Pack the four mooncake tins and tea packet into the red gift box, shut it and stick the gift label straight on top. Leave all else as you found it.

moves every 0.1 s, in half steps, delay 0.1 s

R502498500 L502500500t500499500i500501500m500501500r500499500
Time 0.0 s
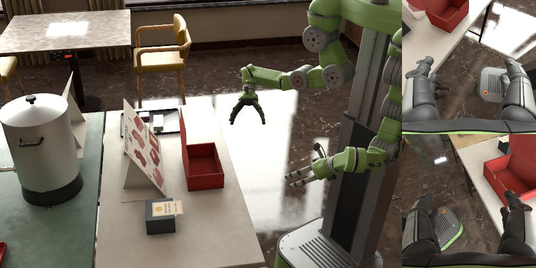C533 R550760678490554416402511518126t518426647i518574647m482574647r482426647e609707678 L592749567456567560580498560126t518574647i518426647m482426647r482574647e667737581

L501500486494498501500t500494500i500506500m500506500r500494500
L499500462482494500500t500488500i500512500m500512500r500488500
L498500436470492501500t500489500i500511500m500511500r500488500
L495502417460490502500t500491500i500511500m500511500r500489500
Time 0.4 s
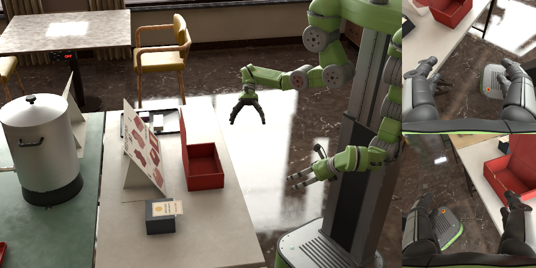C533 R550760678490554416402511518126t518426647i518574647m482574647r482426647e609707678 L591750561455572553578504562113t518565647i518435647m482435647r482565647e667736581

L494502405451490504500t500494500i500511500m500511500r500489500
L497500399447492503500t500495500i500511500m500511500r500489500
R502500500 L499494398446494503500t500495500i500511500m500511500r500489500
L499488398444496503500t500493500i500504500m500504500r500496500
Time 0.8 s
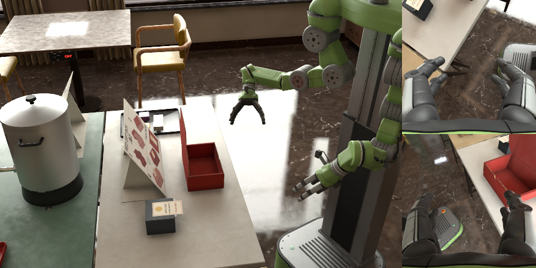C533 R550760678490554416402511518126t518426647i518574647m482574647r482426647e609707678 L590750540451584523574527561091t518556647i518448647m482448647r482551647e664736577

L501480398444496503500t500492500i500504500m500504500r500496500
L501472400446496503500t500491500i500504500m500504500r500496500
L502468406447498503500t500501500i500506500m500506500r500494500
L504464412449498504500t500491500i500520498m500520498r500480498
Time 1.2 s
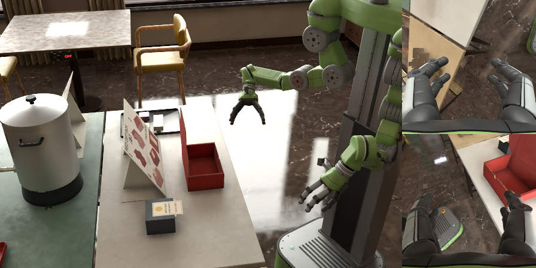C533 R550760678490554416402511518126t518426647i518574647m482574647r482426647e609707678 L589746518449585489572550548076t518546647i518454647m482454647r482545647e662736575

L504468428458498502500t500498500i500501500m500501500r500499500
L503472446468498501500t500499500i500499500m500499500r500501500
L503482468480498500500t500501499i500491500m500491500r500509500
L503492486490498501500r500505500
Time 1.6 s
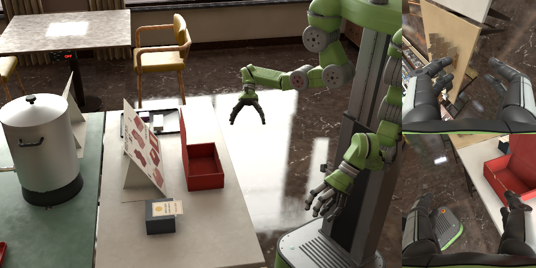C533 R550760678490554416402511518126t518426647i518574647m482574647r482426647e609707678 L590740504448579467572561533069t518545647i518460647m482460647r482540647e661736573

Lt500499500i500497500m500497500
hold
hold
hold
hold
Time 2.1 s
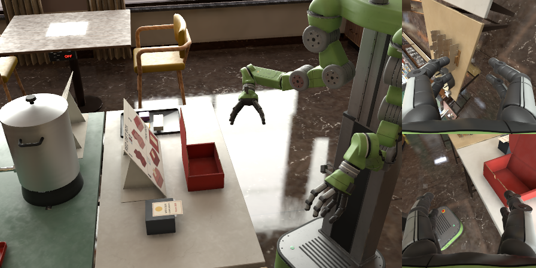C533 R550760678490554416402511518126t518426647i518574647m482574647r482426647e609707678 L590739503448578465571563532071t518544647i518456647m482456647r482544647e661736574

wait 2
L504498500
L507498495496500498500
L512496479488498495500
L520492458479496492500
L532486437469494485500
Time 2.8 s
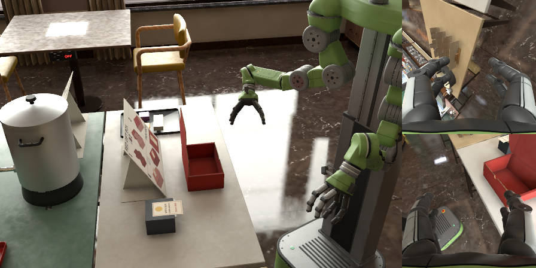C533 R550760678490554416402511518126t518426647i518574647m482574647r482426647e609707678 L591739500450577460572562529071t518544647i518456647m482456647r482544647e661736574

L543478419458494478500
L555466404446492471500
L567452396439490463500
L580432393432490454500
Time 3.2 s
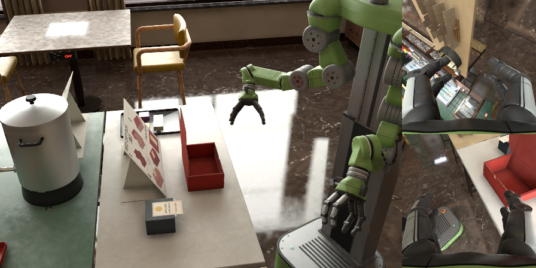C533 R550760678490554416402511518126t518426647i518574647m482574647r482426647e609707678 L601733481465567435582556514071t518544647i518456647m482456647r482544647e661736572

L588410395427490443500e500496496
L589390405422488431500
L583370421421486421500
L573354442420486411500
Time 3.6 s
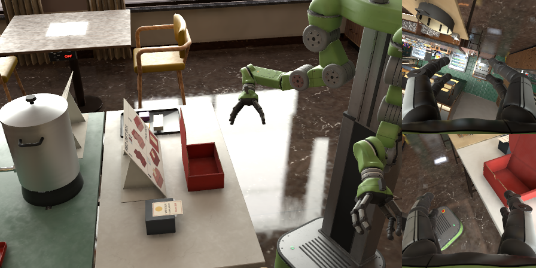C533 R550760678490554416402511518126t518426647i518574647m482574647r482426647e609707678 L619713459493534406598519499071t518544647i518456647m482456647r482544647e660735571

L555344465422486403500
L529342487425484393500
L502350504428482387500
L472368520432480384500
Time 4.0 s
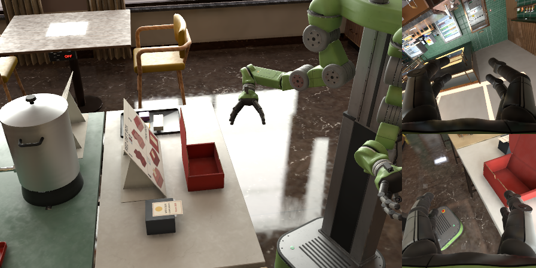C533 R550760678490554416402511518126t518426647i518574647m482574647r482426647e609707678 L629680452507479402586452517071t518544647i518456647m482456647r482544647e659735568

L445394529438480380500
L425424532444480381500
L411454528448480381500
L406486522454480386500
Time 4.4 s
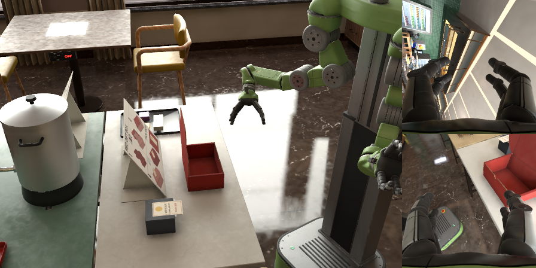C533 R550760678490554416402511518126t518426647i518574647m482574647r482426647e609707678 L616659458485443419520418554071t518544647i518456647m482456647r482544647e659735566

L408514516459482390500
L417536509465484397500e503490494
L430552502470486405500
L444566493477486414500
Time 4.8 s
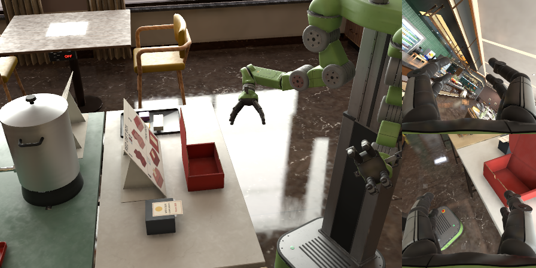C533 R550760678490554416402511518126t518426647i518574647m482574647r482426647e609707678 L596663461451447430456446572071t518544647i518456647m482456647r482544647e659732565

L459564490483490424500
L471560489486492436500
L483552490490494451500
L491540493493496463500
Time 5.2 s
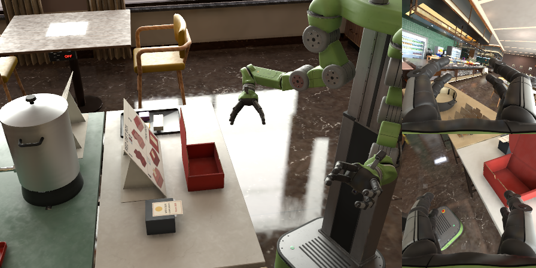C533 R550760678490554416402511518126t518426647i518574647m482574647r482426647e609707678 L587677459435468431432485572071t518544647i518456647m482456647r482544647e659731563

L496524496496498478500
L500510498499500490500
hold
hold
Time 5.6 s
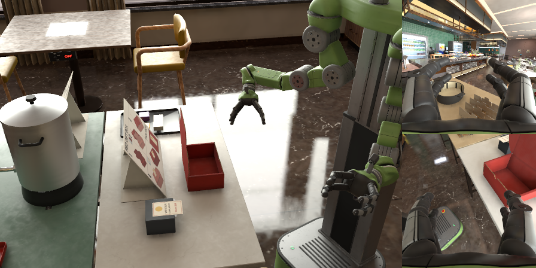C533 R550760678490554416402511518126t518426647i518574647m482574647r482426647e609707678 L586682458432476431430496571071t518544647i518456647m482456647r482544647e659731563

hold
hold
hold
L504496502
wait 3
R490496501507494507500t500504500i500496500m500496500r500504500
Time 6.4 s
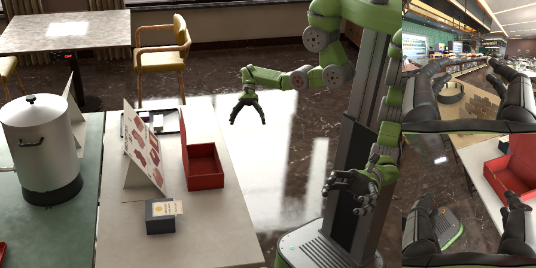C533 R550760678490554416402511518126t518426647i518574647m482574647r482426647e609707678 L586682458432476431430496571071t518544647i518456647m482456647r482544647e659731563

R478494502519486514500t500509500i500491500m500491500r500509500e494514497 Le500498500
R467492507528478519500t500512500i500489500m500489500r500511500e492522497 Le500496500
R463494511534476521500t500510500i500489500m500489500r500511500e488520499 Le500496502
R460498517538474523500t500507500i500489500m500489500r500511500
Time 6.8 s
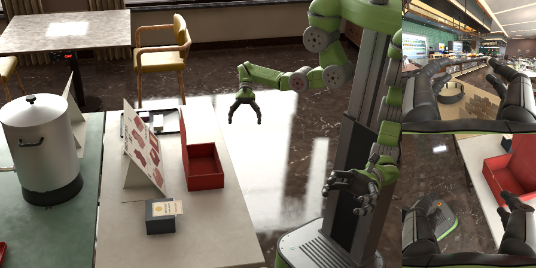C533 R546760678493563422400501510113t518435647i518565647m482565647r482435647e608710678 L586682458432476431430496571071t518544647i518456647m482456647r482544647e659731563

R462502525540474524500t500505500i500489500m500489500r500511500
R463502533544476524500t500505500i500489500m500489500r500511500
R462504539546478522500t500506500i500489500m500489500r500511500
R462504547546480522500t500507500i500496500m500496500r500504500
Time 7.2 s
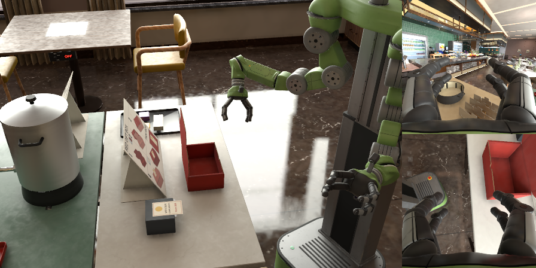C533 R538760684494581442402485488091t518444647i518551647m482551647r482449647e605711677 L586682458432476431430496571071t518544647i518456647m482456647r482544647e659730563

R461502553546480522500t500508500i500496500m500496500r500504500
R463498559546482522500t500503500i500499500m500499500r500501500
R460492563548482520500t500503500i500488499m500488499r500512499
R460486569548482520500t500499500i500499500m500499500r500501500
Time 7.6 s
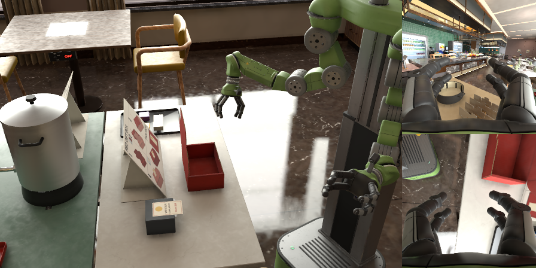C533 R529761695487595470408477468077t518452647i518545647m482545647r482455647e604712677 L586682458432476431430496571071t518544647i518456647m482456647r482544647e659731563

R460482571550482521500t500501500i500499500m500499500r500501500
R462476571551484519500t500504500i500504500m500504500r500496500e501502494
R462470571551484519500
R461462573551484519500e502502496 Le498506498
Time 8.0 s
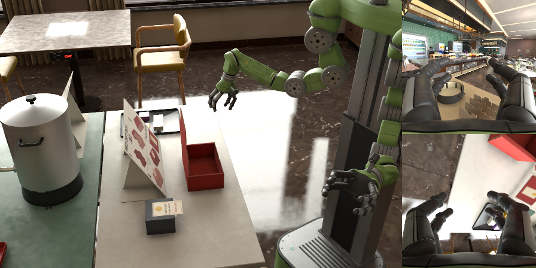C533 R520758710475597502417480448073t518453647i518542647m482542647r482458647e603713676 L586682458432476431430496571071t518544647i518456647m482456647r482544647e659730563

R461458573551484517500
R464450569551486517500
R464444565553486517500
R466438561553484515500
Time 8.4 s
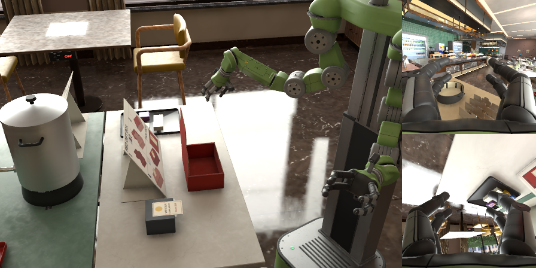C533 R511749726462587532426492434071t518456647i518543647m482543647r482457647e602714676 L586682458432476431430496571071t518544647i518456647m482456647r482544647e659731563

R467432555553484513500
R469432552549486512500
R474438546545488512500
R481452538537490509500
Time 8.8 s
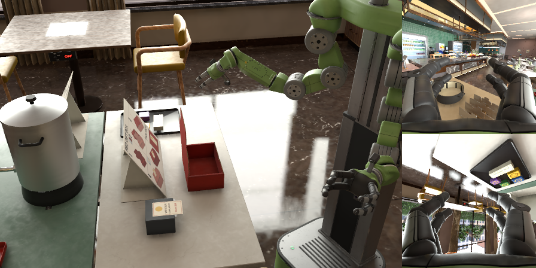C533 R503735738450567555434511426071t518456647i518544647m482544647r482456647e602716675 L586682458432476431430496571071t518544647i518456647m482456647r482544647e659731563

R487464529528492506500
R494480518516496505500
hold
hold
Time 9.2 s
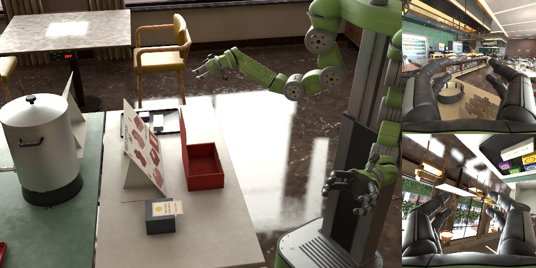C533 R499726745443552564437523426071t518456647i518544647m482544647r482456647e602717676 L586682458432476431430496571071t518544647i518456647m482456647r482544647e659731563

hold
R502500500
hold
R504500502
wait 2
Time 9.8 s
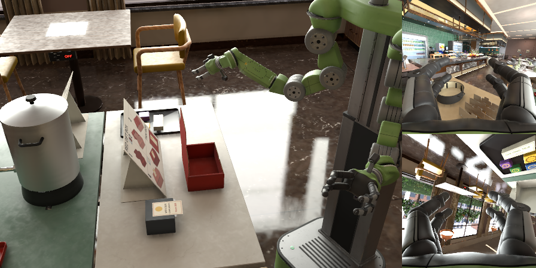C533 R499727745443551564437523426071t518456647i518544647m482544647r482456647e602718676 L586682458432476431430496571071t518544647i518456647m482456647r482544647e659731563

R502498500
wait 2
R500496500502498498500
R494488499510494497500
R484476497522486496500
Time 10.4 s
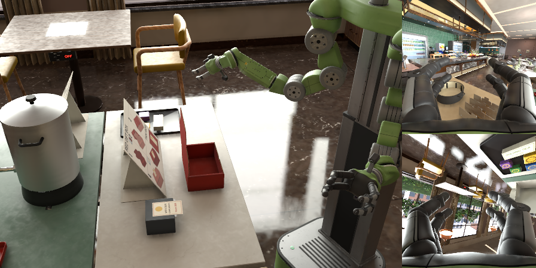C533 R499726745443551565438525426071t518456647i518544647m482544647r482456647e602718676 L586682458432476431430496571071t518544647i518456647m482456647r482544647e659731563

R475464492537480495500
R467450485549474494500
R458438472561468493500
R454426458571464492500
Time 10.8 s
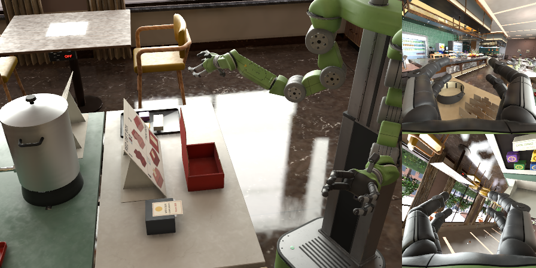C533 R492717743434534567451549428071t518456647i518544647m482544647r482456647e602719675 L586682458432476431430496571071t518544647i518456647m482456647r482544647e659731563

R449418439583462491500
R449410419593460492500
R451410393599460495500
R457410370604460499500
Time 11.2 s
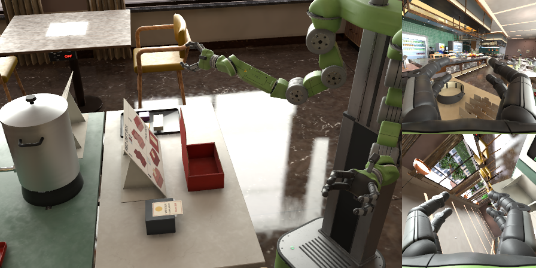C533 R481699728418500557472587460071t518456647i518544647m482544647r482456647e603720673 L586682458432476431430496571071t518544647i518456647m482456647r482544647e659731563

R467418349610462504500
R481430332612464508500
R496446319609466512500
R512462316607468517500e511512493
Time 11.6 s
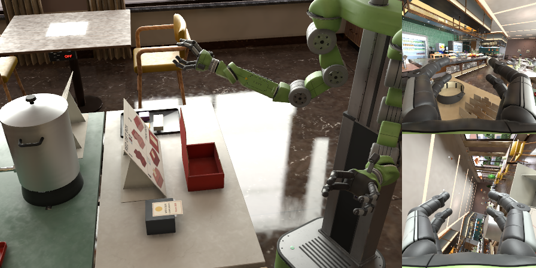C533 R474682694408467521473592527071t518456647i518544647m482544647r482456647e605722671 L586682458432476431430496571071t518544647i518456647m482456647r482544647e659731563

R526478320601470521500e511508493
R537492333592472526500e508508495 Le500498500
R544508345582472527500
R548514366572474526500
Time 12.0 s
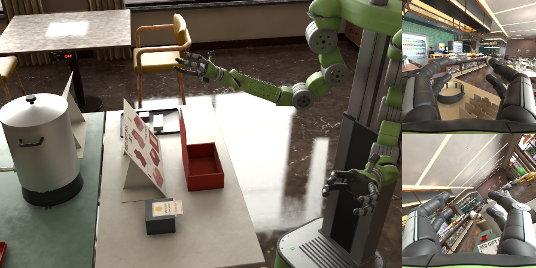C533 R480678656415455475452550572071t518456647i518544647m482544647r482456647e608725669 L586682458432476431430496571071t518544647i518456647m482456647r482544647e659731563

R546520390560478525500
R540520415548482522500
R532516439535486517500
R521510464521490510500
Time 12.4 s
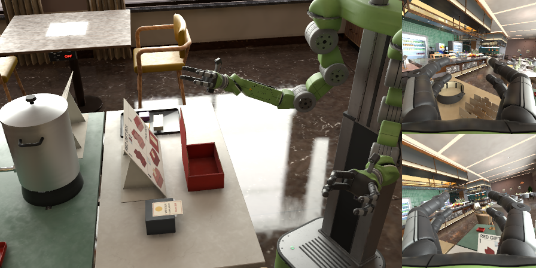C533 R489682634427457446437510577071t518456647i518544647m482544647r482456647e609727668 L586682458432476431430496571071t518544647i518456647m482456647r482544647e659731563

R511504485510494505500
hold
hold
hold
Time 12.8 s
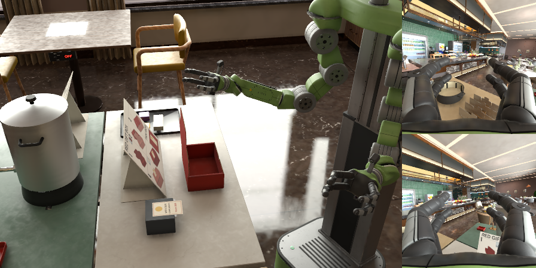C533 R491683630430459441434503575071t518456647i518544647m482544647r482456647e609727668 L586682458432476431430496571071t518544647i518456647m482456647r482544647e659731563

hold
hold
R502498504
hold
R502498502
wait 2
R496494500505502494500 L507498507507502493500t500496500i500504500m500504500r500496500
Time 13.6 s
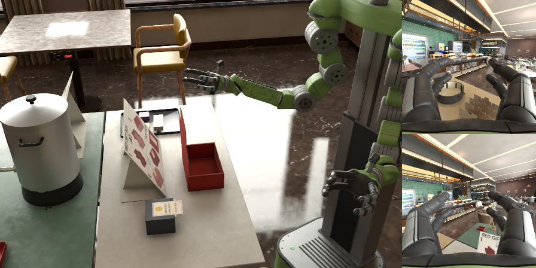C533 R490683630431459441434503575071t518456647i518544647m482544647r482456647e609727668 L586682458432476431430496571071t518544647i518456647m482456647r482544647e659731563

R490490499511502487500e498470500 L517500516516506483500t500491500i500510500m500510500r500491500e502494500
R488490499518502479500e498476500 L526510522524510474500t500488500i500512500m500512500r500488500e508486497
R484498501520502474500 L534522527531514467500t500488500i500512500m500512500r500488500
R480502498525504466500 L541538534536518459500t500488500i500512500m500512500r500488500
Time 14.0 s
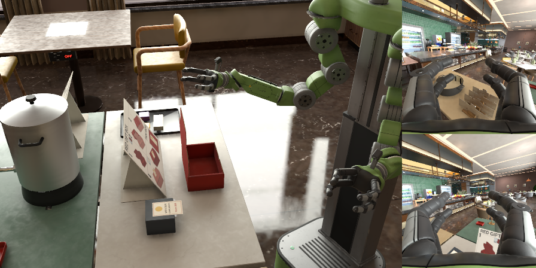C533 R488682630427469439435503576071t518456647i518544647m482544647r482456647e608723668 L589683460427490432432496573055t518535647i518464647m482464647r482536647e660729563

R478508496529506462500 L547548540536520453500t500496499i500505499m500505499r500495499
R482510494532508461500 L556560547534522451500t500488496i500517495m500517495r500483495
R486514495530510458500 L564570554532522453500t500497500i500503500m500503500r500496500
R497516494530514456500 L567576558526522458500t500494499i500508499m500508499r500492499
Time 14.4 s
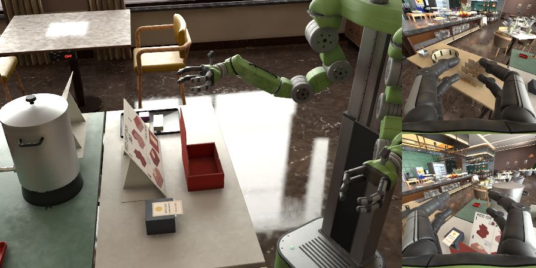C533 R484685629421500439439504579071t518456647i518544647m482544647r482456647e604714668 L598694469422529444441497581032t518524646i518476645m482476645r482524645e663724561

R507518493530516456500e475464488 L569580562519520464500t500488497i500517495m500517495r500483495
R519524492528518458500e475480484 L569584562515520471500t500502501i500497501m500497501r500503501e510500519
R525528490526522460500e474488480 L567584564512518475500m500492503e516510546
R531538485523524462500e480492476 L567586562508516481500i500488504
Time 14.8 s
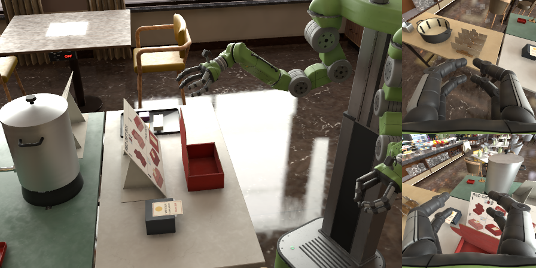C533 R484690627420536451449504586071t518456647i518544647m482544647r482456647e600707666 L612711481427556461452499588009t518514644i518489643m482489643r482511643e667723566

R534542483519526466500e484496475 L565582562505514486500
R532548483514524473500e492508477 L557576555505514490500e507508563
R530546483510520481500 L550564547503512492500e501502554
R525538486505516490500 L539550536e498502542
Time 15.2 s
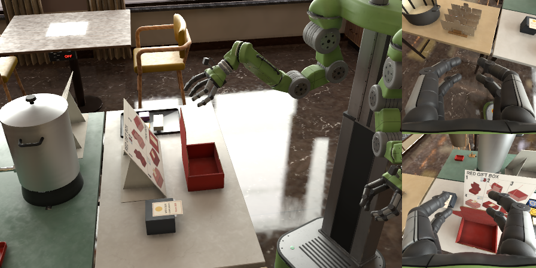C533 R491700624425560472465501594071t518456647i518544647m482544647r482456647e597707661 L626729494430565470461500592029t518522647i518477647m482477647r482522646e669726579

R521530490503512494500 L528536527500506498500e498506528
R512514495 L515518515e499502514
R506506499 Le500500504
hold
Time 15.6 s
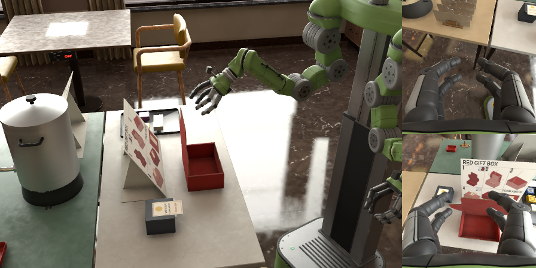C533 R495706622426564480474500597071t518456647i518544647m482544647r482456647e600709660 L632737500430567473465501594029t518523647i518477647m482477647r482523646e669727586

hold
hold
hold
B500498500
B501493500
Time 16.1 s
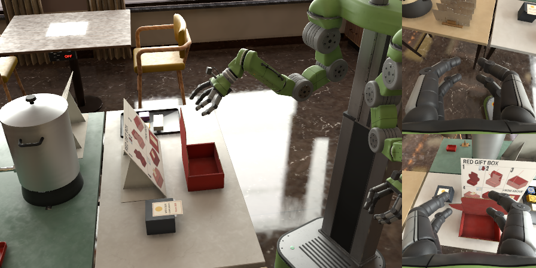C533 R495707622426564480474500597071t518456647i518544647m482544647r482456647e600709660 L632737500430567473465501594029t518523647i518477647m482477647r482523646e669727586

B502486500
B503478500
B503471500
B504464500
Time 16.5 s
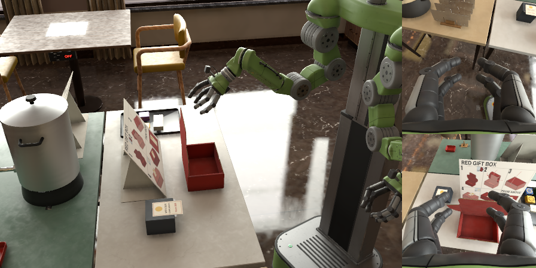C533 R493706624426564480474500596071t518456647i518544647m482544647r482456647e597709664 L630737502430567474465500594029t518523647i518477647m482477647r482523646e665727590

B505457500
B506451500
B506446500
B506442500
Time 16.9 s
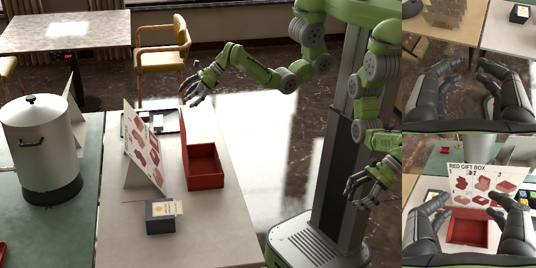C533 R481707640426564480474500597071t518456647i518544647m482544647r482456647e586709678 L618737518430567474465500594029t518523647i518477647m482477647r482523646e655727604

B507438500
B508436500
B508433500
B508432500
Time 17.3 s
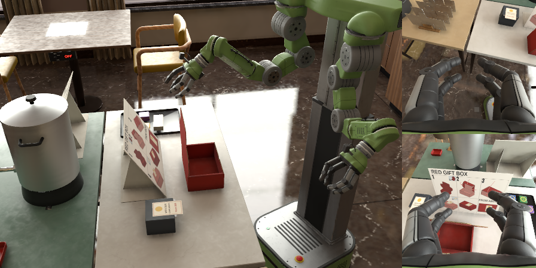C533 R466707660426564480474500597071t518456647i518544647m482544647r482456647e571709699 L603737538430567473465500594029t518523647i518477647m482477647r482523646e640727625

B508432500
B508433499
B507434500
B507437500
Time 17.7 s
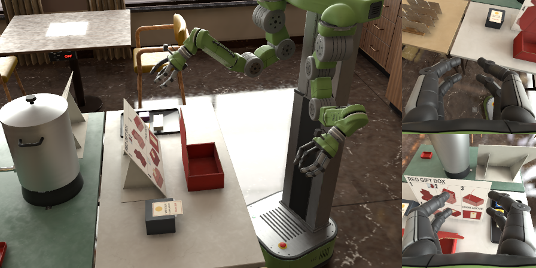C533 R448707683426564480474500597071t518456647i518544647m482544647r482456647e554709721 L585737561430567473465501594029t518523647i518477647m482477647r482523646e622727647

B507440500
B507444500
B506449500
B505455500
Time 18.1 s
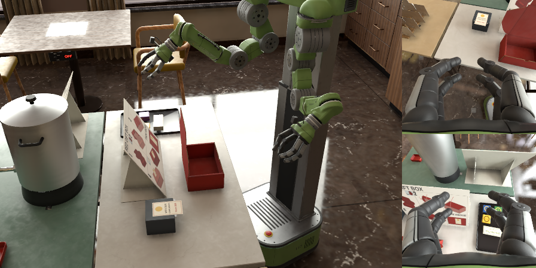C533 R433707704426564480474501597071t518456647i518544647m482544647r482456647e538709742 L570737582431567473465501594029t518523647i518477647m482477647r482523646e607727668

B504460500
B504467500
B503474500
B502482500
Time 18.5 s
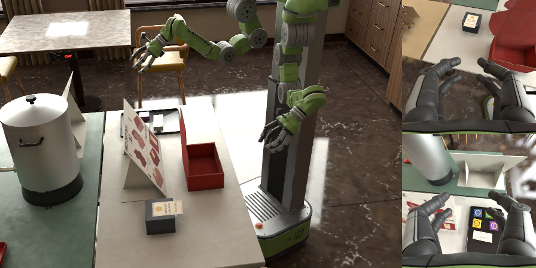C533 R422707718426564480474501596071t518456647i518544647m482544647r482456647e528709756 L559737596431567473465501594029t518523647i518477647m482477647r482523646e597727682

B501489500
hold
hold
R504496498
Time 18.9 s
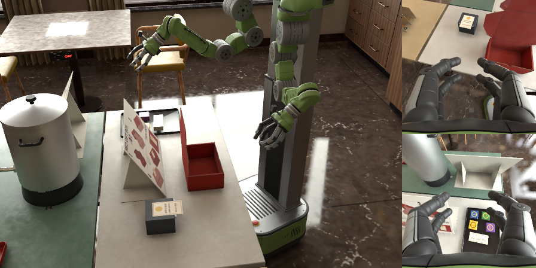C533 R419707723426564480474501597071t518456647i518544647m482544647r482456647e525709760 L556737600431567473465501594029t518523647i518477647m482477647r482523646e593727686

hold
hold
hold
R500502504 L500500504
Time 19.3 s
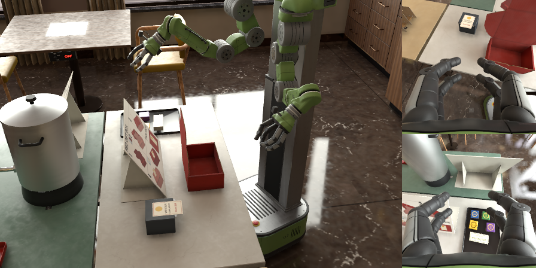C533 R420707722426564480474500597071t518456647i518544647m482544647r482456647e525709760 L557737599430567474465500594029t518523647i518477647m482477647r482523646e593727686

R502510502e500510500 L502510502e500510500
R504522500e500526500 L504524500e500526500
R504538500e500540500 L504538500e500540500
R502548500e502546500 L502548500e500546502
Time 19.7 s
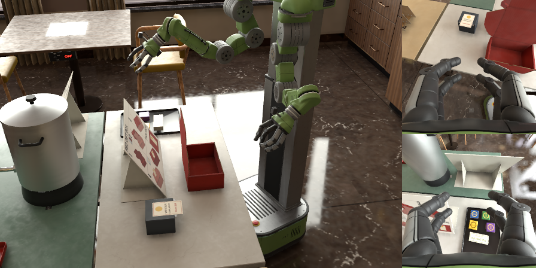C533 R419709722426564480474500597071t518456647i518544647m482544647r482456647e525711760 L556740600430567473465501594029t518523647i518477647m482477647r482523646e593729686

R502554502e504548502 L500554502e500548504
R502552502e502550502 L500552502e500548502
R502548502e500548500 L502548502e500548502
R502542502e500546500 L502544502e500546500
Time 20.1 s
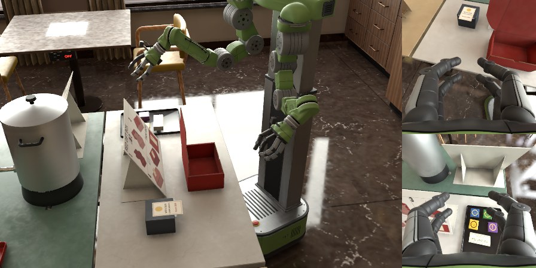C533 R420720722426564480474500597071t518456647i518544647m482544647r482456647e525722760 L556751599430567474465501594029t518523647i518477647m482477647r482523646e593739686

R502542502e500544500 L502542502e500546500
R502542502e500544500 L502542500e500544500
R502542502e500544500 L502542500e500544500
R502540500e500544500 L502542502e500544500
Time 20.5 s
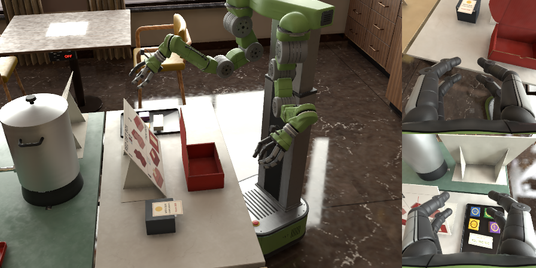C533 R420730722426564480474500597071t518456647i518544647m482544647r482456647e525731760 L556760600430567473465501594029t518523647i518477647m482477647r482523646e593749686

R502538500e498542500 L502538502e500544498
R502528502e494536497 L502528502e500538496
R502512502 L502512500
hold
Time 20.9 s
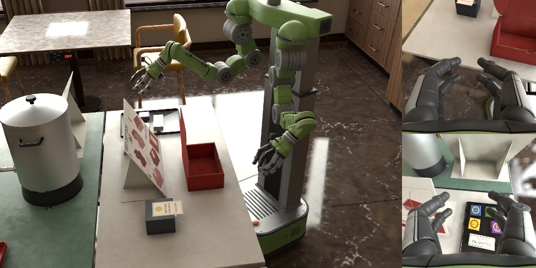C533 R420738722426564480474500597071t518456647i518544647m482544647r482456647e525740760 L556768600430567473465501594029t518523647i518477647m482477647r482523646e593757686

hold
hold
hold
R508516505500506496500
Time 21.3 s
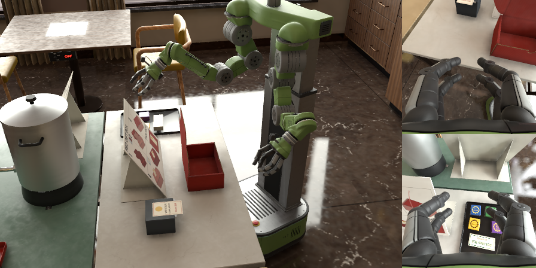C533 R420738722426564480474500597071t518456647i518544647m482544647r482456647e525740760 L556768599430567473465501594029t518523647i518477647m482477647r482523646e593758686

R515538509503512492500
R521568514503516492500
R525592516501518492500
R529610517501520492500
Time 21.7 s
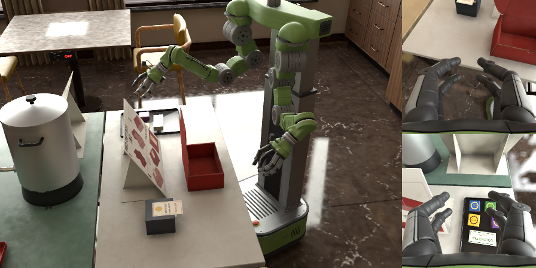C533 R422746724428567486481500598071t518456647i518544647m482544647r482456647e528742761 L556768599430567473465501594029t518523647i518477647m482477647r482523646e593758686

R528618521503520492500
R524610524502514496500
R516594525
R504572520
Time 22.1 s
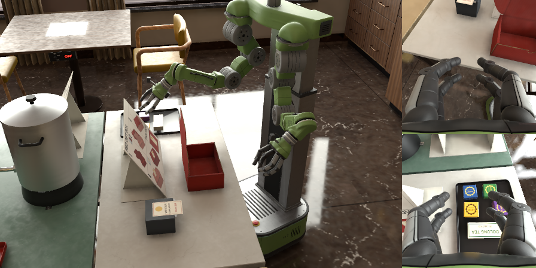C533 R427769728430571496494500600071t518456647i518544647m482544647r482456647e536748764 L556768599430567473465501594029t518523647i518477647m482477647r482523646e593758686

R495552512
R494528505
hold
hold
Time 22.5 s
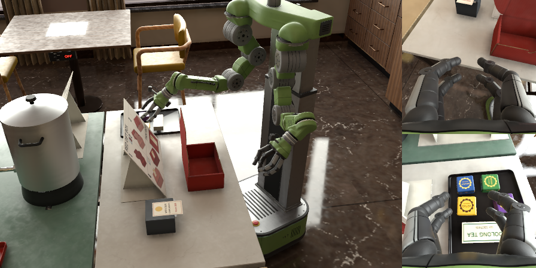C533 R427781731430571496494500600071t518456647i518544647m482544647r482456647e539752766 L556768599430567473465501594029t518523647i518477647m482477647r482523646e593758686

hold
hold
R494516497
R486534495
R481548492
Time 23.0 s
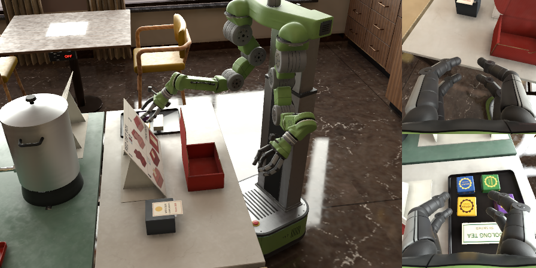C533 R426782730430571496494500600071t518456647i518544647m482544647r482456647e539752766 L557768599430567473465501594029t518523647i518477647m482477647r482523646e593758686

R479552492500502502500t500502500i500497500m500497500r500503500
R484546495t500504500i500495500m500495500r500505500
R492536499t500507500i500493500m500493500r500507500
R498520502t500507500i500494500m500494500r500506500
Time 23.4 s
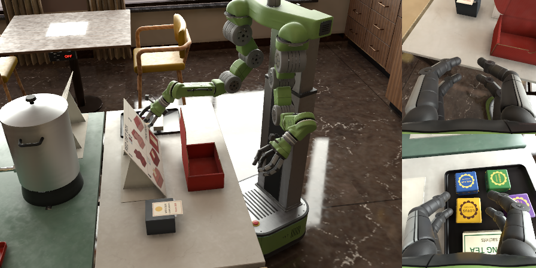C533 R422792729429571497495500600067t518458647i518541647m482541647r482459647e536754764 L556768599430567473465501594029t518523647i518477647m482477647r482523646e593758686

Rt500505499i500493499m500493499r500507499
Ri500498500m500498500r500502500
Ri500499500m500499500r500501500
Rt500506499i500492499m500491499r500509499
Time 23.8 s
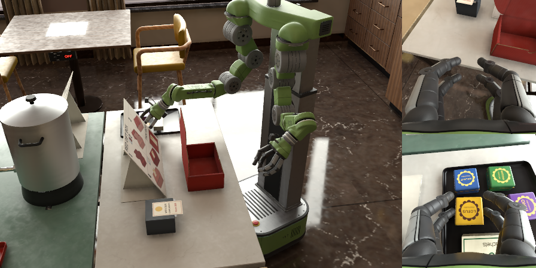C533 R422795729429571497495500600053t518465646i518535646m482535646r482464646e535755764 L556768599430567473465501594029t518523647i518477647m482477647r482523646e593758686

Rt500512498i500483497m500482497r500518497
Rt500515497i500479495m500477495r500523495
Rt500509498i500487496m500480495r500520495
Rt500492502i500511503m500498500r500502500
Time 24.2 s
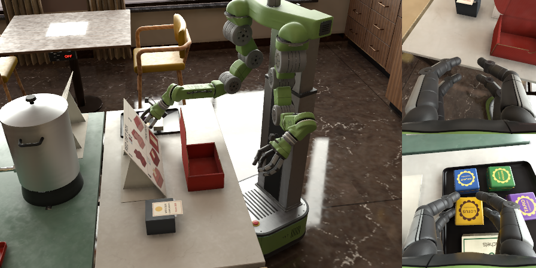C533 R422795729429571497495500600022t518479644i518517643m482533646r482467646e535755764 L556768599430567473465501594029t518523647i518477647m482477647r482523646e593758686

Rr500503500
Rm500497500
Rm500496500
R502494502m500495500r500505500
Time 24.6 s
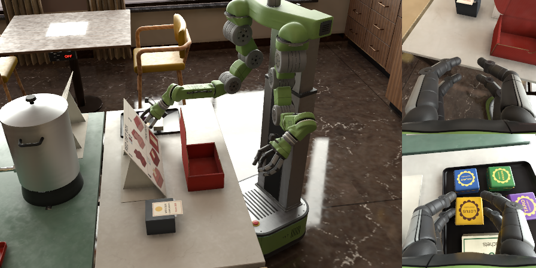C533 R422795729429571497495500600045t518469646i518530647m482535647r482466647e535755764 L556768599430567473465501594029t518523647i518477647m482477647r482523646e593758686

R502476502m500494500r500506500
R502454498500498500500m500494499
R513436489500492500500m500493499r500507499
R528424478500486500500
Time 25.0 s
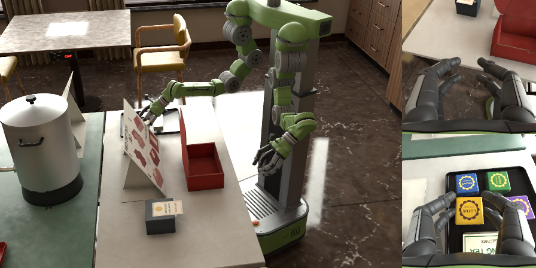C533 R422789728429570496494500600046t518469646i518531647m482534647r482466647e535754764 L556768599430567473465501594029t518523647i518477647m482477647r482523646e593758686

R545414466500476500500m500493499r500508499
R558406451500466498500m500492498r500508498
R569402442500460498500r500509498
R574404438500456498500m500491498
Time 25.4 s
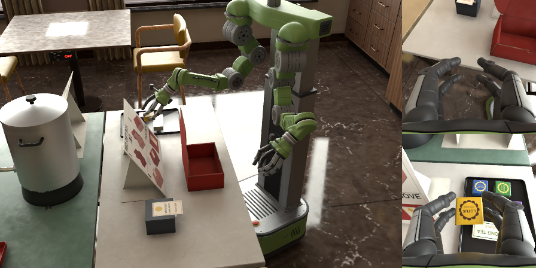C533 R432771720431571482475499597046t518469646i518531647m482534647r482466647e539750766 L556768599430567473465501594029t518523647i518477647m482477647r482523646e593758686

R574408436500452498500r500509498
R576408434500450498500m500490498r500510498e498480498
R578412435500450496500e485488489
R582416431500448496500m500489498e475492482
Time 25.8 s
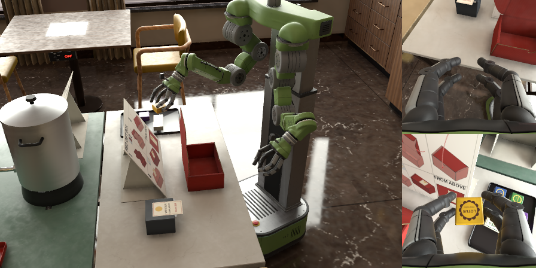C533 R448752706441571461444499583046t518469646i518531647m482534647r482466647e541745767 L557768599430567473465501594029t518523647i518477647m482477647r482523646e593758686

R585422429500448496500r500511498e470492475
R589428427500450498500m500488498e467492469 Le500500498
R593436424500452498500r500512498e469492465 Le500496500
R597446422500454498500e475486462
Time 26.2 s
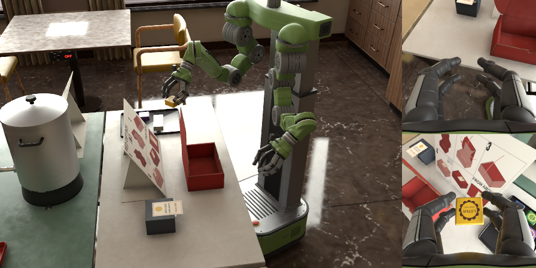C533 R466736690459572444419499559046t518469646i518531647m482534647r482466647e536744762 L556768599430567473465501594029t518523647i518477647m482477647r482523646e593759686

R597460418500456498500m500487498e485482465
R596476412500456498500r500513498e487486463
R591498404498458498500e490500457 Le500498500
R581522397498460498500m500486498e492510455 Le500498500
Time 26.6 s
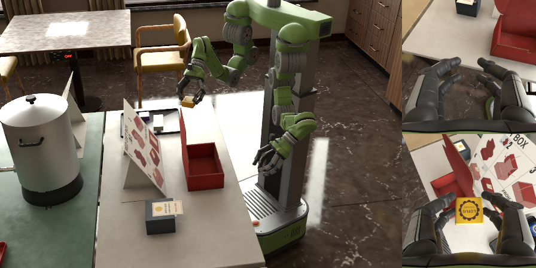C533 R486729672478572435405499531046t518469646i518531647m482534647r482466647e532741755 L557768599430567473465501594029t518523647i518477647m482477647r482523646e593758686

R564546393498464498500r500514497
R545566394498468500500
R529582398496472500500m500485497r500515497
R518590403496476500500
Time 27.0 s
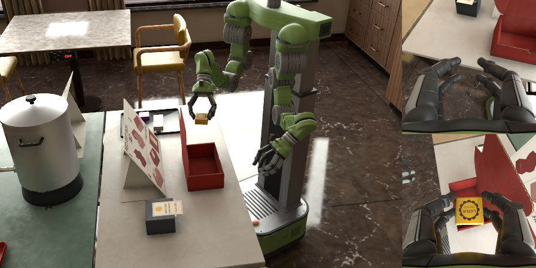C533 R498740650494572431400499508046t518469646i518531647m482534647r482466647e531744745 L557768599431567473465501594029t518523647i518477647m482477647r482523646e593758686

R510598409496478500500r500516497
R505600414496480500500m500484496
R502594426496484500500r500516496
R499584442498488500500
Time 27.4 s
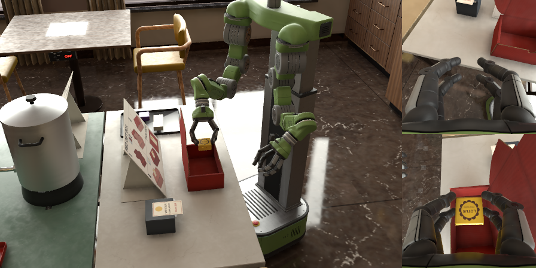C533 R500760631506572430400500492046t518469646i518531647m482533647r482466647e528748737 L556768599431567473465501594029t518523647i518477647m482477647r482523646e593758686

R498568460498492500500m500483496r500517496
R498550478
R499528492498498502500r500518496
Rm500482496
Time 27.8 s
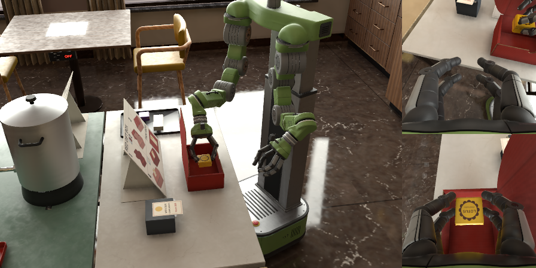C533 R500773623509571431401500487046t518469646i518531647m482533647r482467647e527750733 L557768599430567474465501594029t518523647i518477647m482477647r482523646e593758686

hold
hold
R500518498r500519496
R501540492m500481495
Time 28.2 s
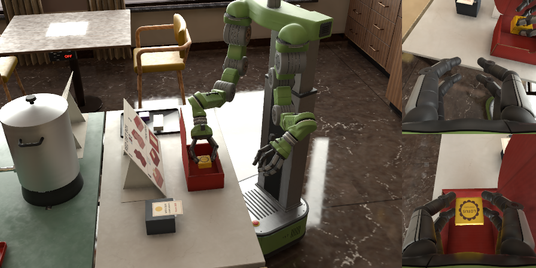C533 R500774623509571430401500486046t518469646i518531647m482533647r482467647e527751733 L557768599430567474465501594029t518523647i518477647m482477647r482523646e593758686

R503558488
R503564488t500496500i500504500m500484496r500516496
R501560492t500491500i500509500m500490497r500510497
R500552496t500486500i500514500m500498498r500503498
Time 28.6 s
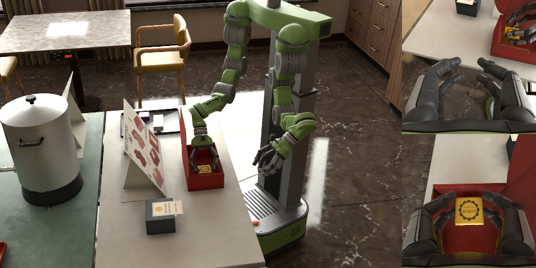C533 R500786620510571430401500486050t518466646i518533647m482533647r482466647e527753732 L557768599430567474465501594029t518523647i518477647m482477647r482523646e593758686

R500544498m500500499r500501499
R502532500m500502499r500499499
R500518502m500503500r500497500
Rm500505500r500495500
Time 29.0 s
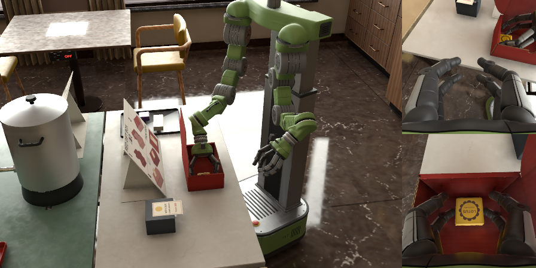C533 R500795619510571430401500486074t518454646i518545647m482536645r482465645e527755732 L557768599430567474465501594029t518523647i518477647m482477647r482523646e593758686

Ri500501500m500507501r500492501
Rm500508501r500492501
R502494502r500494501
R502474504r500496500
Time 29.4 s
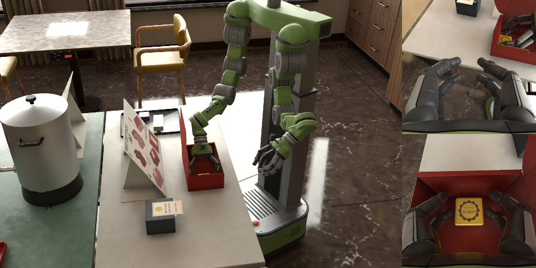C533 R500795619509571430401500486075t518454646i518546647m482544646r482457647e527755732 L557768599430567474465501594029t518523647i518477647m482477647r482523646e593758686

R501448508m500502500
R501424514
R504410526500502500500
R507414555502512498500
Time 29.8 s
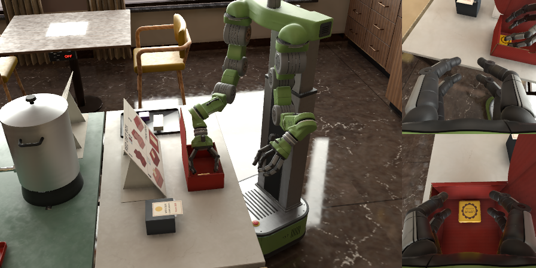C533 R500784621509571430401499487076t518454646i518546647m482546647r482454646e527753733 L557768599430567474465500594029t518523647i518477647m482477647r482523646e593758686

R508428587504524498500t500502500i500498500m500498500r500502500
R510450613506534501500t500504500i500494500m500494500r500506500
R509468629508542499500t500502500i500498500m500498500r500502500
R502480637510546499500
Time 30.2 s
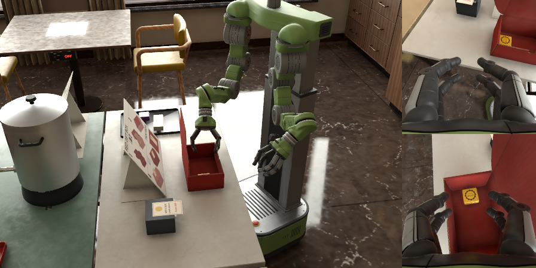C533 R502770639496572431400500506070t518457646i518543647m482543647r482457646e533754745 L557768599430567474465500594029t518523647i518477647m482477647r482523646e593758686

R494484636510548497500
R484488635510548497500
R470490632510548497500i500501500
R449490624510548497500
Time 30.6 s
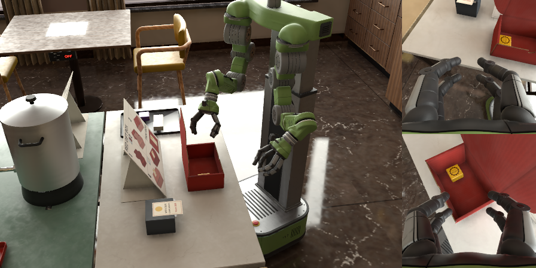C533 R499767668476577441408500539071t518456646i518543647m482543647r482457646e542754765 L557768599430567474465500594029t518523647i518477647m482477647r482523646e593758686

R432492614508548495500
R415494605508546495500
R403496596508542495500
R394498587508538495500
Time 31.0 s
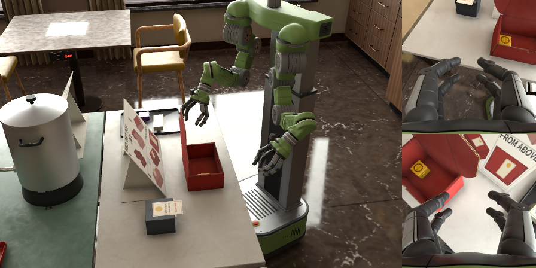C533 R483765691461581455425501566071t518456646i518544647m482543647r482456646e548751774 L557768600430567474465501594029t518523647i518477647m482477647r482523646e593758686

R390500583508534495500
R390500585508534495500
R392502587507532495500
R394504589504532496500
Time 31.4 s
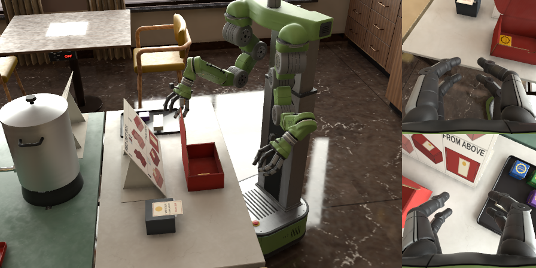C533 R461765709456584469443501582071t518456646i518544647m482543647r482456646e544749769 L557768599430567473465501594029t518523647i518477647m482477647r482523646e593758686

R397508595504530498500
R405510602502530500500
R414516607502532502500
R426522612499532506500
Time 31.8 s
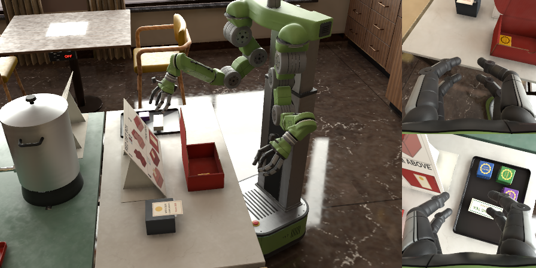C533 R440767729453586480462501592071t518456646i518544647m482543647r482456646e535747765 L556768599430567474465501594029t518523647i518477647m482477647r482523646e593758686

R438528615499530508500
R449536606499528510500
R460540589499524510500
R471540562501516508500
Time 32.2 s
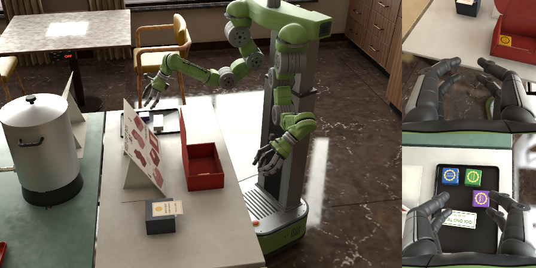C533 R427774751446583489481501598071t518456646i518544647m482543647r482456646e532749766 L556768600430567474465501594029t518523647i518477647m482477647r482523646e593758686

R481538536502508504500
R489524515
R497508506500502502500
hold
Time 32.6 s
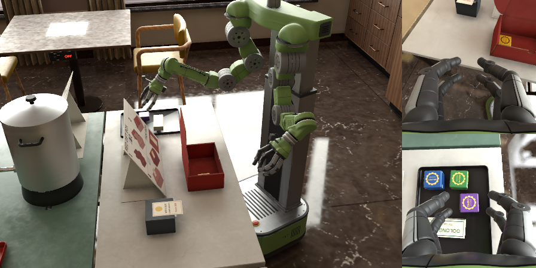C533 R423780757444582492486500599071t518456646i518544647m482543647r482456646e532752767 L556768600430567473465501594029t518523647i518477647m482477647r482523646e593758686

hold
hold
hold
R500500500
R500500498
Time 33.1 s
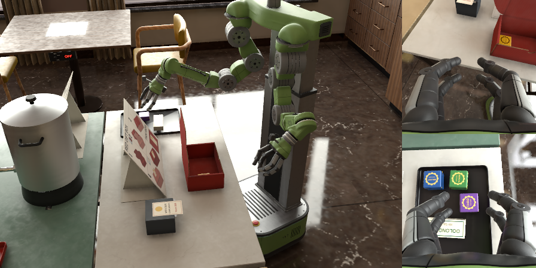C533 R423780758443582492487500599071t518456646i518544647m482543647r482456646e532752767 L556768600430567473465501594029t518523647i518477647m482477647r482523646e593758686

hold
hold
hold
R494518499
R486538499
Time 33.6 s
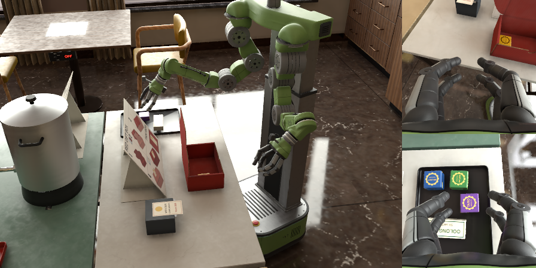C533 R423780757443582492487500599071t518456646i518544647m482543647r482456646e532752767 L556768599430567473465501594029t518523647i518477647m482477647r482523646e593758686

R480552496500498500500
R478556496t500503500i500497500m500497500r500503500
R484552497t500505500i500495500m500495500r500505500
R490540499t500507500i500493500m500492500r500508500
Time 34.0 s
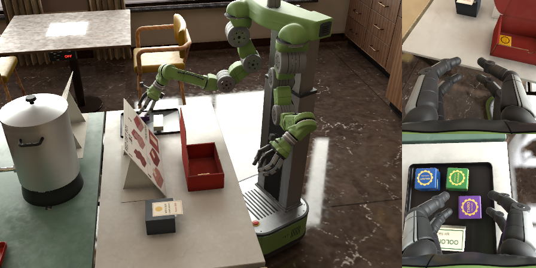C533 R419790756444582492486500599070t518457646i518543647m482543647r482457646e530754767 L556768599430567473465501594029t518523647i518477647m482477647r482523646e593758686

R496520500t500502500i500494500m500499500
Rt500505499i500493499m500493499r500507499
Rt500502500i500498500m500498500r500502500
Rt500504500i500496500m500495500r500504500
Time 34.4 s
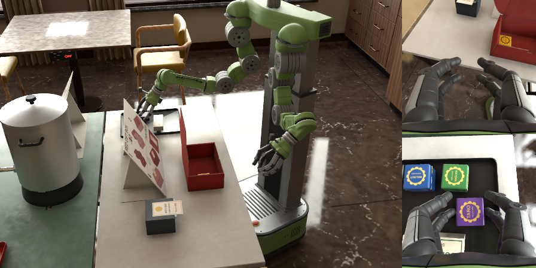C533 R417796756444582492486500599057t518463646i518536647m482537646r482465646e529756767 L556768599430567473465501594029t518523647i518477647m482477647r482523646e593758686

Rt500501500i500499500m500499500r500500501
Rt500505500i500491499m500491499r500509499
Rt500510498i500483496m500482496r500517496
Rt500514497i500479494m500477494r500523494
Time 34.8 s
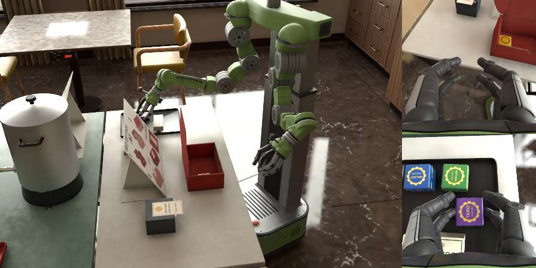C533 R418796756443582492486500599045t518468646i518530646m482535646r482467647e529756767 L556768600430567473465501594029t518523647i518477647m482477647r482523646e593758686

Rt500509498i500487496m500480495r500520495
Rt500493502i500513503m500497500r500502500
Rt500490503i500517505m500497501
Rm500496501
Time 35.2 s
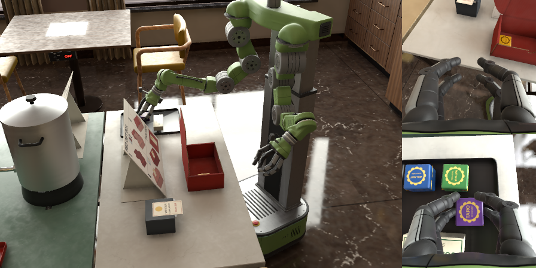C533 R418796756443582492486500599032t518473645i518522644m482535646r482466646e529756767 L556768599430567473465501594029t518523647i518477647m482477647r482523646e593758686

Rm500495500r500504500
Rm500494499
R502496500m500494499r500505500
R502478500m500493499r500506500
R502456498500498500500
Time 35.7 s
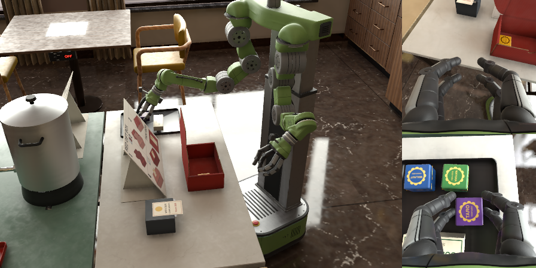C533 R418795756443582492486500599046t518469647i518531646m482534647r482465647e529756767 L556768600430567473465501594029t518523647i518477647m482477647r482523646e593758686

R508444479500492500500m500493499r500507499
R516446455500482498500m500492499r500508499
R529452424500472498500
R539458403500464498500m500491499r500509498
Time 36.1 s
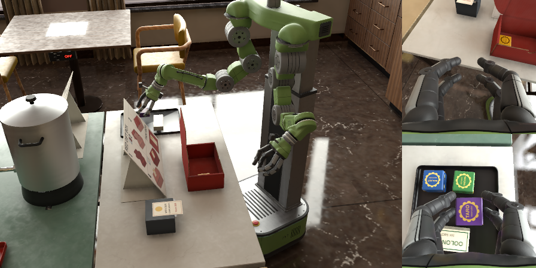C533 R419786751444582488480500598046t518469647i518531646m482534647r482466647e528753766 L556768600430567473465501594029t518523647i518477647m482477647r482523646e593758686

R552466392500458496500
R560470391500456496500r500510498
R572474394500456498500m500490498
R581476401500458498500r500510498
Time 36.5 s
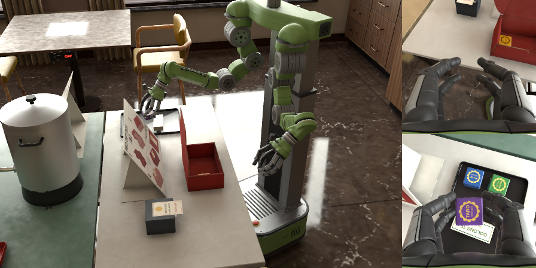C533 R429778730451583475453500589046t518469647i518531646m482534647r482466647e530750764 L556768599430567473465501594029t518523647i518477647m482477647r482523646e593758686

R590478408500460498500m500489498e528498500
R598480414498460498500r500511498e532500505
R607484425498462500500m500488497e539500511
R612486434498464500500r500512497e545498518
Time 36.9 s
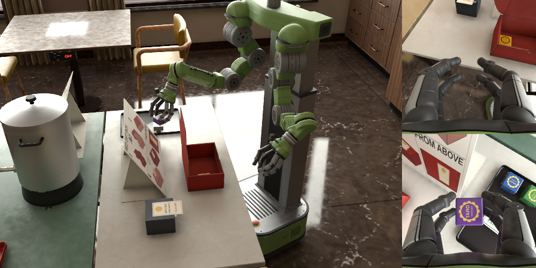C533 R447774709460584462430499572046t518469647i518531646m482534647r482466647e537750765 L556768599430567473465501594029t518523647i518477647m482477647r482523646e593758686

R616490440496464500500m500488497e542500524
R617492442496464500500m500488497e538500527
R618494440496464500500m500487497r500513497e528498527
R612494434496464500500e514498519
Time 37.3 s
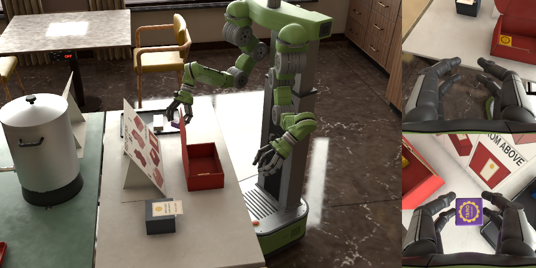C533 R471772696470583453415499552046t518469647i518531646m482534647r482466647e546750769 L557768599430567473465501594029t518523647i518477647m482477647r482523646e593758686

R601496423496462498500m500486497r500514497e496500502
R586496407498462498500e476500478
R566496391498460498500e460498450
R545496379498460498500m500485497r500515497e450496425
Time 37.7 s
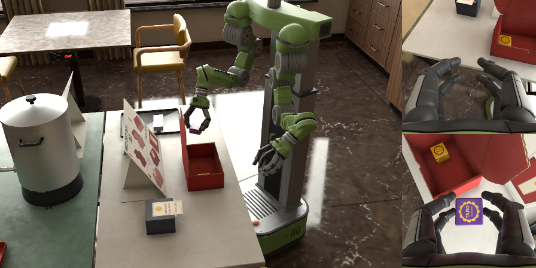C533 R493771680483582445404499528046t518469647i518531646m482533646r482466647e545750770 L557768600430567473465501594029t518523647i518477647m482477647r482523646e593758686

R525496374498462498500e446492407
R511498372498464500500e445486399
R500502384498468500500m500484497r500516497e450484401 Le500500498
R495506401498474500500
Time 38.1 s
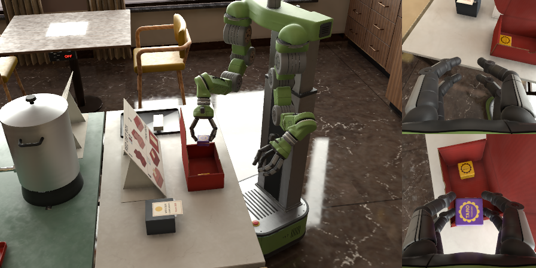C533 R499771654499582443400500502046t518469647i518531646m482533646r482466647e535748752 L556768599430567473465501594029t518523647i518477647m482477647r482523646e593758686

R494514431498482500500r500517497
R496518457498488500500m500483497
R498512480
Rr500518496
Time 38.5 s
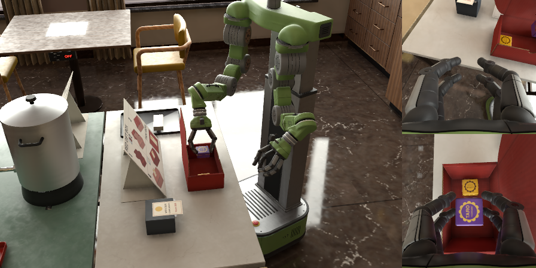C533 R499774638508582444401500487046t518469647i518531646m482534647r482467647e528745738 L556768599430567474465501594029t518523647i518477647m482477647r482523646e593758686

Rm500482497
hold
hold
Rm500481496r500519496
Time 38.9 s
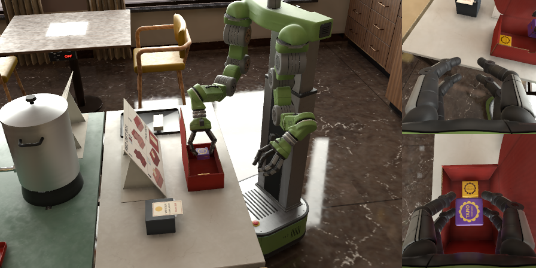C533 R498774637508582443401500486046t518469647i518531646m482533647r482467647e528745737 L557768599430567474465501594029t518523647i518477647m482477647r482523646e593758686

hold
R500498504r500520496
Rm500480495
R500498504
Rr500520495
Rr500521495
R500508500m500479495
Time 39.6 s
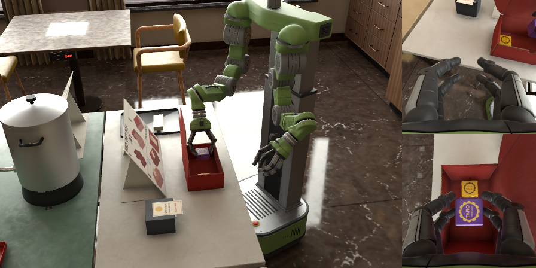C533 R498774637508582443401500486046t518469647i518531646m482533647r482467647e528746738 L557768599430567474465501594029t518523647i518477647m482477647r482523646e593758686

R500526496m500479494
R501546492r500522495
R499560488
R499564490t500495500i500506500m500484495r500517495
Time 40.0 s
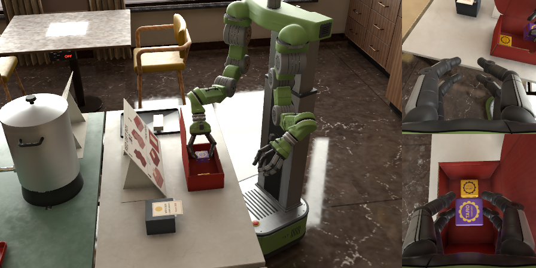C533 R498779636508582443401500486046t518469647i518531646m482533647r482467647e528747737 L557768599430567474465501594029t518523647i518477647m482477647r482523646e593758686

R501558494t500489500i500511500m500490497r500510497
R500548496t500486500i500514500m500496498r500505498
R500538498m500498499r500502499
R502528500m500500499r500500499
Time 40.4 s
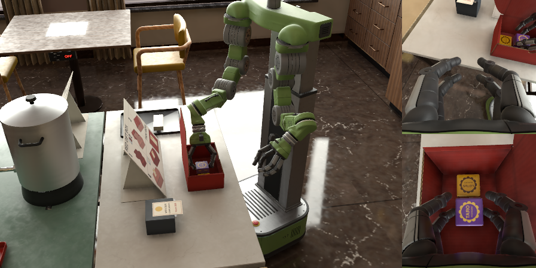C533 R498792633508582443401500486066t518459647i518540647m482534646r482466646e528750737 L556768599430567474465501594029t518523647i518477647m482477647r482523646e593758686

Rt500499500m500502500r500498500
Rm500504500r500496500
Rm500505500r500495500
Rm500508501r500492501
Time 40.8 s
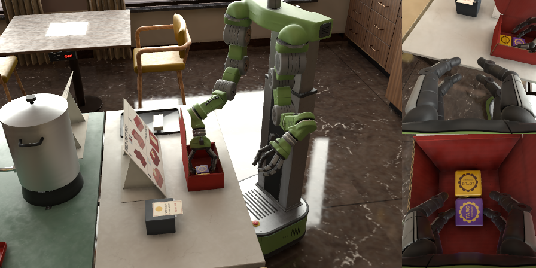C533 R498796633508582443401500486075t518454647i518546647m482536646r482464646e528751737 L557768599430567474465501594029t518523647i518477647m482477647r482523646e593758686

Rm500508501r500492501
R500488504
R500466504
R501440510
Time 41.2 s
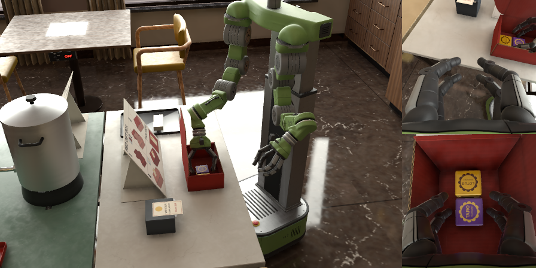C533 R498795633508582443401500486075t518454647i518546646m482545647r482455647e528751737 L557768599430567474465500594029t518523647i518477647m482477647r482523646e593758686

R503416516
R505412537500496500500
R508422565502488500500
R512446595502480500500t500502500i500497500m500497500r500503500
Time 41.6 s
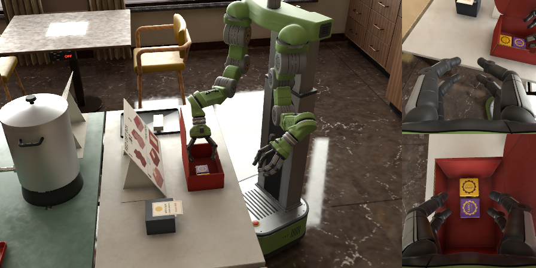C533 R498780637508582443401500486075t518454647i518546646m482546647r482455647e528747739 L557768599430567474465500594029t518523647i518477647m482477647r482523646e593758686

R512470619502472500500t500506500i500491500m500491500r500508500
R508490633502468498500t500502500i500497500m500498500r500502500e522508572 Le500498500
R502500637502468498500i500501500m500501500r500499500e524504566
R492506636502470498500t500498500e525500558
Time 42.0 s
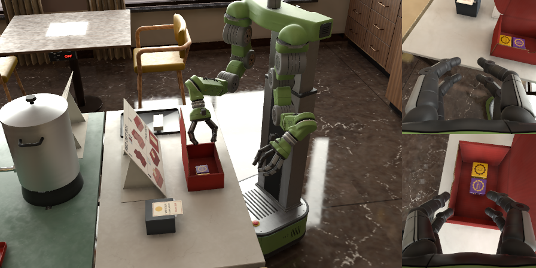C533 R501772660517582445405499469066t518458647i518540647m482540647r482459647e532747752 L557768599430567474465500594029t518523647i518477647m482477647r482523646e593758686

R476510632504472498500
R457514625504478500500
R432518612502486500500
R411520601
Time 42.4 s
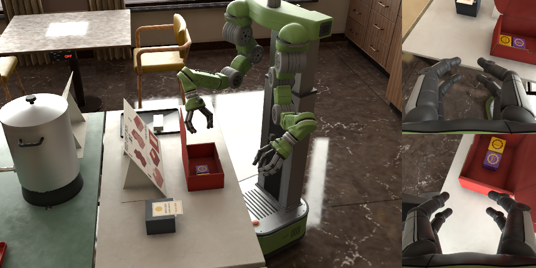C533 R496774687527582450412499452071t518456647i518543647m482543647r482457647e537746763 L557768599430567474465501594029t518523647i518477647m482477647r482523646e593757686

R396518585502502498500
R387516576502512498500e438494493
R383512572500518500500e434498498
R383508572500522500500e433498504 Le500502498
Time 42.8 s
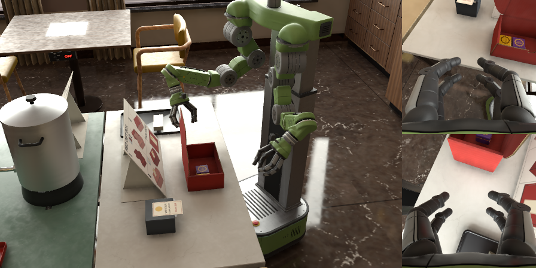C533 R475778705527582450412500453071t518456647i518543647m482543647r482457647e528744762 L557768599430567473465501594029t518523647i518477647m482477647r482523646e593757686

R385502572500526500500
R385498574498528502500
R387494576498528502500
R387492578500526502500
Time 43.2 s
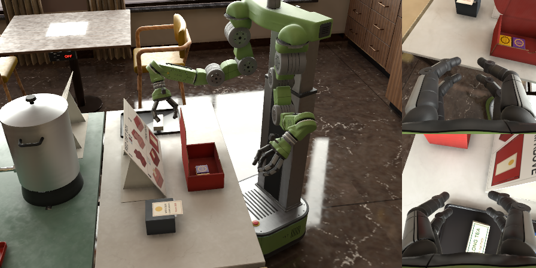C533 R454779718521581445406501466071t518456647i518544646m482543647r482457647e514743764 L556768599430567474465500594029t518523647i518477647m482477647r482523646e593758686

R387490578500524502500
R387488578502522502500
R389488577502518502500
R393492571504516504500
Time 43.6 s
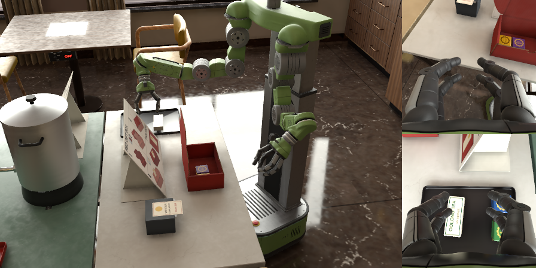C533 R427777735511580441401501484071t518456647i518544646m482543647r482457647e497737770 L556768600430567474465501594029t518523647i518477647m482477647r482523646e593758686

R402500562504514504500
R422508547504510504500
R447518528
R471520512504504502500
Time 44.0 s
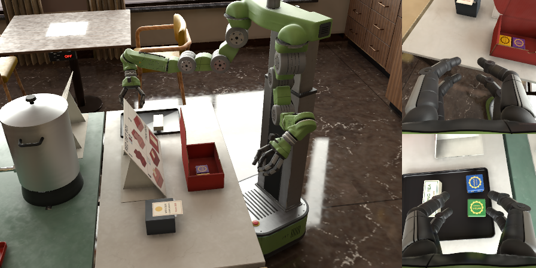C533 R407777748506581442400501492071t518456647i518544646m482543647r482457647e480729775 L556768600430567473465501594029t518523647i518477647m482477647r482523646e593758686

R490512503
hold
hold
hold
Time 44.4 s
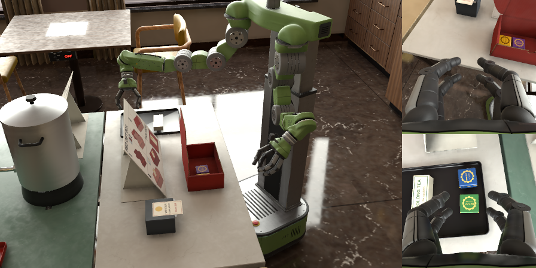C533 R403780749504582443400501493071t518456647i518544646m482543647r482457647e477728776 L556768600430567473465501594029t518523647i518477647m482477647r482523646e593758686

hold
hold
R502498498
R504498496
hold
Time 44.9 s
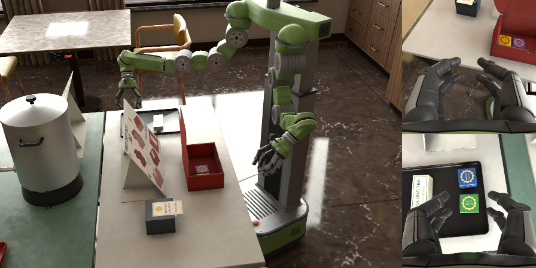C533 R403780749504582443400500494071t518456647i518544646m482543647r482457647e477728776 L556768600430567473465501594029t518523647i518477647m482477647r482523646e593758686

hold
hold
R503516492
R503536484
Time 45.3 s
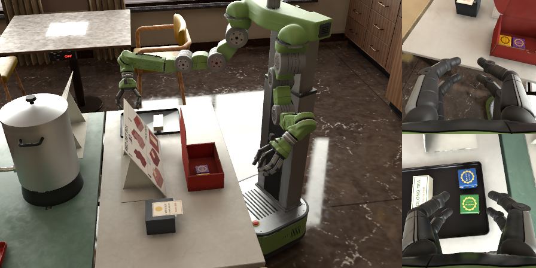C533 R403781749504582443400500494071t518456647i518544646m482543647r482457647e477728776 L556768600430567473465501594029t518523647i518477647m482477647r482523646e593758686

R504552478
R502556476t500503500i500497500m500497500r500503500
R504550480t500505500i500495500m500495500r500505500
R503538488t500507500i500492500m500493500r500507500
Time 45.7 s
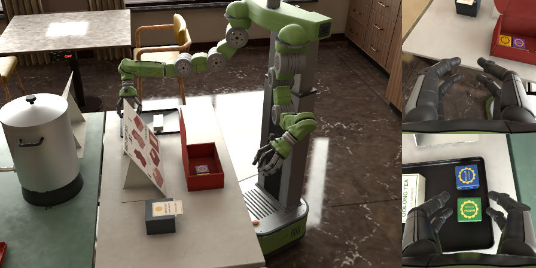C533 R403792744505582443400501493069t518458647i518542647m482542647r482458647e477732774 L556768600430567473465501594029t518523647i518477647m482477647r482523646e593758686

R502520496t500506500i500494500m500494500r500506500
Rt500505499i500493499m500493499r500507499
Rt500502500i500498500m500498500r500502500
Rt500501500i500499500m500499500r500502500
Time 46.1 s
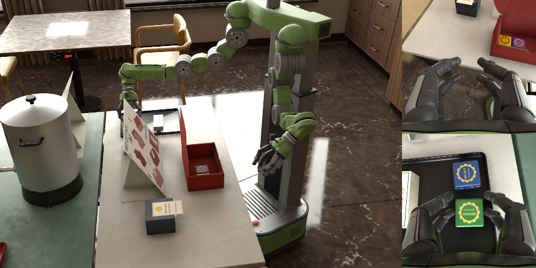C533 R403796743504582443400501494053t518465646i518534646m482535646r482465647e477734773 L556768600430567473465501594029t518523647i518477647m482477647r482523646e593758686

Rt500506499i500492499m500490498r500510498
Rt500512497i500483496m500481496r500519496
Rt500514497i500479495m500477495r500523495
Rt500508498i500487497m500480495r500520495
Rt500492503i500512504m500498501r500502501
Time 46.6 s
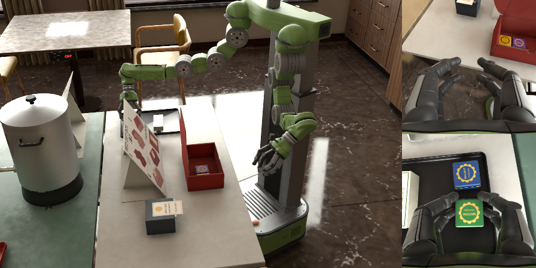C533 R403796743504582443400500494028t518476644i518520643m482533646r482467646e477734773 L556768600430567473465501594029t518523647i518477647m482477647r482523646e593758686

hold
Ri500514503m500497500r500503500
Rm500495500
R502496498r500505499
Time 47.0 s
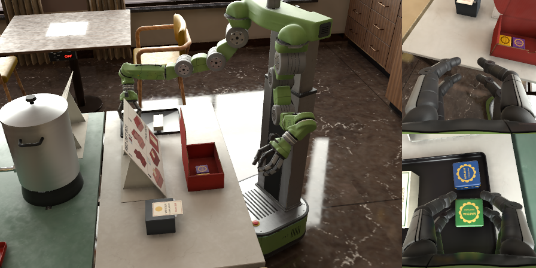C533 R403796743504582443400500494045t518469647i518530647m482535647r482466647e477734773 L556768600430567473465501594029t518523647i518477647m482477647r482523646e593758686

R502478500m500494500r500505499
R506456499r500506499e508502499 Le500498500
R523444488500496502500m500493499
R546446474498492500500m500492498r500507499
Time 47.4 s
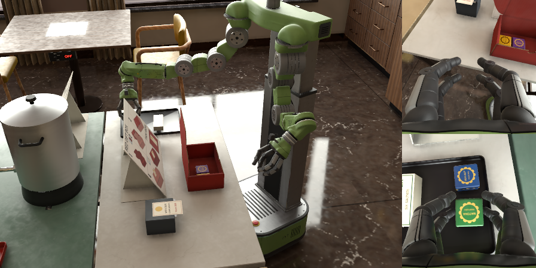C533 R403791743504582443400500494047t518468647i518532646m482534648r482466647e478734773 L556768600431567473465501594029t518523647i518477647m482477647r482523646e593758686

R574452456498488500500
R593460444500484500500m500492498r500508499
R606470433500480498500m500492498
R609474429498478498500m500491498r500509498
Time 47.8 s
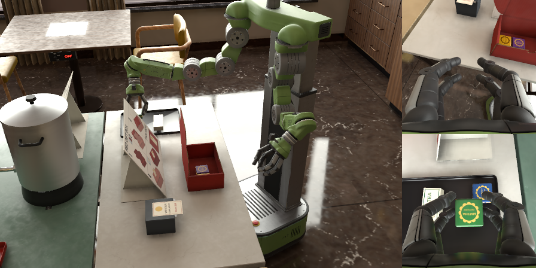C533 R417782735506582444401499487047t518468647i518532646m482534647r482466647e490738769 L556768600431567473465501594029t518523647i518477647m482477647r482523646e593757686

R611478425498478498500e571514472
R609480425500480496500m500491498r500510498e567514474
R611484425500480496500m500490498r500510498
R613486430500482498500r500511498
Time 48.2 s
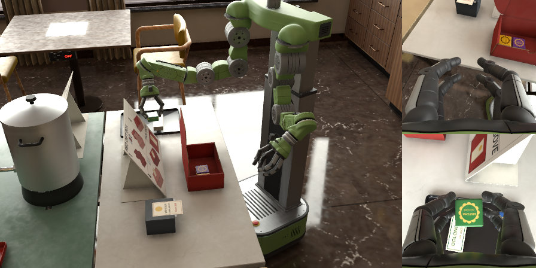C533 R439777720514583445404499473047t518468647i518532646m482534647r482466647e505742764 L556768600431567473465501594029t518523647i518477647m482477647r482523646e593757686

R616490434498484498500m500489498
R618492438498488496500r500512498
R620498440498492496500
R620500440m500488498r500513498e578522509 Le500498500
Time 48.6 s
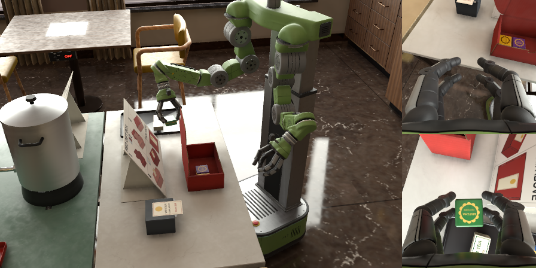C533 R463775706520583447407499464047t518468647i518532646m482534647r482466647e521744761 L556768599430567473465501594029t518523647i518477647m482477647r482523646e593757686

R616500434496500498500
R609496425496504498500m500487498
R590492408498510498500r500514497
R570490392498516498500
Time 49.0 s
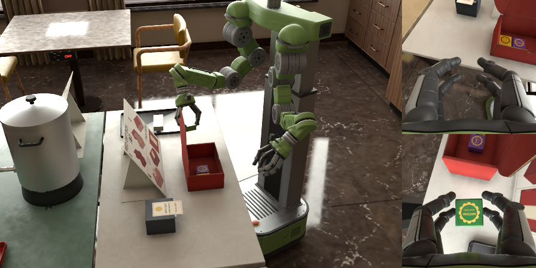C533 R486775693520582446407499464047t518468647i518532646m482534647r482466647e536748764 L556768599430567473465501594029t518523647i518477647m482477647r482523646e593757686

R544488381498518498500m500486498e499502490 Le500508498
R525486378498520498500r500515497
R510488384500520500500m500485498
R503494400498518500500m500485497
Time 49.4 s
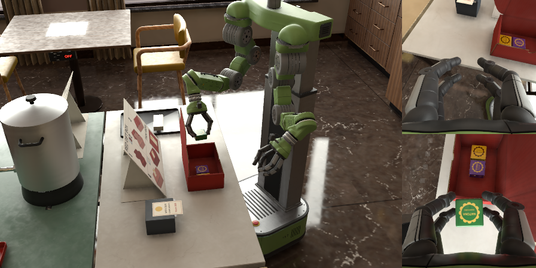C533 R497773669514582445403500476047t518468647i518532646m482534647r482467647e535747758 L557768600431567473465501594029t518523647i518477647m482477647r482523646e593758686

R500506430498514500500m500484497r500516497
R498514456498508502500
R500510480498504502500
R501504494m500483496
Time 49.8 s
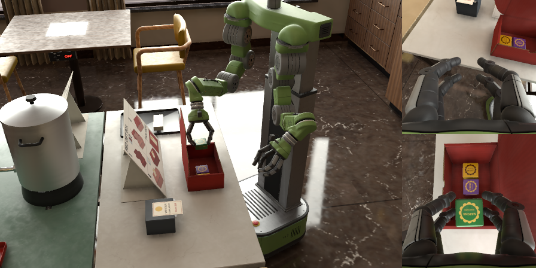C533 R496773653509582444401500486047t518468647i518532646m482534647r482467647e531746749 L556768599430567474465501594029t518523647i518477647m482477647r482523646e593758686

Rr500517497
hold
Rm500482496r500518496
hold
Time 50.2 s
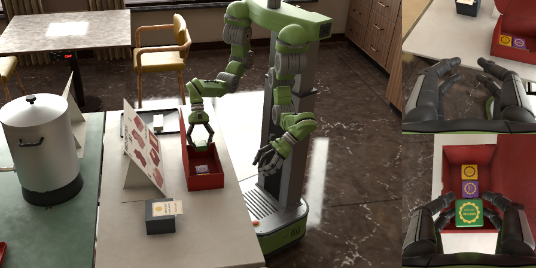C533 R496774651508582443401500486047t518468647i518532646m482533647r482467647e531747749 L557768599430567473465501594029t518523647i518477647m482477647r482523646e593758686

hold
R500500504m500482495
Rm500481495r500519495
R502498504
Rr500520495
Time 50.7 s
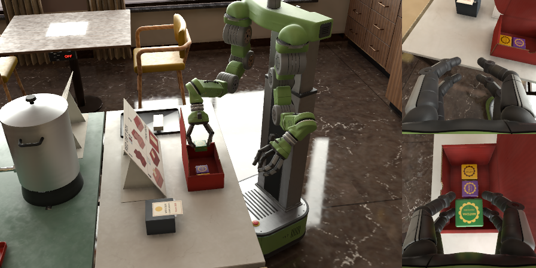C533 R496774652508582443401500486047t518468647i518532646m482533647r482467647e531747749 L556768599430567474465501594029t518523647i518477647m482477647r482523646e593758686

Rm500481495
R500506500m500480495
R500526498r500520495
R499546494500502500500r500521495
R499560490
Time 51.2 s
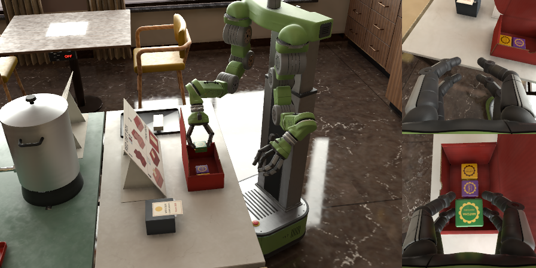C533 R496777651508582443401500486047t518468647i518532646m482533647r482467647e531748749 L557768599430567474465501594029t518523647i518477647m482477647r482523646e593758686

R499562490t500495500i500505500m500485496r500516496
R501558494t500489500i500511500m500491497r500509497
R500548498t500487500i500513500m500497498r500504498
R500538500i500510500m500499499r500501499
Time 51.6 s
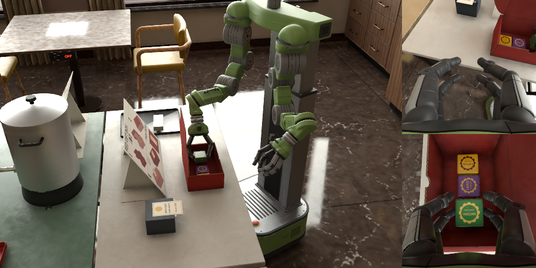C533 R496789649508582444401500487057t518463647i518536647m482534646r482467647e532751749 L556768599430567474465501594029t518523647i518477647m482477647r482523646e593758686

R500526500m500501500r500499500
R500512502m500503500r500497500
Rm500504500r500496500
Rm500507500r500493500
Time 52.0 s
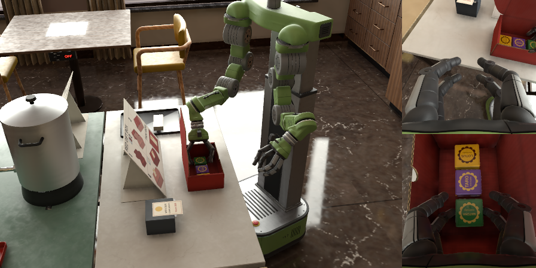C533 R496796649508582443401500487075t518454647i518546647m482536646r482465646e532753749 L557768599430567474465501594029t518523647i518477647m482477647r482523646e593758686

Rm500508501r500492501
R502488502m500507501r500493501
R502466504
R501442508
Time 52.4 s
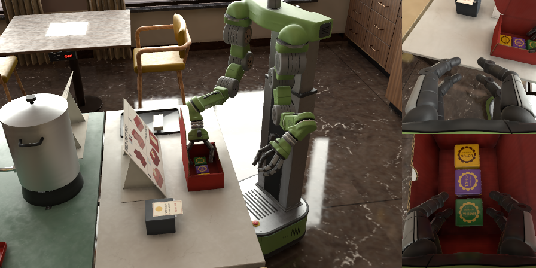C533 R496795649507582443401500487075t518454647i518546647m482544647r482456647e532753749 L556768599430567474465501594029t518523647i518477647m482477647r482523646e593758686

R503422516r500499500
R505418533500494500500t500504500i500495500m500496500r500504500
R507430561498484500500t500503500i500494500m500495500r500505500
R506456589496470498500t500501500i500499500m500499500r500501500
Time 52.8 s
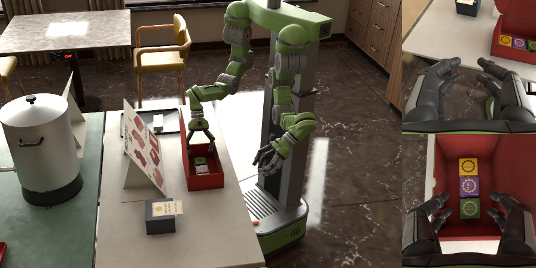C533 R496781652508582443401500486074t518455647i518545647m482545647r482455647e532749750 L557768599430567474465500594029t518523647i518477647m482477647r482523646e593758686

R504488613496460498500t500502500i500498500m500498500r500502500
R499510626498454498500t500508499i500490499m500490499r500510499
R491522630500452498500t500501500i500498500m500499500r500501500
R475522624502458500500t500499500i500502500m500501500
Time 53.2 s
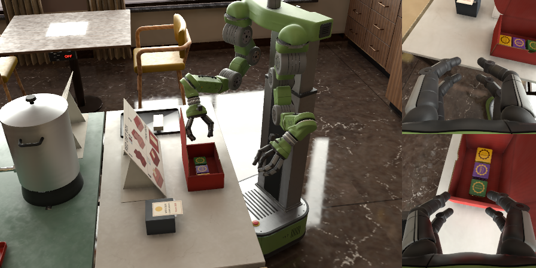C533 R497776674522580445408499462064t518460647i518539646m482540647r482460647e536747760 L557768599430567474465501594029t518523647i518477647m482477647r482523646e593758686

R452520616508470503500
R429514604510484503500
R408508592506500503500i500501500
R398506585502514500500
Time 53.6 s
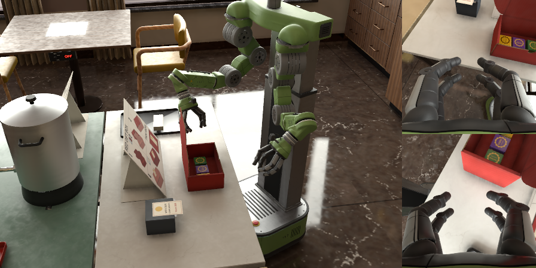C533 R488780698532582453418499443066t518459647i518541646m482540647r482459647e534744763 L557768599430567474465501594029t518523647i518477647m482477647r482523646e593758686

R394504583496526496500
R398502587490532495500
R402500592488536495500
R409496596486538495500
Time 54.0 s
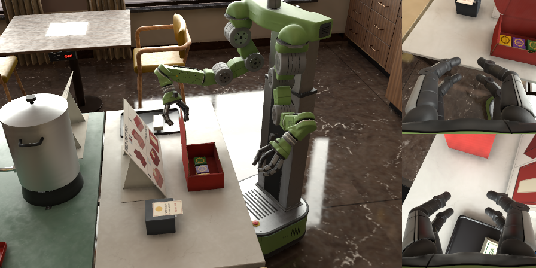C533 R466781715527579445410500456066t518459647i518541646m482541647r482459647e524742764 L556768599430567474465501594029t518523647i518477647m482477647r482523646e593758686

R419490603488536497500
R429488602490534499500
R442492593492530499500
R455502574494524499500
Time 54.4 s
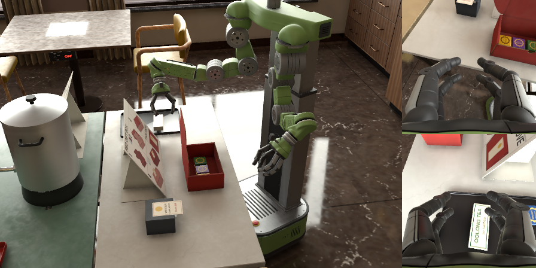C533 R448779735514573433402501480066t518459647i518541646m482541647r482459647e516740770 L556768600430567474465501594029t518523647i518477647m482477647r482523646e593758686

R470516546496516502500
R484520523498510502500
R495512508
hold
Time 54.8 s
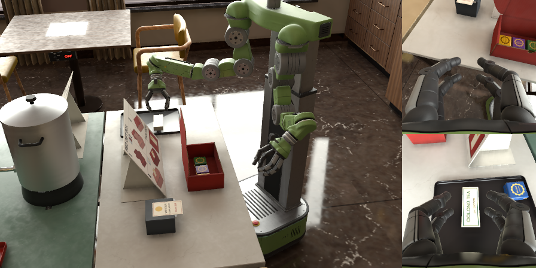C533 R441781746506570429400500492066t518459647i518541646m482541647r482459647e513741774 L556768600430567473465501594029t518523647i518477647m482477647r482523646e593758686

hold
hold
hold
hold
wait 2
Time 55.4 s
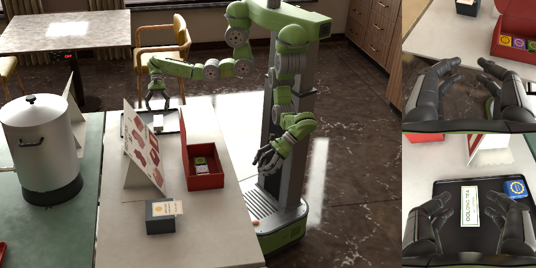C533 R441782746505571429400500493066t518459647i518541646m482541647r482459647e513741774 L556768600430567473465501594029t518523647i518477647m482477647r482523646e593758686

R503516488
R504534478
R502548472
R502550474t500503500i500497500m500497500r500503500
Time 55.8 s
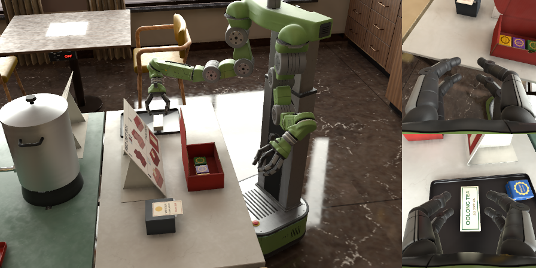C533 R441786743505571429400500493066t518459647i518541646m482541647r482459647e513743774 L556768600430567473465501594029t518523647i518477647m482477647r482523646e593758686

R502546480t500505500i500495500m500495500r500505500
R503536488t500507500i500492500m500493500r500507500
R502520496t500510500i500490500m500494500r500510500
Rt500504499i500494499m500494499r500506499
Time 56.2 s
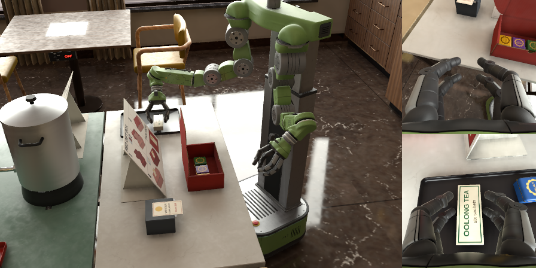C533 R441795739505570429400500493054t518465647i518535646m482535647r482465647e514747772 L556768600430567473465501594029t518523647i518477647m482477647r482523646e593758686

Rt500501500i500499500m500498500r500502500
R502498500t500501500i500499500m500498500r500502500
Rt500508499i500491499m500490499r500511498
Rt500514497i500482496m500482496r500519495
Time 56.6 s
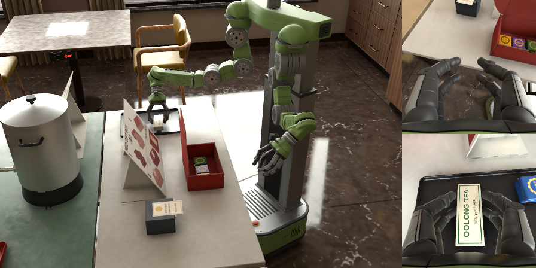C533 R441796739505571429400500493045t518469647i518531646m482533647r482469647e514748772 L556768600430567473465501594029t518523647i518477647m482477647r482523646e593758686

Rt500515496i500479494m500478494r500523493
Rt500495501i500506501m500497500r500501500
Rt500490503i500513504m500497500
Rm500496500r500501500
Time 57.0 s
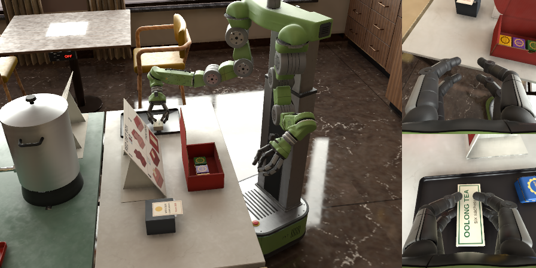C533 R441796739505571429400500493026t518477645i518519644m482532647r482470647e514748772 L556768600430567473465501594029t518523647i518477647m482477647r482523646e593758686

Rm500495500r500503500
Rm500494500r500504500
R502494500r500505500
R502476500m500494499r500506499
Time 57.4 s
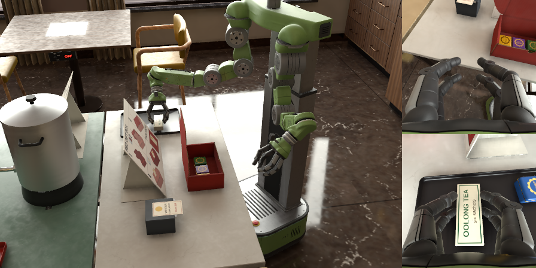C533 R441796739505571429400500493041t518472647i518528647m482531647r482468647e514748772 L556768600430567473465501594029t518523647i518477647m482477647r482523646e593758686

R506456499
R519442484500498500500m500493499r500507499
R539440465500494500500m500493499
R559442441500490500500m500493498r500508498
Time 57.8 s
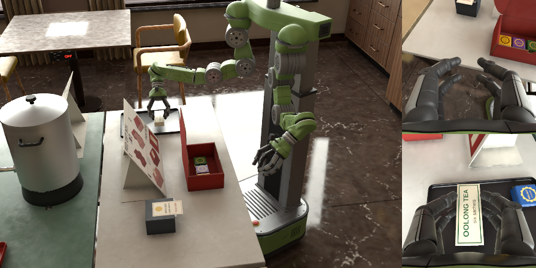C533 R443787737505571429400500492041t518471647i518529647m482531647r482469647e516745772 L556768600430567473465501594029t518523647i518477647m482477647r482523646e593758686

R575446422500486500500m500492498
R582454407500478498500r500509498e544500478 Le500498500
R583460401500472498500m500492498r500509498e528504480
R583468399498462498500m500491498r500510498e510506479
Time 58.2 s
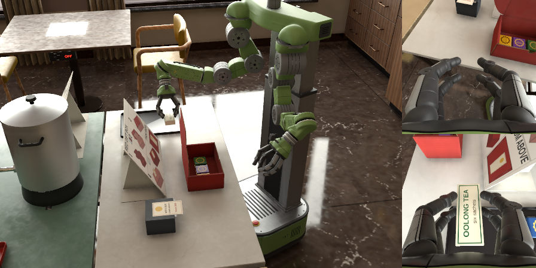C533 R459776720513572431402500481041t518471647i518529647m482531647r482469647e526743768 L557768599430567473465501594029t518523647i518477647m482477647r482523646e593757686

R587472401496454498500e498498478
R600484412496448498500m500490498r500510498e502492480
R611492425494448497500m500490497r500511498e512494483
R609498423494462495500e521512488 Le500498500
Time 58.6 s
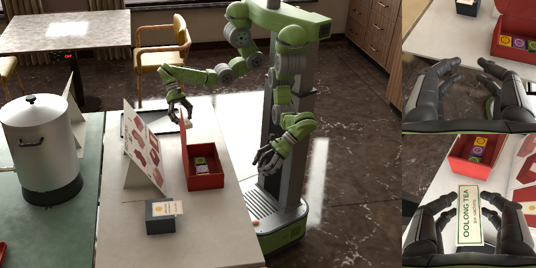C533 R479772701535571439413500451041t518471647i518529647m482531647r482469647e528743763 L556768599431567473465501594029t518523647i518477647m482477647r482523646e593757686

R598500410m500489497r500512497
R574498392498506498500
R547494378498526500500
R523494370500540500500r500513498
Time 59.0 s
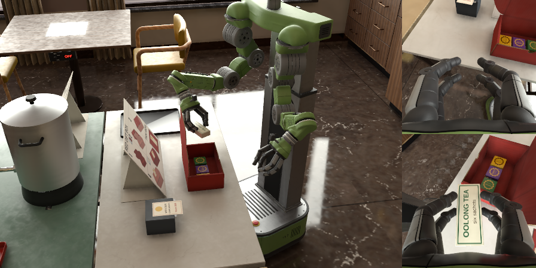C533 R496772681540570440417501445041t518471647i518529647m482530646r482469647e532746761 L557768599430567473465501594029t518523647i518477647m482477647r482523646e593757686

R511496370500548502500m500488498r500513498
R502498382500548502500r500513497
R499504400498542502500r500514497
R496512425498532502500m500487497
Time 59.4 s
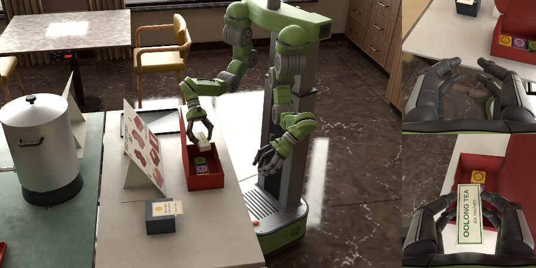C533 R498771655520571432404501473041t518471647i518529647m482531647r482470647e532749755 L556768599431567473465501594029t518523647i518477647m482477647r482523646e593757686

R498516452500524502500m500486497
R500512478
R501504494498506502500m500485497r500514497
Rr500514496
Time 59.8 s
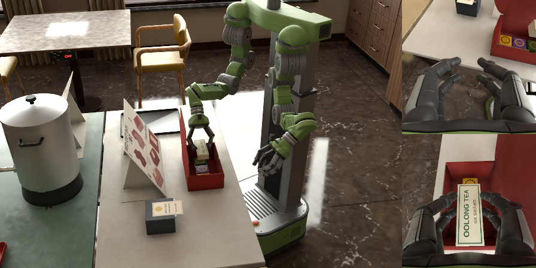C533 R497774645510571431401501486041t518471647i518529647m482531647r482470647e532750751 L556768599430567474465501594029t518523647i518477647m482477647r482523646e593757686

Rm500484497r500515496
R500500502
Rm500484496
Rm500483496r500515496
R500500504
Rr500516496
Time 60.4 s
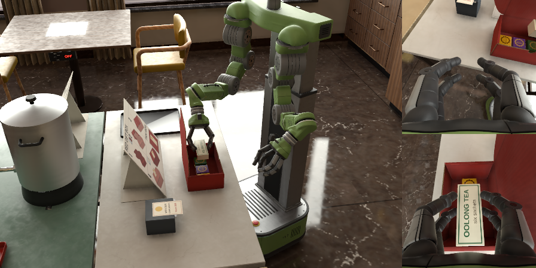C533 R497774645509571430401500487041t518471647i518529647m482531647r482470647e532751751 L556768599430567474465501594029t518523647i518477647m482477647r482523646e593757686

R500498502m500482496
Rm500482496
Rm500482495
R502508500m500481495
R501526494r500517495
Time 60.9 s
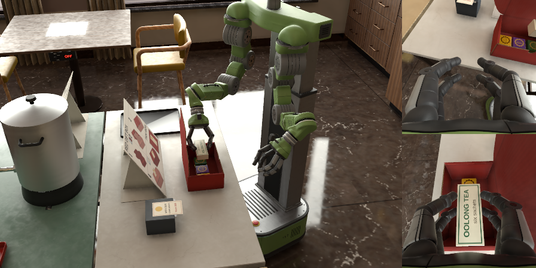C533 R497774646509571430401500487041t518471647i518529647m482530647r482470647e532751751 L556768599430567474465501594029t518523647i518477647m482477647r482523646e593757686

R501542488t500495500i500505500m500486496r500512496
R499552486t500489500i500511500m500493497r500505497
R499552488t500487500i500513500m500499498r500499498
R501544494i500510500m500501499r500498499
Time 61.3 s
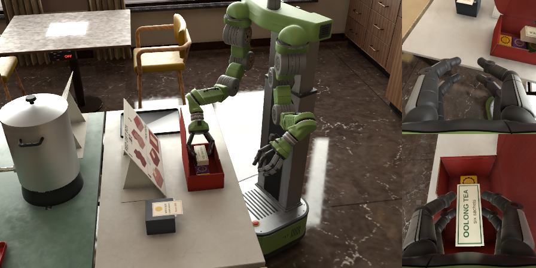C533 R497782643510571430401500487050t518466647i518533647m482530646r482469646e532753750 L557768599430567473465501594029t518523647i518477647m482477647r482523646e593757686

R502528498m500504500r500497500
Rm500505500r500495500
R502502502m500508501r500493501
Rm500509501r500493501
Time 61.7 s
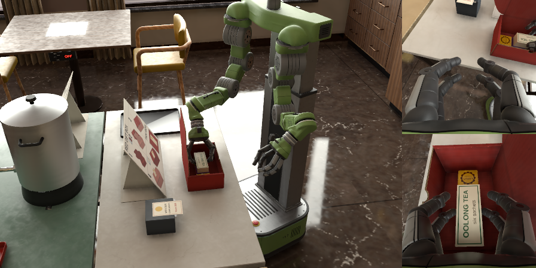C533 R497789642510571430401500487069t518458647i518542647m482533646r482465645e532754750 L557768599430567474465501594029t518523647i518477647m482477647r482523646e593757686

Rr500494501
R500488504
R501466508m500502500
R503442516500502500500
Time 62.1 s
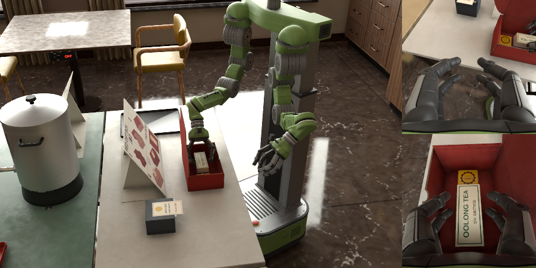C533 R497789642509571430401500487069t518457647i518543647m482542647r482458646e532754750 L556768599430567474465501594029t518523647i518477647m482477647r482523646e593757686

R505426533502506500500
R507432555508518501500t500499500i500501500m500502500r500499500
R509460581514538499500e539494554 Le500498500
R505486601518554498500t500499500m500501500e548496568
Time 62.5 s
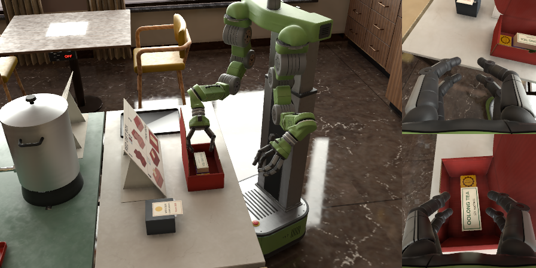C533 R497776648505572431400500493069t518457647i518543647m482543647r482457647e535751754 L556768599430567474465500594029t518523647i518477647m482477647r482523646e593757686

R496500612520562498500e546492570 Le500502500
R480506613520562496500e537488561
R462512613519560494500
R440510607517556493500
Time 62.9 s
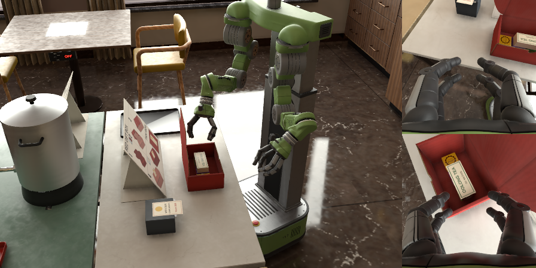C533 R496774668483580442404500528071t518456647i518543647m482544647r482457647e544750768 L557768599430567473465501594029t518523647i518477647m482477647r482523646e593757686

R423508600513548493500
R408500586508542495500
R399498577506536497500
R391494571502532500500
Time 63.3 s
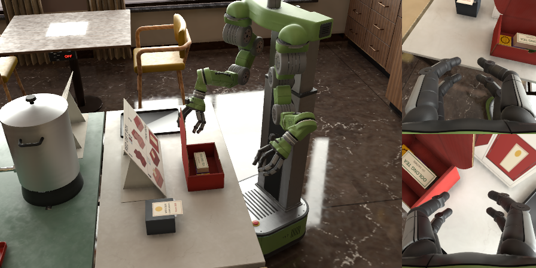C533 R480776691468586460423501564071t518456647i518543647m482544647r482457647e547747772 L557768599430567473465501594029t518523647i518477647m482477647r482523646e593757686

R388492564497532506500
R386488560495532510500
R387486556493534515500
R385486554490536519500
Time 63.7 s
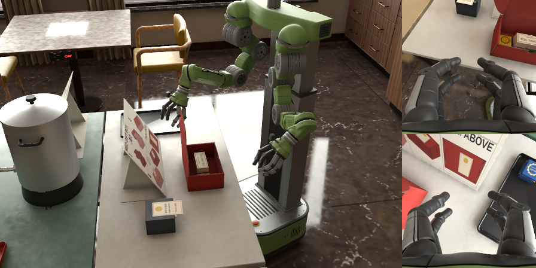C533 R457774705459585467439501579071t518456647i518543647m482544647r482457647e542747767 L557768599430567473465501594029t518523647i518477647m482477647r482523646e593757686

R385490554490538521500
R387498556492540521500
R390510559494540518500e459520486 Le500498500
R399518555497536514500
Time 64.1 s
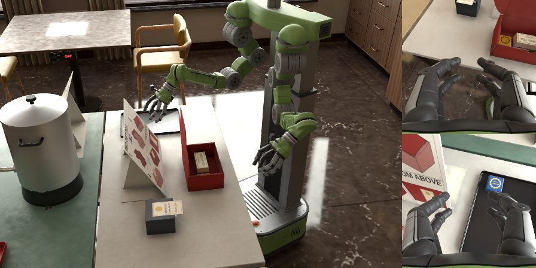C533 R433772716441577475462500592071t518456647i518543647m482544647r482457647e535749764 L557768599430567473465501594029t518523647i518477647m482477647r482523646e593757686

R412526546499530512500
R429530534499522508500
R452532522499514506500
R471526512500508504500
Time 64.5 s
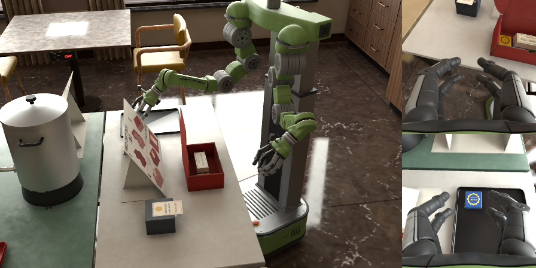C533 R414778725432572487482500598071t518456647i518543647m482544647r482457647e526752761 L556768599430567474465501594029t518523647i518477647m482477647r482523646e593757686

hold
hold
hold
hold
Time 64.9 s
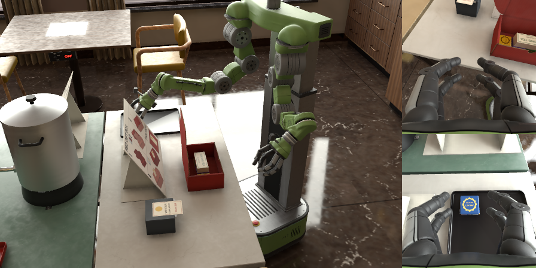C533 R410781727430571490485500599071t518456647i518543647m482544647r482457647e524752760 L556768599430567473465501594029t518523647i518477647m482477647r482523646e593757686

R500500502
R500502502
R492514499
R482530498
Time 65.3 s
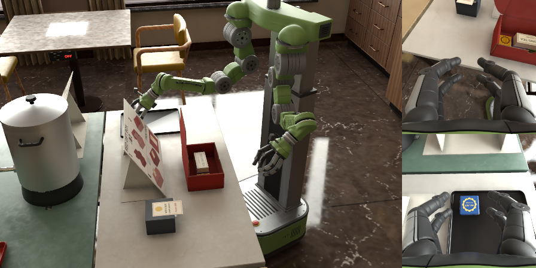C533 R409782727430571490485500599071t518456647i518543647m482544647r482457647e524752760 L556768599430567473465501594029t518523647i518477647m482477647r482523646e593757686

R476546498
R474552498t500502500i500498500m500498500r500502500
R480548498t500505500i500495500m500495500r500505500
R490538499t500507500i500493500m500493500r500507500
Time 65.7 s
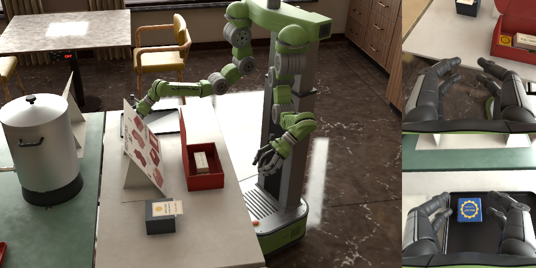C533 R404791726430571490485500599069t518457647i518543647m482543647r482457647e520754759 L556768599430567473465501594029t518523647i518477647m482477647r482523646e593757686

R498522500t500510500i500490500m500489500r500510500
Rt500504499i500494499m500494499r500506499
Rt500501500i500499500m500499500r500501500
Rt500501500i500498500m500498500r500502500
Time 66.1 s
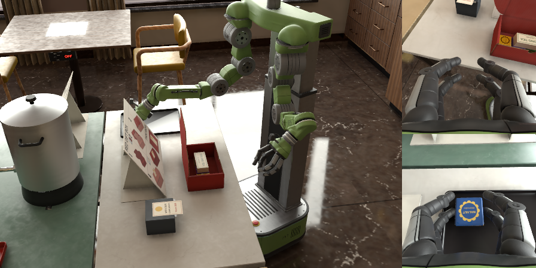C533 R403795726430571490485500599051t518466646i518534646m482535646r482465646e519755759 L556768599430567473465501594029t518523647i518477647m482477647r482523646e593757686

Rt500508499i500490499m500489499r500510499
Rt500514497i500481496m500481496r500519496
Rt500514496i500480494m500477494r500522494
Rt500495501i500507501m500498500r500503500
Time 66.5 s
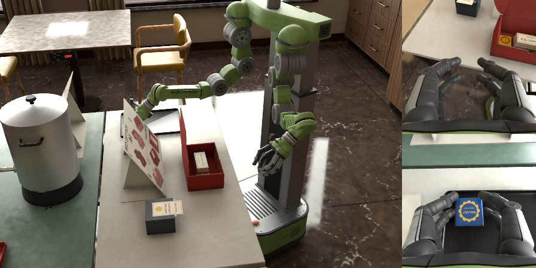C533 R403795726430571490485500599029t518476645i518521644m482533646r482466646e519755759 L556768599430567473465501594029t518523647i518477647m482477647r482523646e593757686

Rm500498500
Rm500497500
Rr500505500
Rm500495500
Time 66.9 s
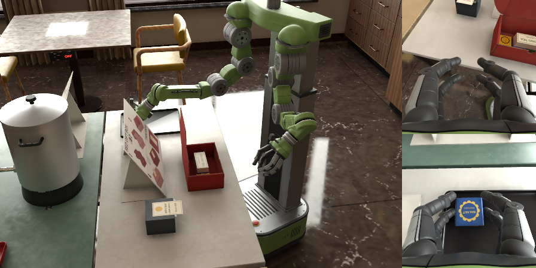C533 R403795726430571490485500599046t518469646i518531646m482535647r482465647e519755759 L556768599430567473465501594029t518523647i518477647m482477647r482523646e593757686

Rm500494500r500506500
hold
Rm500493499r500507499
hold
Rm500492499
Rr500508498
Rm500491498
Rr500509498
R502488500m500490498
R502466500
R508444497500498500500m500490498r500510498
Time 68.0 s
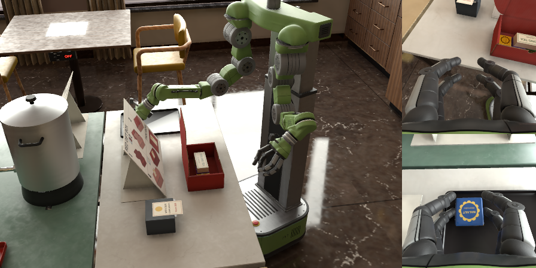C533 R403794726430571490485500599047t518469646i518532646m482534647r482466647e519755759 L556768599430567473465501594029t518523647i518477647m482477647r482523646e593757686

R523430490500492500500m500489498
R544420480500484500500r500511498
R563410467500476502500m500488498
R578406459500470500500r500512498
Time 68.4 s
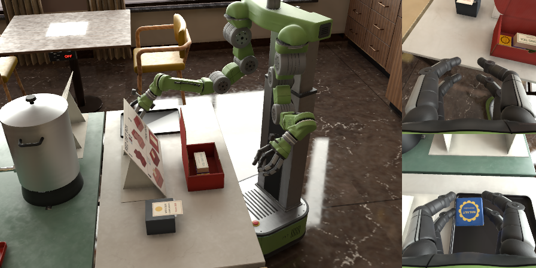C533 R409779723431571484478500597047t518468646i518532646m482534647r482466647e522752760 L556768599430567473465501594029t518523647i518477647m482477647r482523646e593757686

R584404453500466498500
R587406447500464498500m500487497
R587410443500464498500r500513498
R587412441500464496500
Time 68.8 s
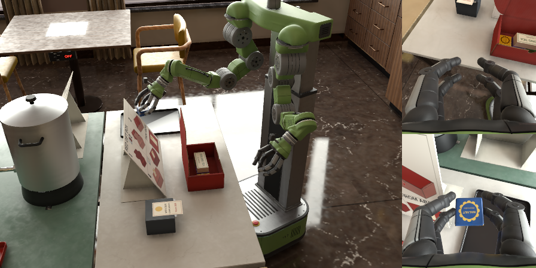C533 R427760712436570469456499590047t518468646i518532646m482533647r482466647e530748762 L556768599430567473465501594029t518523647i518477647m482477647r482523646e593757686

R588414439502464496500m500486497r500514497e497482490 Le500498500
R588416435503462494500 Le500506498
R590420432503462494500r500515497
R592424430503462494500m500486497
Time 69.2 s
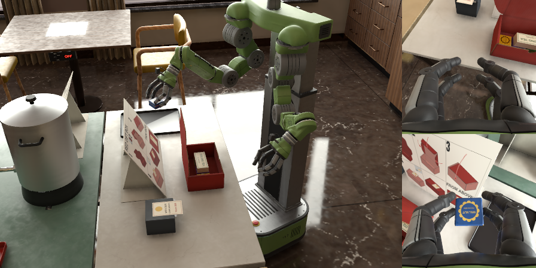C533 R445742699448572455434499575047t518468646i518532646m482533647r482466647e531744760 L556768599431567473465501594029t518523647i518477647m482477647r482523646e593757686

R594430430503462494500m500485497r500516497
R599436428502462496500
R603446429502460498500
R607458427502458498500m500484497r500517497
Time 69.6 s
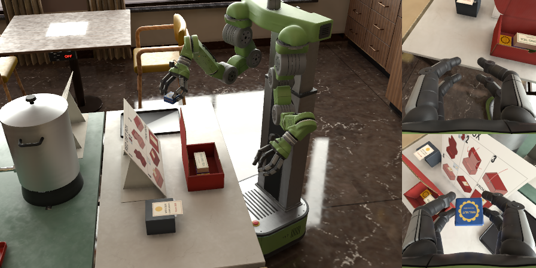C533 R465729684462574445417499556047t518468646i518532646m482533647r482466647e529737756 L557768599430567473465501594029t518523647i518477647m482477647r482523646e593758686

R609474425500456498500
R605498419498456498500r500518497
R596526414496458498500m500483497
R580552409496460500500r500518496
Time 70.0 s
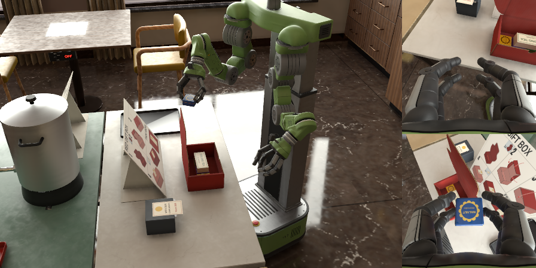C533 R487726667480575436404499529047t518468646i518532646m482533647r482467647e530735750 L557768599430567473465501594029t518523647i518477647m482477647r482523646e593758686

R559572405494464499500r500518496
R541586403494468499500m500482496
R526596406494474499500r500519495
R516600409496478500500m500481496
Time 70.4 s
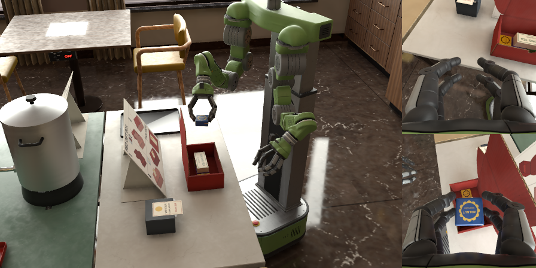C533 R499741647496573432400500505047t518468646i518532646m482534647r482467647e530741744 L557768599430567473465501594029t518523647i518477647m482477647r482523646e593758686

R508602412496480500500
R505600420494482499500r500519495
R502592432494486499500m500480495
R501578448496490500500
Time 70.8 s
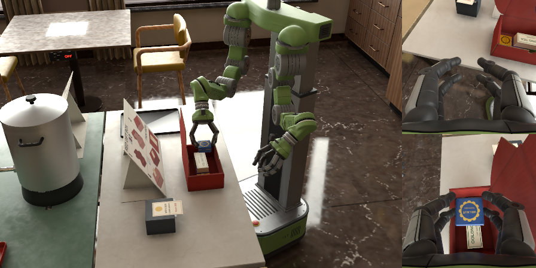C533 R501762629506572431400500491047t518468646i518532646m482534647r482467647e528747737 L556768599430567473465501594029t518523647i518477647m482477647r482523646e593758686

R499562466496492502500m500479495r500520495
R500542482
Rm500478495
R500502500
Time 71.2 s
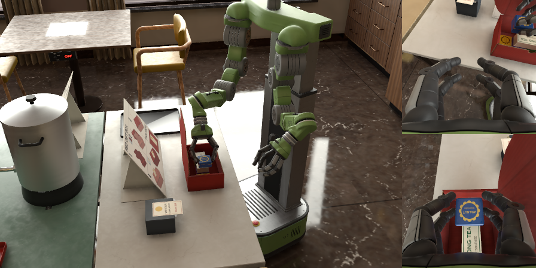C533 R500774622509571430401500486047t518468646i518532646m482534647r482467647e527750733 L557768599430567474465501594029t518523647i518477647m482477647r482523646e593758686

R500500502500500500500
Rm500477494r500521494
hold
R502504502
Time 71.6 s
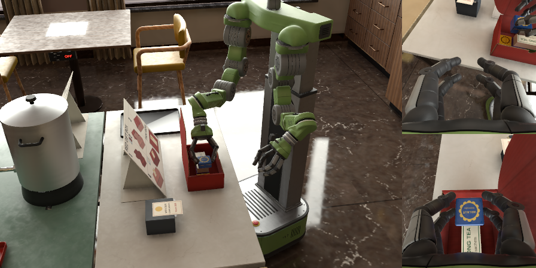C533 R500774622509571430401500486047t518468646i518532646m482534647r482467647e527750733 L557768599430567474465501594029t518523647i518477647m482477647r482523646e593758686

R502520496m500476494
R501540490t500495500i500504500m500481495r500517495
R499552488t500490500i500510500m500487496r500510496
R499552490t500487500i500514500m500493498r500504498
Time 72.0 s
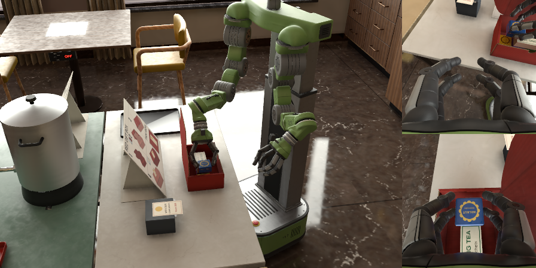C533 R500780620510571430401500486052t518466646i518534646m482533647r482467646e527751732 L557768599430567473465501594029t518523647i518477647m482477647r482523646e593758686

R501544494m500496498r500503498
R500532498t500495500i500506500m500499499r500501499
Rm500501500r500499500
R500504502m500503500r500498500
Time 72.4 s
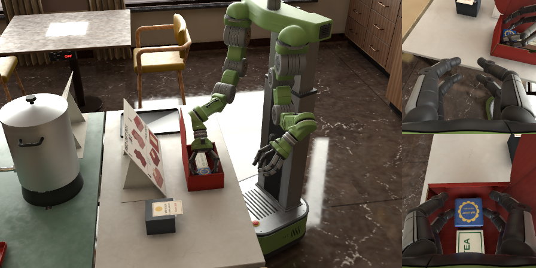C533 R500789618510571430401500486075t518455646i518546646m482534646r482464645e527753732 L557768599430567474465501594029t518523647i518477647m482477647r482523646e593758686

Rm500505500r500496501
Rm500508501r500494501
Rm500509501r500493501
Rm500507501r500494501
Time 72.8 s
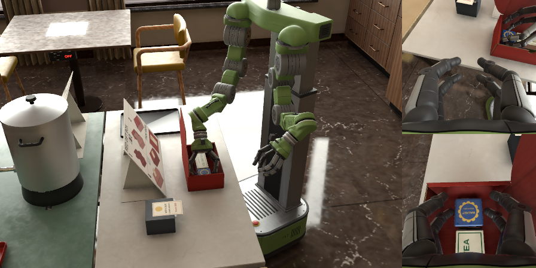C533 R500789618509571430401500486075t518454646i518546647m482540646r482459646e527753732 L557768599430567474465501594029t518523647i518477647m482477647r482523646e593758686

R502490504r500496500 L500498500
R501470508m500502500 L503498488
R503448514 L502498476t500497500i500503500m500503500r500497500
R504430528500498500500 L501496468t500496499i500506498m500506498r500495499
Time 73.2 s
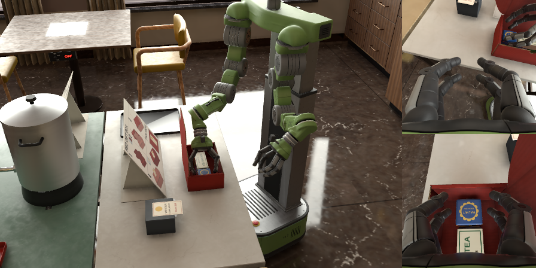C533 R500785619509571430401500487075t518454646i518546647m482545647r482455647e527752732 L557768597430567474465500594029t518522647i518477647m482477647r482523646e593758685

R508422549498494500500t500504500i500496500m500496500r500504500 L495492467500504498500t500499500i500501500m500501500r500500501
R513430581496486498500t500510500i500490500m500491500r500510500 L475482482500510498500i500500501m500500501r500500501
R515444608494478497500t500512500i500488500m500488500r500512500 L456474498500516496500t500500501i500499501m500499501
R514454620492474497500t500512500i500488500m500488500r500512500 L445470513501518494500r500499500
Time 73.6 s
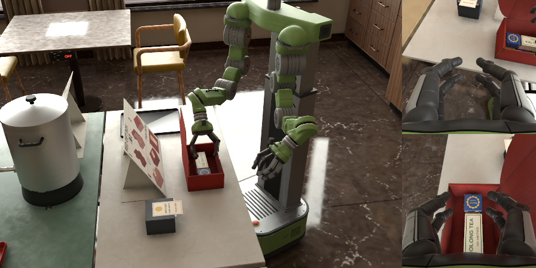C533 R502770632514569429402500480063t518461647i518540647m482540647r482460646e528751739 L553766592430568478470500595025t518520646i518479647m482480647r482521647e594757677

R511458621492474497500t500512500i500488500m500488500r500512500 L440468523500520496500
R505460623492472495500t500511500i500488500m500488500r500512500 L437470529500520498500
R500458620492472495500t500503499i500495499m500495499r500505499 L439472531500518498500
R490454618492472495500t500501500i500499500m500499500r500501500e503490536 L441474535500514498500
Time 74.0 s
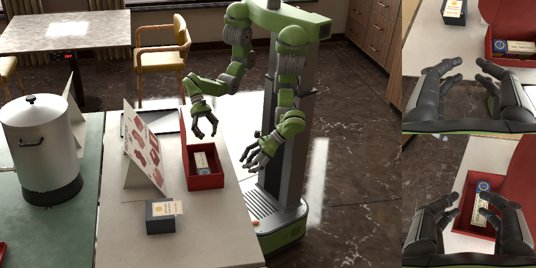C533 R504761657528564428407499463034t518476646i518526647m482526647r482474647e532752754 L540761597430570488483500599024t518520647i518480647m482480647r482520647e593753672

R478452617493474493500t500502500i500497500m500497500r500503500 L440474539500514500500
R462454615495480493500t500506499i500492498m500491498r500508498 L440472541500514500500
R448462608496488496500t500500501i500500501m500499500r500500501 L442476541500512500500
R429474596498500498500t500501500i500499500m500498500r500501500e475474510 L444476543500512500500e488496497
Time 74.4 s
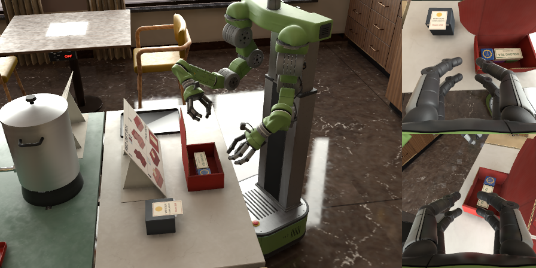C533 R498751680540559430413500450026t518479646i518521645m482521646r482479645e533748761 L527755604430571495493501600024t518520647i518480647m482480647r482520647e590751671

R412490583504514500500t500506498i500492498m500492498r500507498e469486507 L446476543500512502500e488500495
R398508567510528503500t500501500i500499500m500500501r500501500e471496506 L446476541500510502500
R393526555514538505500i500502501e477502506 L448478540502510502500
R397544547518544506500m500505501 L457480534502508500500
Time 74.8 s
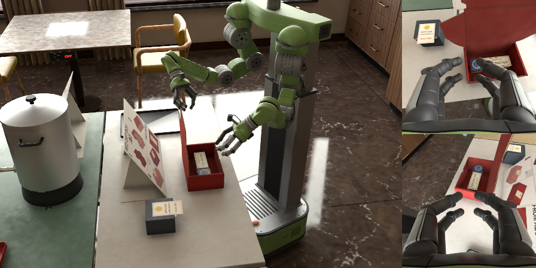C533 R479751696530561427408500462022t518480646i518519646m482518646r482481645e528744763 L516751613429571500501501600024t518520647i518480647m482480647r482520647e588751670

R406552542522544506500r500498501 L463482531500508500500
R420554537522540506500 L468486527500506500500
R435550530520532506500 L474488522500506502500
R454542524516524503500 L480490516
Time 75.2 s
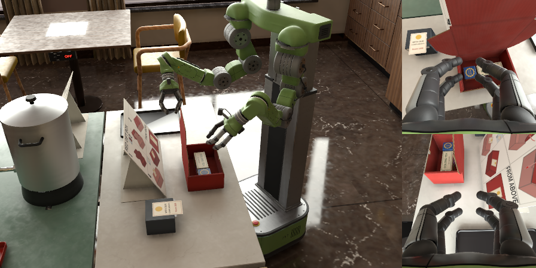C533 R460762704508572431401501489027t518478647i518522647m482522646r482478647e524747763 L507748619430571504506500600024t518520647i518480647m482480647r482520647e585749669

R470530517512518503500 L487492513500504500500
R485514511 L493496507
hold
hold
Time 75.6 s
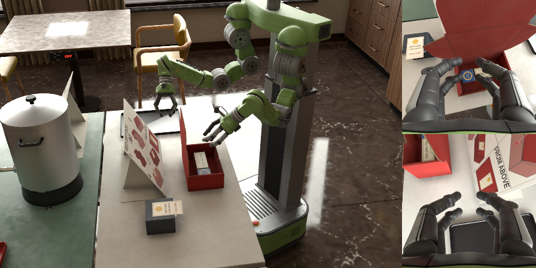C533 R454767707500576435400500499027t518478647i518522647m482522646r482478647e523750763 L505747621430571506508500600024t518520647i518480647m482480647r482520647e584748669

hold
R502500500
hold
R502500500
L502500500
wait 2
L500498500
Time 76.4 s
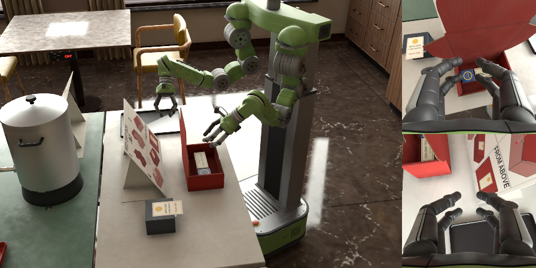C533 R454767707500576435400500499027t518478647i518522647m482522646r482478647e523750763 L505747621430571506508500600024t518520647i518480647m482480647r482520647e584748669

B499503498
B496510494
B492520488
R506496496502500500500 B489530483
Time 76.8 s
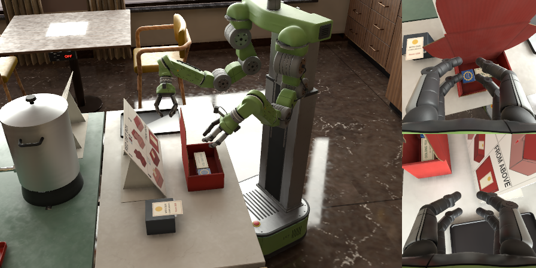C533 R455768707500576435400500500027t518478647i518522647m482522646r482478647e525750763 L505747621430571506509500600024t518520647i518480647m482480647r482520647e585748667

B486539478
L508500494 B483547474
R504500498 B480554469
B479559466
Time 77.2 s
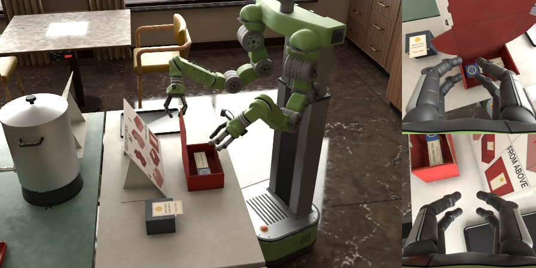C533 R468767704495577436400500507027t518478647i518522647m482522646r482478647e539750756 L512747614430571511516500599024t518520647i518480647m482480647r482520647e593748657

B478563464
B477565462
B477567461
B477567462
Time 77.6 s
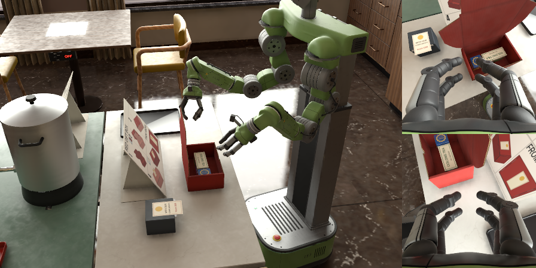C533 R487767698488577437402500518027t518478647i518522647m482522646r482478647e562750743 L520747605432571519527500596024t518520647i518480647m482480647r482520647e605748639

B477565463
B478562464
B480557467
B482551471
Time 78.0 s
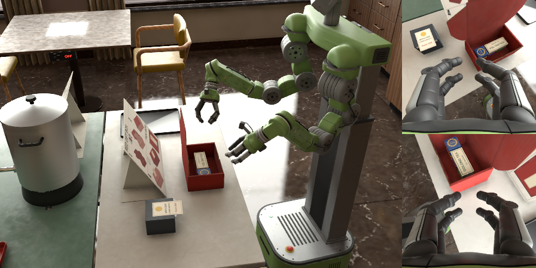C533 R505767690482577439404500528027t518478647i518522647m482522646r482478647e584750726 L528747593434571526537500593024t518520647i518480647m482480647r482520647e616748618

B484543475
R499500504 B487535479
B490526485
B494516491
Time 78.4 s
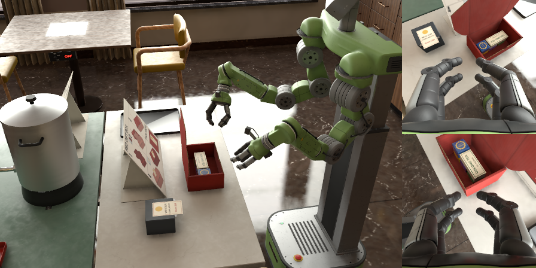C533 R516767684477577440406500535027t518478647i518522647m482522646r482478647e599750713 L532747585436571530543500590024t518520647i518480647m482480647r482520647e622748603

B497507496
hold
hold
hold
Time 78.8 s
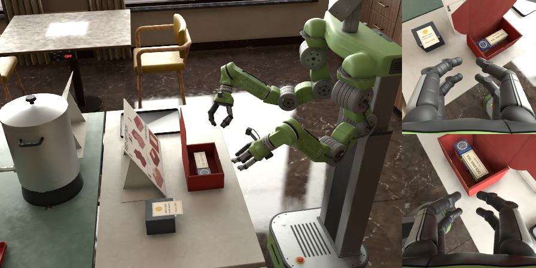C533 R517767683477577440407500536027t518478647i518522647m482522646r482478647e602750710 L533747585437571531544500590024t518520647i518480647m482480647r482520647e624748600

hold
hold
R501492496499506498500 L491482505496504501500
R496486495497512497500 L477462513490510501500
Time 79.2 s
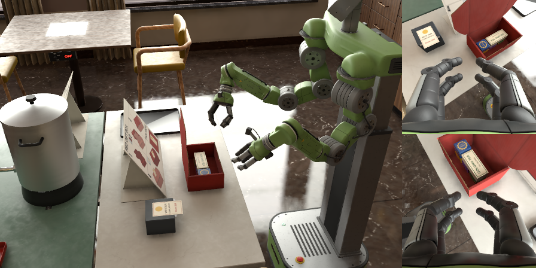C533 R518767683477577440407500536027t518478647i518522647m482522646r482478647e602750710 L533747584437571531544500590024t518520647i518480647m482480647r482520647e624748600

R494490493494518493500 L457448523481518499500
R493498490493524492500 L441442534475524501500
R492504486491532490500 L427436542472528504500
R490506482490536488500 L419432549468530505500
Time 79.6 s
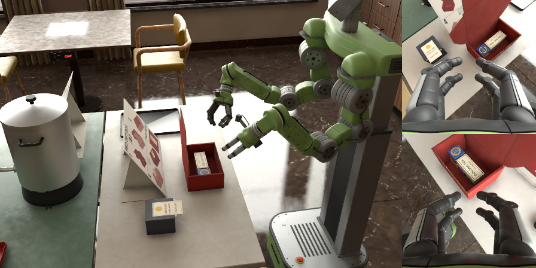C533 R516766681472576441413507550027t518478647i518522647m482522646r482478647e603749710 L522736590441575529556513582024t518520647i518480647m482480647r482520647e614742597

R489508483490538486500 L416432556464528506500
R486506481490540486500 L415438565462528505500
R488510481489542484500 L415450571457530502500e404448537
R487510479491540484500 L417460579452532502500e407452552
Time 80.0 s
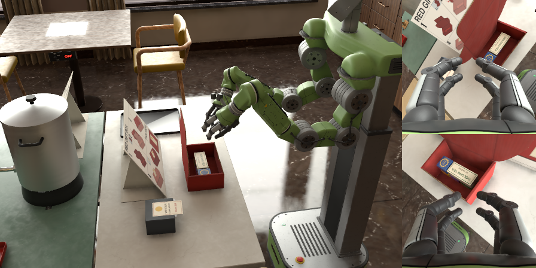C533 R512768677464575445432519571027t518478647i518522647m482522646r482478647e606751708 L504724602445581522572532562024t518520647i518480647m482480647r482520647e595729599

R488508481492538486500e501500496 L423472579450532500500e416460562
R489508483492534488500e505502494 L431480577449530498500e455478538
R491510484493528490500e503502497 L443490567454526499500e442472565
R491510484493522492500 L452498556460522499500
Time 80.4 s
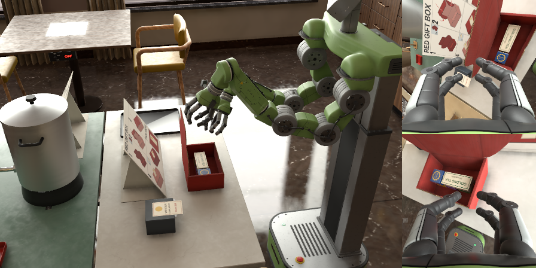C533 R509770673458576451456530584027t518478647i518522647m482522646r482478647e607752707 L488719617449586504583547530024t518520647i518480647m482480647r482520647e578719610

R492514486496516495500 L461508539473516500500
R492514486497510497500 L471516523484510501500
R495510491 L486514508490504501500
L496506501
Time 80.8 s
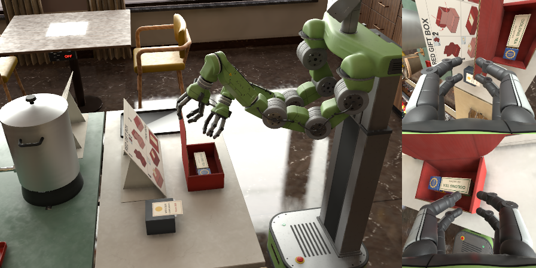C533 R507773670456577453466534587027t518478647i518522647m482522646r482478647e607752706 L481721624451587494586549512024t518520647i518480647m482480647r482520647e570716619

L502498499501500502500
hold
hold
hold
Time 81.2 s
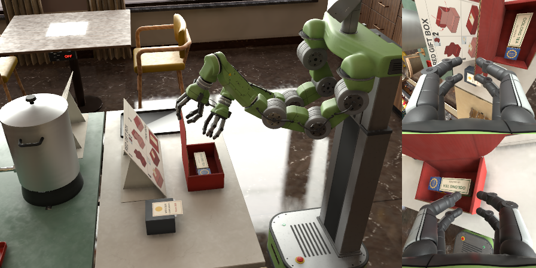C533 R507773670456576453466534587027t518478647i518522647m482522646r482478647e607752706 L480721624450587493586550512024t518520647i518480647m482480647r482520647e570717620

hold
R494510493 L504510499
R486522489t500501500i500498500m500498500r500502500 L504520499t500496500i500503500m500504500r500497500
R481532487t500503499i500495499m500496499r500505499 L504528499t500496499i500505499m500505499r500495499
R480536487t500501500i500498500m500498500r500501500 L501530498t500491497i500513496m500513496r500487496
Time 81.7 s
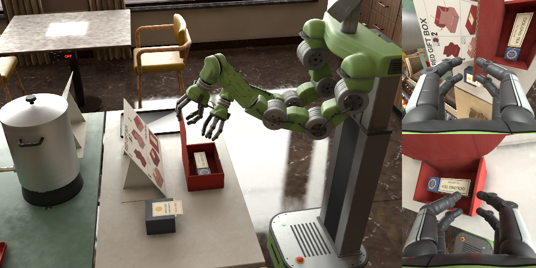C533 R505776669456577453466534587027t518479647i518522647m482522646r482479647e605753705 L480723624450586493586550512022t518519647i518480647m482481647r482520647e570718620

R483538491t500503499i500496499m500496499r500505499 L502530499t500498499i500502499m500502499r500498499
R490536495t500500501i500501500m500501500r500499500 L504528499t500501501i500499501m500498501r500501501
R495532497 L504524499
R498524499t500501501i500498501m500499501r500502501 L504518499t500499501i500500501m500500501r500500501
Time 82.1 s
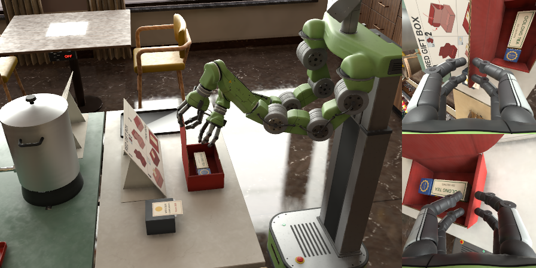C533 R501784667457577453466534587021t518481646i518518646m482518646r482482646e603755705 L480730624450587493586550512012t518514646i518486645m482486645r482514645e572723619

R500512500t500505500i500496501m500497501r500504501 L502510499t500495500i500504500m500504500r500496500
Rt500506500i500495500r500505500 Lt500494500m500505500r500495500
Rt500506500i500494500m500495500r500506500 Lt500495500i500505500m500505500r500495500
Rt500506500i500499500m500495500r500506500 Lt500495500i500504500m500505500r500495500
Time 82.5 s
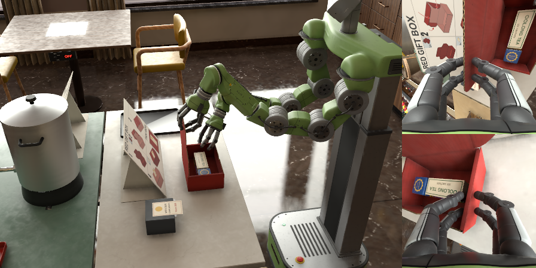C533 R501787667456577453466534587015t518485647i518516647m482517647r482484647e603756705 L480733624450587493586550512007t518511647i518488646m482488646r482512646e572725619

Rt500506500m500495500r500506500 Lt500499500i500504500m500505500r500495500
Rt500503500m500499500r500506500 Li500499500m500500499r500495500
Rt500504498i500493497m500494497r500506497 Lt500494497i500507497m500507497r500494497
Rt500511494i500481492m500482492r500516492 Lt500486493i500518491m500518491r500484491
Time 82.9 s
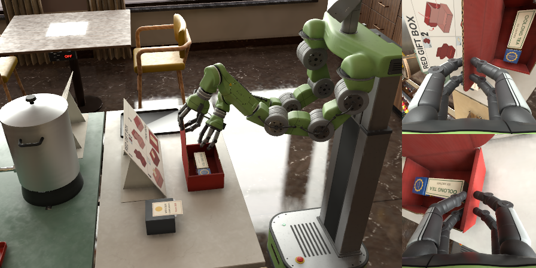C533 R501787667456576453466534587010t518490647i518516647m482515648r482490648e603756705 L480733624450587493586550512004t518509647i518489647m482489647r482508647e572725619

Rt500518490i500471485m500472485r500525485 Lt500480490i500528485m500528485r500475485
R502498499t500520489i500470484m500470484r500528483 L506496500t500480489i500528484m500529483r500473484
Ri500471485 L519496501500500506500
Rm500472485 L537500504498500513500t500481490
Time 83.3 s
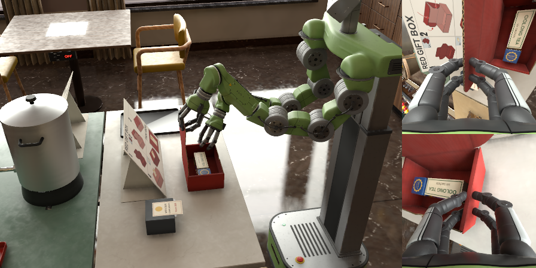C533 R500787667456577453466534588005t518491646i518513646m482513646r482491646e603756705 L481733624450587493586550512000t518506646i518492646m482492646r482507646e573725619

Ri500472486 L556504506496500522500
L569510509496500528500
L567516509496500530500
L557520508496500530500
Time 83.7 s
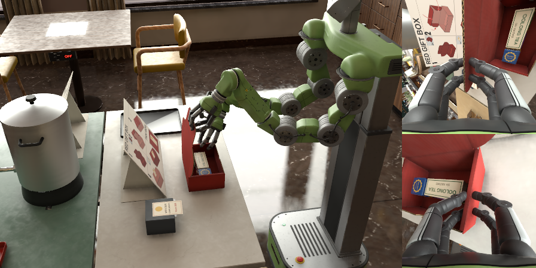C533 R501787667456577453466534588005t518491646i518513646m482513646r482491646e604756705 L492734625437577491576564510000t518506646i518492646m482492646r482506646e583737620

L542522507496500530500
L531524506496500530500
L524532503495500533500
L522540504494500535500
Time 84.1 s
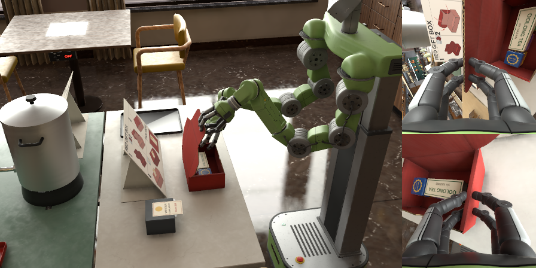C533 R501787667456577453466534588005t518491646i518513646m482513646r482491646e603756705 L500737627422561490560579509000t518505646i518492646m482492646r482506645e599752620

L520548503494500537500
L513556500495500539500
L504560499493500542500
L499558498492498544500t500481489i500525486m500526485
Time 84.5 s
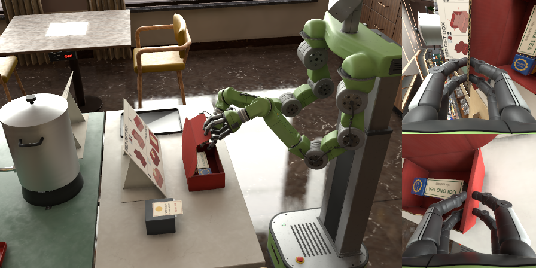C533 R501787668456577453466534588005t518491646i518513646m482513646r482491646e603756705 L503744627408537488536593506000t518506646i518493645m482493645r482505645e617766616

L493554496493498546500
L484554496492500544500i500523488m500525487r500474484
L478550496494502537500
L474546495495502526500m500524487r500473482
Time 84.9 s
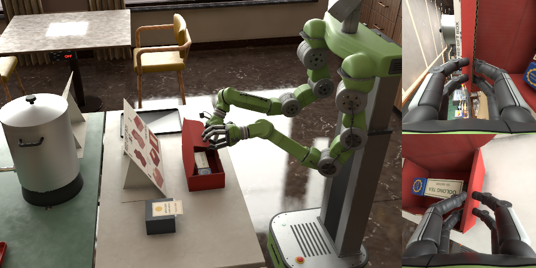C533 R501787667456577453466534588005t518491646i518512646m482513646r482491646e603756705 L500752627401505486505600501000t518506647i518493644m482493645r482507646e631773612

L476540497
L480536497
L487530498501500496500
hold
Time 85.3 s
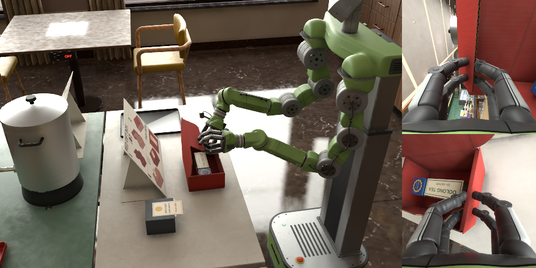C533 R501787667456577454466534588005t518491646i518513646m482513646r482491646e603756705 L496755626401494486494600500000t518507647i518492645m482492645r482507647e630775612

L504520501i500526486m500527485r500473483
Rt500515492i500479490m500478490r500521489 L511510501500500487500
Rt500505498i500492498m500492498r500508497 L515488500504500472500
Rt500499500i500501500m500501500r500499500 L515468500506500457500t500484492i500520491m500520490r500479488
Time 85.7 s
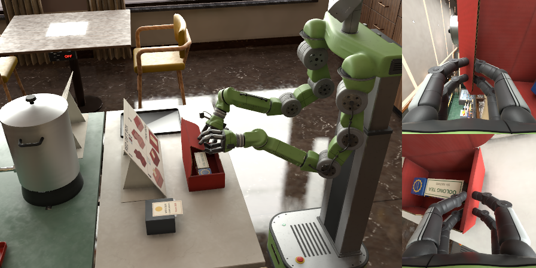C533 R501787667456577453466534588005t518491646i518513646m482513646r482491646e603756705 L497754626401496486496600500000t518507647i518493644m482492645r482507647e630775612

Rt500499500i500501500m500501500r500499500 L506452500508500441500t500495498i500506498m500507498r500493497
Rt500499499i500502499m500502499r500499499 L498442501508502435500t500501500i500499500m500499500r500501500
Rt500499499i500502499r500498499 L492446500507502446500t500501500i500498500m500497500r500501500
Rt500493500i500505500m500505500r500493500 L492460500505502461500t500502500i500497500m500497500r500502500
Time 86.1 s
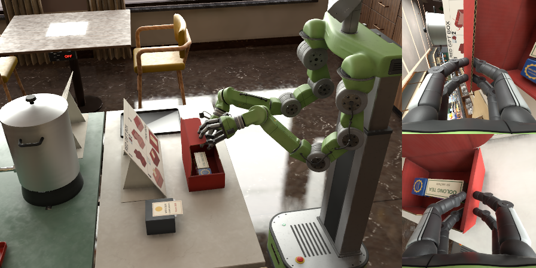C533 R501787667456577453466534588010t518489646i518515646m482515646r482489646e603756705 L497745626407534487534594505000t518508647i518492645m482492645r482509647e619768615

Rt500490500i500510500m500511500r500489500 L496478499504500478500t500502499i500497500m500497500
R504496499i500508500 L504488499502500491500t500507500i500493501m500494501r500507500
R506480500i500503500m500504500 L519484501501500496500t500511499i500488501m500489501r500511499
R511462501t500501500i500497500m500497500r500500501 L534472502500500494500i500490501
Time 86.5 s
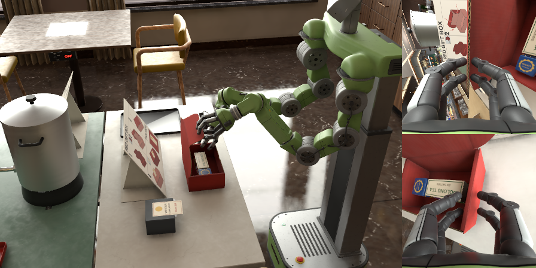C533 R501787667456577453466534587028t518479646i518523646m482525646r482479646e603756705 L497741626412547488546588507011t518513647i518487645m482487645r482512647e608762618

R519448507t500501500r500501500 L539468505500500494500i500495501m500495501r500506500
R526446511 L535472504501500496500t500501500
R527454513t500502500i500497500m500498500r500505499 L520484503
R522466510t500506498i500493498m500493498r500509497 L506494500
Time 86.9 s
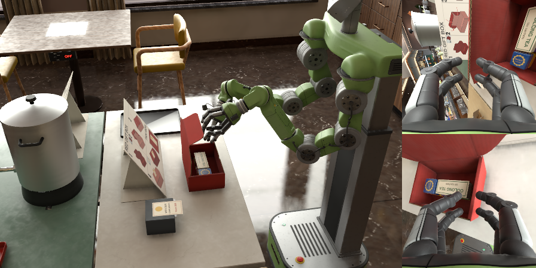C533 R505777669456576453466534588024t518480646i518520646m482521646r482480646e605753705 L504735627414550488549587507025t518520646i518479646m482480646r482520647e609760619

R514482504t500501500i500499500m500500501r500501500 L502500499499500498500
R506492500t500498501i500502501m500501501r500497501
R502498499 L502498499
hold
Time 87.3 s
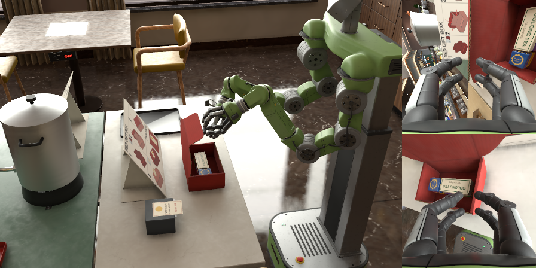C533 R507773670456576453466534587021t518481646i518518646m482520646r482482646e607752706 L504735627415551488550586507024t518520646i518480646m482480647r482520647e608759619

L502498499
Rr500499500
hold
R502498501
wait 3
R494482516502494501500 L508492479505502496500
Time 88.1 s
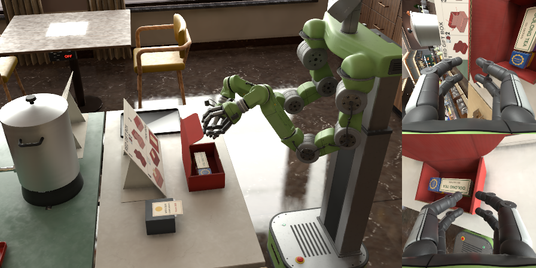C533 R507773670456576453466534587023t518480647i518520647m482520647r482480647e607752706 L504735627414550488550586507024t518520646i518480646m482480647r482520647e608759619

R483466534504486505500 L511486453510502493500
R466456541507470508500e437480512 L508482429520504484500
R453458539510454512500e411472516 L500480416531508472500e445458449
R440456537513442515500 L494484410539512463500
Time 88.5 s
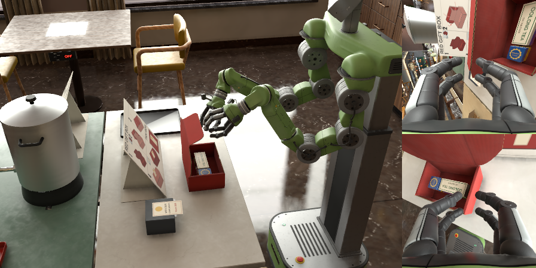C533 R502766677460576449451529582023t518480647i518520647m482520647r482480647e600749707 L505733617419558496557581514024t518520646i518480646m482480647r482520647e607756615

R435458536515436514500 L490494409542512458500
R435454534515434516500 L480512412543510454500
R438454531515436516500 L468532413543510454500
R440454528518438518500 L452550416538508453500
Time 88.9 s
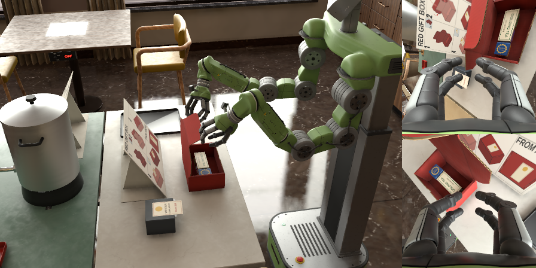C533 R489758684478578442416515553023t518480647i518520647m482520647r482480647e577738712 L502734599441577522580553529024t518520646i518480646m482480647r482520647e594742600

R441456526520438517500 L441560421534508452500
R447464520519444515500 L449556432524506455500
R456472513517454514500 L466546448518506461500
R471486500512466513500 L482536476510504472500
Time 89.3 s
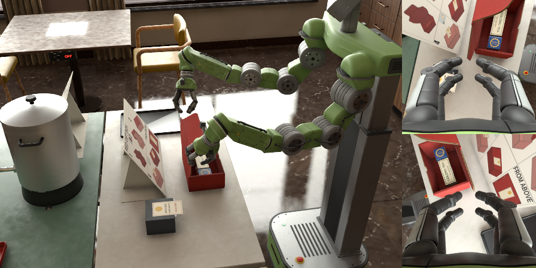C533 R477751689494584446401502513023t518480647i518520647m482520647r482480647e557720715 L492746584470585543593516533024t518520646i518480646m482480647r482520647e579724585

R484498488509478510500 L492528500503502482500
R497504488 L498518509
L502506506499500498500
hold
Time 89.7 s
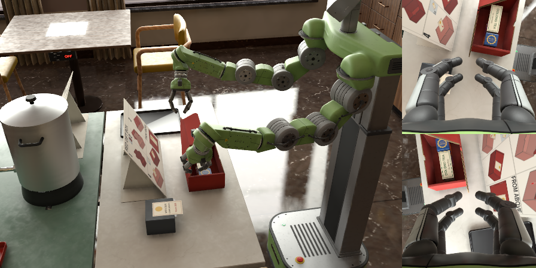C533 R473751687497587450400496499023t518480647i518520647m482520647r482480647e551715713 L490751582481586547595504531024t518520646i518480646m482480647r482520647e571716582

hold
R502498499500500500500
hold
L501498504
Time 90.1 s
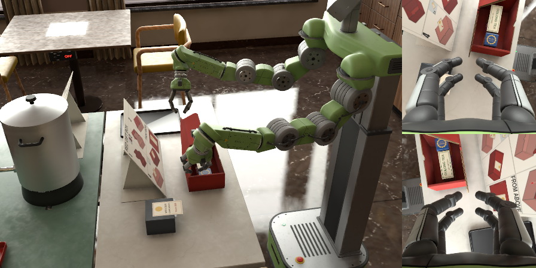C533 R473751687497587450400496500023t518480647i518520647m482520647r482480647e551715713 L490751582481586547595503531024t518520646i518480646m482480647r482520647e571716582

R504498501
hold
hold
R503500497500494500500t500501500i500499500m500499500r500501500 L501500504501506502500r500499500
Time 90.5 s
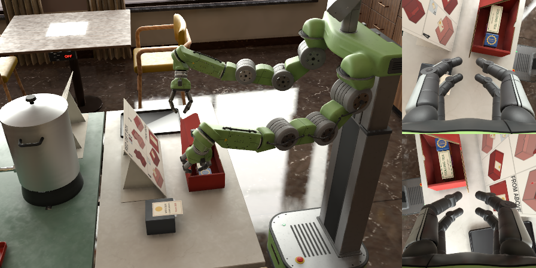C533 R473751687497587450400496500023t518480647i518520647m482520647r482480646e551715713 L489751583481586547595503531024t518520646i518480646m482480647r482520647e571716582

R502504491501488502500t500503500i500497500m500497500r500503500 L498504509501514502500t500497499i500505498m500506498r500494498
R500508485501482502500t500504500i500495500m500495500r500505500 L496506514498520501500t500498500i500502500m500502500r500498500
R499510484500480500500t500503499i500496499m500496499r500503499 L494510516498520501500t500496500i500504500m500504500r500496500
R502512479500486500500t500506498i500491497m500491497r500509497e484484494 L496512522500514500500t500497501e481502506
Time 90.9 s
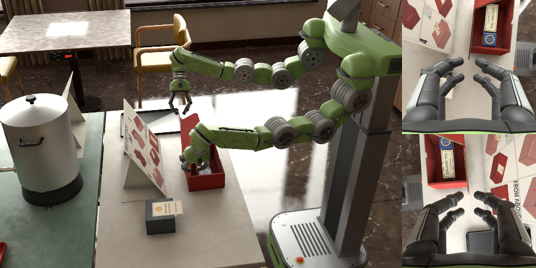C533 R473752685501587450401496490016t518484647i518516647m482517647r482483646e549714712 L488753585486587548598504521020t518518646i518482646m482483646r482517646e569714582

R505514474501492502500t500501500i500499500m500499500r500501500 L497514526501508502500t500499499m500503499r500496499
R507514475t500503499i500496499m500496499r500504499 L500514527t500495498i500508497m500509497r500491497
R508510479t500500501i500501502m500502502r500498502 L500510523t500497500i500503500m500503500r500497500
Rt500503501i500498501m500498501r500502501 L502506514500500500500i500502501m500502501r500498501
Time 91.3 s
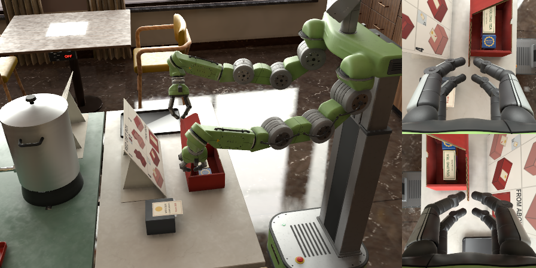C533 R473756680504587450401495485009t518487646i518512645m482512645r482487645e548713710 L487756590488586549599505516010t518514645i518488645m482489645r482511645e567716584

Rt500503501i500497501m500498501r500502501 Lt500498502i500501502m500501502r500499502
Rt500504500i500495500m500496500r500504500 Lt500497501i500503501m500503501r500497501
Rt500505500i500495500m500495500r500505500 Lt500495500i500504500m500504500r500496500
R504498499t500505500i500495500m500495500r500505500 Lt500494500i500505500m500505500r500495500
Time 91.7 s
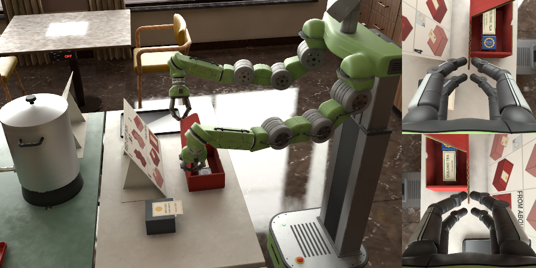C533 R473756679504587450401495485002t518491647i518509647m482510646r482490646e548714709 L487757591488586549599505516005t518510647i518489647m482490647r482509647e567717585

Rt500499500i500499500m500495500r500505500 Lt500495500i500505500m500505500r500495500
Rt500502499i500496498m500498499r500502499 Lt500499499i500502499m500501499r500498499
Rt500506497i500491496m500494497r500506497 Lt500496497i500507496m500506496r500494496
Rt500510496i500487494m500489494r500511494 L504500501t500492496i500512494m500511494r500489494
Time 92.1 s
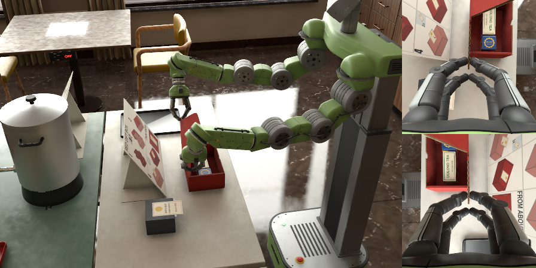C533 R473756679503587450401495485000t518491647i518508647m482507647r482493647e548714709 L487756591488586549599505516000t518508647i518491647m482493647r482507647e567716585

Rt500510495i500486493m500488494r500512494 Lt500491496i500513494m500512494r500488494
R509498502498506501500 L509498502500494500500
R513500502498514501500t500510496e511536503 L513498502500488500500e504504501
R521500502498524501500e525552501 L522500504501478502500
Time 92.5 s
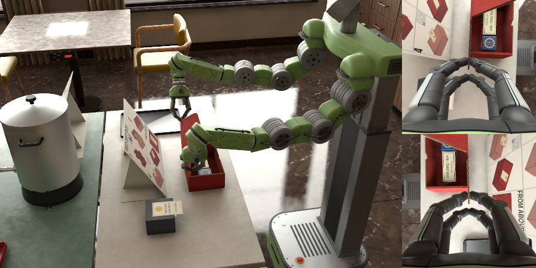C533 R474756679502586450401495488000t518493646i518507646m482506646r482494645e549715709 L487757591487586549598505519000t518506646i518492646m482494645r482505646e567717585

R530500502498534501500e517534501 L529500506501466502500e541556513
R537500499498544501500e558560498 L534500511502456501500e525544507
R543502496497552503500e534546496 L536500516505450503500e559568524
R545502489495556504500e576570490 L540502522504444505500e538546516
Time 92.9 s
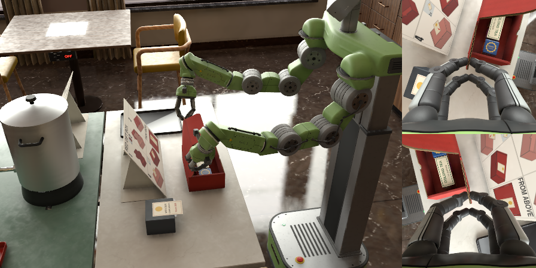C533 R479757680488586450401494515000t518493647i518507647m482506646r482494645e558726709 L492757592474586544590505543000t518506646i518492646m482494645r482505646e576726588

R545502484495560504500e579568485 L540502528506440505500
R546504478492560500500e576560482 L537502535507440504500e542534523
R542504473491558498500t501507496 L535504540509442502500
R536504473489554497500 L526504540509446502500
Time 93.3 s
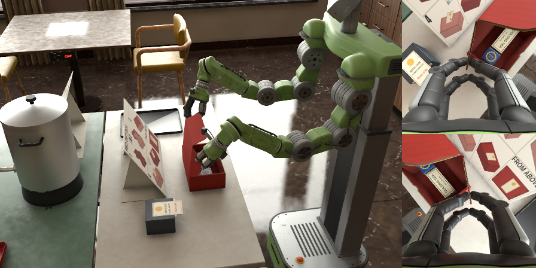C533 R487757677466584457416495555000t518495646i518509647m482506646r482494645e575740706 L499757597456584532564504577000t518505646i518491646m482494645r482505646e592739595

R533506471487552498500 L524508539511448503500
R533508469486550502500 L523508541514450506500
R536512466483552507500 L525512543515448510500
R539518463479552513500 L526518545516448518500
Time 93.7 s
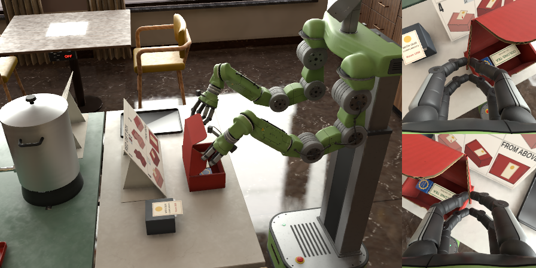C533 R494758672451580465443501582000t518494646i518508646m482506646r482494645e588747703 L504759604443580519530498595000t518505646i518491646m482494645r482505646e604746603

R537524464476550518500 L526524545516450525500
R533526471479540521500 L524526539514460527500
R529528479482530524500 L522528531510470528500
R525532486485516527500 L521532521505484530500
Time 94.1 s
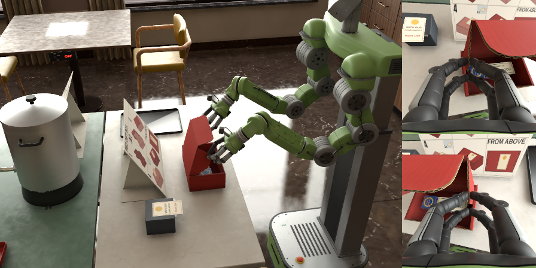C533 R500762666431567473472510595000t519494646i518508646m482506646r482494645e606756702 L509763611426567506498490599000t518506646i518491646m482494645r482505646e621756609

R524536495490508530500 L520536513501492531500
R523540500493502533500 L521540508498498534500
R521544500494502535500 L521544506496498537500
R516544499494502535500 L518544505496498535500
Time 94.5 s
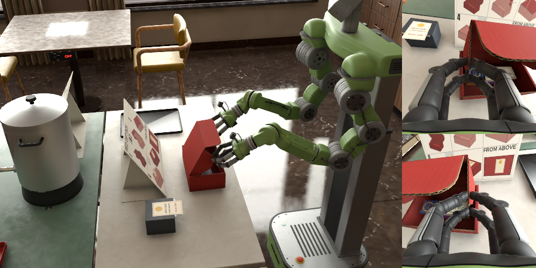C533 R505769665417549473475512596000t519493646i518508646m482506646r482494645e623763707 L512769614413549501495488599000t518506646i518492646m482494645r482505646e637763610

R515540500495500533500t500506497i500489496m500492496r500508496 L514540506494500531500
R510532497497500524500t500502499i500496499m500497499r500503499 L510534505497500524500
R506524498499500517500t500499500i500501500m500501500r500499500 L505524503497500518500
R501514498t500499500i500501500m500501500r500499500 L502514501
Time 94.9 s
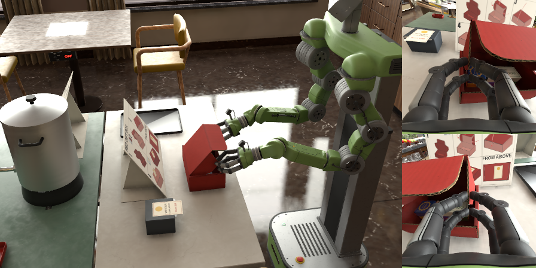C533 R507775665409530473475510596000t519493646i518508646m482506646r482494646e634767712 L515775614405530499496489599000t518506646i518492646m482494645r482505646e650767609

Rt500498500i500502500m500502500r500498500 L501508502499502502500
Rt500498500i500502500m500502500r500498500
Rt500494500i500505500m500506500r500494500
Rt500489500i500511499m500512500r500488500
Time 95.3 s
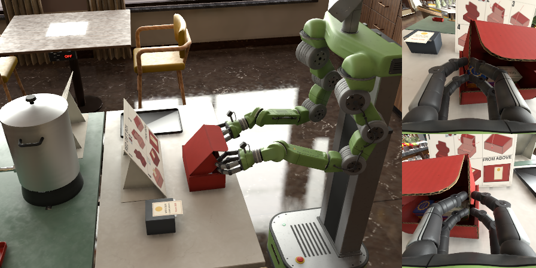C533 R507776665408528472474510596006t519490646i518512647m482509646r482491646e635768712 L515776614404528499496490599000t518506646i518492646m482494645r482505646e651767608

Rt500490500i500512499
Rm500508501r500492501
Ri500502501
hold
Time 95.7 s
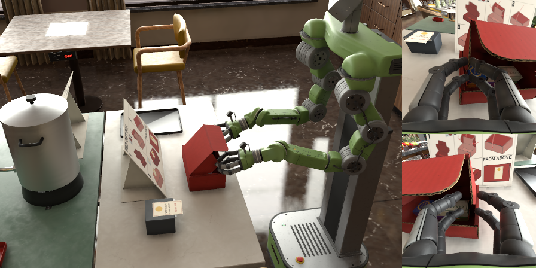C533 R507776665408528472474509596028t519480646i518524646m482520646r482480646e635768712 L515776614404528499496490599000t518506646i518492646m482494645r482505646e651767608

R502500501i500497500
R517494509i500498500
R535488519
R534474538505504490500
R525460555512508476500
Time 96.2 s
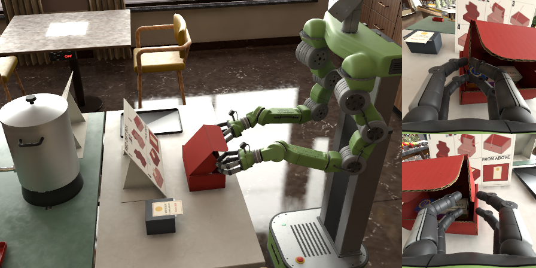C533 R511775667408528472474509596026t519479646i518521647m482521647r482479647e639767714 L515776614404528499496490599000t518506646i518492646m482494645r482505646e652767608

R506444569518512461500 Le498510501
R490434572523514451500
R459422552522510446500
R430414525517506443500t500498500i500502500m500502500r500498500e302438450
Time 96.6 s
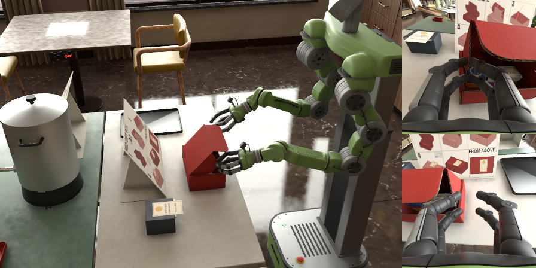C533 R513766680416552483483503598026t519479646i518521647m482521647r482479647e634762710 L515776614404528499496490599000t518506646i518492646m482494645r482505646e651768608

R412418493513502446500t500492500i500508500m500508500r500492500 Le500502500
R407432467510502449500t500488500i500512500m500512500r500488500
R414460440508500456500
R422480419504500465500
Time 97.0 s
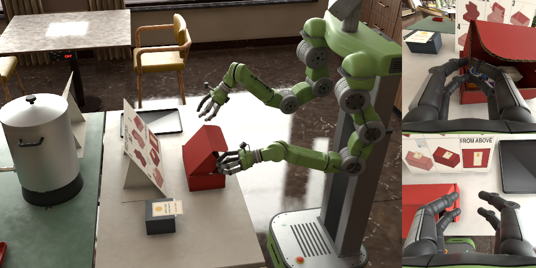C533 R497752680442581491486500599039t519472647i518528647m482527647r482473647e594746700 L515776614404528499496490599000t518506646i518492646m482494645r482505646e651769608

R442506402498496473500
R463520394492490481500
R488532403488486487500
R505536419485486492500
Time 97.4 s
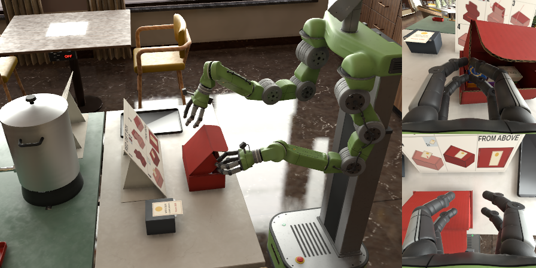C533 R484751661461591490483503598050t519467646i518533647m482533647r482467647e574729690 L515776614404528499496490599000t518506646i518492646m482494645r482505646e651769608

R513534438484488496500
R514528454487490500500 Lt500494497i500511495m500510496r500490495
R514522477492494500500 Lt500497499i500505498m500504498r500496498
R517518493 Lt500501500i500499500m500499500r500501500
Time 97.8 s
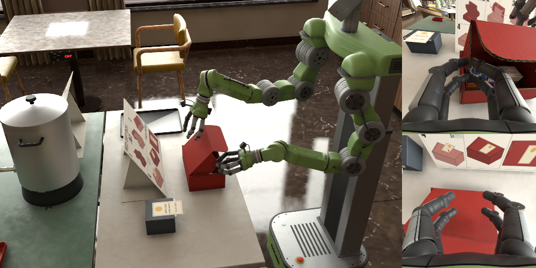C533 R486757646466592479475513596050t519467646i518533647m482533647r482467647e573730687 L515776614404528499496490599000t518506646i518492646m482494645r482505646e651769608

R515512502 Lt500501500m500499500r500501500
R513510502 Lt500502500i500498500m500498500r500502500
L500500500t500502500i500498500m500498500r500502500
L502498499t500505500i500496500m500496500r500505500
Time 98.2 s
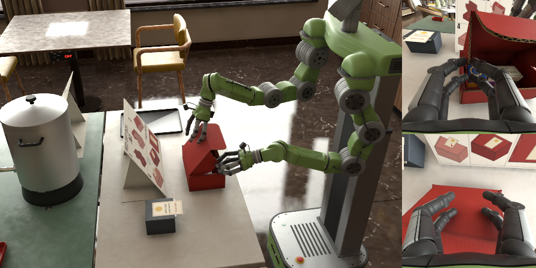C533 R489760645466591477474514595050t519467646i518533647m482533647r482467647e576733687 L515776614404528499497490599002t518508646i518489646m482492646r482507646e651769608

L518492499t500510500i500490500m500490500r500511500
L541486496t500503500i500497500m500498500r500503500
L552478493494504495500t500505500i500495500m500494501r500505501
L556468492488510487500t500508500i500493500m500491501r500509501
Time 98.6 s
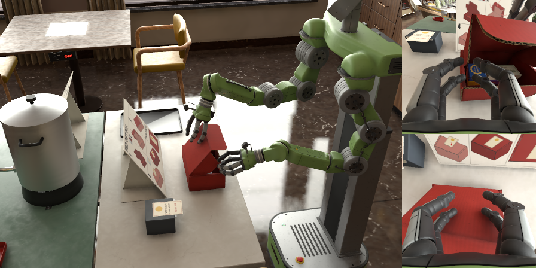C533 R489760646466591477474515595050t519467646i518533647m482533647r482467647e576733687 L519775614404528500497490599017t518515646i518482646m482486646r482515646e655768608

L554456505477518478500t500513500i500489500m500486500r500513500
L549450523467526472500i500492500m500489500r500511500
L535450521459532468500
L523456506455534467500
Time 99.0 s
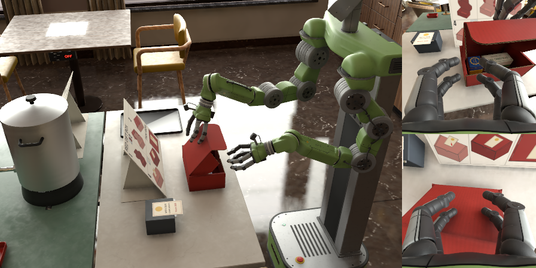C533 R489760646466591477474515595050t519467646i518533647m482533647r482467647e576733687 L530768615409542505508505600037t518526646i518473647m482474646r482525647e660764608

L509466489452534470500
L498474478450534473500
L490478486450536477500
L488478508448536480500
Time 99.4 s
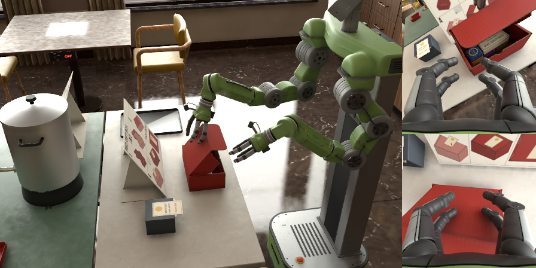C533 R489760646466591477474515595050t519467646i518533647m482533647r482467647e576733687 L532761614422562508535533588040t518528646i518472646m482472646r482528647e648761610

L489480533447536484500
L492480552449536488500
Rm500500499 L497486559448534492500
L497492559449534496500
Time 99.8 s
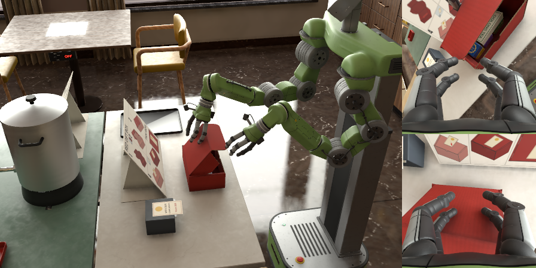C533 R489760645466591477474514595050t519467646i518533647m482533647r482467647e576733687 L530758619431572502560556558040t518528646i518472646m482472646r482528647e635758610

R502500501 L494498552454532499500
L493502540461528501500
L486506523470520503500
Rm500501501 L479508513480514502500
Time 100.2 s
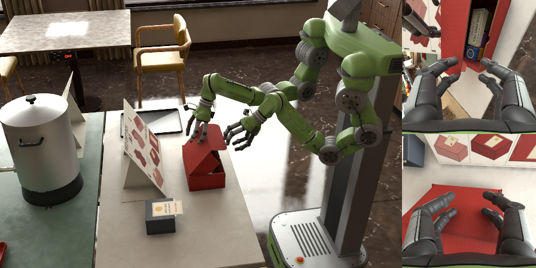C533 R489761646466591477474515595050t519467646i518533647m482533646r482467647e576733687 L529757629431572492569569522040t518528646i518472646m482472646r482528647e630758613

L483506505490508501500
hold
L500498500
hold
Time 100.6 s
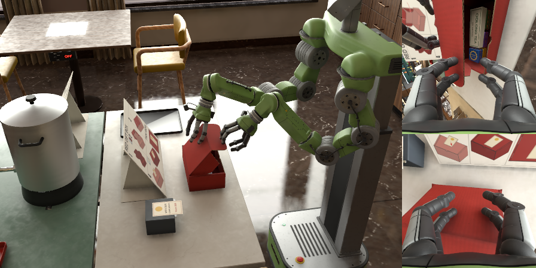C533 R489761646466591477474515595050t519467646i518533647m482533647r482467647e576733687 L525758630430571490570571510040t518528646i518472646m482472646r482528647e628758614

hold
L500502500
R501498502 L498506501
L494512500
L494518500
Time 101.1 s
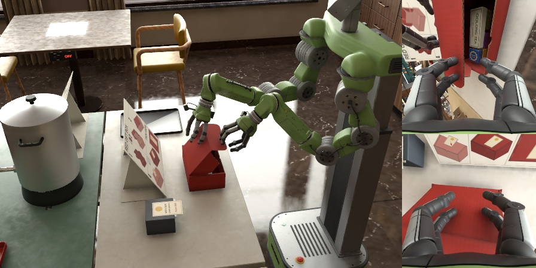C533 R489761646467591477474514595050t519467646i518533647m482533647r482467647e576733687 L524759630430571490570571510040t518528646i518472646m482472646r482528647e627759614

L494524500
R504500501 L496528499
R507504502r500501499 L496532499
R509506502501498502500 L496532499
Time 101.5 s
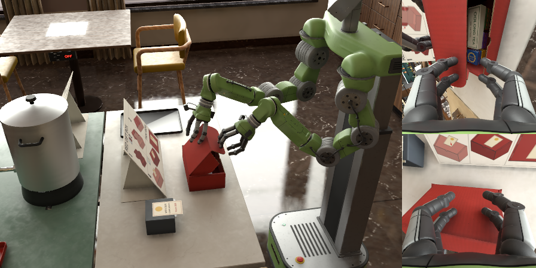C533 R489761646466591477474514595050t519467646i518533647m482533647r482467647e576733687 L523764630430571490570571510040t518528646i518472646m482471646r482528647e628760613

R509506502 L492530500
R509506502r500500501 L487528500
R508506500502500501500 L485524498
R509506502502498501500 L489522497m500500501
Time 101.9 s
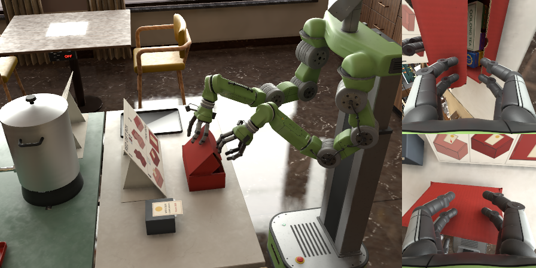C533 R490762646466591477473514595050t519467646i518533647m482533647r482467646e577734688 L521770630430571490570571510039t518528646i518472646m482472646r482528647e629761613

R513510500501498502500 L496520499
R515512502501498504500 L504522501i500499501
R517516501503498503500m500499500 L509526502
R515518502503498503500r500500499 L511528501i500498501m500498501
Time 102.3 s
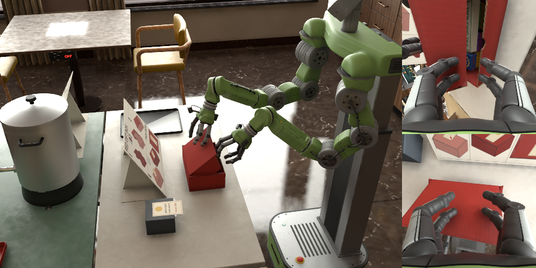C533 R492764646464591478471512595050t519467646i518533647m482533647r482467647e580737688 L520775630430571490570571510038t518528646i518473646m482474646r482528647e630762613

R515518500503498503500m500499500 L509528502m500497501
R513518500503498503500 L509526502i500497501
R511518501503498503500 L507524502m500496501
R511518501503498503500 L506524500
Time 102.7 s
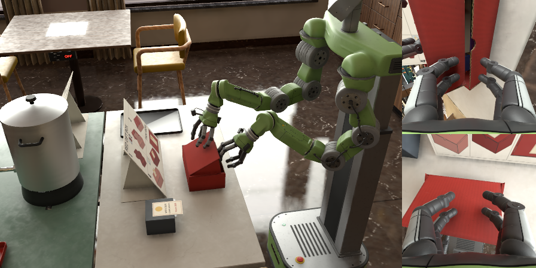C533 R495767647462590479469509595050t519467646i518533647m482533647r482467646e583740689 L522781630430571490570571510039t518528646i518473647m482473647r482528647e633764611

R508516500r500500501 L504520501i500497500m500496500
R506512500 L502514501
R504508501500500500500
Li500496500
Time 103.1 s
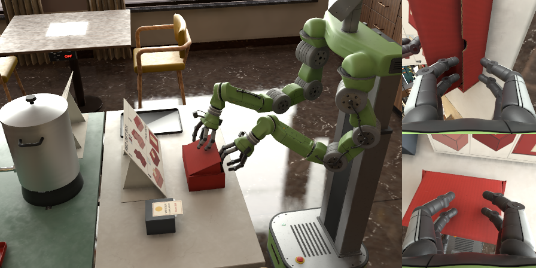C533 R496770647461590480469507595050t519467646i518533647m482533647r482467647e585742689 L523785630430571490570571510039t518528646i518473647m482473647r482528647e635765611

L498498501
R502504499 Li500496501m500496501
hold
L508494498i500495501
R504506501r500499500 L522490491i500497501m500497500r500499500
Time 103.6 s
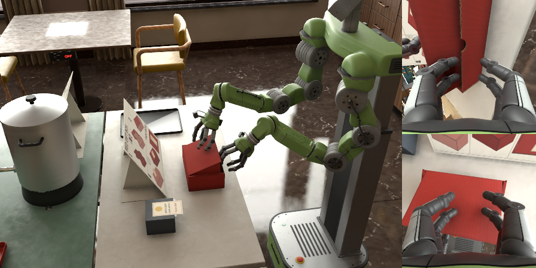C533 R496770647461590480469507595050t519467646i518533647m482533647r482467647e586742689 L523785630430571490570571510039t518528646i518473646m482472647r482528647e636765611

R504510501502500501500e504512499 L532482480t500495500i500504500m500505500r500495500
R506512500e506514498 L532472466
R508514500503498503500m500501500e510514499 L528464452i500506500r500495500
R508520500503498503500e513514502 L521460444t500496500i500506500m500505500r500496500
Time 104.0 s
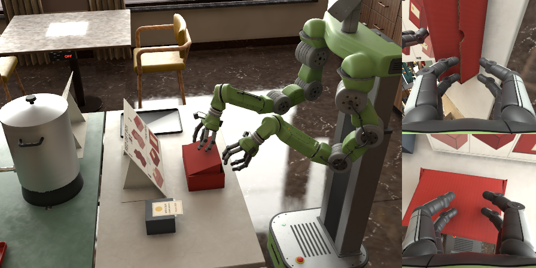C533 R496771647460590481469506595050t519467646i518533647m482532647r482467647e586744689 L528782626430571490570571510034t518524646i518474647m482475647r482524647e641765609

R508526500504500505500e515516502 L515462445t500497499i500506498m500506498r500495498
R508526500504500505500e517518501 L512466450t500490497i500515495m500515495r500485495
R506526500504498505500e515516500 L509470460t500498500i500504499m500503499r500497499
R504524501506500505500e513514500 L507478469t500495499i500508498m500508498r500492498
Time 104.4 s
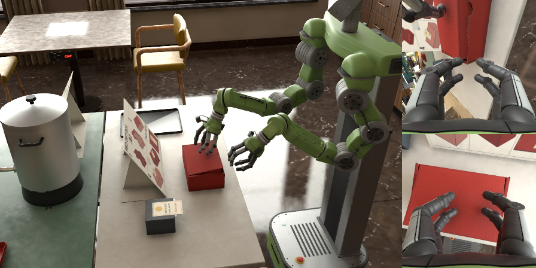C533 R498775646457589483468503595050t519467646i518533647m482533646r482467646e589746690 L532774615430571491570571510019t518519645i518483645m482483645r482517645e644763608

R502518499e508510500 L504486480t500504502i500493503m500493503r500507503
R502510499e504506499
R501506502e502504499 L502498499
Re502502499
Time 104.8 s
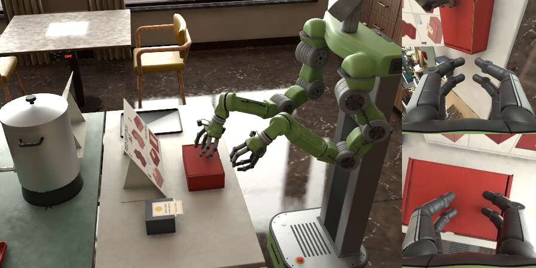C533 R498779646456588485468500595050t519467646i518533647m482533646r482467646e590748690 L533771610430571490570571510020t518519646i518483646m482483646r482517646e645762609

Li500499500
hold
Lt500499500i500501500m500501500
R500490500m500501501 L493496490498502501500t500497499i500504499m500504499r500497499
R500472500i500499500m500500501 L480490475499504502500t500494498i500509497m500509497r500491497
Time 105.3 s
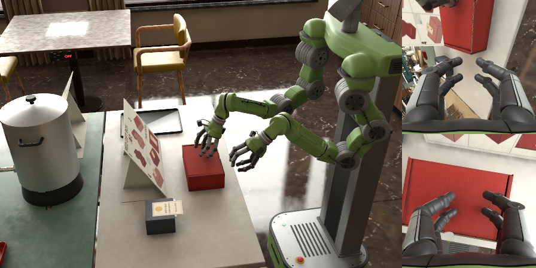C533 R498779646456588485468500595050t519467646i518533647m482533646r482467646e591748690 L533771610430571490570571510023t518520647i518480647m482480647r482520647e645762609

R497452505496500501500t500506500i500494500m500494500r500506500 L461490453497508505500t500499499i500502499m500502499r500498499
R495444512487502500500t500511500i500488500m500488500r500512500 L447500432496512507500t500501501i500498501m500498501r500501501
R486456523476506495500t500512500i500488500m500487500r500512500 L434508417495514510500
R475474535463510488500t500512500i500487500m500487500r500512500 L425510408496518514500
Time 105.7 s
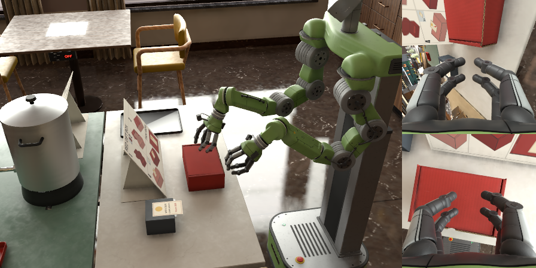C533 R497771647455588482468503595039t519473647i518528647m482528647r482472647e589746690 L525770601428569493568573505016t518517646i518484645m482484645r482516645e639763609

R469490543458510477500t500512500i500488500m500488500r500512500 L421514400498520515500
R467494543457510467500t500504499i500494498m500494498r500506498 L418516397499520517500
R466496541461510461500t500510496i500484494m500484494r500516494 L418516399499522519500
R468496541467508458500t500502500i500497500m500497500r500503500 L421518400502524522500
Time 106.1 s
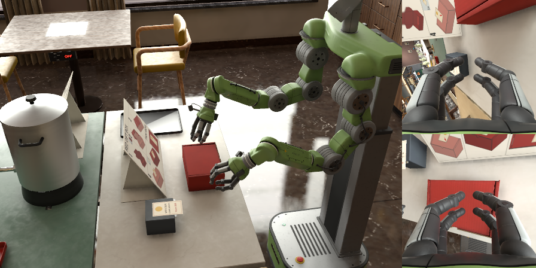C533 R492768654467586461478534592012t519486646i518514647m482514647r482485646e582741697 L508773581421561502561579495019t518518647i518482647m482482647r482517646e625764604

R475498535475508459500t500505499i500493498m500492498r500507498 L427518407507524525500
R479498529483506463500t500497502i500504503m500504503r500496503 L434518419509522524500
R485506521489506470500t500502499i500497499m500496499r500503499 L448520442506516519500
R491512517492504479500t500498502i500504502m500504502r500497502 L461524468504510513500
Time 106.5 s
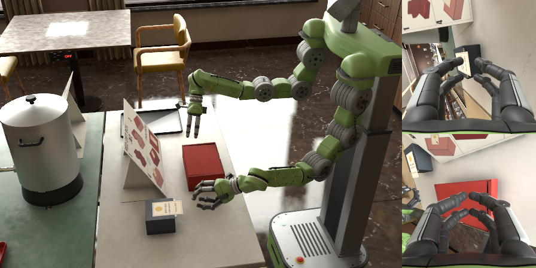C533 R486768660487584447495553585001t519491645i518507644m482507645r482492644e569731702 L493777564415550517548587489019t518518647i518482647m482482647r482517646e610761591

R495512512497502488500t500499501 L478518488
hold
L501500504
Rm500501500
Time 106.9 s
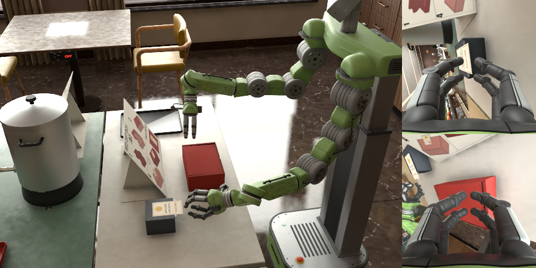C533 R484770663497582443504557582006t519489646i518511646m482510647r482489646e563727704 L486781558413542524541591489019t518518647i518482647m482482647r482517646e605760586

hold
L495502504
L484506509t500499500i500501500
L476510511m500501500r500499500
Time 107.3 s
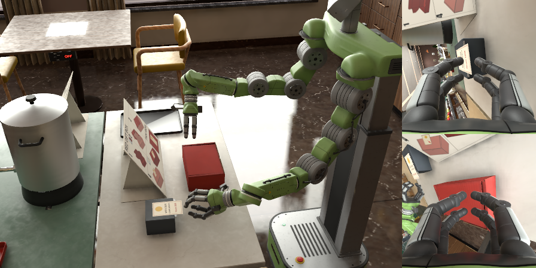C533 R484770663497582443504557582006t519489646i518511646m482511647r482489646e563727704 L486781558413542524541591489019t518518647i518482647m482482647r482517646e604760586

L474510512t500495498i500507498m500507498r500494498
L476510511t500497500i500503500m500503500r500498500
L480506510t500498499i500503499m500502499r500498499
L483504507t500496499i500506498m500506498r500494498
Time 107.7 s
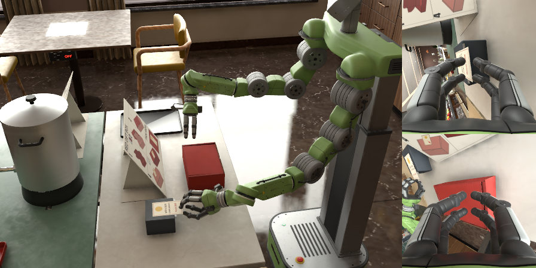C533 R484770663497582443504557582006t519489646i518511646m482511647r482489646e563727704 L480784561413542524541591489012t518514646i518486646m482486646r482514645e601759586

L485506506t500500501i500501500m500501500r500500501
L489502505t500498499i500504499m500504499r500496499
Lt500500501i500499502m500499502r500502502
Lt500497501i500502502m500502502r500497501
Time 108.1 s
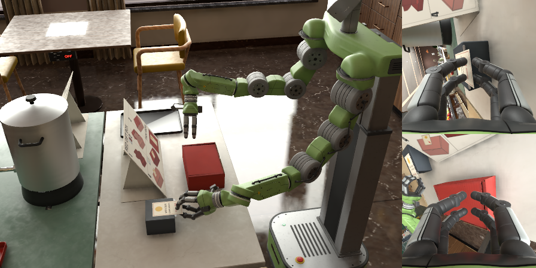C533 R484770663497582443504557582006t519489646i518511646m482511647r482489646e563727704 L476785562413542524541591489007t518513646i518489645m482489645r482512646e598757586

Li500502501
L502498499t500496500i500505500m500505500r500496500
Lt500495500i500506500m500506500r500495500
Lt500495500r500495500
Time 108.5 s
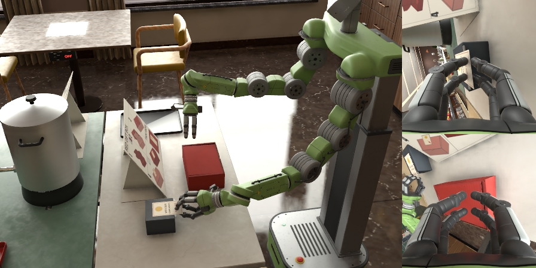C533 R484770663497582443504557582006t519489646i518511646m482511647r482489646e563727704 L476785562413542524541591489003t518510647i518491647m482490647r482510647e598757586

Lt500499499i500502499m500502499r500499499
Lt500496497i500507496m500507496r500494497
Lt500493496i500512494m500512494r500489495
Lt500491496i500514493m500514493r500487494
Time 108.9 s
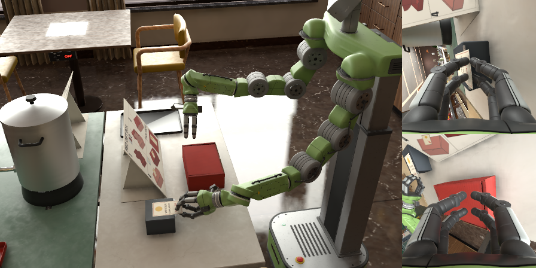C533 R484770663497582443504557582006t519489646i518511646m482511647r482489646e563727704 L476785562413542524541591489000t518508647i518493647m482493647r482508647e598757586

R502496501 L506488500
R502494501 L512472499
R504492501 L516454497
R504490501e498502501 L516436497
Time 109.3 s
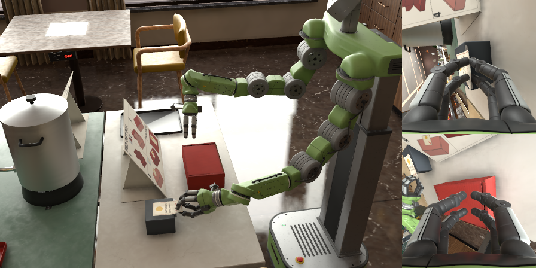C533 R484770663497582443504557582006t519489646i518511646m482511647r482489646e563727704 L477783562413542524541591489000t519506646i518494646m482494646r482506646e599757586

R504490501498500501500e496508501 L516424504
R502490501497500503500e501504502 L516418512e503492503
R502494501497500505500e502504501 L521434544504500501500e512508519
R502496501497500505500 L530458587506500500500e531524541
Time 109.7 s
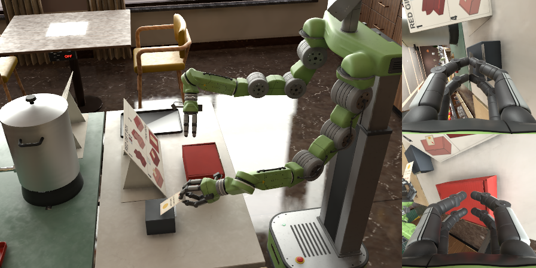C533 R484768663496581442503558581006t519489646i518511646m482511647r482489646e564728704 L480768562413542524541591489000t519506646i518495646m482495646r482506646e600756586

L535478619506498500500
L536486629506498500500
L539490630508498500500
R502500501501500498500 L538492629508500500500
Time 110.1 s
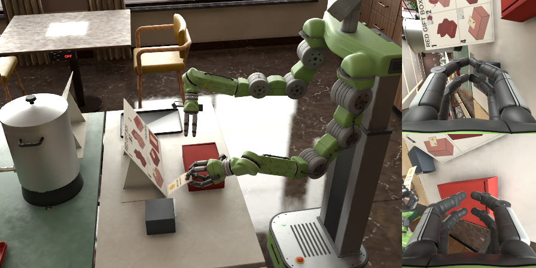C533 R484767663494581441502559581006t519489646i518511646m482511647r482489646e565729704 L486762580412542524541591493000t519506646i518495646m482495646r482506646e609761597

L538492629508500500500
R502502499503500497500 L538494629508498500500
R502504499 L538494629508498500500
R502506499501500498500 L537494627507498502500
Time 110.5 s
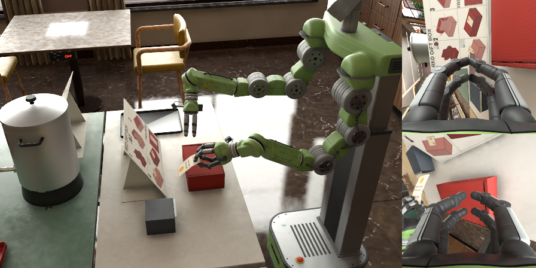C533 R484768663496581442503558581006t519489646i518511646m482511647r482489646e564728704 L494761610412541524542591499000t519506646i518495646m482495646r482506646e620764607

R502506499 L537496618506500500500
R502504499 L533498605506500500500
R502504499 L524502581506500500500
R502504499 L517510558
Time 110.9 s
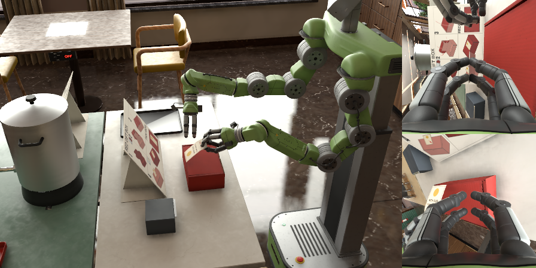C533 R484769663497582443504557582006t519489646i518511646m482511647r482489646e563728704 L502760635412540525542591504000t519506646i518495646m482495646r482506646e628765611

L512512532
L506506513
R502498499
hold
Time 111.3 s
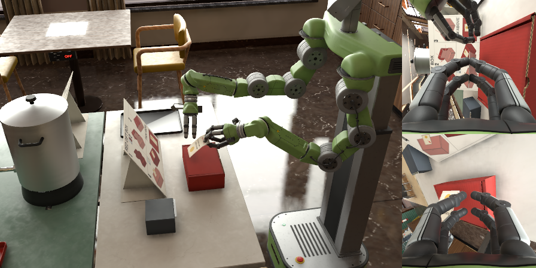C533 R484770663497582443504557582006t519489646i518511646m482511647r482489646e563728704 L504762643412539525542591506000t519506646i518495646m482495646r482506646e629765612

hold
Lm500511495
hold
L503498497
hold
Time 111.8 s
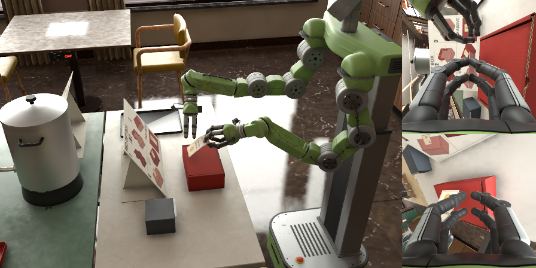C533 R484770663497582443504557582006t519489646i518511646m482511647r482489646e563728704 L504762643412539526542591505000t519506646i518495646m482495646r482506646e629765612

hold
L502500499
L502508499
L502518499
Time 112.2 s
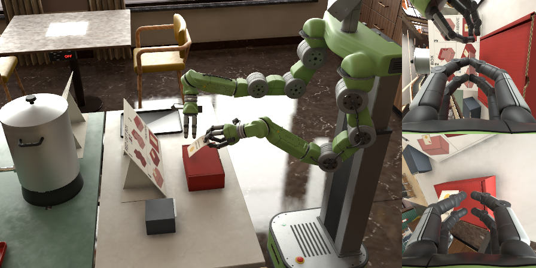C533 R484770663497582443504557582006t519489646i518511646m482511647r482489646e563728704 L504762643412539526542591505000t519506646i518495646m482495646r482506646e629765611

L502528501
R503498497 L502532501
R506500479 L506530500502500499500
R510504462 L510526499501500498500
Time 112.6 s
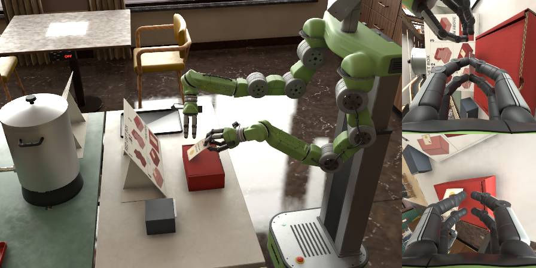C533 R484770663497582443504557582006t519489646i518511646m482511647r482489646e563728704 L504767643412539526542591506000t519506646i518495646m482495646r482506646e631766611

R511508447 L513526500501500496500
R513510440 L515524502500500494500
R515510439 L515524502500500494500
R514508442 L515522502502500493500
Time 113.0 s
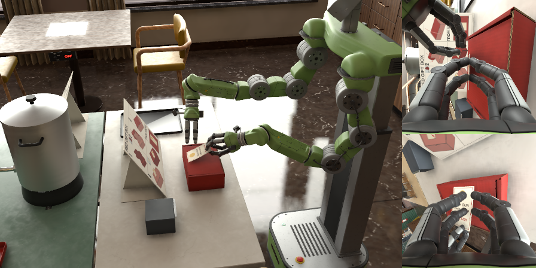C533 R486772653497582443504557582006t519489646i518511646m482511647r482489646e564729699 L506773643413542526545589506000t519506646i518495646m482495646r482506646e633767611

R511506451 L513518500502500493500
R509504460 L511512501500500494500
R506502477 L506506500
hold
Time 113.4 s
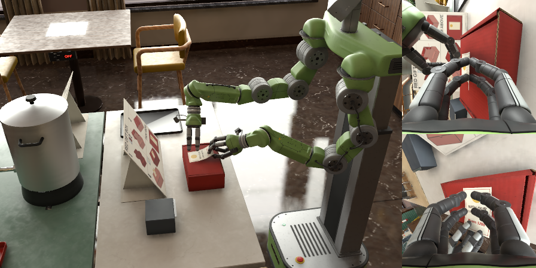C533 R488773643497582443504557582006t519489646i518511646m482511647r482489646e565730695 L508777644415546526549587507000t519506646i518495646m482495646r482506646e635767610

hold
hold
R502508499 L500496500
R502520499 L498494501
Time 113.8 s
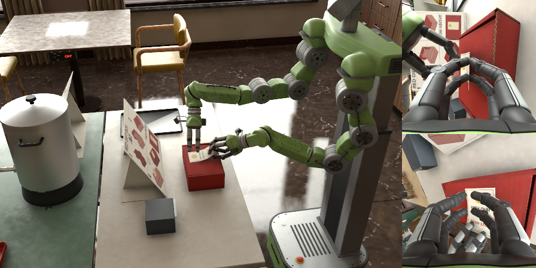C533 R488774642497582443504557582006t519489646i518511646m482511647r482489646e566730694 L508777644415546526549587507000t519506646i518495646m482495646r482506646e635767610

R500526500500502500500 L498494501
R498524501 L498494501
R500524500 L500494500
R502520499 L499494498t500494497i500509496m500508497r500492497
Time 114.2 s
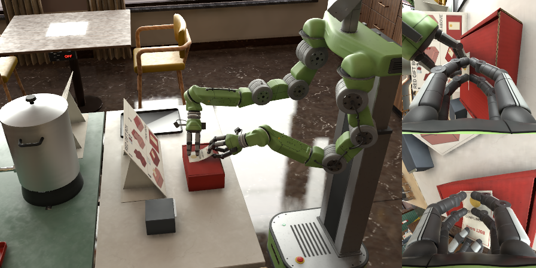C533 R488779642496582443505557582006t519489646i518511646m482510646r482489646e566732694 L508776644415546526549587507000t519506646i518495646m482495646r482506646e634767611

R502514499 Lt500498499i500503499m500503499r500497499
Ri500502501m500504502 L500496500t500501500i500499500m500499500r500501500
Ri500503501m500506502 Lt500501500i500499500m500499500
Rm500507502 Lt500502500i500498500m500498500r500502500
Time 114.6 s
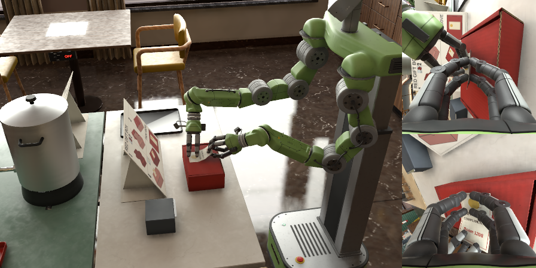C533 R488780642496582443504557582004t519489646i518509645m482507645r482489646e565733694 L508776644415546526549587507000t518507646i518493646m482494646r482508646e633767611

Ri500505502m500508503 Lt500502500i500497500m500497500r500502500
Ri500506502m500509503 Lt500506500i500493500m500493500r500505500
Rm500509503 Lt500513500i500488500m500488500r500513500
Ri500507503m500510503 Lt500520499i500484500m500484500r500520499
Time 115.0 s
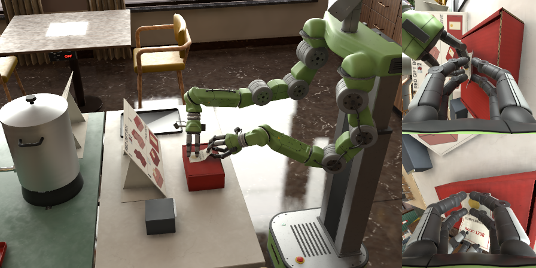C533 R487780642496582443505557582004t519489646i518509645m482508645r482489646e565733694 L507776643415546526549587507008t518513647i518489646m482489646r482512646e633767611

Ri500507503 Lt500522498i500483500m500483500r500524498
Ri500507503m500510503 Lt500518498r500521498
Ri500508503m500511504 Lt500511499r500519499
Li500502500m500501500r500510501
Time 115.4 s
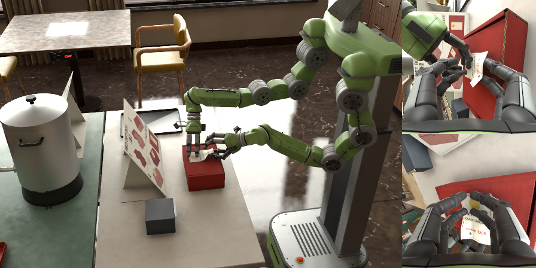C533 R487780641496582443505558582004t519489646i518509646m482509645r482489646e565733694 L507774644415545526548587507048t518536645i518471646m482472646r482528645e633767611

Rm500511504 Lt500495501i500509499m500508499r500498501
Ri500508503 Lt500489500i500514497m500514497r500490499
Ri500509503 Lt500487499i500513496m500514496r500489498
Rm500511503 Lt500493500i500508498m500508498r500493499
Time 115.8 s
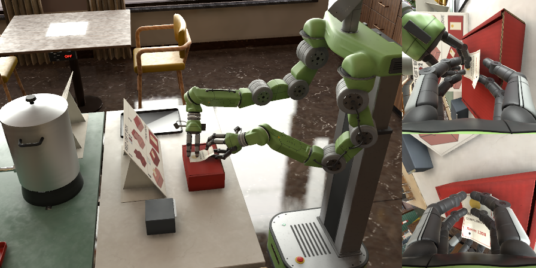C533 R488780641496582442504558582005t519489646i518510646m482510646r482489646e565733694 L507775644415546526549587506033t518530645i518481645m482481645r482521645e633767611

Ri500509503m500511504 Lt500502502i500487503m500487503r500512503
Rm500512504 L508492500r500516503
R505510503 L517484501r500518502
R513510515i500509503 L530484504r500514500
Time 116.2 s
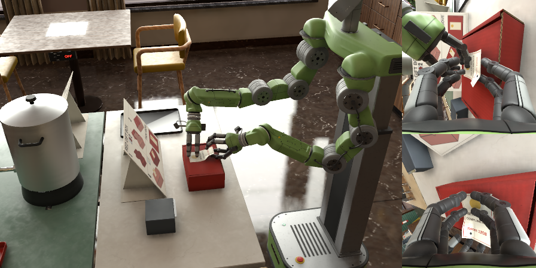C533 R488780641496582442504558582006t519489646i518511646m482511646r482489646e565733694 L508775644415546526549587507041t518530647i518473646m482473646r482526647e633767611

R525508528i500509503e522520512 L543486504
R541508527e532530516 L550480494
R554508520i500509503 L550470479r500497500
R560510512 L539458457500504500500r500493500
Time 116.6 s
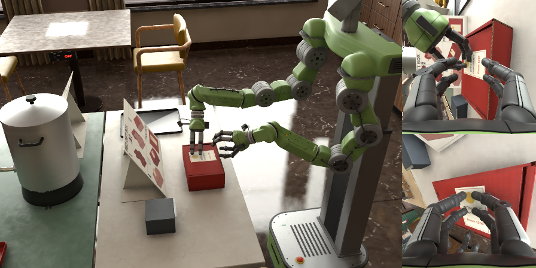C533 R493780646495582443504558582007t519489646i518512647m482513647r482489646e570736696 L517771643415546526549587507044t518530647i518470647m482470647r482538647e640766609

R559510508 L524448439500510500500e509498503
R550510494m500508502 L507442425500514500500
R539510476i500506502m500507502 L495440418500518500500r500498500
R525510459 L489444422500518500500
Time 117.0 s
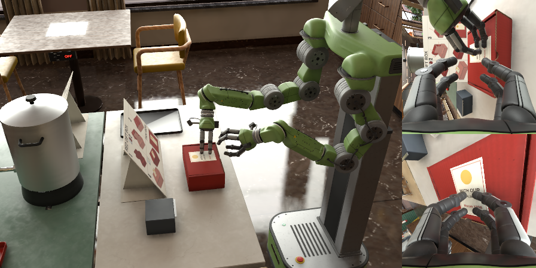C533 R503780646495582443504558582009t519489646i518514648m482515648r482489646e580741698 L521760630417546533550587503044t518530647i518470647m482470647r482531647e643765609

R514510450i500504501m500505501 L489450428500518500500
R493510456m500504501 L491460442500514500500
R471510471i500503501 L495470456500510500500
R454508484m500503501 L497482476
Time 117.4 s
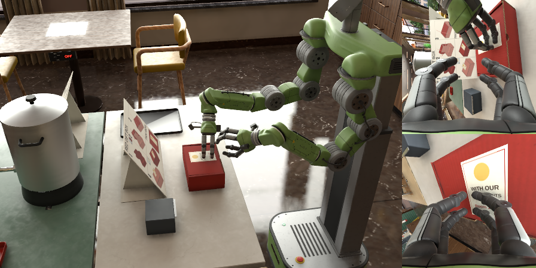C533 R503780637496582443504557582008t519489646i518513647m482514647r482489646e580740695 L519751617422546542549587498044t518530647i518470647m482470647r482530647e633762608

R449508490
R450508494m500503501 L500498500
R457508496
R472508498i500506502
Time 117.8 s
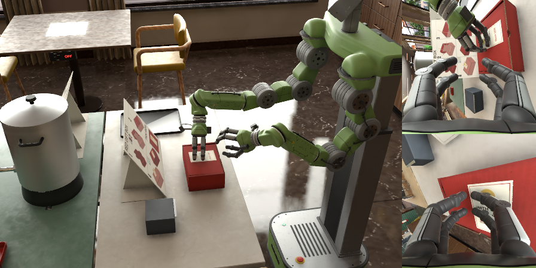C533 R493780635497582443504557582006t519489646i518511646m482512647r482489646e570736692 L519749615422546543550587497044t518530647i518470647m482470647r482530647e630761607

Rm500504502
hold
Ri500507502m500504502
hold
hold
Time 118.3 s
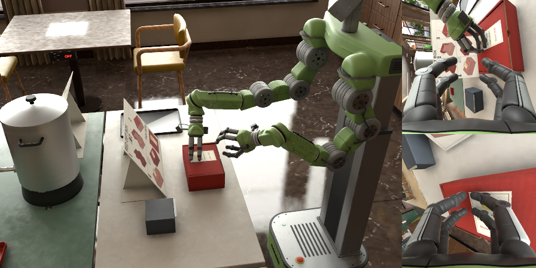C533 R490780635496582443504557582005t519489646i518510646m482511646r482489646e567734691 L519749615422546543550587497044t518530647i518470647m482470647r482530647e630761607

Ri500508502
L499502502
Ri500508503
hold
Ri500508503
hold
R501498504t500495500i500513503m500510502r500495500
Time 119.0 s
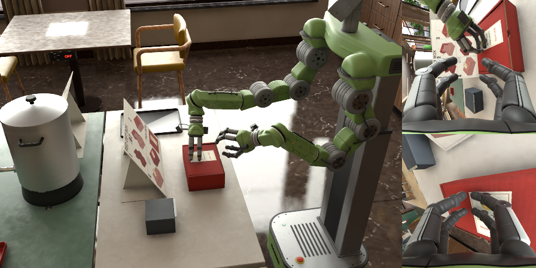C533 R490780635496582443504557582006t519489646i518511646m482511647r482489646e567734691 L519750615422546543550587497044t518530647i518470647m482470647r482530647e630761607

R503478510t500490500i500521502m500517501r500489500
R504454520501498502500t500485500i500528500m500524500r500485500
R506438534503494512500t500488500i500522499m500514499r500487500
R507438552507488523500i500503499m500503499
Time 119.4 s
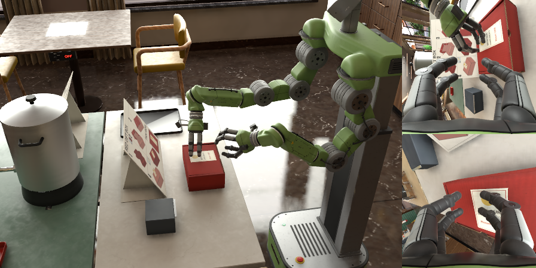C533 R490774637495582443503557582040t519476647i518533648m482530648r482478646e567732692 L518750615422546543550587497044t518530647i518470647m482470647r482530647e630761607

R510452576509480539500i500493499m500496499
R512466599513474552500e555544538 Le498498499
R513472613517470558500i500494500
R511474622519468559500
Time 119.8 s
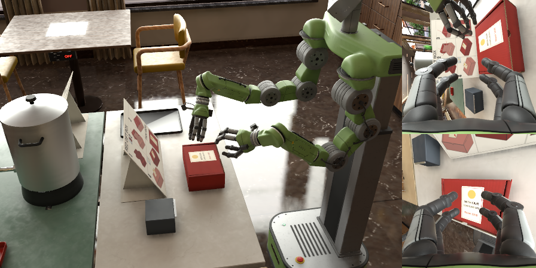C533 R491765654478582448474547584042t519472647i518530647m482529647r482472646e576736698 L519750615422546543550587497044t518530647i518470647m482470647r482530647e631761607

R511474628521468558500
R513476628520468554500
R511476616519470549500
R509482600518474539500
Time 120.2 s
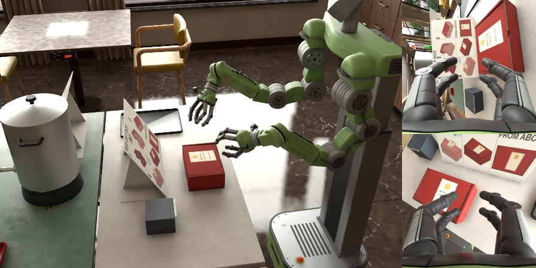C533 R493759680456576451442518579040t519472647i518528647m482528646r482472646e588745707 L519750615422546543550587497044t518530647i518470647m482470647r482530647e631761607

R506486576514482527500
R504490549508488519500
R503496524505494509500
hold
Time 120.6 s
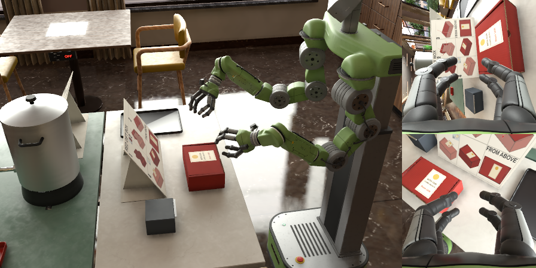C533 R493756694449570451431500572040t519472647i518528647m482528646r482472646e592748712 L519750615422546543550587497044t518530647i518470647m482470647r482530647e630761607

R502498499500500500500
hold
hold
hold
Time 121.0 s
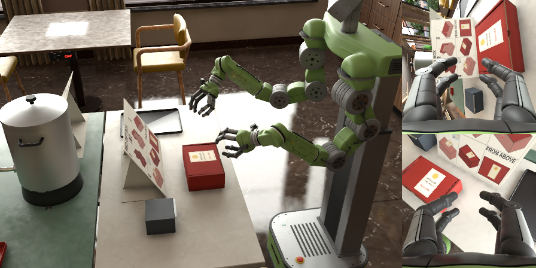C533 R493756695449571451431500572040t519472647i518528647m482528646r482472646e593748713 L519750615422546543550587497044t518530647i518470647m482470647r482530647e631761607

hold
hold
hold
hold
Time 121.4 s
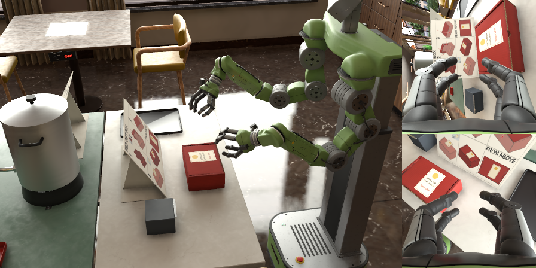C533 R493756695449571451431500572040t519472647i518528647m482528646r482472646e593748713 L519750615422546543550587497044t518530647i518470647m482470647r482530647e631761607

L502498499
done
